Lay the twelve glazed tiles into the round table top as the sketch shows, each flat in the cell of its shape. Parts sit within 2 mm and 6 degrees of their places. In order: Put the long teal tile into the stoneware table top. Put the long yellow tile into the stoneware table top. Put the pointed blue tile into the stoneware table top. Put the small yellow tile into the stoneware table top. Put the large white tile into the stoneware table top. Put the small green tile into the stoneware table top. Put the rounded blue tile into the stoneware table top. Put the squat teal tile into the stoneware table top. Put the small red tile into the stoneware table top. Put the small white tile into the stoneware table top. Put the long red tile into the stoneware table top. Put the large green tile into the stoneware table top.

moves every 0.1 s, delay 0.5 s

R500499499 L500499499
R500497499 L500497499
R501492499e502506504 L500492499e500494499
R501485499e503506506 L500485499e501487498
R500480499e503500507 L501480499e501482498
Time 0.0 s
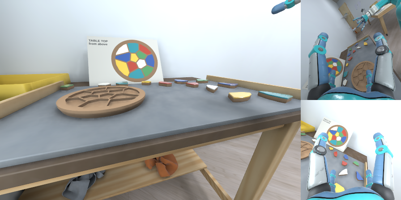C520 R573457322453507588583538541126t500427623i572500623m500572623r428500623e647460222 L436446295593506537537485408126t500573623i573500623m500427623r427500623e367506245 E491520

R500476499e502496507 L500477499e500478499
R500473499e501494507 L500474500e500476500
R500474499e501491506 L500474500e500476500
R500478499e501490505 L500478499e501479499
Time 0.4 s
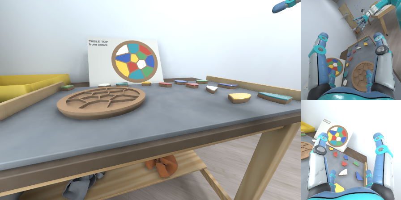C520 R573457322453507588583538541126t500427623i572500623m500572623r428500623e648463222 L436445294593506537537485408126t500573623i573500623m500427623r427500623e367506245 E491520

R500479500e501490504 L500479499e501480498
R500479500e500489504 L500479500e501480498
R501479500e500489504 L500478500e501480499
R500479499e500490504 L500479499e501480499
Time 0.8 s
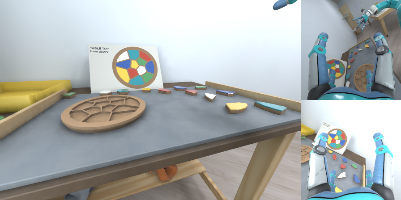C520 R573455321453507588583538541126t500427623i572500623m500572623r428500623e649471226 L436444295593506537537485408126t500573623i573500623m500427623r427500623e367505245 E491520

R500478499e500490504 L500479499e500480498
R500479499e500490505 L500479500e500480498
R500479500e499491505 L500479500e501480499
R500478500e499491506 L500478499e501480499
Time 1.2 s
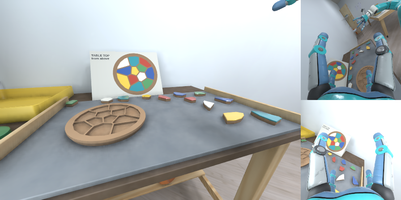C520 R573456322453507588583538541126t500427623i572500623m500572623r428500623e649475228 L436445295593506537537485408126t500573623i573500623m500427623r427500623e367505245 E491520

R500477500e498492507 L500477499e500479499
R500478499e498495508 L500478500e500479499
R500481499e497498508 L501481500e500482498
R500487500e496503507 L501487499e501487496
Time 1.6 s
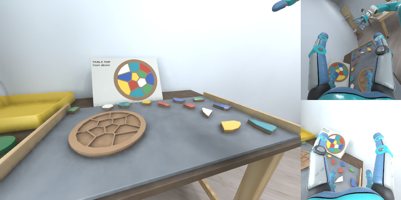C520 R573456322453507588583538541126t500427623i572500623m500572623r428500623e649480231 L436445295593506537537485408126t500573623i573500623m500427623r427500623e368505244 E491520

R500493500e496509508 L500493499
Re497509506
hold
hold
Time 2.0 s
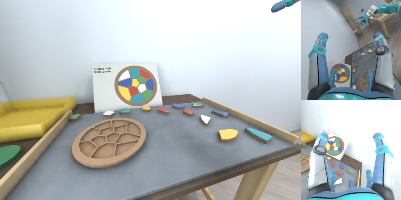C520 R573456322453507588583538541126t500427623i572500623m500572623r428500623e648486234 L436445295593506537537485409126t500573623i573500623m500427623r427500623e368505244 E491520

hold
hold
B506500502
B518500507
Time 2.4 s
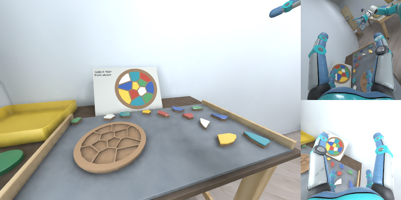C520 R573458322453507588583538541126t500427623i572500623m500572623r428500623e647492237 L436447295593506537537485409126t500573623i573500623m500427623r427500623e368506243 E491520

B532500513
B544501519
B551501523
B553501523
B551501520
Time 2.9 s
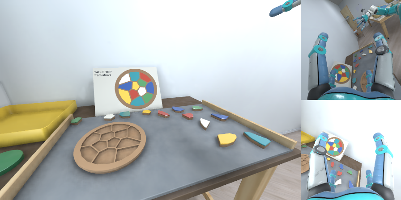C520 R573458322453507588583538541126t500427623i572500623m500572623r428500623e646492238 L436447295593506537537485408126t500573623i573500623m500427623r427500623e368506244 E491520

B544502514
B532503509
B517503500
hold
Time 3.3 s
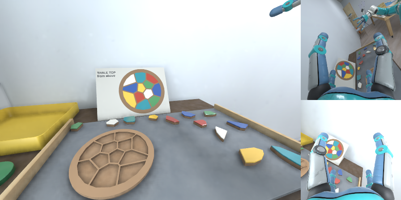C520 R573458322453508588583538541126t500427623i572500623m500572623r428500623e647492237 L436447295593506537537485409126t500573623i573500623m500427623r427500623e368506243 E491520

hold
hold
hold
hold
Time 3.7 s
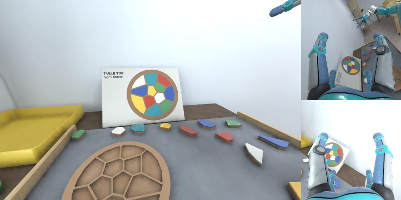C520 R573458322453508588583539540126t500427623i572500623m500572623r428500623e647492236 L436447295593507537537484409126t500573623i573500623m500427623r427500623e368506242 E491520

hold
hold
hold
hold
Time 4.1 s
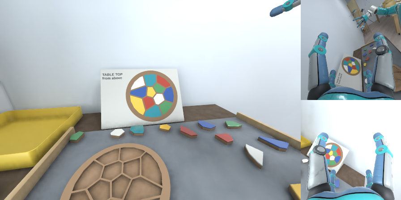C520 R573458322453507588583538541126t500427623i572500623m500572623r428500623e647492238 L436447295593506537537485408126t500573623i573500623m500427623r427500623e368506243 E491520

B500500500
E493512
E478539
E459572
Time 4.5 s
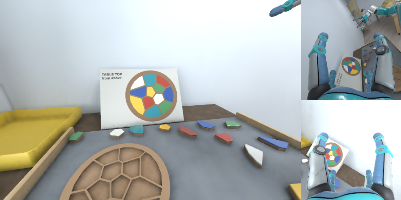C520 R573458322453507588583538541126t500427623i572500623m500572623r428500623e647492238 L436447295593506537537485408126t500573623i573500623m500427623r427500623e368506243 E491520

E444597
E439606
E446595
E463565
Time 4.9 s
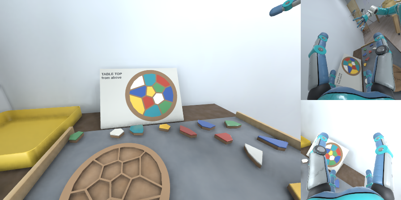C521 R573458323453507588583538541126t500427623i572500623m500572623r428500623e647492239 L436447295593506537538485409126t500573623i573500623m500427623r427500623e368506243 E491521

hold
hold
hold
hold
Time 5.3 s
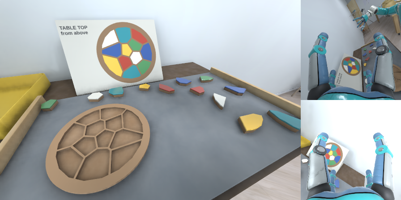C542 R551449338435507576572538558126t500427623i572500623m500572623r428500623e641484272 L423438282583506556556485419126t500573623i573500623m500427623r427500623e368497217 E479541

hold
hold
hold
Ri503500499r497500499
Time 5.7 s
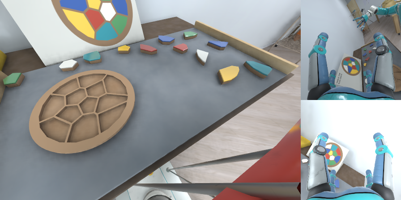C554 R536445347426507567564538566126t500427623i572500623m500572623r428500623e634479293 L417434275575506566566485427126t500573623i573500623m500427623r427500623e370493203 E472554

Ri510500495r490500495
Ri517500491r483500491
Ri514500492r486500492
Ri511500493r489500493
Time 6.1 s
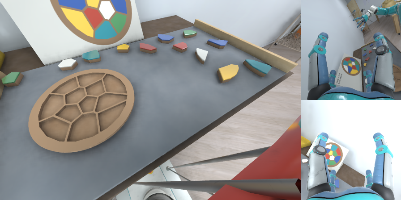C555 R536445347426507567564538567126t500427623i572500623m500572623r428500623e634479293 L417434275574506566567485427126t500573623i573500623m500427623r427500623e370493203 E471554

Ri507500494r493500494
Ri507500495r493500495
hold
Rt500502500i504500496m500499500r496500496
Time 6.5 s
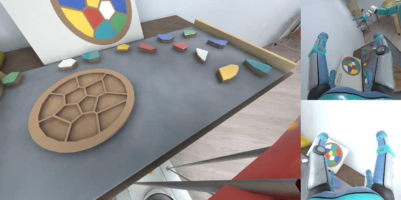C555 R536445347426507567564538567126t500427623i581500619m500572623r419500619e634479293 L417434275574506566567485427126t500573623i573500623m500427623r427500623e370493203 E471554

R502505502499501498500t500510500m500490500
R504513506497502495500t500512500m500488500
R506525510495503491500t500511500m500489500
R509535513493504488500t500508499m500490499
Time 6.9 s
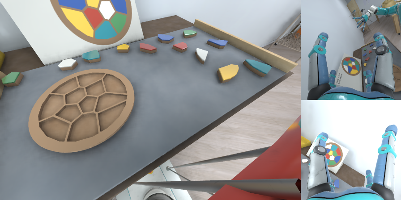C555 R536445347426507567564538567126t500427623i592500612m500572623r408500612e634479293 L417434275574506566567485427126t500573623i573500623m500427623r427500623e370493203 E471554

R514545514491504484500t500506500m500489500
R518552514489504481500t500505500m500489500e507489491
R521555510488503480500t500505500m500488500e508486490
R523556506488502480500t500506500m500489500e505486492
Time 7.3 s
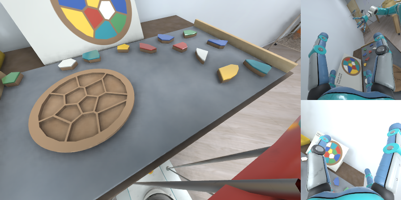C555 R537448349427511568566537565114t500436624i596500609m500564624r404500609e634479292 L417434275574506566567485427126t500573623i573500623m500427623r427500623e370493203 E471554

R525555501487501480500t500508500m500489500e505487493
R527554496486500480500t500508500m500495500e504487494
R529552491486499481500t500508500m500495500
R531550487485497481500t500507500
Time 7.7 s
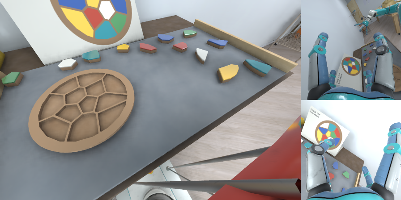C555 R543468355437537568578529556093t500445623i596500608m500551623r404500608e637476289 L417434275574506566567485427126t500573623i573500623m500427623r427500623e370493203 E471554

R533548483484497481500m500498500
R533546479484496482500t500502500
R534543475484495483500t500505499i499500501m500492498r501500501
R536540471483495483500t500501500i500500501m500498500r500500501
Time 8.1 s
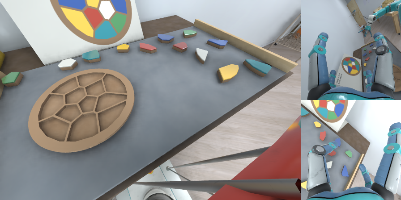C555 R554494355453566559585515551073t500454623i596500608m500540623r404500608e639470285 L417434275574506566567485427126t500573623i573500623m500427623r427500623e370493203 E471554

R536537468482494485500t500502500m500501500
R535534467482494486500
R529531471485495489500e499492501
R520527478489496493500i501500499r499500499e498493504
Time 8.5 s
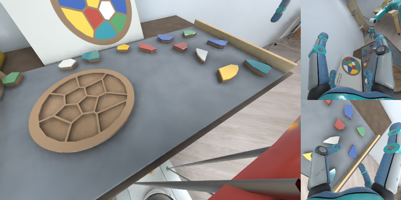C555 R569517348473588538585503553064t500460623i596500608m500538623r404500608e640467283 L417434275574506566567485427126t500573623i573500623m500427623r427500623e370493203 E471554

R512522487494498496500i502500498r498500498
R505515496498499498500
R501508499
hold
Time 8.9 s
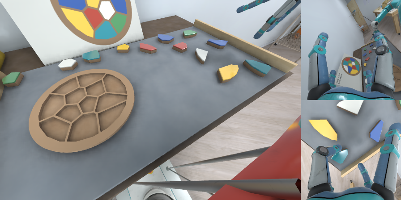C554 R585535333493599511580499560060t500463623i595500609m500536623r405500609e641464281 L417434275574506566567485427126t500573623i573500623m500427623r427500623e370493203 E471554

hold
hold
hold
hold
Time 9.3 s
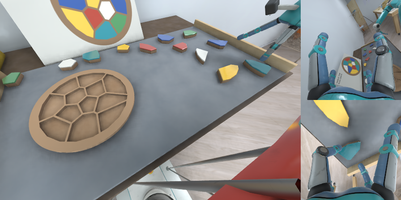C554 R591545326500600500577500564060t500463623i595500610m500537623r405500610e641463282 L417434275574506566567485427126t500573623i573500623m500427623r427500623e370493203 E471554

hold
R500498500
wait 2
R502506498t500502500m500498500
R503513496500501500500t500503499i501500499m500496499r499500499
R502516497t500505499i499500501m500492499r501500501
R501515498t500501500i503500498m500500501r497500498
R501511499t500499501m500502501
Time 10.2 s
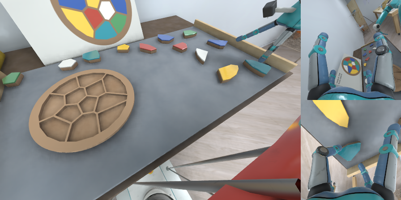C555 R591546327500600500577500564060t500463623i595500610m500537623r405500610e640463283 L417434275574506566567485427126t500573623i573500623m500427623r427500623e370493203 E471554

R500507500i502500498r498500498
Ri502500498r498500498
Rt500504500m500495500
R501499499t500505500i502500498r498500498
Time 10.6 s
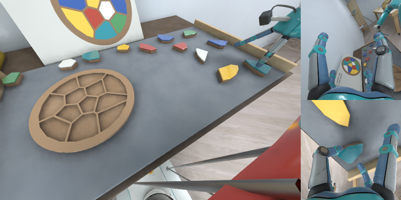C554 R592551326500600500578500563054t500466622i594500611m500533622r406500611e641466282 L417434275574506566567485427126t500573623i573500623m500427623r427500623e370493203 E471554

R501499499t500505500m500494500
Rt500505500m500494500
Rt500505500m500494500
Rt500505500m500499500
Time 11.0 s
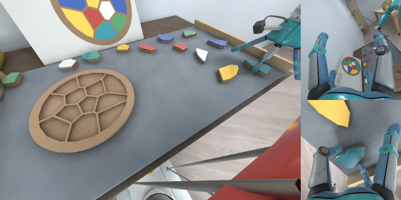C555 R592555326500600500578500563057t500465623i594500610m500535623r406500610e640469283 L417434275574506566567485427126t500573623i573500623m500427623r427500623e370493203 E471554

Rt500503499i502500498m500495498r498500498
Rt500505498i499500500m500491497r501500500
R500497500t500504498i498500502r502500502
R497490499500501500500t500506498i497500502m500490497r503500502
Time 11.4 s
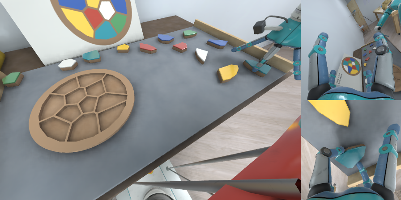C554 R592555325500600500578500563045t500471623i594500610m500529624r406500610e641469282 L417434275574506566567485427126t500573623i573500623m500427623r427500623e370493203 E471554

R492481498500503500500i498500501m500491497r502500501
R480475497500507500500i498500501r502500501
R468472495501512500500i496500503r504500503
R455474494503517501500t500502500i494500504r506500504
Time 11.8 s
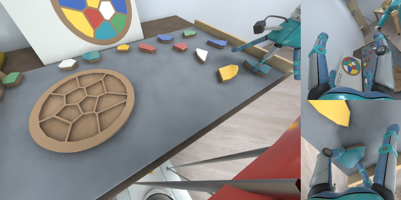C555 R592555325500600500578500563042t500472623i593500611m500528624r407500611e641469282 L417434275574506566567485427126t500573623i573500623m500427623r427500623e370493203 E471554

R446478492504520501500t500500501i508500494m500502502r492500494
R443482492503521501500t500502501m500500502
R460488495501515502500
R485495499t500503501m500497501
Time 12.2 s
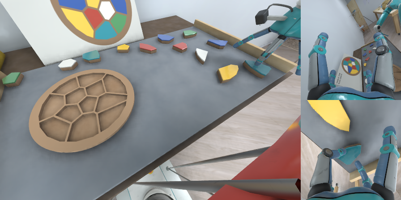C554 R587548325500600500581500559031t500477622i589500614m500521621r411500614e640466284 L417434275574506566567485427126t500573623i573500623m500427623r427500623e370493203 E471554

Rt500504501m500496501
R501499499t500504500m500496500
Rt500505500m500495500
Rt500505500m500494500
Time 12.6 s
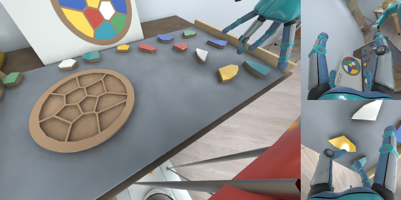C554 R565538322500600505594498533029t500478622i593500612m500521622r407500612e633477296 L417434275574506567567485427126t500573623i573500623m500427623r427500623e370493203 E471554

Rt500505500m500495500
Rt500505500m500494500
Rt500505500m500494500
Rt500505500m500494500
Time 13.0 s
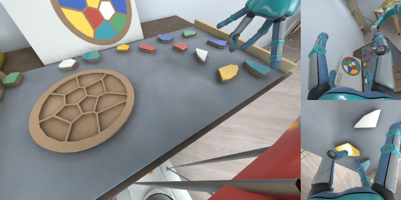C554 R561537322499600505596499529021t500483623i596500609m500517623r404500609e630480298 L417434275574506566567485427126t500573623i573500623m500427623r427500623e370493203 E471554

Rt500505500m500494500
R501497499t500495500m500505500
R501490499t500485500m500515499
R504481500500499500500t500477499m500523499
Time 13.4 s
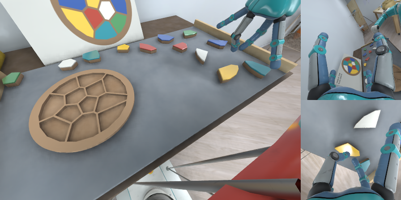C554 R561537322499600505596500529009t500489623i596500609m500512624r404500609e631480298 L417434275574506566567485427126t500573623i573500623m500427623r427500623e370493203 E471554

R513474502499496499500t500476500m500527500
R523474503499493499500t500483500m500520500e514462485
R530488502500490499500e516482475
R534503501501488499500e517510467
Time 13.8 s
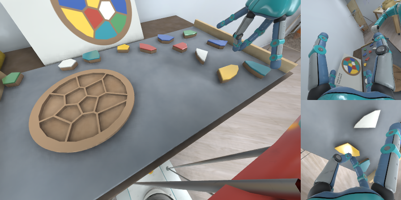C555 R561537322499600505596499529000t500493624i596500609m500507624r404500609e631480298 L417434275574506566567485427126t500573623i573500623m500427623r427500623e370493203 E471554

R537513501501488499500e516519464
R539525501501488498500e513515466
R534532502500489498500
R524531502497492499500
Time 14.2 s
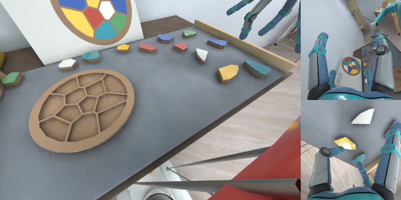C555 R567527323500600504594499534053t500466623i596500609m500533623r404500609e634468294 L417434275574506566567485427126t500573623i573500623m500427623r427500623e371493203 E471554

R514526501495495500500
R506518500
R502510500499499500500
hold
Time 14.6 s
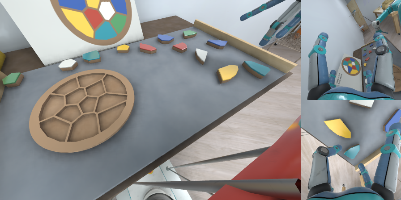C554 R582534323500600505586497551061t500463623i596500609m500537623r404500609e641473279 L417434275575506566566485427126t500573623i573500623m500427623r427500623e370493203 E471554

hold
R500499499
hold
hold
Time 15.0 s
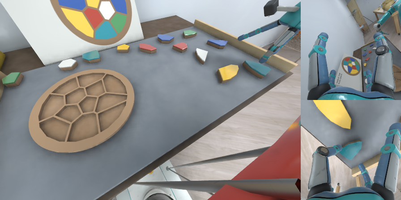C555 R590546324500600500581500558061t500463623i596500609m500537623r404500609e642477276 L417434275574506566567485427126t500573623i573500623m500427623r427500623e370493202 E471554

R501506499t500502500m500498500
R501513500500501501500t500504499i499500500m500495499r501500500
R501515500t500501500i500500499m500498500r500500499
R500514500i501500499r499500499
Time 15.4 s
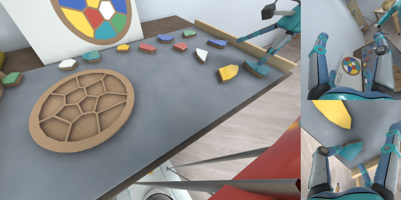C555 R590547324500600500581500559061t500463623i596500609m500537623r404500609e642477276 L417434275574506566567485427126t500573623i573500623m500427623r427500623e370493203 E471554

R500510499t500499500
R500506500
hold
Rt500504500i499500501m500496500r501500501
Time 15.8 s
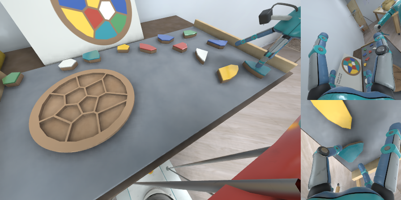C554 R590550324500600500581500558058t500465623i596500609m500536623r404500609e642479276 L417434275574506566567485427126t500573623i573500623m500427623r427500623e370493203 E471554

Rt500505500m500495500
Rt500505500
Rt500505500m500495500
Rt500505500m500495500
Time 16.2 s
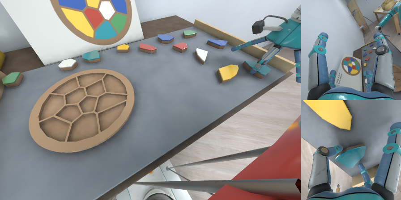C555 R590555324500600500582500558057t500465623i597500608m500535623r403500608e641482276 L417434275574506566567485427126t500573623i573500623m500427623r427500623e370493203 E471554

Rt500505500m500495500
Rt500501500m500499500
Rt500504498i498500502m500494498r502500502
R500498499i495500504m500493497r505500504
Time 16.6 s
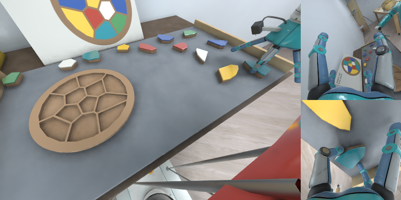C554 R590555324500600500582500558049t500469623i596500608m500531623r404500608e641482276 L417434275574506566567485427126t500573623i573500623m500427623r427500623e370493203 E471554

R498490499500501500500t500506498i495500504m500492497r505500504
R493481499500503500500i495500504m500493498r505500504
R480475497500507500500i495500504r505500504
R467472496500511500500i495500504r505500504
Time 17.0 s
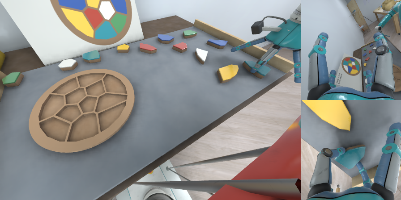C554 R590555324500600500582500558043t500472624i596500609m500529623r404500609e641482276 L417434275574506566567485427126t500573623i573500623m500427623r427500623e370493203 E471554

R455473495502516500500t500505499
R446477494503520500500e477525535
R443482493502521501500i500500499r500500499e467537538
R441485492501521502500e460532543
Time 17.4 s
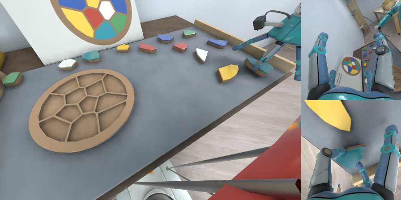C555 R589551323500600500583500556042t500473623i591500613m500528623r409500613e641480277 L417434275574506566567485427126t500573623i573500623m500427623r427500623e370493203 E471554

R440487493501522503500i499500500r501500500e454522546
R440489493502522504500i497500502r503500502e452510545
R440492493503522506500e451502542
R441493493504522508500e450502535
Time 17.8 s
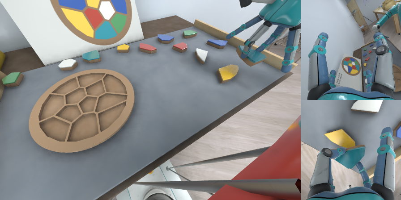C554 R570541322500600503593499536042t500473623i587500616m500528623r413500616e635485289 L417434275574506567567485427126t500573623i573500623m500427623r427500623e370493203 E471554

R442494492505522510500e450510525
R443496492505521512500e451512518
R443498492503520514500e452513512
R442498492501520514500e451515507
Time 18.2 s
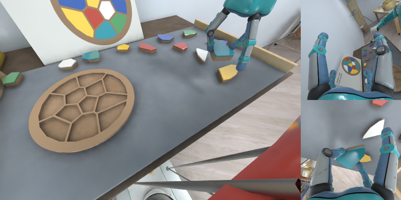C555 R543536319498600506600502504042t500473623i586500616m500528623r414500616e615495308 L417434275574507567567485427126t500573623i573500623m500427623r427500623e370493202 E471554

R442499493496521510500e446508507
R441501493492521505500e441504505
R442503494489520499500e437496503
R442504493487519494500e433486502
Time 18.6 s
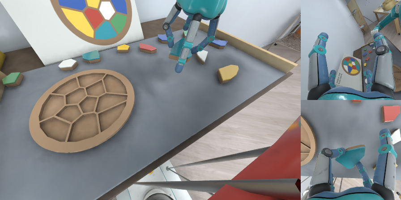C555 R517534316487598515595517472042t500473623i583500618m500528623r417500618e593499321 L417434275574506567567485427126t500573623i573500623m500427623r427500623e371493202 E471554

R444506494488519490500e432483496
R448509495490519489500e436489486
R456511495493516492500
R468513495496512495500
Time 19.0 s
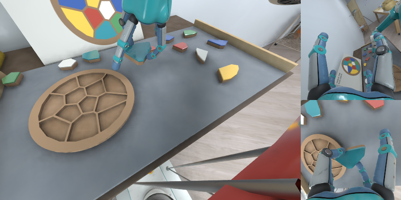C555 R491534314479596517578527443042t500473623i583500618m500528623r417500618e569502324 L417434275574507567567485427126t500573623i573500623m500427623r427500623e370493203 E471554

R482512498499507498500
R491510499500503500500
R497505500
R500501500501501501500
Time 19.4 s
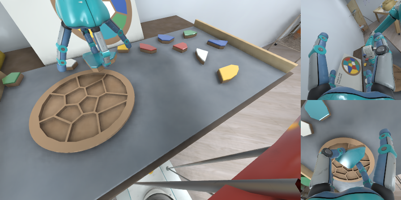C555 R466538311495600503559505420042t500473623i583500618m500528623r417500618e539497322 L417434275574506567567485427126t500573623i573500623m500427623r427500623e371493202 E471554

hold
R501498499
R501499499
R501503500
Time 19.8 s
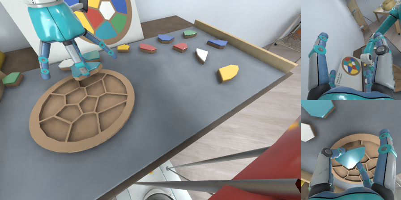C555 R456544310500600500549499413042t500473623i583500618m500528623r417500618e528497316 L417434275574506566567485427126t500573623i573500623m500427623r427500623e371493202 E471554

R500507501
R500509501
R500510500
R500508499
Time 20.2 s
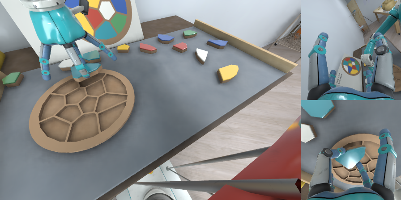C555 R456545310500600500548500413042t500473623i583500618m500528623r417500618e528497316 L417434275574506566567485427126t500573623i573500623m500427623r427500623e371493202 E471554

R500505499
R501502499
R501501499
hold
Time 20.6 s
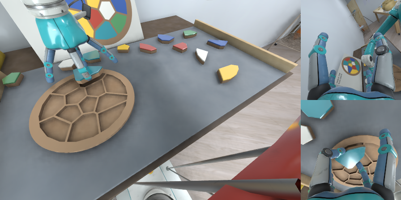C555 R456548311500600500548500412042t500473623i583500618m500528623r417500618e528498316 L417434275574506566567485427126t500573623i573500623m500427623r427500623e371493202 E471554

hold
hold
hold
hold
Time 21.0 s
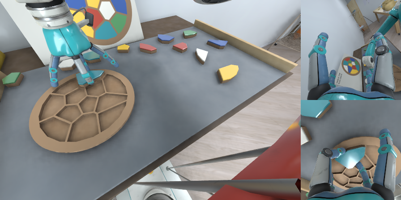C555 R456551310500600500549500413042t500473623i583500618m500528623r417500618e528500315 L417434275574506566567485427126t500573623i573500623m500427623r427500623e371493202 E471554

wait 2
R501499499t500503499m500496499
Rt500499500m500499500
Rt500498500m500502500
Rt500497500m500503500
Rt500497500m500504500
Rt500497500
Rt500497500i506500496r494500496
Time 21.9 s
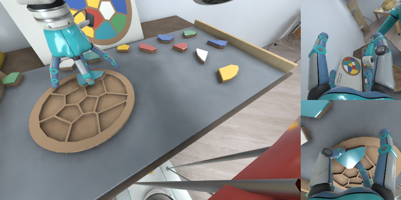C555 R456552310500600500548501413042t500473623i583500618m500528623r417500618e528500315 L417434275574506566567485427126t500573623i573500623m500427623r427500623e371493202 E471554

Ri510500493r490500493
R502493499t500495500i510500493m500504500r490500493
R505484500i508500494m500504500r492500494
R515475501501499501500
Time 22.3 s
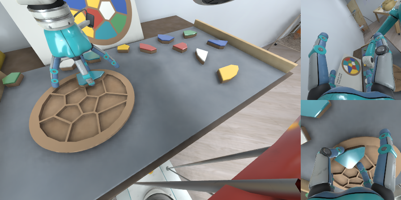C555 R456552310500600500548500413049t500469623i583500618m500532623r417500618e529500315 L417434275574506566567485427126t500573623i573500623m500427623r427500623e371493202 E471554

R529471502502499502500r498500498
R543473503504500506500i501500499r499500499
R552479504508500512500
R557484504510500515500r497500498e572510511
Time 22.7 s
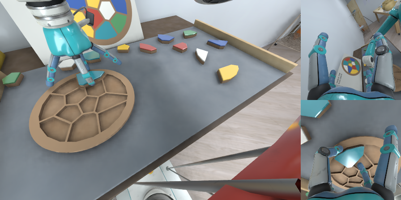C555 R457550310500600500548500413056t500465624i592500612m500534623r407500612e529500315 L416434275574506566567485427126t500573623i573500623m500427623r427500623e371493202 E471554

R563488504510500512500
R567491504509500506500i502500498r499500499
R568494505504500499500
R567497505499500493500
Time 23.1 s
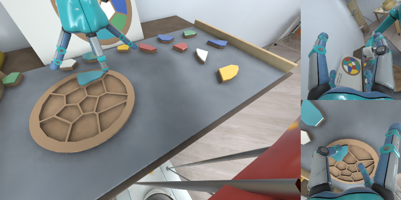C555 R471539312492599506549509413060t500463623i595500609m500537623r406500610e541498322 L416434275574506566567485427126t500573623i573500623m500427623r427500623e371493202 E471554

R567500506494500489500
R567503507491500488500
R567505507491500489500
R566508506491500492500
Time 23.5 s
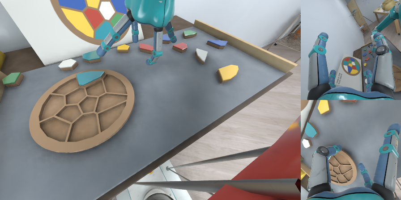C555 R499534314478595520546528416060t500463623i595500610m500537623r404500608e574500325 L417434275575506566566485427126t500573623i573500623m500427623r427500623e371493202 E471554

R565511506493500495500
R560514506496500497500
R549516505498500498500
R535517504498500499500
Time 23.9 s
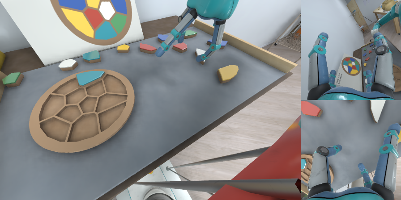C555 R529535317493599511549513414060t500463623i595500610m500537623r404500609e601491320 L417434275574506566566485427126t500573623i573500623m500427623r427500623e371493202 E471554

R519514502
R509511500500500500500
hold
hold
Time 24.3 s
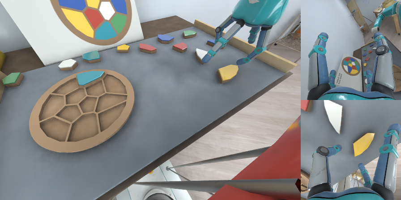C554 R557541319499600502549502413060t500463623i595500610m500537623r404500609e625474307 L417434275575506566566485427126t500573623i573500623m500427623r427500623e370493203 E471554

R500499500
R500499500
hold
hold
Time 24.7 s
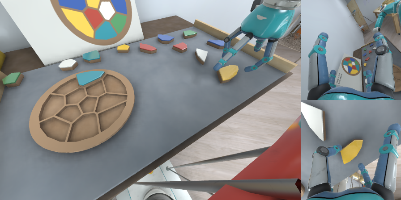C555 R565547320500600500550500413060t500463623i595500610m500537623r404500609e630468301 L417434275574506566567485427126t500573623i573500623m500427623r427500623e371493202 E471554

R499498500
hold
R500499500
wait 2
R500505498500501500500t500502499m500498499
R499511497500502500500t500506499i499500500m500492499r503500502
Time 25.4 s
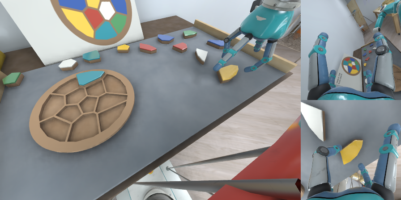C555 R564547320500600500550500413060t500463623i595500610m500537623r404500609e630468301 L417434275574506566567485427126t500573623i573500623m500427623r427500623e371493202 E471554

R499514498t500503499i501500499m500497499r501500500
R500513498t500500501i503500497m500501500r499500499e498510501
R500509499t500498501i502500498m500503501e497506502
R500505499i502500498
R500502500i502500498
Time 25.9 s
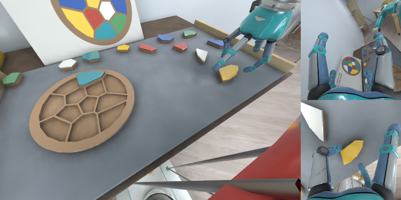C554 R564548320500600500549500413059t500463623i595500610m500536623r404500609e630469301 L417434275574506566567485427126t500573623i573500623m500427623r427500623e371493202 E471554

Rt500505500i504500496m500496500
Rt500506500i504500496m500495500
Rt500506500m500495500
Rt500506500m500495500
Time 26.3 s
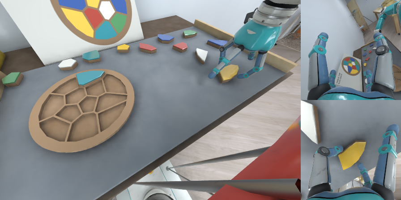C555 R564554319500600500548500412055t500466623i593500611m500534623r404500609e629473302 L417434275574506566567485427126t500573623i573500623m500427623r427500623e370493203 E471554

Rt500506500m500495500
Rt500501500m500495500
R501499499t500503499m500496499
Rt500506497i502500499m500492497r504500503
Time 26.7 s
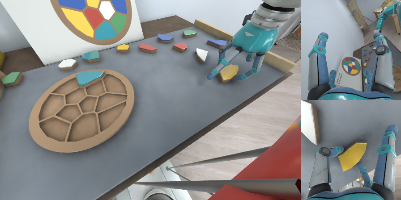C555 R564555319500600500548500412050t500469624i592500612m500533623r404500608e629474302 L417434275574506566567485427126t500573623i573500623m500427623r427500623e370493203 E471554

R500497499i499500500m500493497r505500504
R498489499500499500500t500507498i498500501m500492498r505500504
R493479499500497500500i496500503r505500504
R482471497500491500500i495500504r505500503
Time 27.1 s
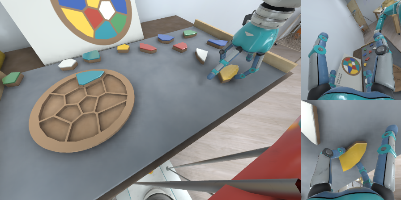C555 R564555319500600500548500412043t500473624i592500612m500529624r404500608e629474302 L417434275574506566567485427126t500573623i573500623m500427623r427500623e370493203 E471554

R470468494501484500500i495500504r505500504
R456470491501478500500
R448475490502474500500m500491497r503500502
R444481490504471501500r504500503
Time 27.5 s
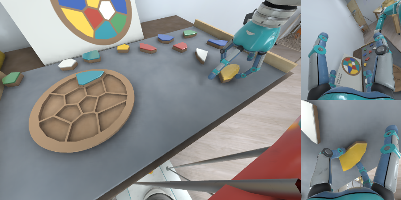C555 R564553319500600500549500413041t500474623i591500613m500529623r408500612e629473302 L417434275574506566567485427126t500573623i573500623m500427623r427500623e370493203 E471554

R443486489506471503500
R443490489507472504500
R444493489509471506500
R445496489511471508500r499500499
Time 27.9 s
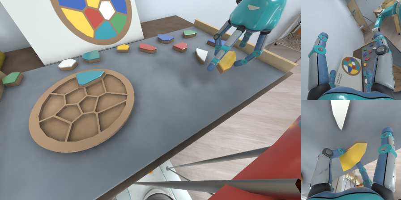C554 R551541317500600501567501426041t500474623i586500616m500529624r413500615e622477309 L417434275574506566567485427126t500573623i573500623m500427623r427500623e370493203 E471554

R446498489511473507500
R445500489506472503500
R444503490501472496500r501500500
R446507491495474489500
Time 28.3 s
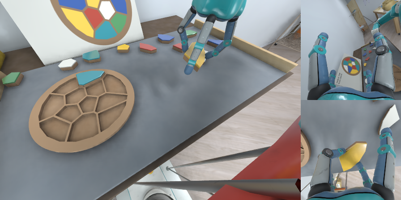C555 R525535313495600508592508461041t500474624i586500617m500529624r416500618e599489323 L417434275574507567567485427126t500573623i573500623m500427623r427500623e370493203 E471554

R451510492492476484500
R461512493493480487500
R471514494495485492500
R483514496498491496500
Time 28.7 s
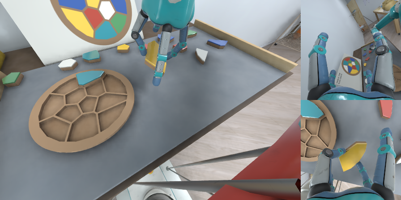C555 R500534309481597516598518506041t500474624i586500617m500529624r416500617e576494328 L417434275574507567567485427126t500573623i573500623m500427623r427500623e370493203 E471554

R492512498500496499500
R498506499
R500500499500500501500
hold
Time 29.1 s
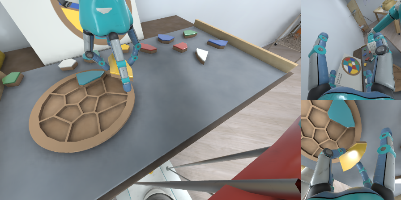C555 R479539305497600502592502540041t500474624i586500617m500529624r417500618e549492327 L416434275574506567567485427126t500573623i573500623m500427623r427500623e371493202 E471554

hold
R500503500500500500500
R500507500
R500509499
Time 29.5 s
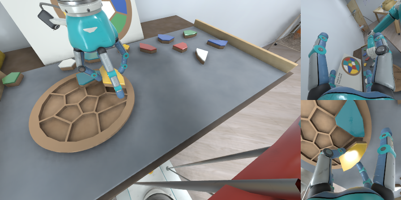C555 R474545304501600500588499548041t500474624i586500617m500529624r417500618e543493325 L417434275574506566567485427126t500573623i573500623m500427623r427500623e371493202 E471554

R500509499
R500507499
R500505499500500500500
R500503500
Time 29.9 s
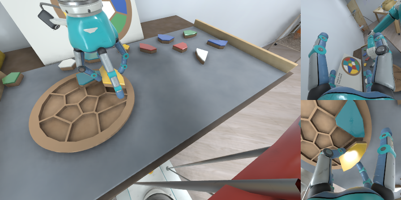C555 R474546304500600500588500548041t500474624i586500617m500529624r417500618e543493325 L417434275574506566567485427126t500573623i573500623m500427623r427500623e371493203 E471554

R500501500
hold
hold
hold
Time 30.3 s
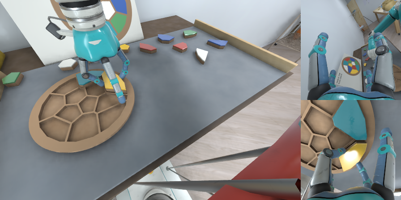C555 R474550304501600500588499548041t500474624i586500617m500529624r417500618e543495324 L417434275574506566567485427126t500573623i573500623m500427623r427500623e371493203 E471554

hold
R501499499
hold
R501499499
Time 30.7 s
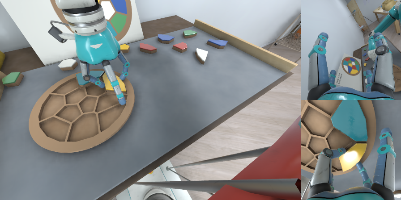C555 R474551304501600500588499548041t500474624i586500617m500529623r417500618e543496324 L417434275574506566567485427126t500573623i573500623m500427623r427500623e371493203 E471554

hold
hold
R501499499t500503499m500496499
Rt500501500m500500501
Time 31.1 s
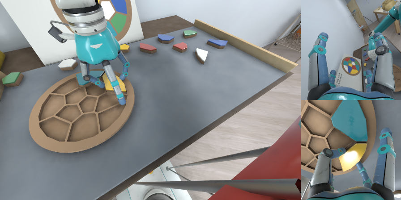C555 R474551304501600500588499548041t500474624i586500617m500529623r417500618e543496324 L417434275574506566567485427126t500573623i573500623m500427623r427500623e371493203 E471554

Rt500498500m500501500
Rt500497500m500503500
Rt500496500m500504500
Rt500494500i503500498m500505500r496500498
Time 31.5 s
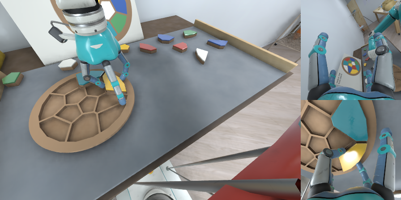C555 R474551304501600500588499548041t500474624i586500617m500529623r417500618e543496324 L417434275574506566567485427126t500573623i573500623m500427623r427500623e371493203 E471554

Ri507500495m500502499r492500495
Rt500498499i508500494r490500493
Ri506500495r492500494
Ri504500496r494500495
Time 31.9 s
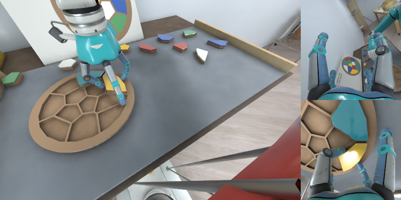C555 R474551304501600500588499548045t500472624i586500617m500530624r417500618e543496324 L417434275574506566567485427126t500573623i573500623m500427623r427500623e371493203 E471554

R502493500t500496500i503500497m500504500
R504484502500499500500
R512477507500496500500
R524472514501492502500r499500499
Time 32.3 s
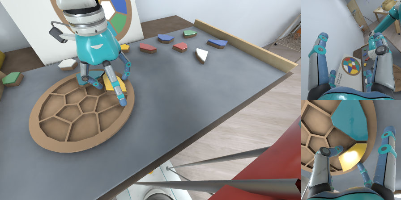C555 R474552304501600500588499548054t500466624i591500613m500534623r410500614e543496324 L417434275574506566567485427126t500573623i573500623m500427623r427500623e371493203 E471554

R537473521505489505500
R547478526510487510500
R552484529514485511500
R554487531516484508500
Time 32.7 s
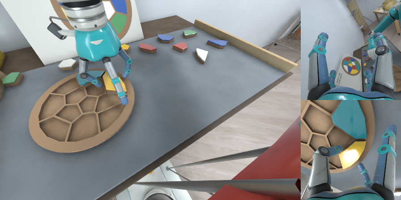C555 R475549305501600500587499549058t500464623i592500612m500536623r405500609e544494325 L417434275574506566567485427126t500573623i573500623m500427623r427500623e371493203 E471554

R554491531514484503500
R554494532511484497500
R555496534509485493500
R556498534507485491500
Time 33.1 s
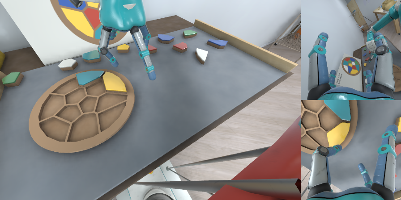C555 R489538314492599508578502562061t500463623i592500612m500537623r404500608e563487331 L416434275574506566567485427126t500573623i573500623m500427623r427500623e371493202 E471554

R556501534505485489500
R555502534503485489500
R555504534499484489500
R554506534492484489500
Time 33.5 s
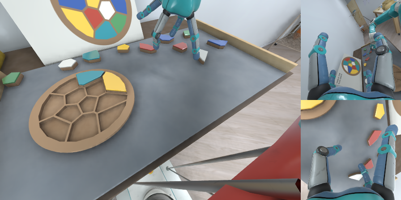C555 R513534328482595525561491579061t500463623i592500612m500537623r404500608e593476328 L417434275575506566566485427126t500573623i573500623m500427623r427500623e370493203 E471554

R552508533486484490500
R549511532483484493500
R544514529485486496500
R536516522491489498500
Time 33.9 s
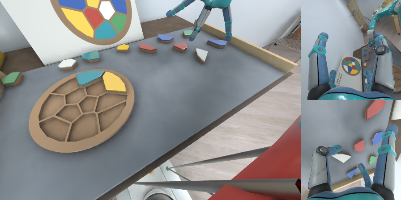C555 R538534343491595529539477589061t500463623i592500612m500537623r404500608e613464319 L417434275574506566566485427126t500573623i573500623m500427623r427500623e370493203 E471554

R525515514496492499500
R513512507499495499500
R505508503
hold
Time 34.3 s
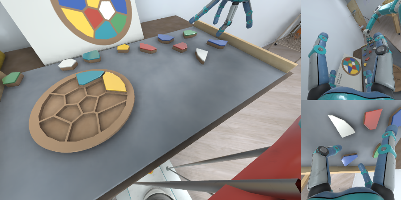C555 R562538358499600509513491599061t500463623i592500612m500537623r404500608e618459314 L417434275574506566567485427126t500573623i573500623m500427623r427500623e371493203 E471554

hold
hold
hold
R500505500
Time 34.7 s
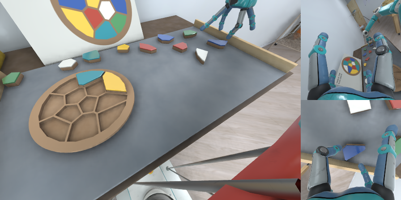C555 R573545364500600500501500600061t500463623i592500612m500537623r404500608e617462315 L417434275574506566567485427126t500573623i573500623m500427623r427500623e370493203 E471554

R500512499500501501500t500504499i503500497m500494499r501500501
R501515499t500502500i504500496m500498500r499500500
R501514499t500504499i503500497m500495499r501500501
R500510499t500500501i502500498m500501501r499500500
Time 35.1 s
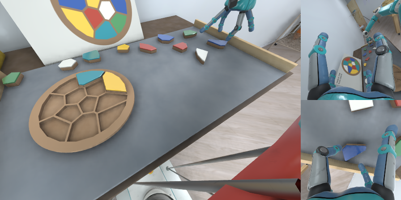C555 R574546365501600500501500600061t500463623i592500612m500537623r404500608e617463315 L417434275574506566567485427126t500573623i573500623m500427623r427500623e370493203 E471554

R500505499
Ri502500498
R500500500t500504500i505500496m500496500
Rt500506500m500495500
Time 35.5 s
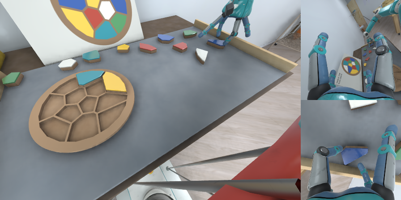C555 R574552365500600500501500600055t500465623i592500612m500534623r404500608e617465316 L417434275574506566567485427126t500573623i573500623m500427623r427500623e370493203 E471554

Rt500506500m500494500r499500499
Rt500506500m500495500
Rt500506500m500495500
Rt500500499m500494500
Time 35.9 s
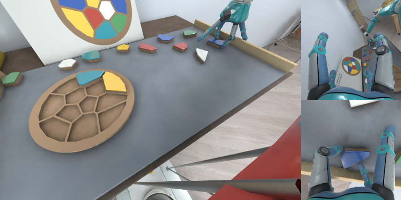C555 R574554365500600500502500600056t500465624i591500613m500535623r404500609e616467316 L417434275574506566567485427126t500573623i573500623m500427623r427500623e370493203 E471554

Rt500504498m500495498r499500499
Rt500506498i498500502m500492497r502500501
R500497499t500507498i496500504r503500503
R498489497500502500500i495500504r504500503
R494481495500504500500i495500504r504500503
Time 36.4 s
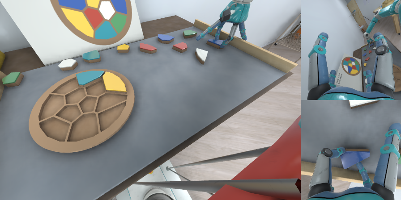C555 R574555365500600500501500600043t500473624i596500609m500529624r405500610e616467316 L417434275574506566567485427126t500573623i573500623m500427623r427500623e370493203 E471554

R486475489500510500500i496500503
R477472482501516501500i496500503r504500503
R469474475504522501500r505500503
R464478470507526502500e499488500
R463483469510527504500
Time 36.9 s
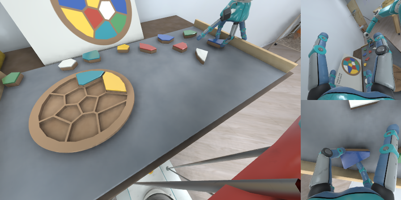C555 R573553364500600500503500600042t500473623i592500612m500528623r408500612e616466316 L417434275574506566567485427126t500573623i573500623m500427623r427500623e370493202 E471554

R464486470512527507500i499500501r503500502
R463489470511527510500
R463491470509527512500
R461492470504527513500i501500499
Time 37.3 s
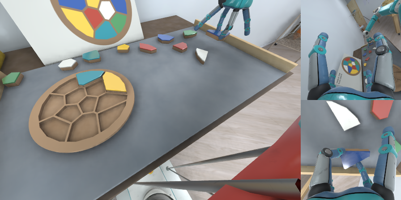C555 R564542357499600503525497597042t500473623i588500615m500528623r412500615e617461315 L417434275574506566567485427126t500573623i573500623m500427623r427500623e370493203 E471554

R460493469500527513500
R461495469496527513500
R461496469494527512500
R461497469493527511500
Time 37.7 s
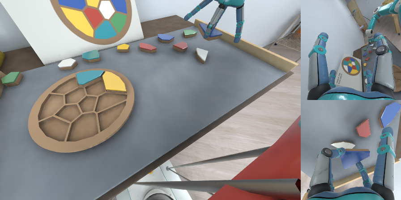C555 R547536345495598521562487577042t500473623i587500616m500528623r416500618e616460316 L417434275574506566567485427126t500573623i573500623m500427623r427500623e370493203 E471554

R460497469492527511500
R460498470491527510500
R460499470490527509500
R460501470488527507500
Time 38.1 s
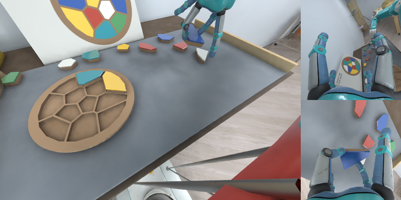C555 R529534331486595527589500546042t500473623i585500617m500528623r417500618e607470322 L417434275574506566567485427126t500573623i573500623m500427623r427500623e370493203 E471554

R460502470487527504500
R461503470487527499500
R461505471487527494500e440510495
R463507472488526491500e441498494
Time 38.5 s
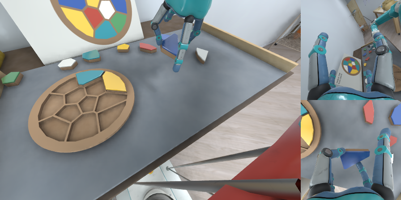C555 R511533318481595523598519505042t500473623i585500617m500528623r417500618e590483328 L417434275574507566567485427126t500573623i573500623m500427623r427500623e370493203 E471554

R465509474490524490500e445492493
R470512477494521492500e456498490
R477513482497517496500
R487512489499510499500
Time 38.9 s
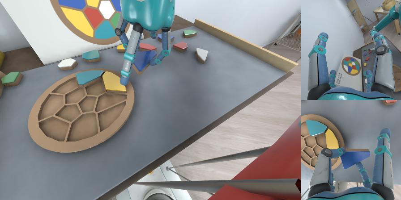C555 R493535305483598513590521461042t500473623i585500617m500528623r417500618e566496328 L417434275574507567567485427126t500573623i573500623m500427623r427500623e370493203 E471554

R494510495500504500500
R498505498
R500500499500501500500
hold
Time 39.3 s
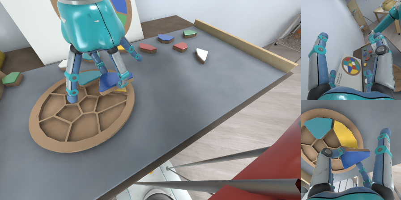C555 R477540294499600501571502430042t500473623i585500617m500528623r417500618e543495324 L417434275574506566567485427126t500573623i573500623m500427623r427500623e371493203 E471554

hold
R500503499
R500508499
R500510499
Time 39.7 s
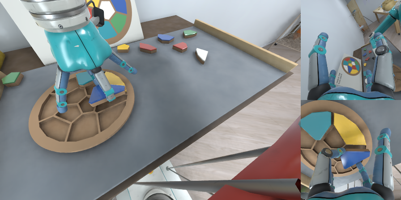C555 R473545291500600501564500423042t500473623i585500617m500528623r417500618e538498321 L417434275574506566567485427126t500573623i573500623m500427623r427500623e370493203 E471554

R500510499
R500508499
R500505500
R501503500
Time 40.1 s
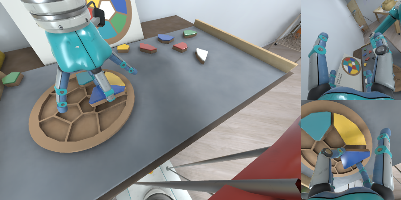C555 R473545291500600501563500423042t500473623i585500617m500528623r417500618e538498321 L417434275574506566567485427126t500573623i573500623m500427623r427500623e370493203 E471554

hold
R500500499
R500499499
hold
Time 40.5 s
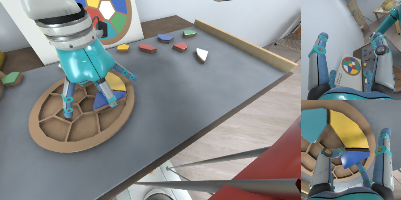C555 R473550291501600501563500423042t500473623i585500617m500528623r417500618e539500320 L417434275574506566567485427126t500573623i573500623m500427623r427500623e370493203 E471554

hold
Rt500503499i502500499m500496499
Rt500501500i501500500m500499500
Rt500498500m500501500
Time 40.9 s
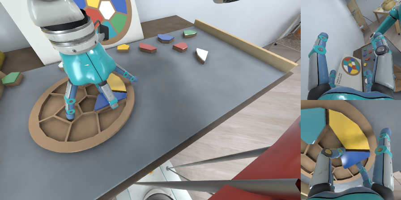C555 R473551291500600501563500423042t500473623i585500617m500528623r417500618e539501320 L417434275574506566567485427126t500573623i573500623m500427623r427500623e370493203 E471554

Rt500497500m500503500
Rt500496500m500504500
Rt500496500m500504500
Ri506500496m500502500r494500496
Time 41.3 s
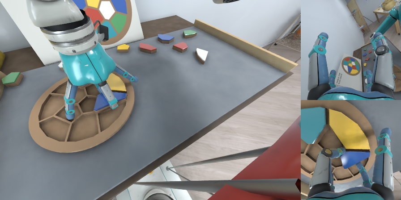C555 R473551291500600501563500423042t500473623i586500617m500528623r417500618e539501320 L417434275574506566567485427126t500573623i573500623m500427623r427500623e370493203 E471554

Ri505500497r490500493
R500494501t500497500i508500494m500502500r489500492
R500484502t500498500i507500495r492500494
R501475510501499501500r495500496
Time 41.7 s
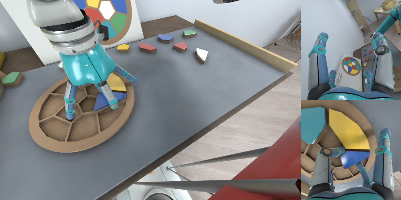C555 R473551291500600501563500423048t500470623i585500618m500531623r417500618e539501320 L417434275574506566567485427126t500573623i573500623m500427623r427500623e370493203 E471554

R501468522503497504500i504500497
R502469533507496511500
R502475542512495519500i503500497r499500499
R503483551514493518500i502500498
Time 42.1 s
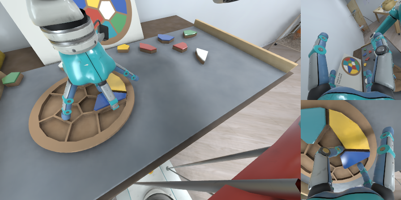C555 R473551291500600501563500423053t500467623i589500615m500533623r409500613e539500320 L417434275574506566567485427126t500573623i573500623m500427623r427500623e370493203 E471554

R502489559512493511500
R500496563508493502500
R500501565504493495500
R500506559498494490500
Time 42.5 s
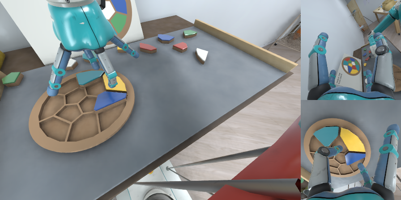C555 R474539300492600506566510425056t500465623i594500611m500535623r405500609e544493326 L416434275574506566567485427126t500573623i573500623m500427623r427500623e371493203 E471554

R500508547492495486500
R499510538488495484500
R499514533489496487500
R500518529492497491500
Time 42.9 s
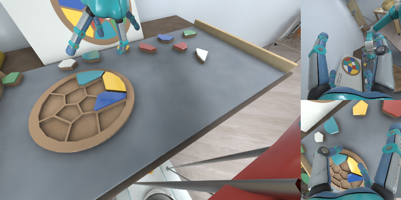C555 R474534326475594521570533436056t500465623i596500609m500535623r404500609e558487331 L417434275574506566567485427126t500573623i573500623m500427623r427500623e370493203 E471554

R501517520496498495500
R501513509
R501507503501499500500
hold
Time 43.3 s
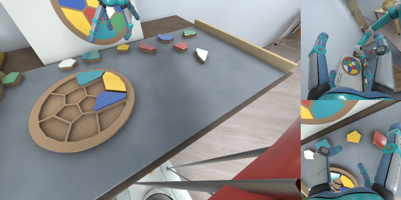C555 R474538348492599508580511440056t500465623i596500609m500535623r404500609e550482331 L417434275574506567567485427126t500573623i573500623m500427623r427500623e370493203 E471554

hold
hold
R500506499500500501500t500503499m500496499
R500512498t500506499i497500503m500492498r503500503
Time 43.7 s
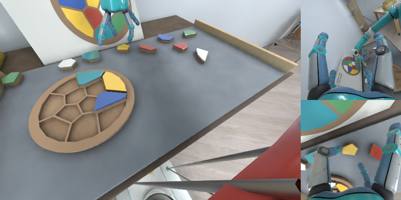C555 R474546357501600500582499443056t500465623i596500609m500535623r404500609e540483328 L416434275574507567567485427126t500573623i573500623m500427623r427500623e371493202 E471554

R500514498t500503499i501500500m500496499r501500500
R500514499t500499500m500501500r499500499
R500510499r499500499
R501505499m500503501
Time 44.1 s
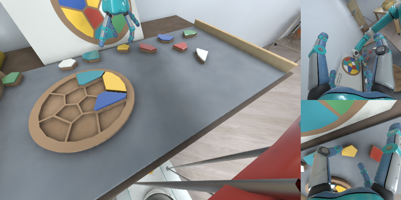C555 R475546357501600500582499443056t500465623i596500609m500535623r404500609e540483328 L417434275574506566567485427126t500573623i573500623m500427623r427500623e371493203 E471554

R501502499r497500497
Rt500503500m500497500r498500498
Rt500504500m500495500
hold
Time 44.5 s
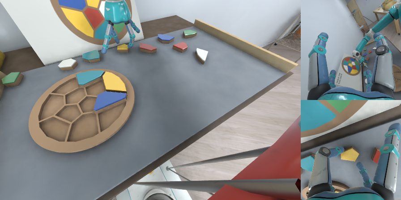C555 R474553357500600500582500443048t500469622i595500609m500530622r406500611e539486327 L417434275574506566567485427126t500573623i573500623m500427623r427500623e371493203 E471554

Rt500504500m500495500
Rt500504500m500495500
Rt500504500m500495500
Rt500504500m500495500
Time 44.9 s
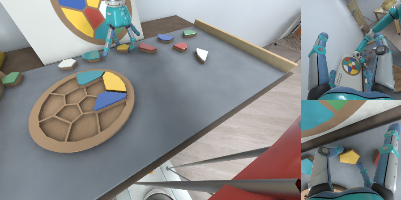C555 R475555357500600500582500443051t500468623i595500610m500532623r406500610e539487326 L417434275574506566567485427126t500573623i573500623m500427623r427500623e370493203 E471554

Rt500501500i501500499m500496499
R500497499t500503499i499500501m500494498r501500500
R500489498500499500500t500505498i497500502m500492497r502500502
R500479494500497501500i497500503r502500502
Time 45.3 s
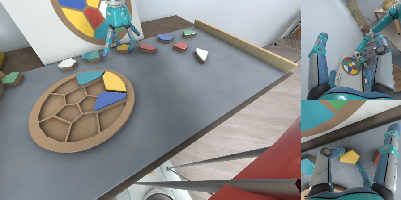C555 R475555357500600500582500443040t500473623i595500610m500527623r406500611e539487326 L417434275574506566567485427126t500573623i573500623m500427623r427500623e370493203 E471554

R498471485501490501500i497500502r501500501
R496467475503483502500i495500504r501500501
R495470467507478505500
R495476462512475510500i496500503r502500501
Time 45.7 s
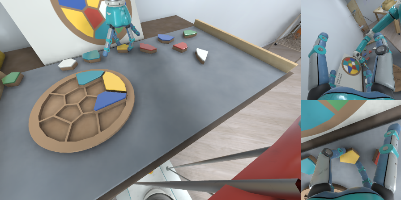C555 R474555357500600500582500443038t500474623i594500610m500525623r407500611e539487326 L417434275574506566567485427126t500573623i573500623m500427623r427500623e370493203 E471554

R496482458515474512500i498500501
R495487457515473511500
R493491455512471507500i499500500r504500502
R492492453510470502500i497500502r505500503
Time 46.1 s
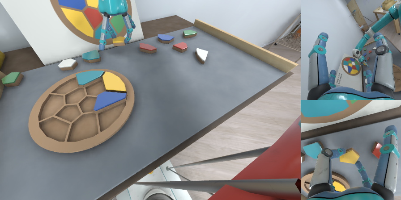C555 R473543351498600502590503456037t500474623i590500613m500525623r409500613e543482329 L417434275574506566567485427126t500573623i573500623m500427623r427500623e371493202 E471554

R492495452507469498500
R492498452505469495500
R491501453502470491500
R491504456499471486500
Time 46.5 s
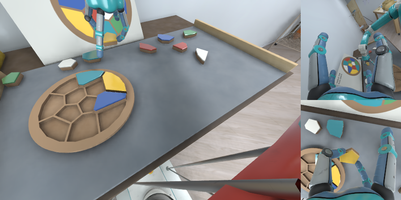C555 R470536334478596519597522497037t500474623i586500616m500525623r412500615e553480332 L417434275575506566566485427126t500573623i573500623m500427623r427500623e370493203 E471554

R492507461496473482500
R492510465494476480500
R494513470495480484500
R495515476497484490500
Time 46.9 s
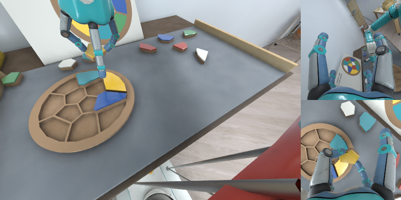C555 R466534313471594518588519544037t500474623i584500618m500525623r416500617e548479331 L417434275574506566567485427126t500573623i573500623m500427623r427500623e370493203 E471554

R498514486499491496500
R500511493500496499500
R500506497
hold
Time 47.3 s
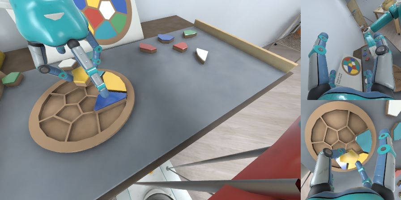C555 R462538295491600504565502576037t500474623i584500618m500525623r416500617e531477326 L417434275574506566567485427126t500573623i573500623m500427623r427500623e370493203 E471554

hold
hold
R501503501499500500500
R501507501498500499500
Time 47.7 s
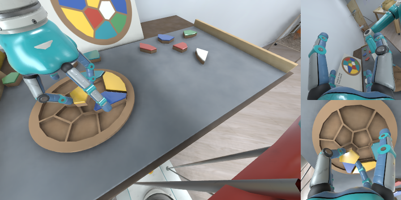C555 R461544288500600501552499585037t500474623i584500618m500525623r416500617e524480321 L417434275574506566567485427126t500573623i573500623m500427623r427500623e370493203 E471554

R501509501
R500509500
R500507499500499500500
R500505499
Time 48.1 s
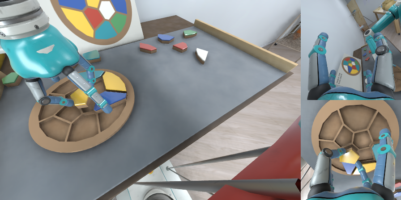C555 R461545288500600501552499586037t500474623i584500618m500525623r416500617e524480321 L417434275574506566567485427126t500573623i573500623m500427623r427500623e370493203 E471554

R501503499
R501502499
hold
hold
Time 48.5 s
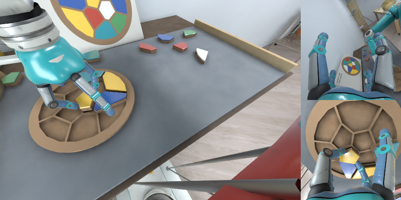C555 R461550289501600499552500586037t500474623i584500618m500525623r416500617e524482321 L417434275574506566567485427126t500573623i573500623m500427623r427500623e370493203 E471554

Rt500504499m500495498
Rt500501500m500498500
Rt500499500m500501500
Rt500498500m500502500
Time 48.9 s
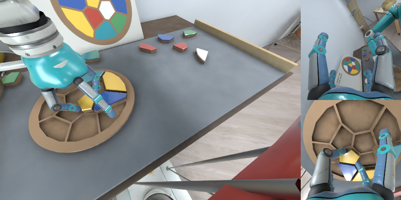C555 R461551289501600499551500586037t500474623i584500618m500525623r416500617e524483320 L417434275574506566567485427126t500573623i573500623m500427623r427500623e370493203 E471554

Rt500497500m500503500
Rt500496500m500504500
Rt500498500i503500498m500504500r497500498
Rt500499500i508500495r493500495
R500497500t500498500i510500493m500503500r491500494
R502489501500501500500i509500493r491500494
R506481503500503500500e507494506
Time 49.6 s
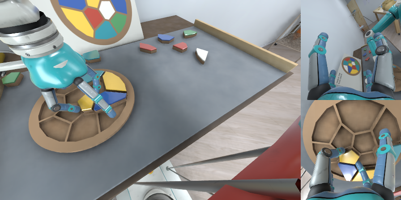C555 R461551289501600499551500586042t500472623i584500618m500527623r416500617e524483320 L417434275574506566567485427126t500573623i573500623m500427623r427500623e370493203 E471554

R516475509500507501500i503500497r497500497
R527472516501511502500i503500497
R537475522504515508500r499500499
R543480526506518514500i502500498
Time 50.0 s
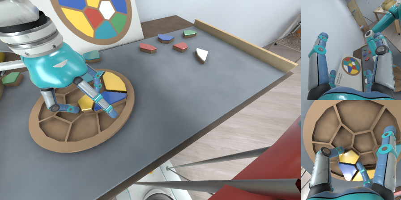C555 R461551289501600499551500586049t500469623i591500613m500531623r409500613e524483320 L417434275574506566567485427126t500573623i573500623m500427623r427500623e371493203 E471554

R547486527507519516500r499500499
R548490527507520515500
R549493528505521509500i502500498
R550495530502521504500
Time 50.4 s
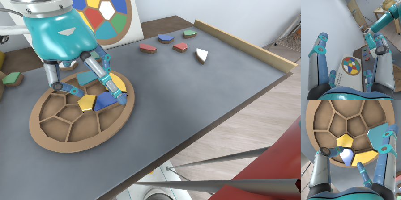C555 R470540294498600501562501578051t500468623i593500611m500532623r405500610e532479326 L416434275574506566567485427126t500573623i573500623m500427623r427500623e371493202 E471554

R550497531501521502500i504500496
R550499532500521500500
R550501532499522499500
R549504531498522499500
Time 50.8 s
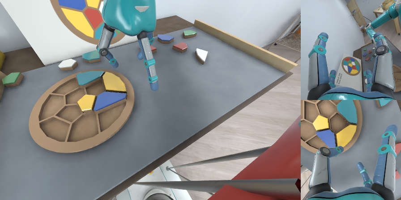C555 R490535307478596515582510557051t500468623i592500612m500532623r404500609e561476334 L417434275574506566567485427126t500573623i573500623m500427623r427500623e371493202 E471554

R548506531493521496500
R546507530488520494500
R544510530486519494500
R542513528485518494500e515490491
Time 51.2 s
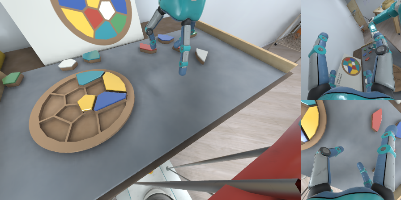C555 R513534321482596522595512528051t500468623i592500612m500532623r404500608e588472331 L417434275574506566566485427126t500573623i573500623m500427623r427500623e371493203 E471554

R535515523489515496500
R526515517494511498500
R516514510498507499500
R508511504500503500500
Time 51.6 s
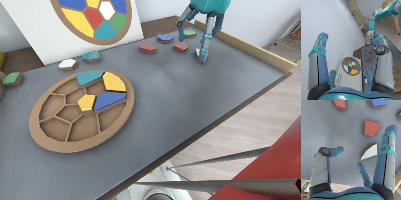C555 R534538334494599514600507495051t500468623i592500612m500532623r404500608e606466323 L417434275574506566567485427126t500573623i573500623m500427623r427500623e371493203 E471554

R503505501500501500500
hold
R500499499
hold
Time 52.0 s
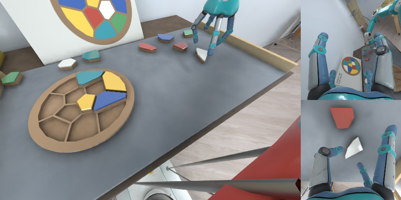C555 R549544343500600500596500473051t500468623i592500612m500532623r404500608e611464320 L417434275574506566567485427126t500573623i573500623m500427623r427500623e370493203 E471554

R500500499t500501500m500498500
R499505499t500504499i503500497m500493498r502500502
R498511499501499500500t500501500i504500496m500499500r499500500
R499513499
R500512500m500502501
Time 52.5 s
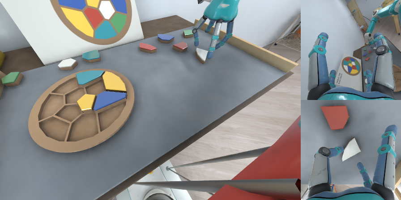C555 R550547344500600500596500472051t500468623i592500612m500532623r404500608e612465320 L417434275574506566567485427126t500573623i573500623m500427623r427500623e370493203 E471554

R500509500
R500506499
hold
Rt500504500m500495500
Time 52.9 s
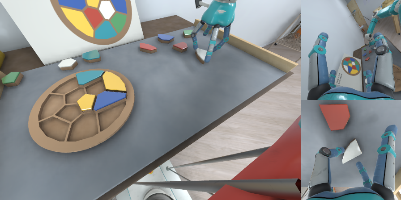C555 R549551344500600500596500473045t500470623i592500612m500529623r404500609e611467320 L417434275574506566567485427126t500573623i573500623m500427623r427500623e370493203 E471554

Rt500505500m500494500
Rt500505500m500494500
Rt500505500m500494500
Rt500505500m500494500
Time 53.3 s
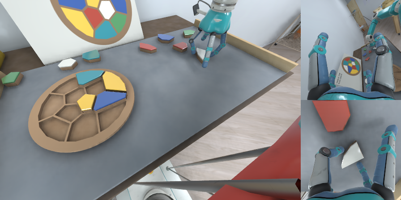C555 R549555344500600500596500473048t500469623i592500612m500530623r403500608e610470320 L417434275574506566567485427126t500573623i573500623m500427623r427500623e370493203 E471554

Rt500505500m500497499
Rt500501500m500496499r501500501
Rt500504498i502500498m500491496r503500503
R500497500i499500500r505500504
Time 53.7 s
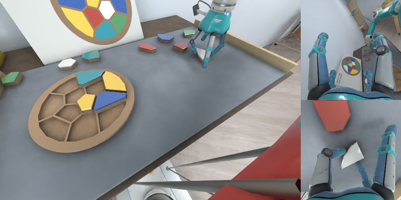C555 R549555344500600500596500473037t500474623i592500612m500525623r403500608e610470320 L417434275574506566567485427126t500573623i573500623m500427623r427500623e370493203 E471554

R499490498500498500500t500506498i499500501m500491497r505500504
R496480495500495501500i499500501r505500504
R489474489500488500500r505500504
R482472482501481500500r505500504
R476474477505475501500
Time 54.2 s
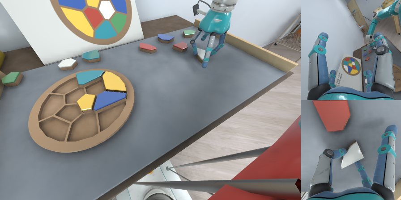C555 R549554344500600500596500473032t500477623i592500613m500522623r405500609e610470320 L417434275574506566567485427126t500573623i573500623m500427623r427500623e370493203 E471554

R473478473509471502500
R471483471512470503500i499500501r500500499
R472486472513470503500
R472489472511470502500r501500500e482505510
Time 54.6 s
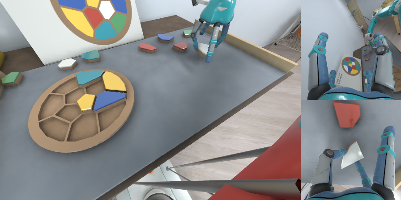C555 R545546341500600501599500486032t500477623i590500614m500522623r411500614e610466320 L417434275574506566567485427126t500573623i573500623m500427623r427500623e370493203 E471554

R470491471509469501500r503500502e476505513
R469493470506468499500
R469494470504468497500
R469495471503468497500
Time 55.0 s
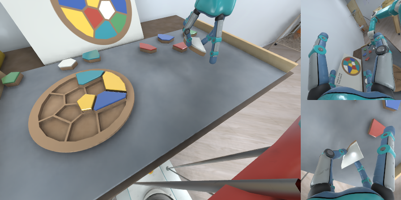C555 R533538329494599514596502530032t500477623i589500614m500522624r414500616e607465323 L417434275574506566567485427126t500573623i573500623m500427623r427500623e370493203 E471554

R469496470503467497500
R469498470503468497500
R469499471503468497500
R469500472502468495500e452499504
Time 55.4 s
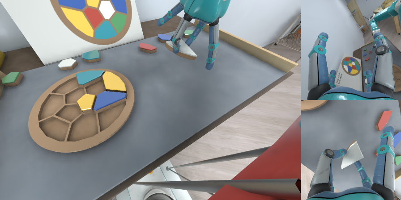C555 R519534317485597521571496571032t500477623i589500615m500522624r416500617e596468328 L417434275574506566567485427126t500573623i573500623m500427623r427500623e370493203 E471554

R469501472500469493500e449496501
R469503472498469490500
R470505473497470488500
R471506473497470488500
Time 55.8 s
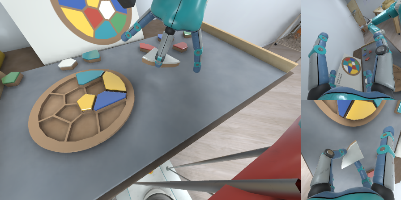C555 R505534304480597517527489596032t500477623i589500615m500522624r417500618e578471333 L417434275574506566567485427126t500573623i573500623m500427623r427500623e370493203 E471554

R472509474497471490500
R476512478498475493500
R482514483499481496500
R490513489499489499500
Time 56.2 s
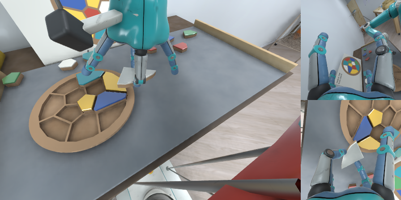C555 R491536292487599507478490597032t500477623i589500615m500522624r417500618e555471334 L417434275574506566567485427126t500573623i573500623m500427623r427500623e371493202 E471554

R495510495500495500500
R499505498500498500500
hold
hold
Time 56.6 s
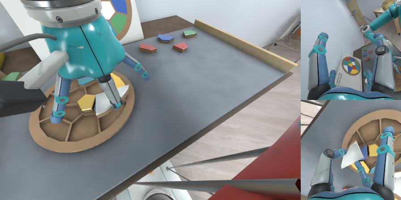C555 R480541282500600501441499581032t500477623i589500615m500522624r417500618e534472328 L417434275574506566567485427126t500573623i573500623m500427623r427500623e371493203 E471554

hold
R501502500504500505500
R502505500507500509500
R502506500506500508500
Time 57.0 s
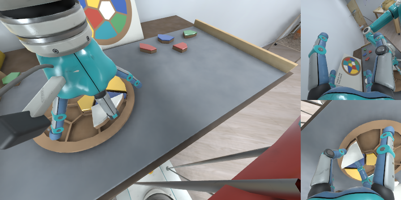C555 R477545279501600500434500576032t500477623i589500615m500522624r417500618e530475326 L417434275574506566567485427126t500573623i573500623m500427623r427500623e371493203 E471554

R502506500503500504500
R501505499
R500504499
R500502499
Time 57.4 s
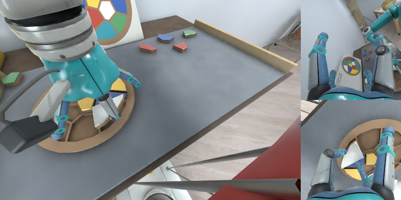C555 R478546280496600504435494575032t500477623i589500615m500522624r417500618e530475326 L416434275574506566567485427126t500573623i573500623m500427623r427500623e371493202 E471554

R501500499
hold
R500499500
R500499500
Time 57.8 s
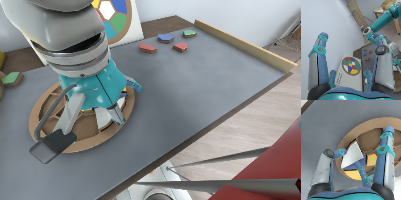C555 R478549280491599508435487575032t500477623i589500615m500522624r417500618e531477326 L417434275574506566567485427126t500573623i573500623m500427623r427500623e371493203 E471554

hold
Rt500504498m500495498
Rt500502499m500498499
Rt500499500m500501500
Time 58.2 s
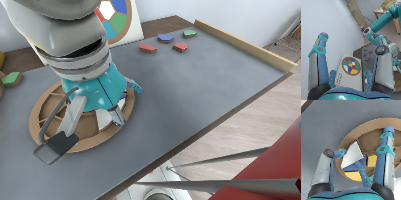C555 R478550280491599508435488575032t500477623i589500615m500522624r417500618e531477326 L417434275574506566567485427126t500573623i573500623m500427623r427500623e371493203 E471554

Rt500498500m500502500
Rt500497500m500503500
Rt500496500m500505500
Ri504500497m500505500r494500496
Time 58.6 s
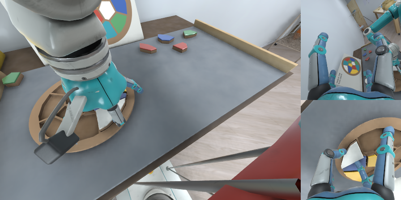C555 R478550280491599508435488575032t500477623i589500615m500522623r417500618e531477326 L417434275574506566567485427126t500573623i573500623m500427623r427500623e371493203 E471554

Ri505500496r491500493
Rr490500493
Ri504500497r492500494
R501498499i503500497r495500496
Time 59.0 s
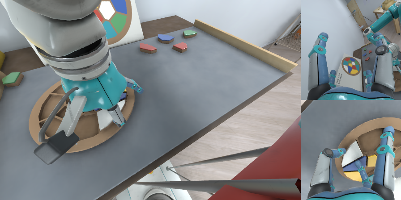C555 R478550280491599508435488575037t500474623i589500615m500524623r417500618e531477326 L417434275574506566567485427126t500573623i573500623m500427623r427500623e371493203 E471554

R501491499
R500482499i503500497
R500472499r499500499
R500464500i503500497
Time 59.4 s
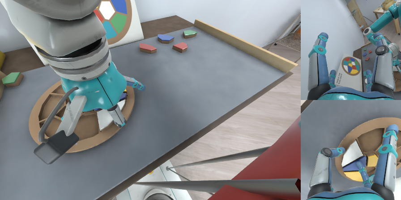C555 R478550280491599508435488575043t500472624i593500611m500529624r407500612e531477326 L417434275574506566567485427126t500573623i573500623m500427623r427500623e371493203 E471554

R501465500i503500497
R501470499
R501478499
R500486499
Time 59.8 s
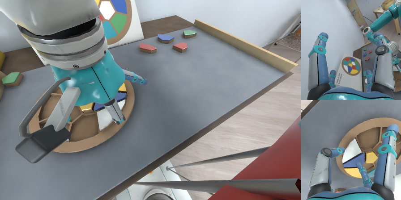C555 R478545280491599508435488575044t500472624i593500611m500529624r405500609e531475326 L417434275574506566567485427126t500573623i573500623m500427623r427500623e371493203 E471554

R500493499
hold
hold
hold
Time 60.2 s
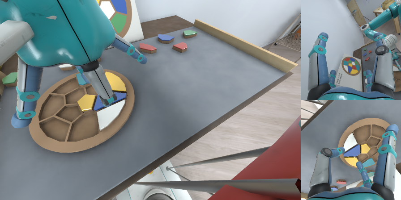C555 R478531280490599508435487575044t500472624i593500612m500529624r404500608e531466328 L417434275574506566567485427126t500573623i573500623m500427623r427500623e371493203 E471554

B500500504
B500500508
B500500509
hold
B500501504
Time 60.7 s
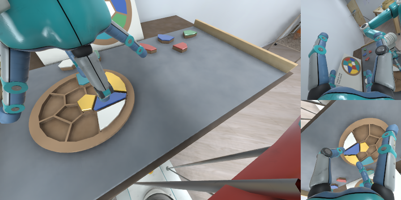C555 R478528280491599508435488575044t500472624i593500612m500529624r404500608e531464328 L417434275574506566567485427126t500573623i573500623m500427623r427500623e371493203 E471554

B501501505
R500499500 B501501506
B500501507
B500501508
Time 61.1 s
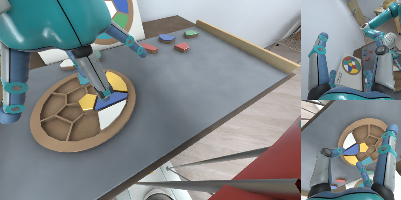C555 R478529280491599508435488575044t500472624i593500612m500529624r404500608e531464327 L417434275574506566567485427126t500573623i573500623m500427623r427500623e371493202 E471554

B500502509
B500502510
B501503512
B501503513
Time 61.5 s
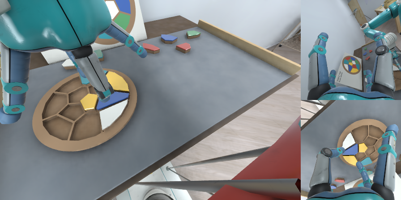C555 R478529280491599508435488575044t500472624i593500612m500529624r404500608e531464327 L417434275574506566567485427126t500573623i573500623m500427623r427500623e371493202 E471554

B500504513
B500504514
B501505516
B501505516
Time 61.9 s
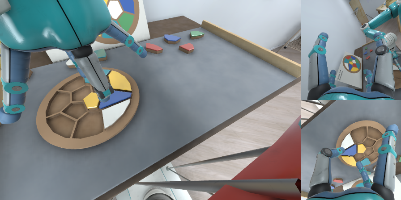C555 R478529280491599508435488575044t500472624i593500612m500529624r404500608e531464327 L417434275574506566567485427126t500573623i573500623m500427623r427500623e371493202 E471554

B500506516
B500507517
B501507518
B501508517
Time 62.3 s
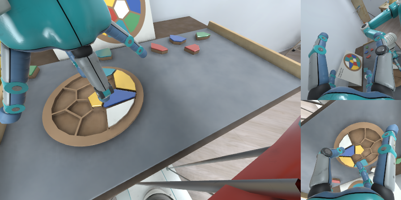C555 R478529280491599508435488575044t500472624i593500612m500529624r404500608e531464328 L417434275574506566567485427126t500573623i573500623m500427623r427500623e371493202 E471554

B501509517
B501510518
B502511517
B502511517
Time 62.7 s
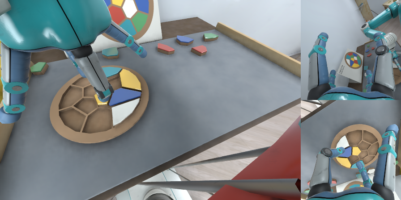C555 R478529280491599508435488575044t500472624i593500612m500529624r404500608e531464328 L417434275574506566567485427126t500573623i573500623m500427623r427500623e371493202 E471554

B501512514
B502513516
B502513517
B502514512
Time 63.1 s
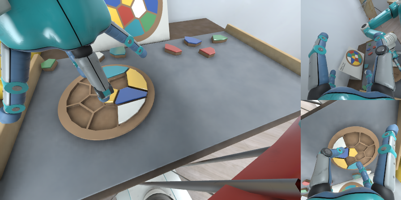C555 R478529280491599508435488575044t500472624i593500612m500529624r404500608e531464328 L417434275574506566567485427126t500573623i573500623m500427623r427500623e371493202 E471554

B503514514
B503515513
B503516510
B503516510
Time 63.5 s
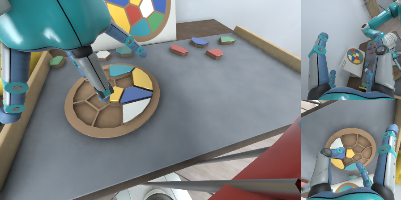C555 R478529280491599508435488575044t500472624i593500612m500529624r404500608e531464328 L417434275574507566567485427126t500573623i573500623m500427623r427500623e370493202 E471554

B503516508
B504517508
B504517507
B504518503
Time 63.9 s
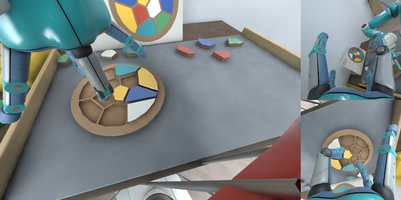C555 R478529280491599508435488575044t500472624i593500612m500529624r404500608e531464327 L417434275574506566567485427126t500573623i573500623m500427623r427500623e371493202 E471554

hold
hold
hold
B500500500
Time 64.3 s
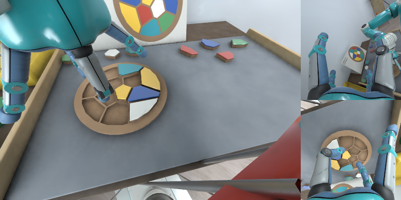C555 R478529280491599508435488575044t500472624i593500612m500529624r404500608e531464328 L417434275574506566567485427126t500573623i573500623m500427623r427500623e370493202 E471554

hold
hold
hold
hold
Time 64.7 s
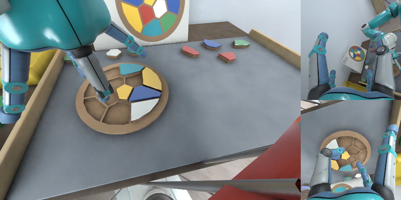C555 R478529280491599508435488575044t500472624i593500612m500529624r404500608e531464328 L417434275574506566567485427126t500573623i573500623m500427623r427500623e371493202 E471554

hold
hold
hold
hold
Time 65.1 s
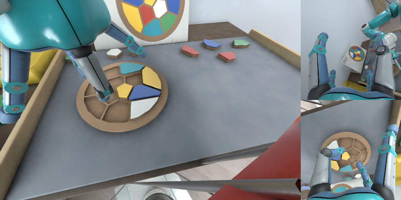C554 R478529280490599509435487575044t500472624i593500612m500529624r404500608e531464328 L417434275574506566567485427126t500573623i573500623m500427623r427500623e370493203 E471554

hold
hold
hold
hold
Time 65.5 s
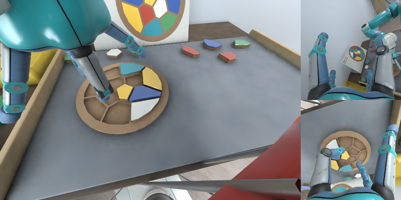C555 R478529280491599508435488575044t500472624i593500612m500529624r404500608e531464328 L417434275574506566567485427126t500573623i573500623m500427623r427500623e371493203 E471554

hold
hold
L506498501502501499500
L512498505504502497500
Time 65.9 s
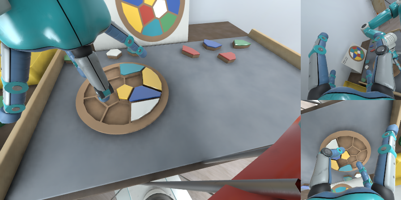C555 R478529280491599508435488575044t500472624i593500612m500529624r404500608e531464328 L417434275574506566567485427126t500573623i573500623m500427623r427500623e371493202 E471554

L519498509507504494500
L525498511510506492500
L530498511512507491500
L532498510512507490500
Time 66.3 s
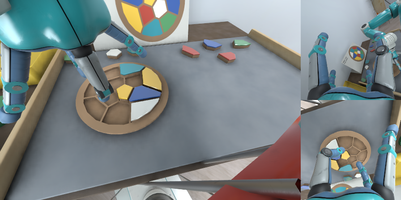C555 R478529280491599508435488575044t500472624i593500612m500529624r404500608e531464328 L417434275574506566567485427126t500573623i573500623m500427623r427500623e371493202 E471554

L531498508512507491500
L527498505511507492500
L521499502508505493500
L514499500505503495500
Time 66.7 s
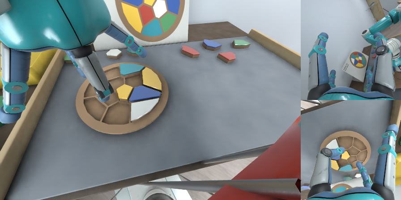C555 R478529280491599508435488575044t500472624i593500612m500529624r404500608e531464328 L424433279578494562561487422126t500573623i573500623m500427623r427500623e375499209 E471554

L507499499
hold
hold
hold
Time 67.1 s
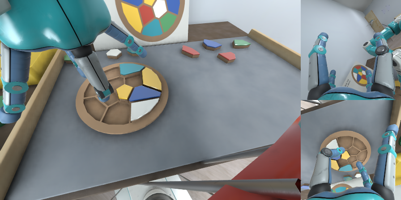C555 R478529280491599508435488575044t500472624i593500612m500529624r404500608e531464328 L438433282582473550550494414126t500573623i573500623m500427623r427500623e386510220 E471554

hold
L500498498
hold
L501498499
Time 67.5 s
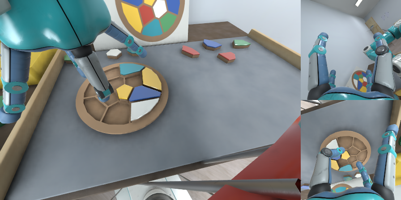C555 R478529280491599508435488575044t500472624i593500612m500529624r404500608e531464328 L442433283582467546548496412126t500573623i573500623m500427623r427500623e390513222 E471554

hold
hold
hold
B500500505
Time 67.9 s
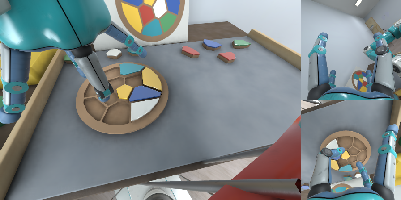C555 R478529280491599508435488575044t500472624i593500612m500529624r404500608e531464328 L441433283582467547548496412126t500573623i573500623m500427623r427500623e390513222 E471554

B501500516
B503500533
B504501548
R499499499 L499499499 B504502557
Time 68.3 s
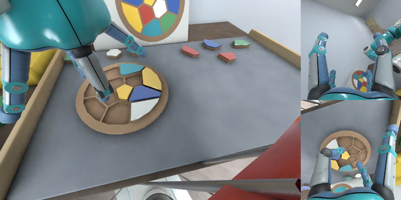C555 R478529280491599508435488575044t500472624i593500612m500529624r404500608e531464328 L442433282582467547548496412126t500573623i573500623m500427623r427500623e390513222 E471554

B505504563
B506506563
B506509557
B505511546
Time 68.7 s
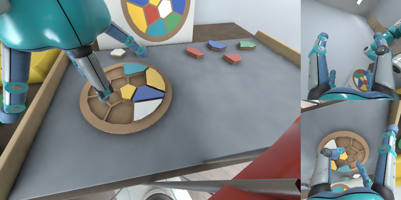C554 R478529280491599508435487575044t500472624i593500612m500529624r404500608e531464328 L442433282582467547548496412126t500573623i573500623m500427623r427500623e390513222 E471554

B504513535
B503514524
hold
L502499499
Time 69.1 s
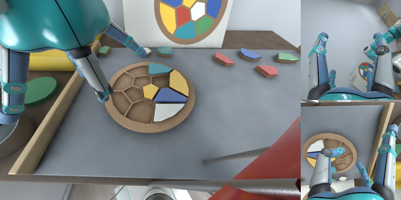C554 R478529280491599508435488575044t500472624i593500612m500529624r404500608e531464328 L441433282582467547548496412126t500573623i573500623m500427623r427500623e390513222 E471554

R502498499
hold
R500499500
L500498499
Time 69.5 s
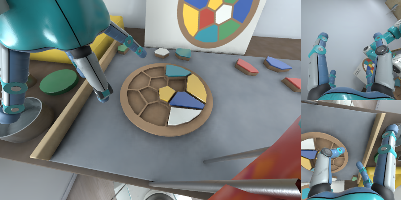C555 R478529280491599508435488575044t500472624i593500612m500529624r404500608e531464328 L441433282582467547548496412126t500573623i573500623m500427623r427500623e390513222 E471554

hold
hold
hold
R500497500 B500500500
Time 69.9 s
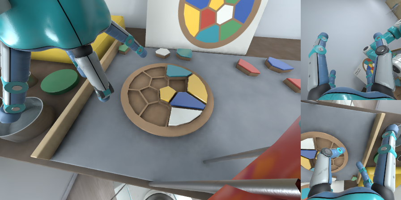C555 R478529280491599508435488575044t500472624i593500612m500529624r404500608e531464328 L442433282582467547548496412126t500573623i573500623m500427623r427500623e390513222 E471554

R501489502500501500500t500491500m500508500
R501479505500503500500t500489500m500510500
R499475520499509500500
R498477535498516502500
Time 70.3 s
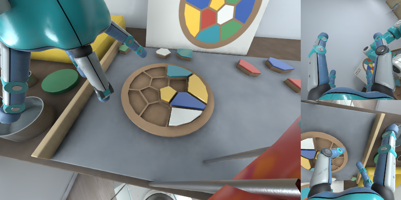C554 R478529280491599508435488575044t500472624i593500612m500529624r404500608e531464328 L442433282582467547548496412126t500573623i573500623m500427623r427500623e390513222 E471554

R499484543500520511500
R500493548504522518500
R500502552503524517500
R498507557500526512500
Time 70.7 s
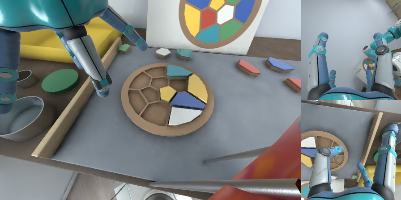C554 R478524281491599508437488576056t500465624i593500612m500534624r404500608e532461329 L442433282582467547548496412126t500573623i573500623m500427623r427500623e390513222 E471554

R497512559498527508500
R497515559497527505500
R497519558494526501500
R496521555491524497500
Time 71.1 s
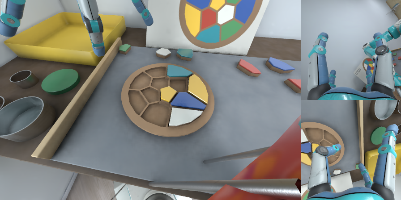C555 R477518300479597513463480591064t500461624i593500612m500539624r404500608e548458333 L442433282582467547548496412126t500573623i573500623m500427623r427500623e390513222 E471554

R496522548488521492500
R497522541486519488500
R498522533487516488500
R498522527490512491500
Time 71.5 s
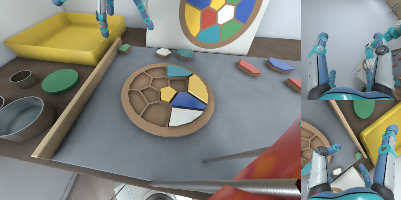C555 R476523326473594521505479598064t500461624i593500612m500539624r404500608e559464335 L442433282582467547548496412126t500573623i573500623m500427623r427500623e390513222 E471554

R499519518494508495500
R501514509498504498500
R501508503
R500502501501501500500
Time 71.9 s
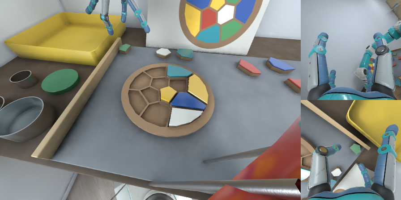C555 R475533348490599510537494593065t500461624i593500612m500539624r404500608e552470334 L442433282582467547548496412126t500573623i573500623m500427623r427500623e390513222 E471554

hold
hold
R501498499
hold
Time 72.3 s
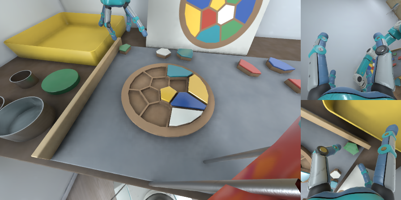C555 R475542356500600499548501588065t500461624i593500612m500539624r404500608e542475330 L442433282582467547548496412126t500573623i573500623m500427623r427500623e390513222 E471554

R502499500500502500500
R506500503502507499500
R511502506503513497500
R514505508504518497500
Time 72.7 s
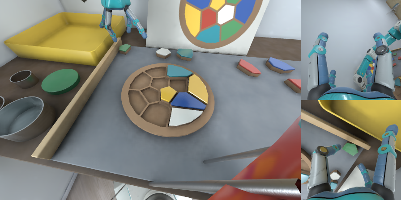C555 R475543356500600500549500587065t500461624i593500612m500539624r404500608e541475330 L442433282582467547548496412126t500573623i573500623m500427623r427500623e390513222 E471554

R515507509504519497500
R513509508503516497500
R509510506503512497500
R505510502502506499500
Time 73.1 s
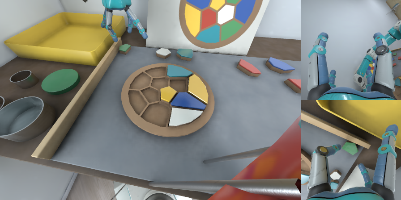C555 R476543357501600501553498585065t500461624i593500612m500539624r404500608e542475331 L442433282582467547548496412126t500573623i573500623m500427623r427500623e390513222 E471554

R501508499
R500506499
R500504499
hold
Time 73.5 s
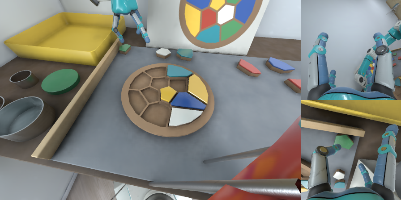C555 R482547361506600506573491568065t500461624i593500612m500539624r404500608e544476331 L442433282582467547548496412126t500573623i573500623m500427623r427500623e390513222 E471554

R502499499
R505499498
R508499496
R513499493
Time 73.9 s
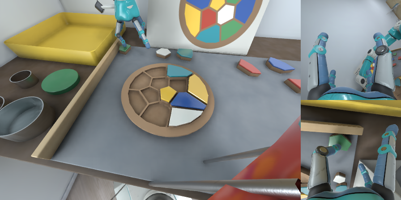C555 R483551362508599507576490564065t500461624i593500612m500539624r404500608e543478330 L442433282582467547548496412126t500573623i573500623m500427623r427500623e390513222 E471554

R517499492
R519499491
R519498490
R520499490
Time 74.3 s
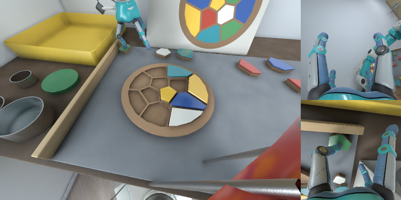C555 R484552361508599507576490564064t500461623i593500612m500539624r404500608e544478331 L442433282582467547548496412126t500573623i573500623m500427623r427500623e390513222 E471554

R519499490
R517498491
R514498493
R510499495
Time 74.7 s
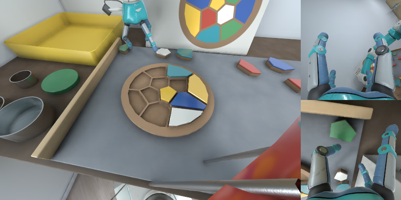C555 R491552358508599507576490564065t500461623i593500612m500539624r404500608e553478332 L442433282582467547548496412126t500573623i573500623m500427623r427500623e390513222 E471554

R506498497
R502495498
R500492498499499500500
R497489497499495501500
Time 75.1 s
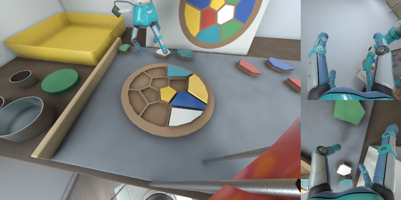C555 R499552354507599507576490564065t500461623i593500612m500539624r404500608e562477334 L442433282582467547548496412126t500573623i573500623m500427623r427500623e390513222 E471554

R493489495498491501500
R489491492497486502500
R487493491496483503500
R488495491496483504500
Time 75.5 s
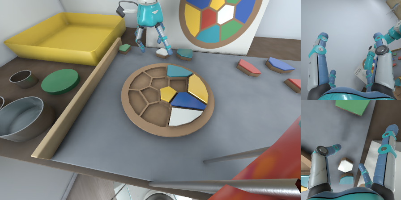C555 R502551353508599507576490564065t500461623i593500612m500539624r404500608e565476334 L442433282582467547548496412126t500573623i573500623m500427623r427500623e390513222 E471554

R490497492497486503500
R493498494498491502500
R496498497499495501500
hold
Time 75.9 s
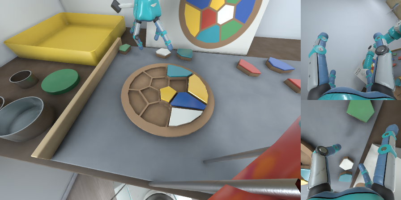C555 R499548351505600505567493574065t500461623i593500612m500539624r404500608e564474334 L442433282582467547548496412126t500573623i573500623m500427623r427500623e390513222 E471554

R500499499
hold
hold
R501497503498500495500
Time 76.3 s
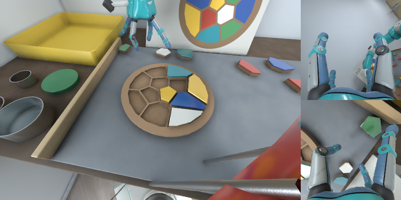C555 R494547348500600500551500586065t500461623i593500612m500539624r404500608e563475334 L442433282582467547548496412126t500573623i573500623m500427623r427500623e390513222 E471554

R500494508495500490500
R498493513492500485500
R497495516490500482500
R497499514491499484500
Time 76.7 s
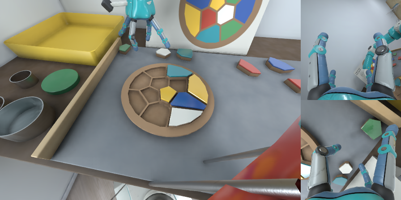C555 R493547347500600500549500587065t500461623i593500612m500539624r404500608e562475334 L442433282582467547548496412126t500573623i573500623m500427623r427500623e390513222 E471554

R497503509493499487500
R499507504496500492500
R500510501
R501509500
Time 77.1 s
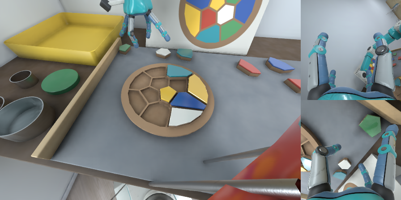C555 R494545351514599492549500587065t500461623i593500612m500539624r404500608e553474333 L442433282582467547548496412126t500573623i573500623m500427623r427500623e390513222 E471554

R500505498
R499501496
R498499494
R498498492
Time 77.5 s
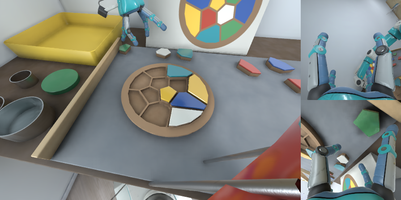C555 R493546355533593481549501587065t500461623i593500612m500539624r404500608e534477327 L442433282582467547548496412126t500573623i573500623m500427623r427500623e390513222 E471554

R499498491
R499499489
R500499487
R502498487
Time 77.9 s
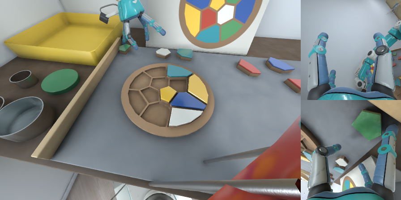C555 R492550354533593481549500587065t500461623i593500612m500539624r404500608e533479326 L442433282582467547548496412126t500573623i573500623m500427623r427500623e390513222 E471554

R505498487
R510499486
R515499486
R518499487i502500499
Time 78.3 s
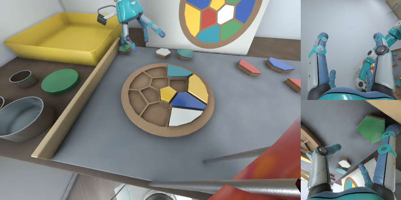C555 R491550350533593482549500587065t500461623i593500612m500539624r404500608e535479327 L442433282582467547548496412126t500573623i573500623m500427623r427500623e390513222 E471554

R518498487i502500498
R517498487i503500497
R515499488
R511499492i502500498
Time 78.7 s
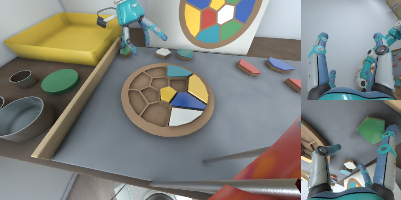C555 R494550345533593482549500587065t500461623i593500612m500539624r404500608e541478330 L442433282582467547548496412126t500573623i573500623m500427623r427500623e390513222 E471554

R506498495
R501494498
R498489500
R498484502502500503500
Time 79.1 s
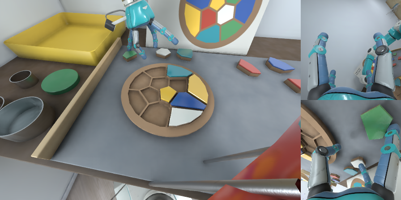C555 R501550339533593482549500587065t500461623i594500610m500539624r404500608e550477332 L442433282582467547548496412126t500573623i573500623m500427623r427500623e390513222 E471554

R496483502504501506500
R488488503505503508500
R479493504506504510500
R472498505508506512500
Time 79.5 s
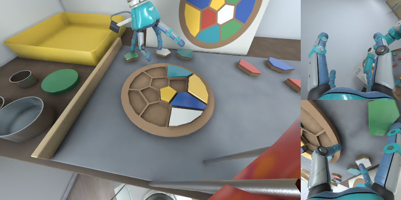C555 R504549337533593482549500587065t500461623i596500608m500539624r404500608e554477333 L442433282582467547548496412126t500573623i573500623m500427623r427500623e390513222 E471554

R470502506509507513500
R474504505507506512500
R480504503506504510500
R487503502504503506500
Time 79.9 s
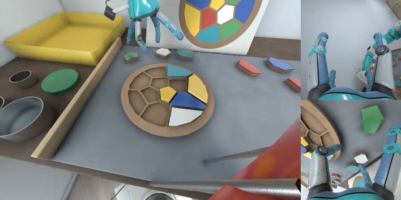C555 R501543338525596486551500586065t500461623i596500608m500539624r404500608e556473334 L442433282582467547548496412126t500573623i573500623m500427623r427500623e390513222 E471554

R493501501502502504500
R497499500
hold
hold
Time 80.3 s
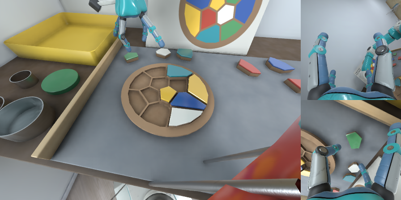C555 R488544341507600496558500581065t500461623i596500608m500539624r404500608e554474333 L442433282582467547548496412126t500573623i573500623m500427623r427500623e390513222 E471554

R500499499500505499500t500501500m500499500
R500499499499512499500t500505499i498500502m500493499r502500501
R499500499498520498500t500502500i501500500m500498500r499500500
R499501498498524498500t500501500
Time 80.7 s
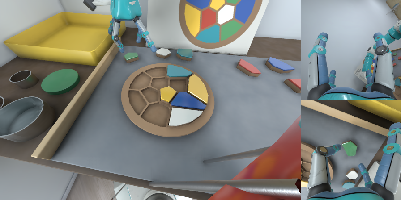C555 R484545342500600500561500579065t500461623i596500608m500539624r404500608e554475333 L442433282582467547548496412126t500573623i573500623m500427623r427500623e390513222 E471554

R499503498498524498500m500502500
R499506499498522498500
R499509499499515499500
R500512499500507500500
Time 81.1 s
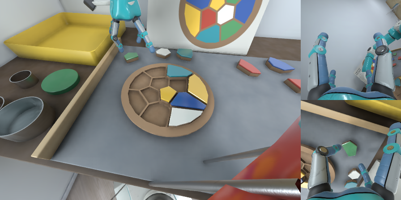C555 R484545342501600499567500574062t500462623i596500609m500537623r405500609e553475333 L442433282582467547548496412126t500573623i573500623m500427623r427500623e390513222 E471554

R501513499500503500500
R501511500
R500507499
R500504499
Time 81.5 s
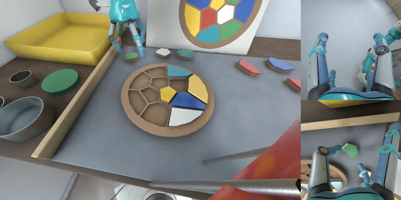C555 R483548342503600495589500545060t500463623i596500609m500537623r403500608e551478332 L442433282582467547548496412126t500573623i573500623m500427623r427500623e390513222 E471554

hold
Rt500504500i501500499m500496500
Rt500505500m500495500
Rt500505500m500495500
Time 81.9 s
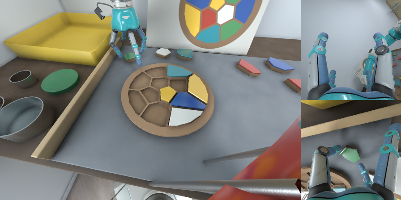C555 R483553342503600495592500539060t500463623i595500609m500537623r403500608e550481331 L442433282582467547548496412126t500573623i573500623m500427623r427500623e390513222 E471554

Rt500505500m500495500
Rt500505500m500495500
Rt500505500m500495500
Rt500502499m500498499
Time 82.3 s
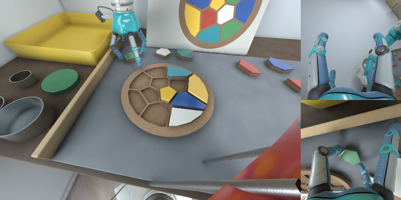C555 R483555342503600495592500539059t500464623i595500609m500536623r403500608e550482331 L442433282582467547548496412126t500573623i573500623m500427623r427500623e390513222 E471554

Rt500505498i499500500m500493498r503500503
R500498499i498500502m500492497r505500504
R501490498500501500500i497500503m500492498r505500504
R502480496500503500500t500505499i497500502r505500504
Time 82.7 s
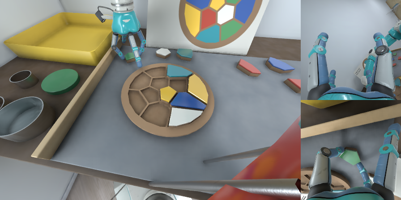C555 R483555342503600495592500539047t500470624i595500610m500531623r403500608e550481331 L442433282582467547548496412126t500573623i573500623m500427623r427500623e390513222 E471554

R504471490500509500500r505500504
R506466483501516501500i498500502r505500504
R509469477505521505500i496500503r505500504
R512475473508525509500
R512482472508526514500i498500501r501500500
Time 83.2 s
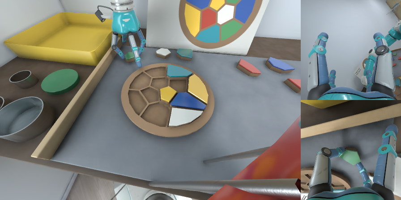C555 R483553341503600495592500539045t500471623i592500612m500530623r408500612e550481331 L442433282582467547548496412126t500573623i573500623m500427623r427500623e390513222 E471554

R512487471508526516500i499500500r498500498
R513491469503528514500i499500500
R513492468498529511500i497500502
R513495468494530507500
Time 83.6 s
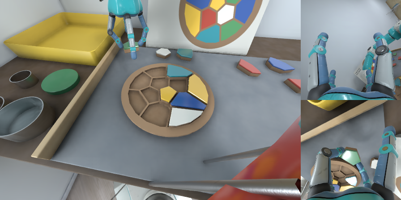C555 R485541335498600498598502517045t500471623i589500615m500530623r412500616e558474334 L442433282582467547548496412126t500573623i573500623m500427623r427500623e390513222 E471554

R512498467491530505500
R512501468489530501500
R512504470487529496500
R510507473486527490500
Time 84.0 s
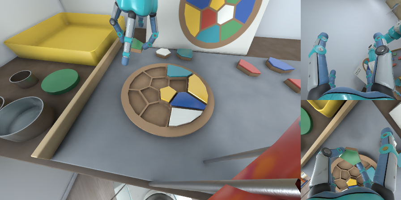C555 R490535323479597514595523479045t500471623i586500616m500530623r415500618e570474334 L442433282582467546548496412126t500573623i573500623m500427623r427500623e390513222 E471554

R508510475486524487500
R507514479491519491500
R507517483496516496500
R505515489498510499500
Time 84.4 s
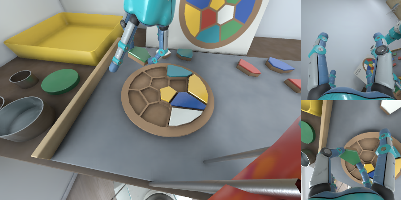C555 R495534309478597512573525436045t500471623i583500618m500530623r415500618e573481332 L442433282582467547548496412126t500573623i573500623m500427623r427500623e390513222 E471554

R502512495499504499500
hold
R500501499
hold
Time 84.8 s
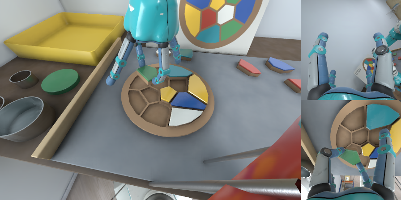C555 R500539298494600499547502412045t500471623i583500618m500530623r415500618e567488331 L442433282582467547548496412126t500573623i573500623m500427623r427500623e390513222 E471554

hold
R500502499501500501500
R499506499501501502500
R499509499
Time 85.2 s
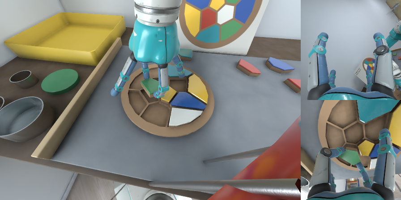C555 R501545295496600498538500408045t500471623i583500618m500530623r415500618e567493329 L442433282582467547548496412126t500573623i573500623m500427623r427500623e390513222 E471554

R500509499
R500507499
R500505500e501500500
R501503500
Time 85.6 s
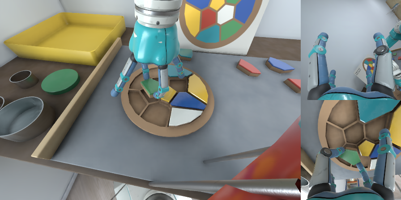C555 R501546295495600499538501408045t500471623i583500618m500530623r415500618e567493329 L442433282582467547548496412126t500573623i573500623m500427623r427500623e390513222 E471554

R501501500
hold
hold
Rt500504499m500494499r497500498
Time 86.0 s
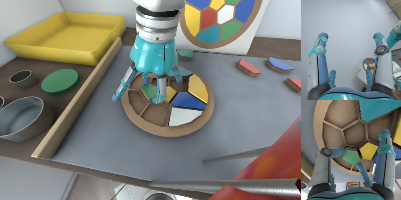C555 R500550294494600499538501407045t500471623i583500618m500530623r415500618e568496328 L442433282582467547548496412126t500573623i573500623m500427623r427500623e390513222 E471554

Rt500501500m500498500r499500499
Rt500499500m500501500r499500500
Rt500498500m500502500
Rt500497500m500503500
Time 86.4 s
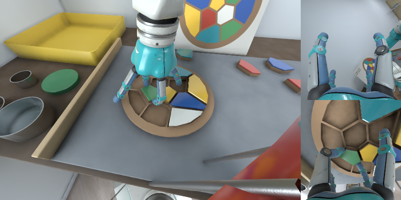C555 R500551295494600499538501407045t500471623i583500618m500530623r415500618e568495328 L442433282582467547548496412126t500573623i573500623m500427623r427500623e390513222 E471554

Rt500496500m500504500r499500500
Rt500496500i504500497r496500497
Ri509500494r493500495
Ri510500493r496500497
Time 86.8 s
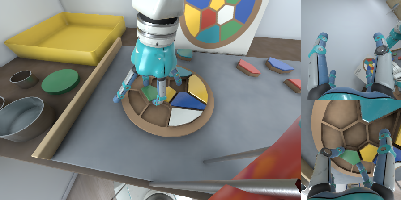C555 R500551295494600499538501407047t500470624i583500618m500531624r416500618e568495328 L442433282582467547548496412126t500573623i573500623m500427623r427500623e390513222 E471554

Ri508500494r492500493
R501498500t500497500i505500496m500503500r494500494
R503490500500501500500i503500497r494500495
R508480501500502500500i503500497
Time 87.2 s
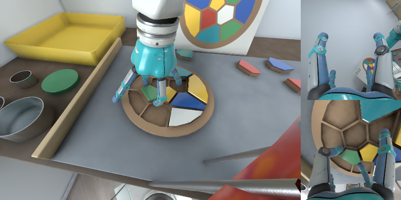C555 R500551295494600499538501407055t500466624i584500618m500534624r414500617e568495328 L442433282582467547548496412126t500573623i573500623m500427623r427500623e390513222 E471554

R520474505499506500500
R533473511499511500500
R546476517499516499500
R553480522499519498500
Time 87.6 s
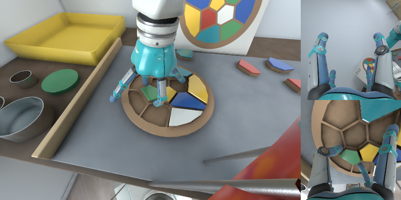C555 R500551295494600499538501407058t500464624i593500611m500536624r408500612e568495328 L442433282582467547548496412126t500573623i573500623m500427623r427500623e390513222 E471554

R556485527499520498500e567466484
R555490530499520499500e566461476
R556493530499520499500e562456469
R558495526500519499500
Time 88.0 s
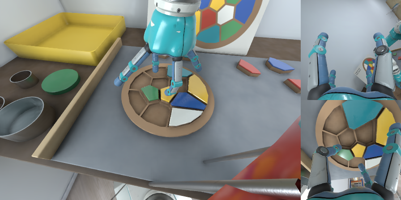C555 R509541297494600499528501404062t500462624i596500609m500538623r403500608e577489329 L442433282582467547548496412126t500573623i573500623m500427623r427500623e390513222 E471554

R561497520500519498500
R562500514499518498500
R563502509500519499500
R565503505500520499500
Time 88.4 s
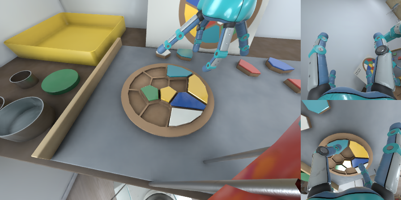C555 R533535309495600499498499400062t500462624i596500608m500538623r404500608e606474322 L442433282582467547548496412126t500573623i573500623m500427623r427500623e390513222 E471554

R563505505502520498500
R562507509504521498500
R559510513502520499500
R556513515499519499500
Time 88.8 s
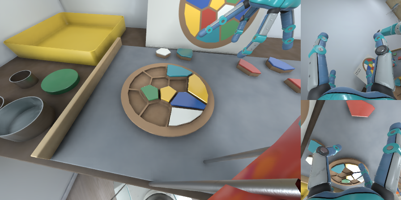C555 R559534318497600499470498405062t500462624i596500608m500538623r404500608e627453304 L442432282582467546548496412126t500573623i573500623m500427623r427500623e390513222 E471554

R546516513498515500500
R534517510498511500500
R520514506498507500500
R509511502499503500500
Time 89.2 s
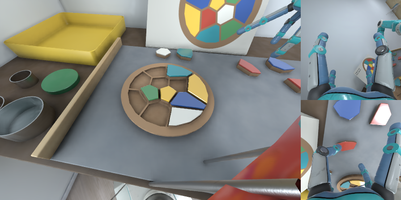C554 R588537321499600503442502419062t500462624i596500608m500538623r404500608e630433288 L442432282582467546548496412126t500573623i573500623m500427623r427500623e390513222 E471554

R504506500
hold
hold
hold
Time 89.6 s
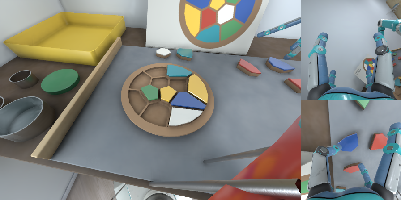C555 R608544327499600501424500435062t500462624i596500608m500538623r404500608e630433288 L442432282582467547548496412126t500573623i573500623m500427623r427500623e390513222 E471554

hold
hold
R499498500
hold
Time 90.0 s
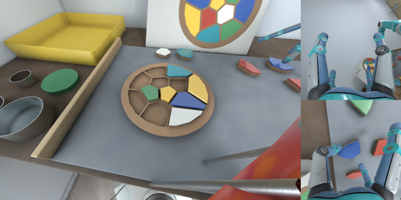C555 R611547327499600500423499437062t500462624i596500608m500538623r404500608e631435289 L442432282582467547548496412126t500573623i573500623m500427623r427500623e390513222 E471554

hold
R500499500
hold
R500500500t500502499m500498499
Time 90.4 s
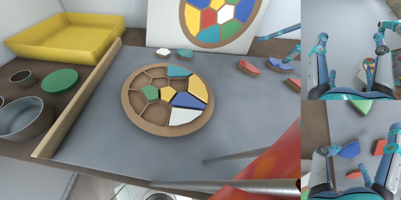C555 R611547327499600500423499437062t500462624i596500608m500538623r404500608e631435289 L442432282582467547548496412126t500573623i573500623m500427623r427500623e390513222 E471554

R501505500500501500500m500499500
R501511500t500501500m500499500
R501514500
R501513500501500499500
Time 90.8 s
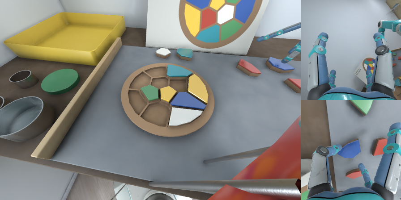C555 R611547327499600500423499437062t500462624i596500608m500538623r404500608e631435289 L442432282582467547548496412126t500573623i573500623m500427623r427500623e390513222 E471554

R501509499
R500505499
R500502500
Rt500505500m500496500
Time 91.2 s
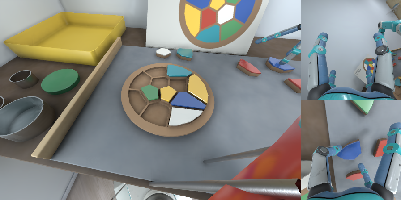C554 R611550327499600500422499437060t500464623i596500608m500537623r404500608e631438290 L442432282582467547548496412126t500573623i573500623m500427623r427500623e390513222 E471554

Rt500506500m500495500
Rt500506500m500495500
Rt500506500m500495500
Rt500506500m500495500
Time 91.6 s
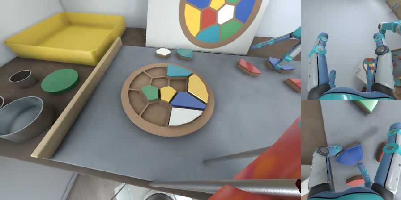C555 R611554328500600500422500437060t500463623i596500608m500536623r404500608e632441292 L442432282582467547548496412126t500573623i573500623m500427623r427500623e390513222 E471554

Rt500503500m500495500
Rt500503499m500496499
R500499499t500506497i497500503m500492497r502500502
R500498499i495500504r504500504
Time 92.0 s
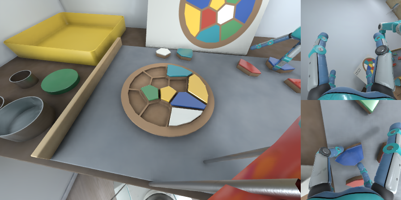C555 R611555328500600500422500437050t500469623i596500608m500532623r404500608e632441292 L442432282582467547548496412126t500573623i573500623m500427623r427500623e390513222 E471554

R498490499500499500500t500507498i495500504m500492498r505500505
R494481498500497500500i495500504r505500504
R483474496500491500500i495500504r504500503
R471472495501485500500i495500504
R461474493503479499500t500505498i495500503
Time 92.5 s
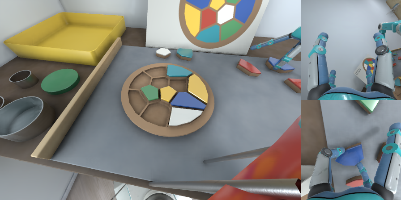C555 R611555328500600500422500437044t500472623i595500609m500530623r404500609e632441292 L442432282582467547548496412126t500573623i573500623m500427623r427500623e390513222 E471554

R453478490504475498500
R450482490502473499500
R449485491500472500500i498500501r498500498
R449489491497473500500
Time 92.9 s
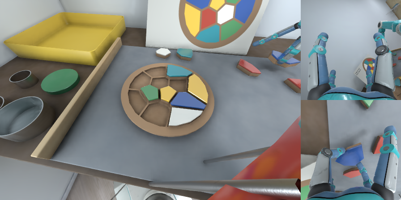C554 R605546327500600501429501430044t500473623i589500614m500530623r412500615e631437290 L442432282582467547548496412126t500573623i573500623m500427623r427500623e390513222 E471554

R449491491496473500500
R449492491497472500500e488538533
R449494490499472500500
R448495490500473500500
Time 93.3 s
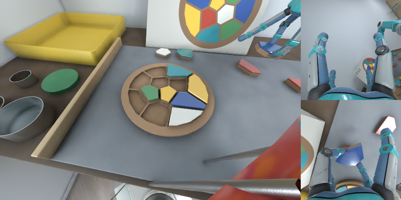C554 R585538323501600505461505408044t500472623i585500617m500530623r414500617e630436290 L442432282582467547548496412126t500573623i573500623m500427623r427500623e390513222 E471554

R448497490500473501500
R448498490502472501500
R449499490504472502500
R449500490506473503500e452526526
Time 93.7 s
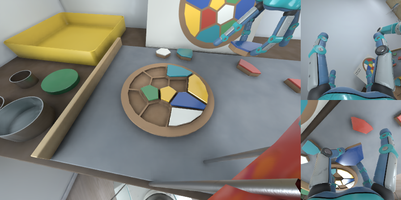C555 R562534319501600501502500400044t500472623i584500617m500530623r415500618e628451302 L442432282582467547548496412126t500573623i573500623m500427623r427500623e390513222 E471554

R450502490507474504500e451522521
R450503489506473504500e451518517
R450505490503473502500
R451507491498474497500
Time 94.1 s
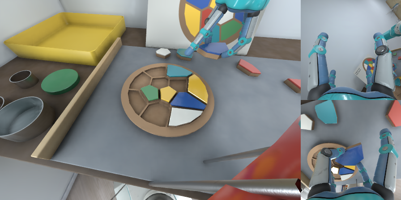C555 R538534315499600503544503410044t500472623i584500618m500530623r415500618e613469318 L442433282582467547548496412126t500573623i573500623m500427623r427500623e390513222 E471554

R455510491495476492500
R462512493495480493500
R472513495497485496500
R484512496499491499500
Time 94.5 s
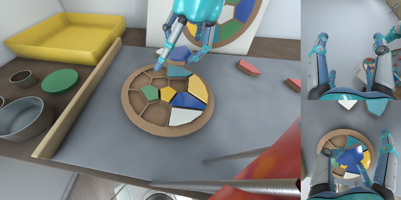C555 R515536312492599509576512436044t500472623i584500618m500530623r415500618e591480329 L442433282582467547548496412126t500573623i573500623m500427623r427500623e390513222 E471554

R493510498500496500500
R498505499t500505499i499500501m500491497
hold
hold
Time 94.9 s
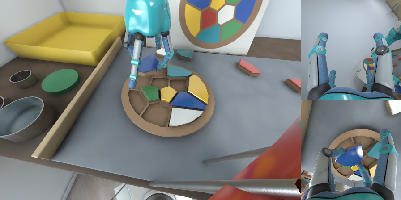C555 R497541308500600501594501465044t500472623i584500618m500530623r415500618e567485332 L442433282582467547548496412126t500573623i573500623m500427623r427500623e390513222 E471554

hold
hold
hold
R500503498
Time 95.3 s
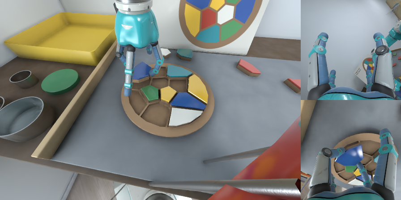C555 R494545308501600501596500471044t500472623i583500618m500530623r415500618e562487331 L442433282582467547548496412126t500573623i573500623m500427623r427500623e390513222 E471554

R500507496501499500500
R500509496
R500508498
R501507499
R501505499
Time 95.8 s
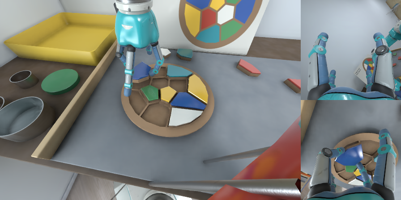C555 R494545308500600501596500470044t500472624i583500618m500529623r415500618e562487331 L442433282582467547548496412126t500573623i573500623m500427623r427500623e390513222 E471554

R500503499
R500501500
hold
hold
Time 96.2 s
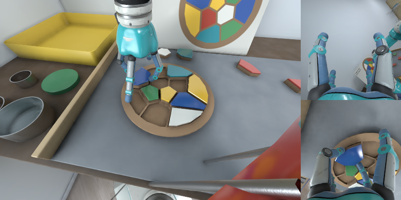C555 R494550307500600502596500471044t500472624i583500618m500529623r415500618e561489330 L442433282582467547548496412126t500573623i573500623m500427623r427500623e390513222 E471554

hold
Rt500503499m500496499r498500499
Rt500500499m500499500r499500500
Rt500498500m500502500
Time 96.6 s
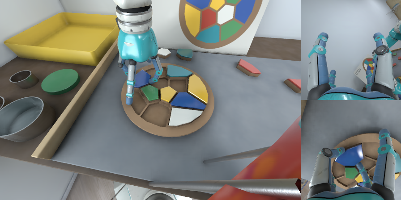C555 R494552307501600502596500471044t500472624i583500618m500529623r415500618e561491330 L442433282582467547548496412126t500573623i573500623m500427623r427500623e390513222 E471554

Rt500497500m500503500
Rt500496500m500504500
Rt500495500i502500499r498500498
Rt500497500i507500495r494500496
Ri510500493r490500492
R501494499t500493500i510500493m500507500r491500493
R502485500500499500500i507500494r495500496
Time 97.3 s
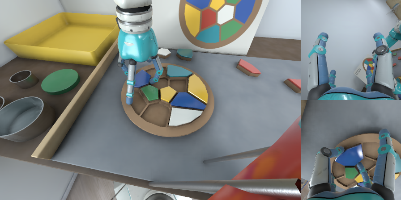C555 R494552307501600502596500471049t500469624i583500618m500532623r416500618e561491330 L442433282582467547548496412126t500573623i573500623m500427623r427500623e390513222 E471554

R506476505501494501500i504500496
R512471511502487502500r496500497
R517472515505481504500
R521477517511477509500
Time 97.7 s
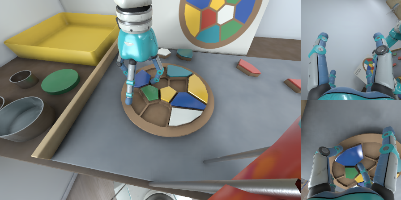C555 R494551307501600502596500471056t500465624i590500614m500534623r412500615e561491330 L442433282582467547548496412126t500573623i573500623m500427623r427500623e390513222 E471554

R524483519515475510500r497500497
R526488522516473506500r497500497
R526492523514472501500r497500497
R526495524512471495500
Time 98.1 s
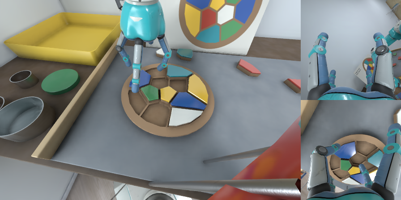C555 R497541311498600504599503485068t500459623i595500609m500540623r410500614e565484332 L442433282582467547548496412126t500573623i573500623m500427623r427500623e390513222 E471554

R527498526510471491500r497500497
R528501527508470490500
R527504526503471488500
R525506525497472486500
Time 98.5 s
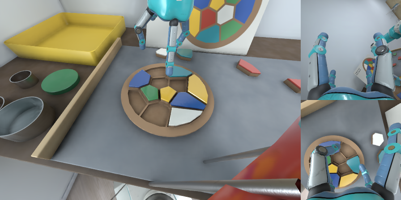C555 R507534320482596521596512526068t500459623i596500609m500541623r408500613e583475332 L442433282582467547548496412126t500573623i573500623m500427623r427500623e390513222 E471554

R523508524492473486500
R521510523487474487500
R519513520487477490500
R516517516491480494500
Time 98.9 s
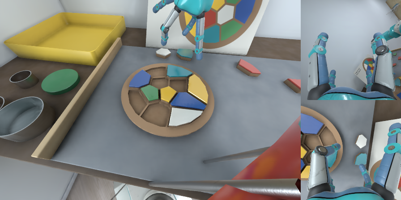C555 R520535332484595526575495566068t500459623i596500609m500541623r409500613e597467328 L442433282582467547548496412126t500573623i573500623m500427623r427500623e390513222 E471554

R511517510495486497500e498505501
R506513505498493499500e498504501
R502508502500497500500e498503501
R501503500
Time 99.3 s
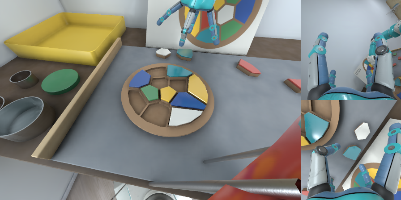C555 R530539342496600507542495591068t500459623i596500608m500541623r409500613e600462327 L442433282582467547548496412126t500573623i573500623m500427623r427500623e390513222 E471554

hold
hold
hold
R500499499
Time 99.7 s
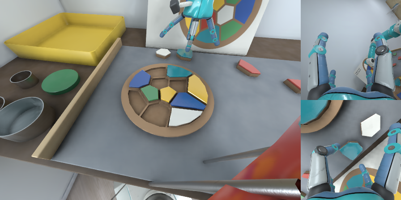C555 R534546346500600500526500597068t500459623i596500608m500541623r409500613e598464328 L442433282582467547548496412126t500573623i573500623m500427623r427500623e390513222 E471554

hold
R500499498
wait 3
R500505501t500503499m500496499r495500495
R500511501500499500500t500506499i499500501m500492499r497500497
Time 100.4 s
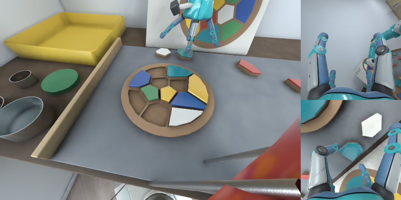C555 R534547346500600500525500597068t500459623i596500608m500541623r409500613e598464328 L442432282582467547548496412126t500573623i573500623m500427623r427500623e390513222 E471554

R500514501t500502500i501500500m500497500r495500495
R500514500m500501500
R500510500
R500505500
hold
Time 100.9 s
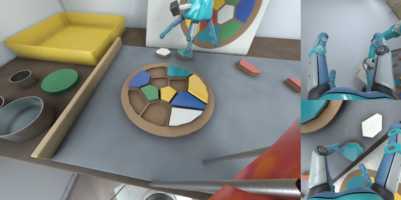C555 R534548346500600500525500597067t500459623i596500608m500540623r409500613e598465328 L442432282582467547548496412126t500573623i573500623m500427623r427500623e390513222 E471554

R501500499t500504500m500496500
Rt500505500
Rt500505500
Rt500505500m500496501
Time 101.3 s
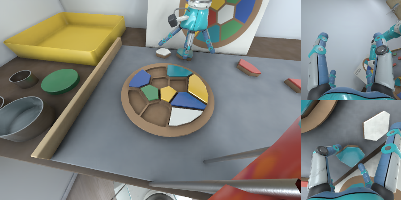C555 R534554346500600500524500597063t500462623i597500608m500538623r408500612e596468328 L442432282582467547548496412126t500573623i573500623m500427623r427500623e390513222 E471554

Rt500505500m500496500
Rt500506500m500495500
Rt500501500m500499500
Rt500504498i499500501m500494498r497500497
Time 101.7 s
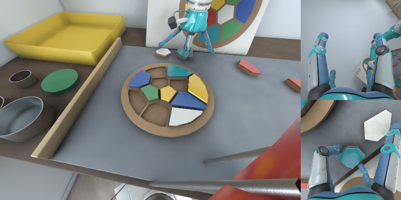C555 R534555346500600500524500597058t500464623i597500608m500536623r408500612e596469328 L442432282582467547548496412126t500573623i573500623m500427623r427500623e390513222 E471554

R500497499t500505498i496500503m500492498r499500499
R500489498500501500500t500506498i495500504m500491498r501500501
R498478495500504500500i495500504m500492498r502500501
R494470485501511500500i495500504r501500501
R490467476502517501500i495500504
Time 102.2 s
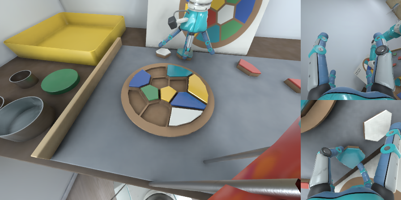C555 R534555346500600500524500597051t500469624i597500608m500533623r408500612e596469328 L442432282582467547548496412126t500573623i573500623m500427623r427500623e390513222 E471554

R487471468507523505500i495500504r503500502
R485477463511527509500r501500501
R485482461511529512500i499500501
R484486459507530513500i502500499r501500501
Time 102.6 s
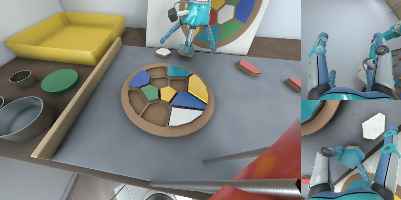C555 R533549345500600500529500596049t500469623i591500613m500532623r410500614e597467328 L442432282582467547548496412126t500573623i573500623m500427623r427500623e390513222 E471554

R482490459499530510500r501500500
R481493460491531505500
R481495459488532502500e465516511
R481497458488532500500e461518510
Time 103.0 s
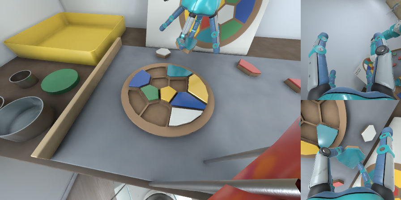C555 R527537331492599514561494579049t500469623i587500616m500532623r411500615e599462327 L442432282582467547548496412126t500573623i573500623m500427623r427500623e390513222 E471554

R481500457490533499500e457523508
R482503457491533498500e455528503
R481507458492532497500e453529499
R482511461494531495500
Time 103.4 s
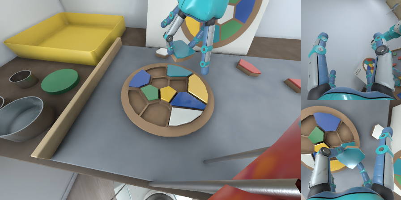C555 R518534313488598515590505543049t500469623i587500616m500532623r415500617e593468329 L442432282582467547548496412126t500573623i573500623m500427623r427500623e390513222 E471554

R486514468496526496500
R489516475498519498500
R494515485499511499500
R498512493500505500500
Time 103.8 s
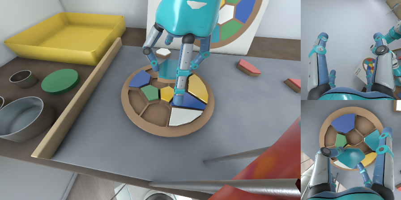C555 R510535294494600505600506494049t500469623i587500616m500532623r416500618e575478333 L442433282582467547548496412126t500573623i573500623m500427623r427500623e390513222 E471554

R500506497500502500500
hold
hold
hold
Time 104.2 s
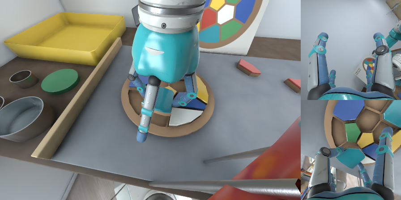C555 R504542281500600500592500460049t500469623i587500616m500532623r416500618e558490330 L442433282582467547548496412126t500573623i573500623m500427623r427500623e390513222 E471554

hold
R500498500
hold
hold
hold
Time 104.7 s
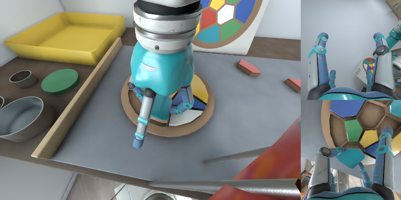C555 R504545281501600500590500457049t500469623i587500616m500532623r416500618e557493328 L442433282582467547548496412126t500573623i573500623m500427623r427500623e390513222 E471554

R499502501498500494500
R497506502496500489500
R497507501497499492500
R499507500499499496500
R500506499
R500504499
R500502499
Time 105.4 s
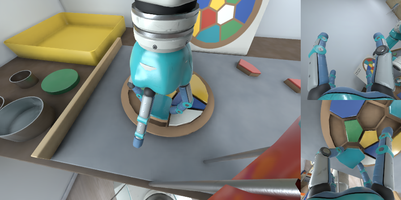C555 R503546281504600499590496457049t500469623i587500616m500532623r416500618e556493328 L442432282582467547548496412126t500573623i573500623m500427623r427500623e390513222 E471554

R501501500
R501500500
hold
hold
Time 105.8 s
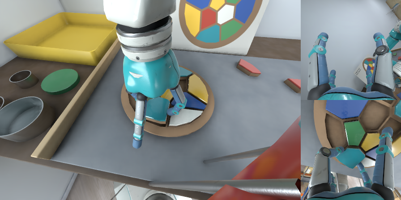C555 R503549281513599496590487458049t500469623i587500616m500532623r416500618e553494327 L442432282582467547548496412126t500573623i573500623m500427623r427500623e390513222 E471554

R500499500497502500500
R500500500495503500500
hold
hold
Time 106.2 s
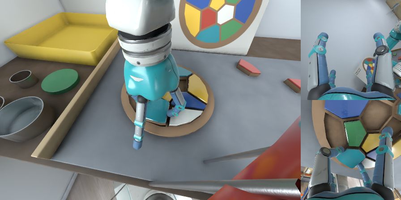C554 R503550281512599496590487458049t500470623i587500616m500532623r416500618e554495327 L442432282582467547548496412126t500573623i573500623m500427623r427500623e390513222 E471554

hold
hold
hold
hold
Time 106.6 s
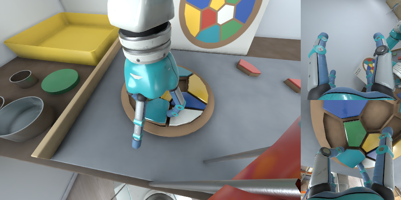C555 R503550281512599492589486457049t500470623i587500616m500532623r416500618e555495327 L442433282582467547548496412126t500573623i573500623m500427623r427500623e390513222 E471554

hold
hold
R501499498t500502499i501500499m500496499r498500498
Rt500501500i501500500m500499500r499500500
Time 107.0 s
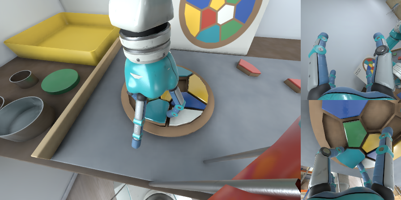C555 R503551281512599492589485457049t500470623i587500616m500532623r416500618e556496327 L442433282582467547548496412126t500573623i573500623m500427623r427500623e390513222 E471554

R500499499t500499500m500502500
Rt500497500m500503500
Rt500496500i501500500m500504500
Ri499500501m500504500r501500501
Ri499500501
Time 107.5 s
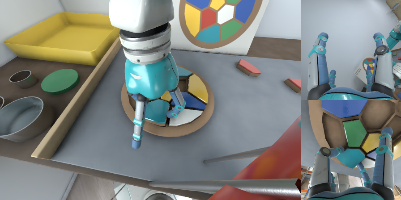C555 R503551281512599492589485457050t500469623i587500616m500532623r416500618e555496327 L442433282582467547548496412126t500573623i573500623m500427623r427500623e390513222 E471554

Rm500503500
R502494500500499500500t500501500m500502500r499500500
R505484500500498500500
R514476503499494501500t500499500i504500497m500499500r495500497
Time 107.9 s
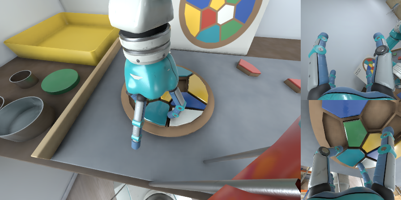C555 R503551281512599492589485457056t500466623i588500615m500535623r415500618e555496327 L442433282582467547548496412126t500573623i573500623m500427623r427500623e390513222 E471554

R526472506499487502500t500499500i505500496
R535473514499479503500i507500494r491500493
R539478524498473504500i506500495r492500493
R539483533498470504500i506500495
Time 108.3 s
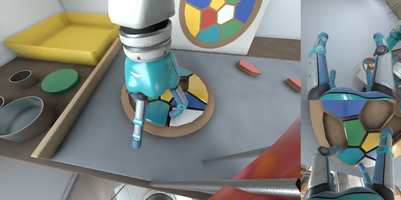C555 R503549281512599492589485458059t500465623i587500616m500537623r416500618e555495327 L442433282582467547548496412126t500573623i573500623m500427623r427500623e390513222 E471554

R538488541499470504500i506500495r495500496
R539493544499472503500i503500497
R545496542499474503500
R552497538500476503500
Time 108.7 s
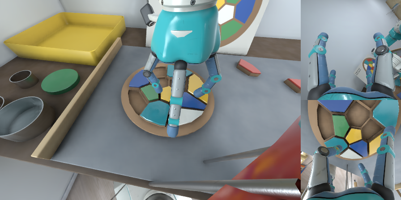C555 R515538286510599493597488481058t500464623i590500614m500536623r410500614e566487331 L442433282582467547548496412126t500573623i573500623m500427623r427500623e390513222 E471554

R557498532500477503500
R560499525500478502500
R563500519500479502500
R565501510500479502500
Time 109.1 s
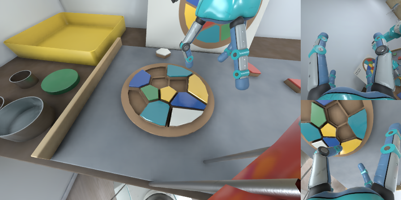C555 R533534304508600494597494524058t500464623i595500609m500536623r404500609e594472329 L442433282582467547548496412126t500573623i573500623m500427623r427500623e390513222 E471554

R566502502500479502500
R565504494501478502500
R563505487501476502500e508463456
R558507479501474502500
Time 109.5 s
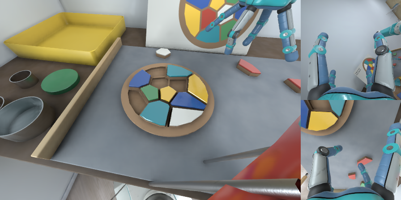C555 R558533317505600496583498555058t500464623i596500609m500536623r404500609e620456312 L442433282582467547548496412126t500573623i573500623m500427623r427500623e390513222 E471554

R550511473501473502500
R540514472501474501500
R528516477501478501500
R518516485500484501500
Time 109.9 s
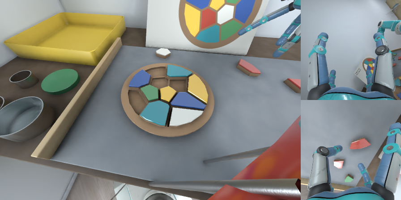C554 R587535317503600497561500579058t500464623i596500609m500536623r404500609e631437290 L442433282582467546548496412126t500573623i573500623m500427623r427500623e390513222 E471554

R509514494500492501500
R504509499500497500500
R501503500
hold
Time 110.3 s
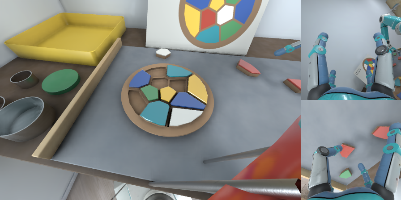C554 R607541306501600500527500596058t500464623i596500609m500536623r404500609e631426277 L442433282582467546548496412126t500573623i573500623m500427623r427500623e390513222 E471554

hold
R500499500
hold
R500499501
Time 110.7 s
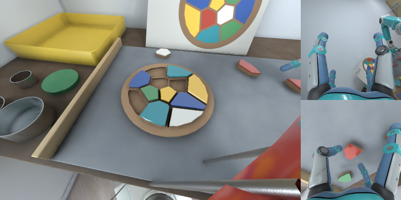C555 R611547303500600500515500599058t500464623i596500609m500536623r404500609e631428279 L442433282582467547548496412126t500573623i573500623m500427623r427500623e390513222 E471554

hold
R500499501
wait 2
R501505500
R502512500t500504499i499500501m500494499r501500501
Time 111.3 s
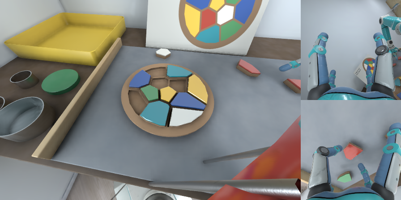C555 R611547303500600500515500599058t500464623i596500609m500536623r404500609e631428279 L442433282582467547548496412126t500573623i573500623m500427623r427500623e390513222 E471554

R502514500t500502500i501500500m500498500r500500499
R501513499t500504499i499500501m500495499r501500500
R500510499t500499501i500500499m500501501r499500499
R500506500r497500497
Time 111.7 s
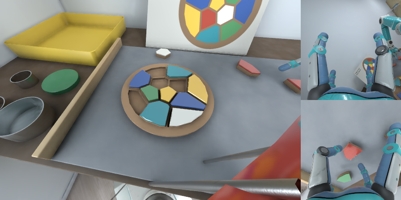C554 R611547304500600500515500599058t500464623i596500609m500536623r404500609e632428280 L442433282582467547548496412126t500573623i573500623m500427623r427500623e390513222 E471554

Ri502500498r497500497
Rt500504500m500496500
Rt500506500m500494500
Rt500506500
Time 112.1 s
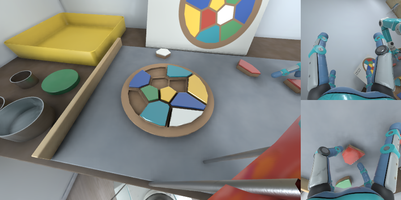C555 R611554303500600500515500599051t500468623i595500610m500532622r407500611e632433284 L442433282582467547548496412126t500573623i573500623m500427623r427500623e390513222 E471554

Rt500506500m500494500
Rt500506500m500494500
Rt500506500m500494500
Rt500503498m500496498
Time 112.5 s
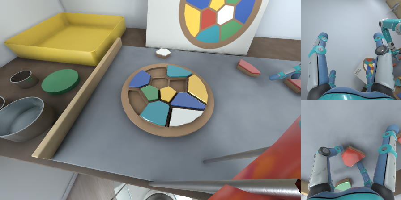C555 R611555304500600500515500599051t500468624i593500611m500532623r407500611e633435285 L442433282582467547548496412126t500573623i573500623m500427623r427500623e390513222 E471554

Rt500506497i500500499m500492496r499500499
R500498500501501500500i498500502r501500501
R498490499t500507498i497500502m500491497r502500501
R495480500500503500500i498500501m500491498r502500501
R487472505500509500500
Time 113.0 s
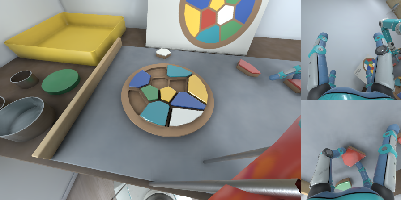C554 R611555304500600500515500599040t500474624i594500611m500527624r407500612e633435285 L442433282582467547548496412126t500573623i573500623m500427623r427500623e390513222 E471554

R478468511500516500500i496500503r505500503
R469471520500522500500i494500504r506500504
R462477527500525500500
R454482527501526501500
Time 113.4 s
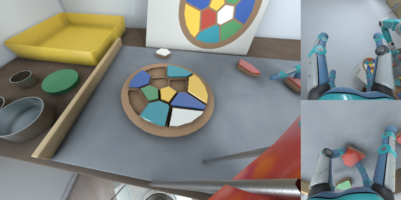C555 R611553303500600500516500599039t500474623i591500613m500527623r409500613e632433284 L442433282582467547548496412126t500573623i573500623m500427623r427500623e390513222 E471554

R448486522501526501500
R444490516501525500500
R443493510501524500500
R442494503500524501500
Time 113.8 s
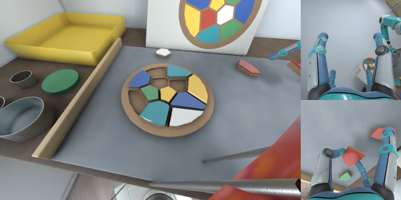C554 R602541309501600501538499592039t500475623i587500616m500527624r414500616e632428280 L442433282582467547548496412126t500573623i573500623m500427623r427500623e390513222 E471554

R442495497500524501500e477535544
R442497490500524501500e468535545
R444499484500525501500e460535543
R447501478499526501500e455534539
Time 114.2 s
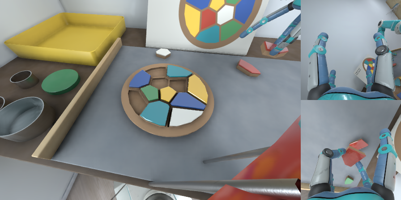C554 R580535319501600502570499571039t500475623i584500618m500527624r417500618e631438291 L442433282582467547548496412126t500573623i573500623m500427623r427500623e390513222 E471554

R451503473499527500500
R456507471499528500500
R461511473500528501500
R468515481500524500500
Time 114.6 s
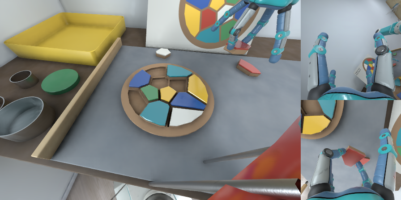C555 R553533319500600502591499541039t500475623i584500618m500527624r417500618e621454311 L442433282582467547548496412126t500573623i573500623m500427623r427500623e390513222 E471554

R475516490500518500500
R484515496500510500500
R494511498500504500500
R499505499
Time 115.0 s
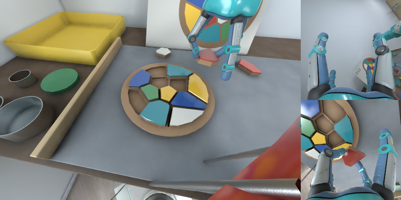C555 R531535308500600501600500502039t500475623i584500618m500527624r417500618e600469326 L442432282582467547548496412126t500573623i573500623m500427623r427500623e390512222 E471554

R500501499500501501500
hold
hold
hold
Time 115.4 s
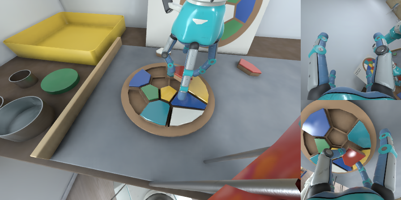C555 R520542303501600501597499475039t500475623i584500618m500527624r417500618e586481330 L442432282582467547548496412126t500573623i573500623m500427623r427500623e390513222 E471554

hold
hold
R501498499
hold
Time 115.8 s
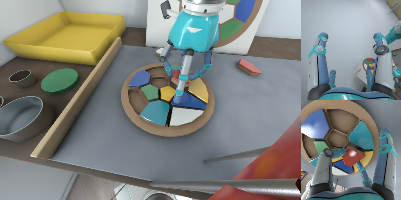C555 R519544303500600501596500473039t500475623i584500618m500527624r417500618e586482330 L442432282582467547548496412126t500573623i573500623m500427623r427500623e390513222 E471554

R500498499
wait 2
R498503500499500493500
R496507501498499487500
R496508500498499490500
R498507500500500495500
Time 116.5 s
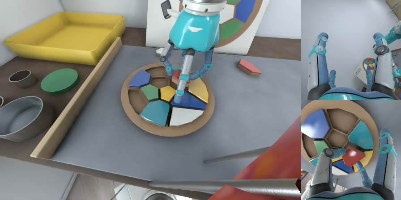C555 R519544302500600501596500473039t500475623i584500618m500527624r417500618e586482330 L442432282582467547548496412126t500573623i573500623m500427623r427500623e390513222 E471554

R501506499
R501504499
R500503499
hold
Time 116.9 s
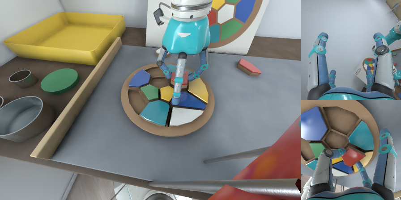C555 R518546303512599499596488474039t500475623i584500618m500527624r417500618e580484331 L442432282582467547548496412126t500573623i573500623m500427623r427500623e390513222 E471554

hold
hold
R500499499t500503499m500495498
Rt500499500m500499500
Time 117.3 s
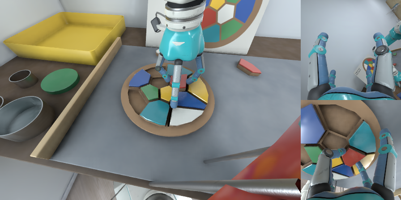C555 R518549303514599499595486474039t500475623i584500618m500527624r417500618e577486331 L442432282582467547548496412126t500573623i573500623m500427623r427500623e390513222 E471554

Rt500498500m500502500
Rt500497500m500503500
Rt500497500m500504500
Rt500495500i505500497m500504500r495500497
Ri508500494r491500494
Ri510500493r490500493
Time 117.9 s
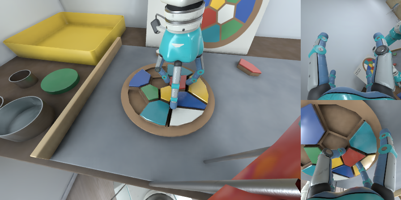C555 R518550303514599499595486474041t500473624i584500618m500528624r417500618e577486330 L442432282582467547548496412126t500573623i573500623m500427623r427500623e390513222 E471554

Ri508500494m500502499r492500494
Ri505500496m500500499r495500496
R500494500499499500500t500497500i502500498m500504500
R500485502499498500500i501500499
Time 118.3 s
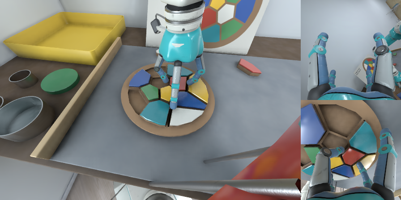C555 R518550303514599499595486474048t500469624i586500616m500531624r414500617e577486330 L442432282582467547548496412126t500573623i573500623m500427623r427500623e390513222 E471554

R500475507499494501500i503500498m500503500r499500499
R499469514499487501500
R498470522501480504500i502500498
R498477526505475508500
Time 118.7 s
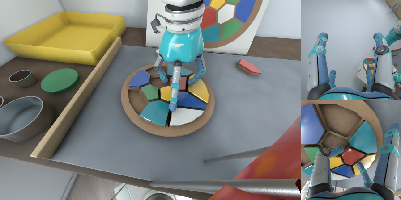C555 R518550303514599499596486474051t500467624i595500610m500532623r405500610e577486330 L442432282582467547548496412126t500573623i573500623m500427623r427500623e390513222 E471554

R498484528508471509500r498500498
R498490529511470509500
R497494531512470507500e518487496
R497498533510469503500e513486497
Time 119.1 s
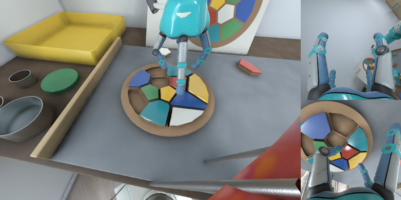C555 R518539308513599499599487488057t500465624i596500609m500535623r405500610e578479332 L442432282582467547548496412126t500573623i573500623m500427623r427500623e390513222 E471554

R497502535506468499500e508490498
R496506535502468495500
R496510533496469493500
R496512530489472490500
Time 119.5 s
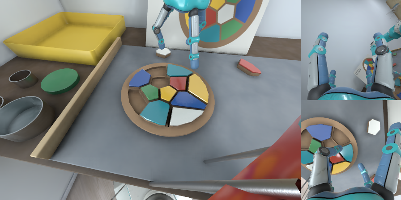C555 R516533321497599515595499531057t500465624i596500608m500536623r405500610e586471332 L442432282582467547548496412126t500573623i573500623m500427623r427500623e390513222 E471554

R496515525488476491500
R497518520491480495500
R499518514495486498500
R500514507499493499500
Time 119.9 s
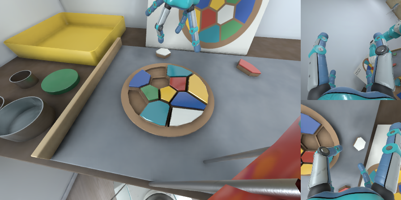C555 R514535337492598517570493571057t500465624i596500608m500536623r405500610e590467331 L442433282582467547548496412126t500573623i573500623m500427623r427500623e390513222 E471554

R500509501500497500500
R500503499
hold
hold
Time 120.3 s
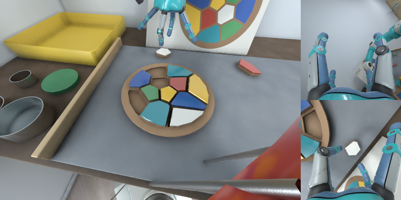C555 R513543347500600500542500591057t500465624i596500608m500536623r405500610e583470333 L442433282582467547548496412126t500573623i573500623m500427623r427500623e390513222 E471554

R500505500501500500500t500503499m500497500r499500499
R500511501t500506499i496500503m500493499r501500501
R500514501t500503500i500500501m500498500r499500499
R500513500t500499500i501500499r498500498
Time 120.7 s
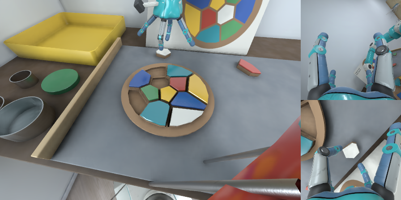C555 R513547348500600499538501593057t500465624i596500608m500536623r405500610e581472333 L442433282582467547548496412126t500573623i573500623m500427623r427500623e390513222 E471554

R500509499
R501505499r497500497
R501502499
Rt500504500m500496500r498500498
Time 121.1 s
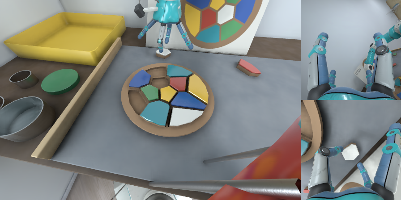C555 R513550348500600500538500593050t500468623i594500610m500532623r406500611e580474333 L442433282582467547548496412126t500573623i573500623m500427623r427500623e390513222 E471554

hold
Rt500505500m500495500
Rt500505500m500495500
Rt500505500m500496500
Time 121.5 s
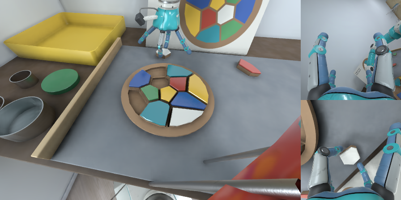C555 R513554349500600500537500593053t500466623i596500608m500533623r406500610e580476332 L442433282582467547548496412126t500573623i573500623m500427623r427500623e390513222 E471554

Rt500505500m500496500
Rt500501500m500498500
Rt500504498i497500503m500493497r499500499
R500497500i495500504r501500501
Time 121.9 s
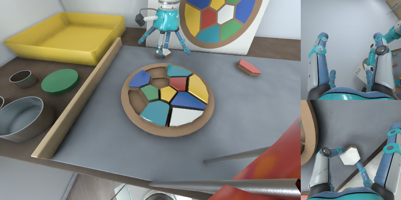C555 R513555348500600500537500593044t500471623i596500608m500529623r406500611e580477332 L442433282582467547548496412126t500573623i573500623m500427623r427500623e390513222 E471554

R500490499501502500500t500506498i495500504m500492497r503500502
R500480497501505500500i495500504m500493498r503500502
R500474491500512500500i495500504
R499471487501519501500i495500504r505500503
R499473484504525503500i495500504r505500504
R499478481506529506500i497500502r506500504
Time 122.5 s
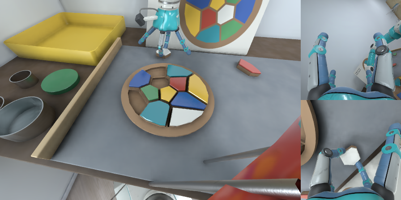C555 R513554348500600500537500593039t500474623i594500610m500526623r407500612e579476332 L442433282582467547548496412126t500573623i573500623m500427623r427500623e390513222 E471554

R499483480508530510500
R499487480509530512500i501500499r500500499
R499490480508530513500i500500499r501500500
R498491481505530514500i499500501
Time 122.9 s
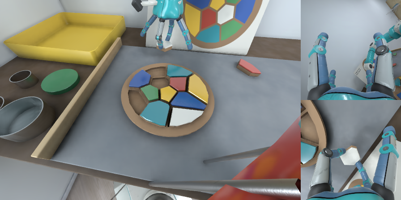C555 R513544345499600502553499585039t500474623i588500615m500526623r411500614e582472333 L442433282582467547548496412126t500573623i573500623m500427623r427500623e390513222 E471554

R498493480500531513500i497500502
R498494480496531511500
R498496480494531509500i500500499e497508500
R498497480493531508500i500500499e495510500
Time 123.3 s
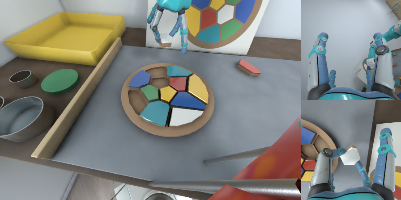C555 R512537338490598516585500553039t500474623i585500617m500526623r417500618e588470331 L442432282582467547548496412126t500573623i573500623m500427623r427500623e390513222 E471554

R497498480492531508500i499500500e494515499
R498499480491532508500e495515499
R498500480490532506500
R498502481489531504500
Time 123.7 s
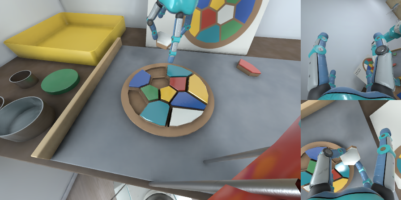C555 R510534329481595525598517510039t500474623i584500618m500526623r417500618e591474330 L442432282582467547548496412126t500573623i573500623m500427623r427500623e390513222 E471554

R497503481488530500500
R497505482486530497500
R497507483486529494500
R497510484488527492500
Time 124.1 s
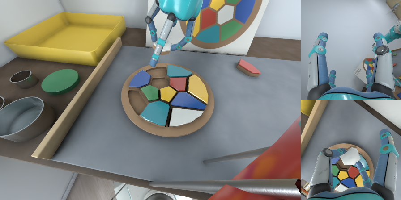C555 R509534321481595523588527461039t500474623i583500618m500526623r417500618e589479329 L442433282582467547548496412126t500573623i573500623m500427623r427500623e390513222 E471554

R498512486492524493500
R499514488495519495500
R500513493498511498500
R500510497500505500500
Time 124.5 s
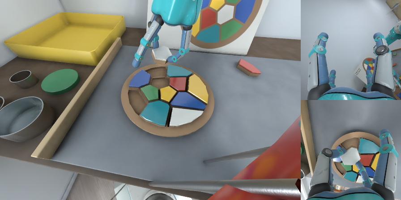C555 R508536312488598513559517421039t500474623i582500618m500526623r417500618e583487329 L442433282582467547548496412126t500573623i573500623m500427623r427500623e390513222 E471554

R500505498500502500500
hold
hold
hold
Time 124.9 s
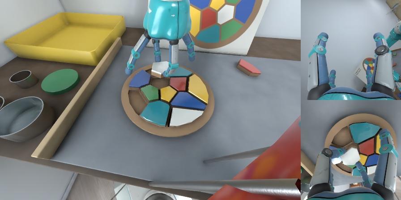C555 R507542306500600501528501404039t500474623i582500618m500526623r417500618e576494328 L442433282582467547548496412126t500573623i573500623m500427623r427500623e390513222 E471554

R500502501494500499500
R499505502489501498500
R499506502491501499500
R500506501496500499500
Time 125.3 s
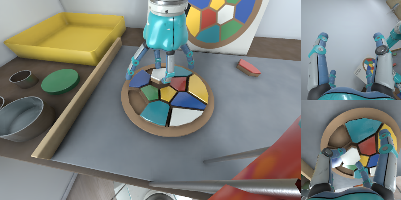C555 R507545305501600501523500403039t500474623i582500618m500526623r417500618e575496327 L442433282582467547548496412126t500573623i573500623m500427623r427500623e390513222 E471554

R501505500
R500504499
R500502499
R500501500
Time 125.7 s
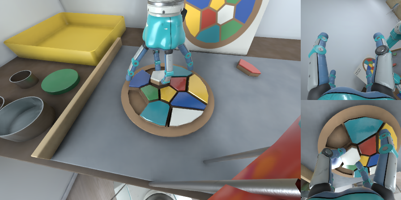C555 R507547306503600491522490403039t500474623i582500618m500526623r417500618e576497326 L442433282582467547548496412126t500573623i573500623m500427623r427500623e390513222 E471554

hold
hold
hold
Rt500502499m500496499
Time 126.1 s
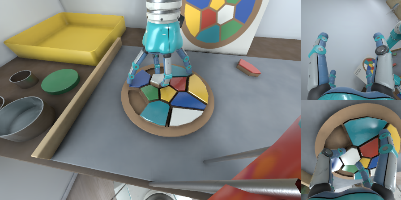C555 R507550306504599489522488403039t500474623i582500618m500526623r417500618e576498326 L442433282582467547548496412126t500573623i573500623m500427623r427500623e390513222 E471554

Rt500499500m500499500
Rt500498500m500501500
Rt500497500m500503500
Rt500497500m500504500
Rt500497500i506500497r495500497
Rt500498500i510500494r492500495
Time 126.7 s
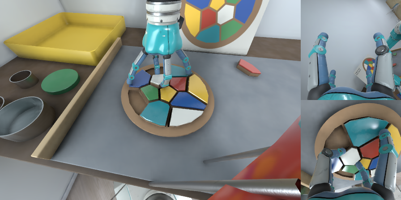C555 R507550306504599489522488403039t500474623i582500618m500527623r417500618e576498326 L442433282582467547548496412126t500573623i573500623m500427623r427500623e390513222 E471554

Ri510500493r491500494
R502494499t500498500i507500494m500501500r492500494
R504485500500501500500m500501500r494500495
R511476502501505500500m500501500
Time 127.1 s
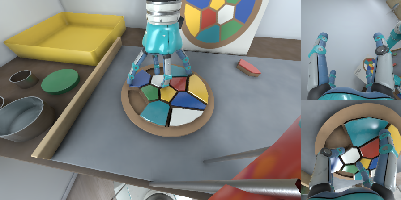C555 R507550306504599489522488403045t500471623i582500618m500529623r417500618e576498326 L442433282582467547548496412126t500573623i573500623m500427623r427500623e390513222 E471554

R522470505501511499500
R536471508502517499500
R547476511502522498500r499500499
R553483513502525498500
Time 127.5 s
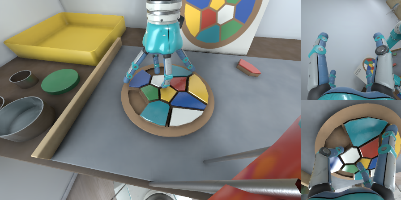C555 R507549306504599489522488403049t500469623i592500612m500531623r408500612e576498326 L442433282582467547548496412126t500573623i573500623m500427623r427500623e390513222 E471554

R555489513503527498500
R557495513503527498500e561465472
R556499514503527499500e556458467
R555502514503527499500
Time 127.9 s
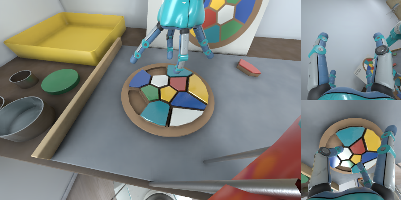C555 R517538308502599490506490401051t500467623i591500613m500532623r405500609e586491327 L442433282582467547548496412126t500573623i573500623m500427623r427500623e390513222 E471554

R555505513502527499500
R555509513503526500500
R553513513504525500500
R547516512503523500500
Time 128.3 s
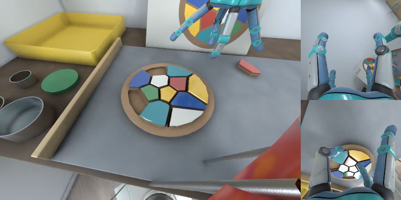C555 R541533314502600494467494406051t500467623i591500613m500532623r404500608e612478317 L442433282582467547548496412126t500573623i573500623m500427623r427500623e390513222 E471554

R536519510501518500500
R524518506500511500500
R512514503500505500500
R505509500500502500500
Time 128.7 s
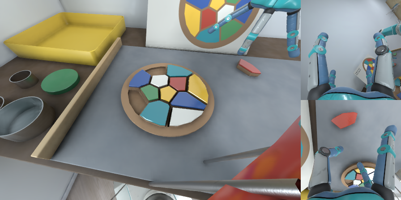C555 R565536320500600497432498427051t500467623i591500613m500532623r404500608e629456301 L442432282582467546548496412126t500573623i573500623m500427623r427500623e390513222 E471554

hold
hold
R500499500
hold
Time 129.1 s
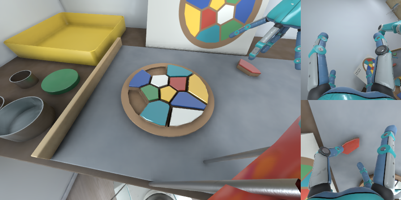C555 R582544324500600500415500448051t500467623i591500613m500532623r404500608e631446295 L442432282582467547548496412126t500573623i573500623m500427623r427500623e390513222 E471554

R500502500t500502499i505500496m500496499r500500501
R500508501t500505499i503500498m500492498r503500503
R500513501t500502500i504500496m500497500r501500501
R500515501t500504500i501500499m500495499r502500502
R500512500t500499501i502500498m500503501r497500497
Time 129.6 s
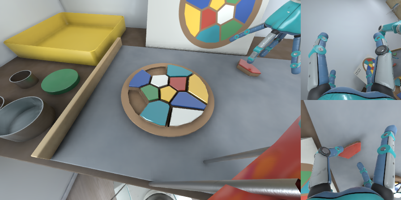C555 R583547325500600500414500450051t500467623i591500613m500532623r404500608e632448295 L442432282582467547548496412126t500573623i573500623m500427623r427500623e390513222 E471554

R500508500r497500497
R500504499m500504501
hold
Rt500505500m500495500r498500498
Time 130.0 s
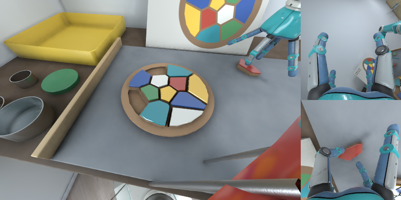C555 R583550325500600500414500450043t500471622i594500611m500527622r406500610e632452296 L442432282582467547548496412126t500573623i573500623m500427623r427500623e390513222 E471554

Rm500495500
Rt500506500m500495500
Rt500506500m500495500
Rt500505500m500495500
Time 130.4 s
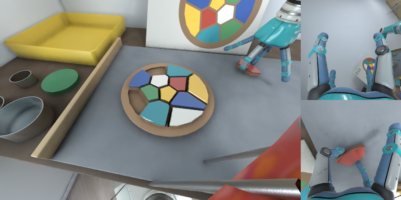C555 R583555325500600500414500450046t500470623i596500609m500529623r406500610e632457297 L442432282582467547548496412126t500573623i573500623m500427623r427500623e390513222 E471554

Rt500501500m500495500
Rt500504498i499500501m500495498r498500498
Rt500506497i496500504m500493496r501500500
R499494499i495500504m500493497r502500502
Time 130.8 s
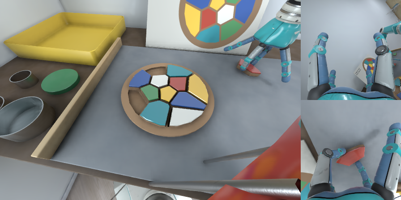C555 R583555325500600500414500450037t500475623i596500609m500526623r406500611e632457297 L442432282582467547548496412126t500573623i573500623m500427623r427500623e390513222 E471554

R497486499501497500500t500507498i495500504m500492497r502500502
R492478497501491500500t500506498i495500504r501500501
R484474492500484500500i495500504r501500501
R477474490500476500500
R471478489501470499500i498500501r501500501
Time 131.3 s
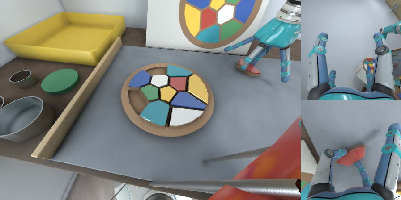C555 R583554325500600500414500450032t500478623i594500610m500523623r408500612e632457297 L442432282582467547548496412126t500573623i573500623m500427623r427500623e390513222 E471554

R468482489500468500500
R467485490499467500500
R466488491500467500500i498500501e489527519
R465490492500467500500i496500502e483528523
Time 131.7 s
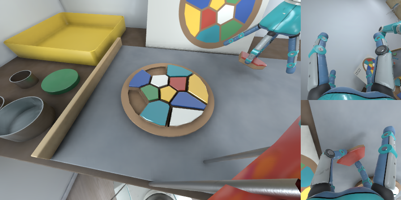C555 R577545323500600500424500435032t500478623i588500615m500524623r410500614e632452297 L442432282582467547548496412126t500573623i573500623m500427623r427500623e390513222 E471554

R465491491500466500500
R465493490500466500500
R466494488500467500500
R466495486500467500500
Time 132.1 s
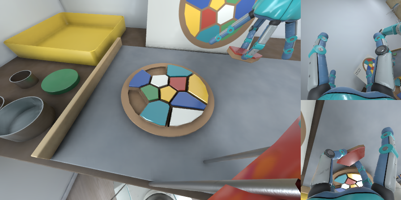C555 R563538319500600500465500406032t500478623i587500616m500524623r411500615e630458301 L442432282582467547548496412126t500573623i573500623m500427623r427500623e390513222 E471554

R467495484500468500500
R467496483500467500500
R468498482500467500500
R469499482500467500500
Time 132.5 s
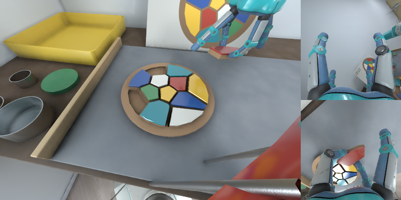C555 R547535315500600500516500401032t500478623i583500618m500524623r411500615e621471312 L442432282582467547548496412126t500573623i573500623m500427623r427500623e390513222 E471554

R470499482501466501500
R470499483502467502500
R469501484503467503500
R469502485504467504500
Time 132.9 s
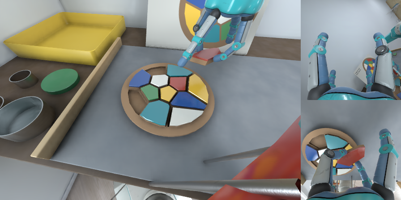C555 R532534308501600500562500422032t500478623i583500618m500524623r411500615e605482322 L442432282582467547548496412126t500573623i573500623m500427623r427500623e390513222 E471554

R468503485504467503500
R468504486503468502500
R468506487501468499500
R469508487498468495500
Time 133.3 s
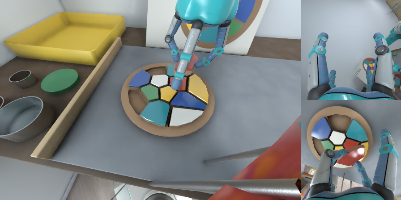C555 R518534301499600502593502463032t500478623i583500618m500524623r411500615e587488327 L442432282582467547548496412126t500573623i573500623m500427623r427500623e390513222 E471554

R472510488497471494500
R478512491498477496500
R485512493499484498500
R492511496500491499500
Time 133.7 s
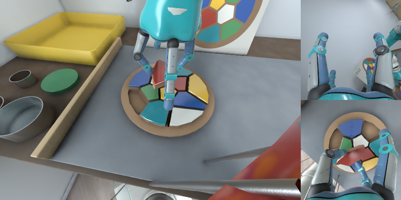C555 R504536295494600505599506513032t500478623i583500618m500524623r411500615e571490330 L442432282582467547548496412126t500573623i573500623m500427623r427500623e390513222 E471554

R497508498
R499502499500499501500
hold
hold
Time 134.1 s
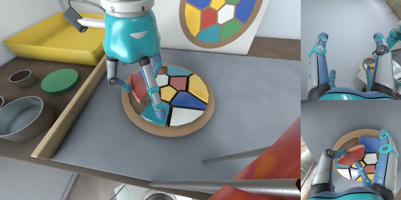C555 R493542291500600500587499550032t500478623i583500618m500524623r411500615e555491329 L442432282582467547548496412126t500573623i573500623m500427623r427500623e390513222 E471554

hold
R500502497504501495500
R499506496508501491500
R498506496507500493500
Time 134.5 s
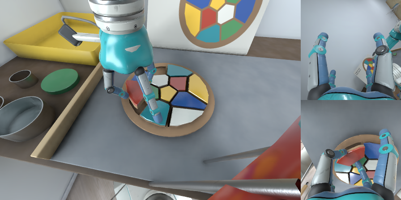C555 R491545290501600500583499555032t500478623i583500618m500524623r411500615e552492328 L442432282582467547548496412126t500573623i573500623m500427623r427500623e390513222 E471554

R499506497504500496500
R501505499
R501504500
R500502499
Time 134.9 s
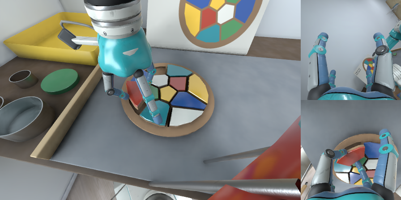C555 R491546290505600504584493554032t500478623i583500618m500524623r411500615e550492327 L442432282582467547548496412126t500573623i573500623m500427623r427500623e390513222 E471554

R500500499
hold
hold
R500499499t500503499m500496499
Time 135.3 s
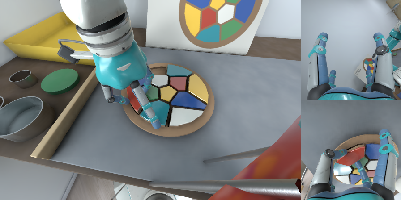C555 R491549289511599510583486554032t500478623i583500618m500524623r411500615e544493326 L442432282582467547548496412126t500573623i573500623m500427623r427500623e390513222 E471554

Rt500499500m500499500
Rt500498500m500501500
Rt500497500m500503500
Rt500497500m500504500
Rt500496500i506500496r497500497
Ri510500494r495500496
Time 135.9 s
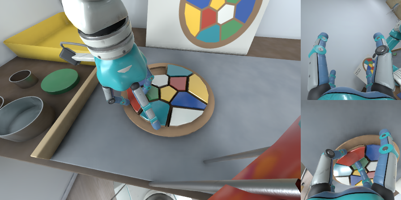C555 R491550289511599510583486554032t500478623i583500618m500524623r411500615e544493325 L442432282582467547548496412126t500573623i573500623m500427623r427500623e390513222 E471554

Ri510500493r496500497
Ri507500495
Ri503500497r496500497
R503494500t500492500i503500497m500507500r497500497
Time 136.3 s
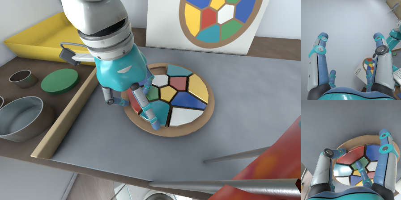C555 R491550289511599509583486554038t500475624i583500618m500526623r411500615e544494325 L442432282582467547548496412126t500573623i573500623m500427623r427500623e390513222 E471554

R506486501500499500500t500491500m500508500r497500497
R515479503i502500498r497500497e510479511
R529475505499498500500i502500498e522470516
R543475510499497501500i502500498e540473516
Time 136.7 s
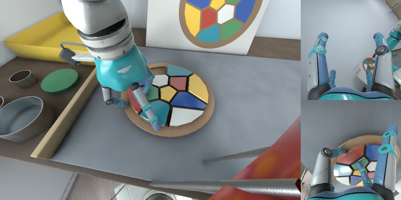C555 R491550289511599509583486554043t500472624i592500612m500528624r407500612e544493325 L442432282582467547548496412126t500573623i573500623m500427623r427500623e390513222 E471554

R553479515498497501500i502500498
R556483523498496501500
R554487532498495500500i504500497
R552491537498496500500
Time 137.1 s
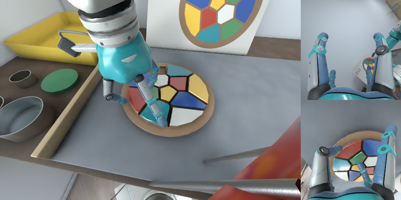C555 R494545290511599509583486555057t500464624i592500612m500535624r407500611e546489328 L442432282582467547548496412126t500573623i573500623m500427623r427500623e390513222 E471554

R551494539499496501500
R553496536499496501500i503500497
R556497531499497500500i503500497
R559498525500497500500i503500497
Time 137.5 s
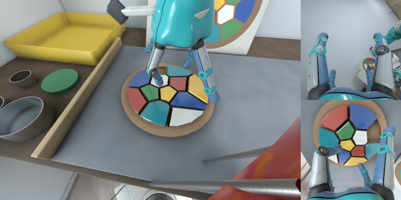C555 R515536297508599508580489559060t500463624i590500614m500536624r407500611e570478333 L442433282582467547548496412126t500573623i573500623m500427623r427500623e390513222 E471554

R562498519500497501500
R564499512499497501500
R564499504499497500500
R563500497499497500500
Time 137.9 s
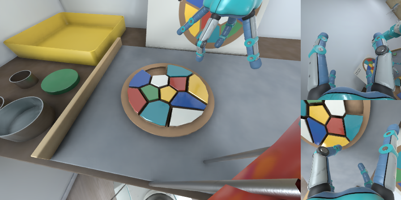C555 R538533313506600505576492564060t500463624i594500611m500536624r407500611e604465324 L442432282582467547548496412126t500573623i573500623m500427623r427500623e390513222 E471554

R563501491499497501500
R563502486500497501500
R562504483501496500500
R562506487502495498500e498478471
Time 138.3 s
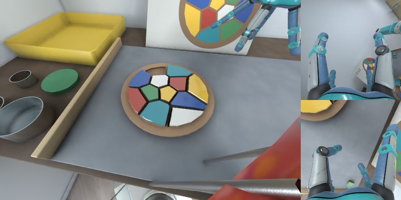C555 R566533322505600504573493568060t500463624i593500611m500536624r407500611e626448303 L442432282582467546548496412126t500573623i573500623m500427623r427500623e390513222 E471554

R563508494502495497500e499488482
R562510502500496499500
R558511507497496503500
R552512509495496504500
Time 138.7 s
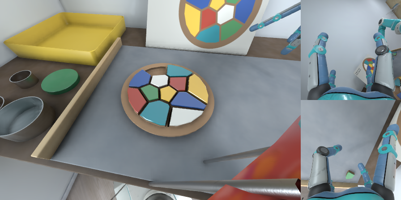C554 R594534318504600504570495571060t500463624i594500611m500536624r407500611e632430282 L442432282582467546548496412126t500573623i573500623m500427623r427500623e390513222 E471554

R542514509496497503500
R530514506498497502500
R517512503
R508508501
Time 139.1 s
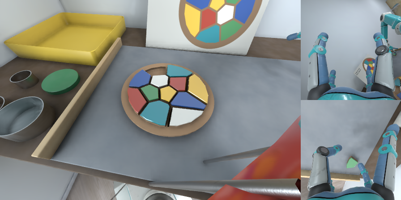C554 R621538315505600506565492575060t500463624i594500611m500536624r407500611e631424274 L442433282582467547548496412126t500573623i573500623m500427623r427500623e390513222 E471554

R503503500
R501500500
hold
hold
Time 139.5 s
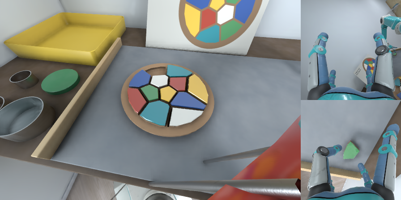C555 R640544318500600500562500579060t500463624i594500611m500536624r407500611e633431278 L442433282582467547548496412126t500573623i573500623m500427623r427500623e390513222 E471554

R499505499t500502500i502500498m500499500r498500498
R499512498500501500500
R499515498
R500513499i502500498r498500498
R500509499
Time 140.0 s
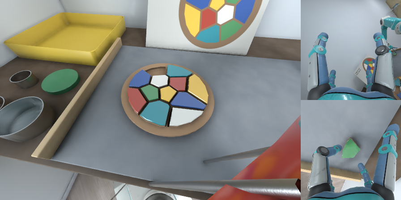C554 R642547318500600500561500579060t500463624i594500611m500536624r407500611e634432280 L442433282582467547548496412126t500573623i573500623m500427623r427500623e390513222 E471554

R500505499i502500498r498500498
R500502500i502500498r496500496
Rt500505500i504500496m500495500
Rt500506500m500494500
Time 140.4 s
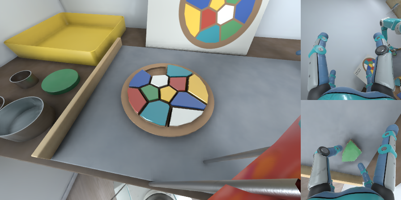C555 R642551318500600500562500578057t500465624i593500612m500536624r407500612e634435283 L442433282582467547548496412126t500573623i573500623m500427623r427500623e390513222 E471554

Rt500506500m500494500
Rt500506500m500494500
Rt500506500m500494500
Rt500504500m500494500
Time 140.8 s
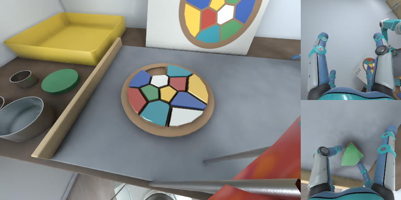C555 R642555318500600500562500579057t500465624i591500613m500535624r408500613e634437285 L442433282582467547548496412126t500573623i573500623m500427623r427500623e390513222 E471554

Rt500504498m500494498r496500497
Rt500506497i502500499m500491496r499500499
R500498499i499500500r501500501
R497490499500502500500t500507498i498500501m500491497r503500503
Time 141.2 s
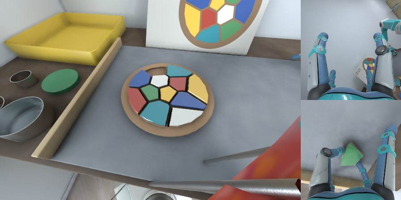C555 R642555318500600500562500579044t500472624i592500612m500529624r408500612e634437285 L442433282582467547548496412126t500573623i573500623m500427623r427500623e390513222 E471554

R492481499500504500500i496500503r505500503
R480475499500510500500i494500504r503500502
R469473499500517499500r504500503
R462476499502521498500i495500503r506500504
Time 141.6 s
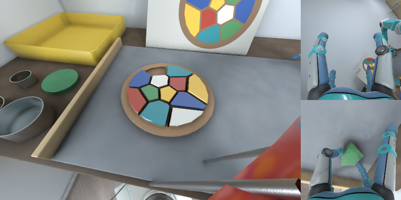C555 R642555318500600500562500579041t500473623i592500612m500527623r407500611e634437285 L442433282582467547548496412126t500573623i573500623m500427623r427500623e390513222 E471554

R459481498504523498500i497500502r505500503
R456485498505524499500
R453487499505526499500
R451489499503527501500r501500501
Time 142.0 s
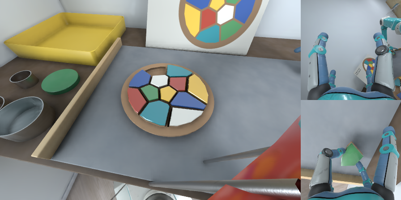C554 R635546318500600500571500571040t500474623i587500615m500528623r411500614e633432281 L442433282582467547548496412126t500573623i573500623m500427623r427500623e390513222 E471554

R449490499500529504500
R447491500497530505500
R446492501495530504500
R446494501496530503500
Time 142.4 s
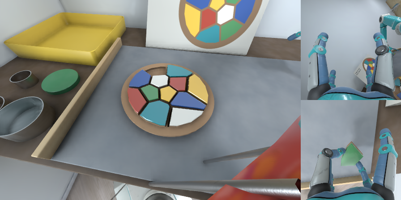C554 R617539318504600506590494542040t500474623i584500618m500528623r416500618e631425278 L442433282582467547548496412126t500573623i573500623m500427623r427500623e390513222 E471554

R446495501498530502500
R446496500499530501500
R445497499500531500500
R445498498500531500500
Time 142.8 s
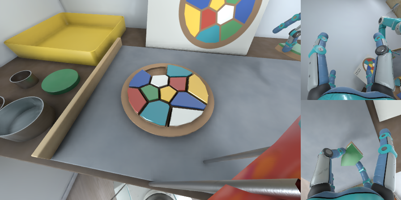C554 R594535318502600503600498500040t500474623i583500618m500528623r417500618e631429282 L442433282582467547548496412126t500573623i573500623m500427623r427500623e390513222 E471554

R445499497501531500500e470541544
R446500497502530501500
R446501497503530503500
R446503497504531504500
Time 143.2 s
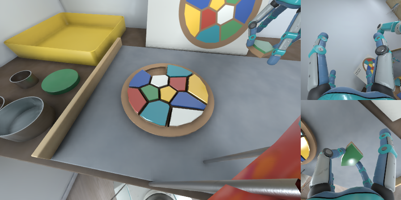C554 R569534319500600500590500456040t500474623i583500618m500528623r417500619e630442296 L442433282582467547548496412126t500573623i573500623m500427623r427500623e390513222 E471554

R447504497504530505500
R447505498502529505500
R448508499497529501500
R452511499494527498500
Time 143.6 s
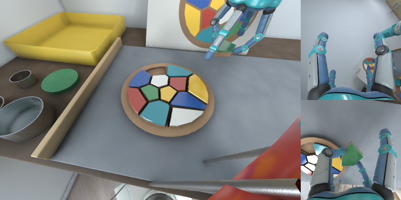C555 R545534318500600502561502421040t500474623i583500618m500528623r417500619e618460315 L442432282582467547548496412126t500573623i573500623m500427623r427500623e390513222 E471554

R461512498495521497500e455518507
R473513498497515498500
R485511499499509500500
R494508499500504500500
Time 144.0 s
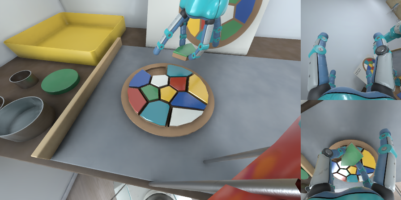C555 R521537318496600507520508402040t500474623i583500618m500528623r417500619e597476327 L442432282582467547548496412126t500573623i573500623m500427623r427500623e390513222 E471554

R499504499
hold
hold
R501501502494499501500
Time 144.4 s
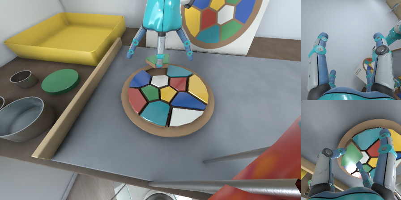C555 R506543317501600500491501400040t500474623i583500618m500528623r417500619e577486330 L442433282582467547548496412126t500573623i573500623m500427623r427500623e390513222 E471554

R501505503488498500500
R501507502490499500500
R501507501
R501505500499500500500
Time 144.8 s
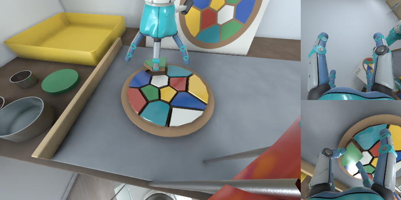C555 R505545317501600501489501401040t500474623i583500618m500528623r417500619e575488330 L442433282582467547548496412126t500573623i573500623m500427623r427500623e390513222 E471554

R500504499
R500502499
R500500499
hold
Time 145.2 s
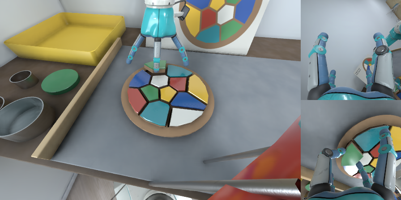C555 R505548318501599488490488401040t500474623i583500618m500528623r417500619e577489329 L442433282582467547548496412126t500573623i573500623m500427623r427500623e390513222 E471554

hold
R501499500t500503499m500495499
Rt500499500m500499500
Rt500498500m500501500
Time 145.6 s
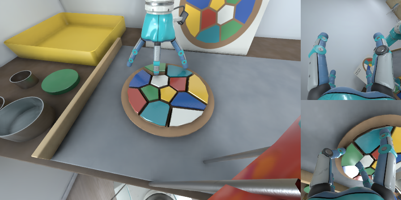C555 R505550318501599487491488401040t500474623i583500618m500528623r417500619e577490329 L442433282582467547548496412126t500573623i573500623m500427623r427500623e390513222 E471554

Rt500497500m500503500
Rt500497500m500504500
Rt500495500i504500497m500504500r496500497
Ri508500494r491500494
R500499499i510500493m500501499r490500493
Ri509500494r491500493
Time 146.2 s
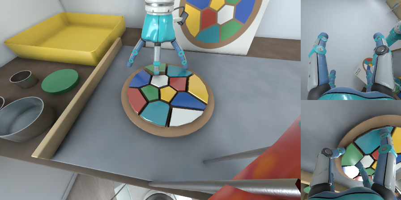C555 R505550318501599487491488401043t500472624i583500618m500529624r417500619e577490329 L442433282582467547548496412126t500573623i573500623m500427623r427500623e390513222 E471554

hold
R501493500t500493499i503500498m500508500r497500497
R503483500501501501500t500492499m500509500r497500497
R508474502506502504500t500493500m500508500
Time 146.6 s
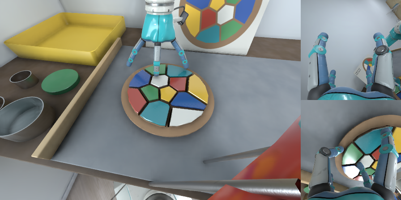C555 R505550318501599488491488401052t500467624i586500616m500532624r414500616e577490329 L442433282582467547548496412126t500573623i573500623m500427623r427500623e390513222 E471554

R513470504513504508500i501500499
R520468508518507511500
R528466512519510510500
R531467515515511507500
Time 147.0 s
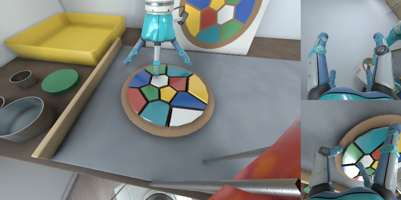C555 R505549318501599487491488401055t500465623i595500610m500534623r407500611e577490329 L442433282582467547548496412126t500573623i573500623m500427623r427500623e390513222 E471554

R529472514509511504500
R523480511506508502500
R516487508505505502500
R509493504503503502500
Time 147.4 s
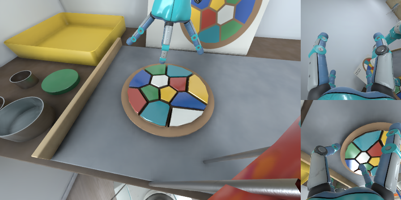C555 R511537321490599505484504401069t500458623i596500609m500541623r407500612e588483329 L442433282582467547548496412126t500573623i573500623m500427623r427500623e390513222 E471554

hold
hold
hold
hold
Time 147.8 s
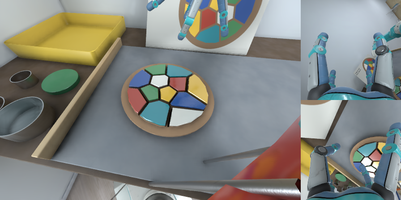C555 R523525327485596525469519407070t500458623i596500608m500541623r407500612e602473325 L442433282582467547548496412126t500573623i573500623m500427623r427500623e390513222 E471554

hold
hold
hold
hold
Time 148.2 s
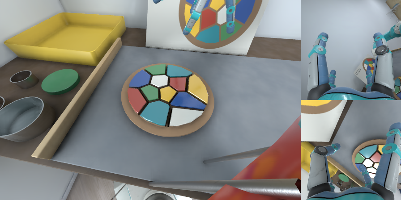C555 R525524329484595527466521408070t500458623i596500608m500541623r407500612e605471323 L442433282582467547548496412126t500573623i573500623m500427623r427500623e390513222 E471554

hold
hold
hold
hold
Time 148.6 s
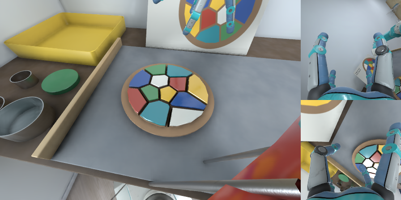C555 R525524329484595527466521408070t500458623i596500608m500541623r407500612e605471323 L442433282582467547548496412126t500573623i573500623m500427623r427500623e390513222 E471554

hold
hold
hold
hold
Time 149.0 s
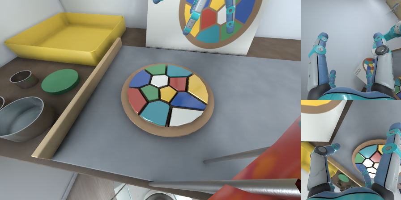C555 R525524329484595527466521408070t500458623i596500608m500541623r407500612e605471323 L442433282582467547548496412126t500573623i573500623m500427623r427500623e390513222 E471554

done
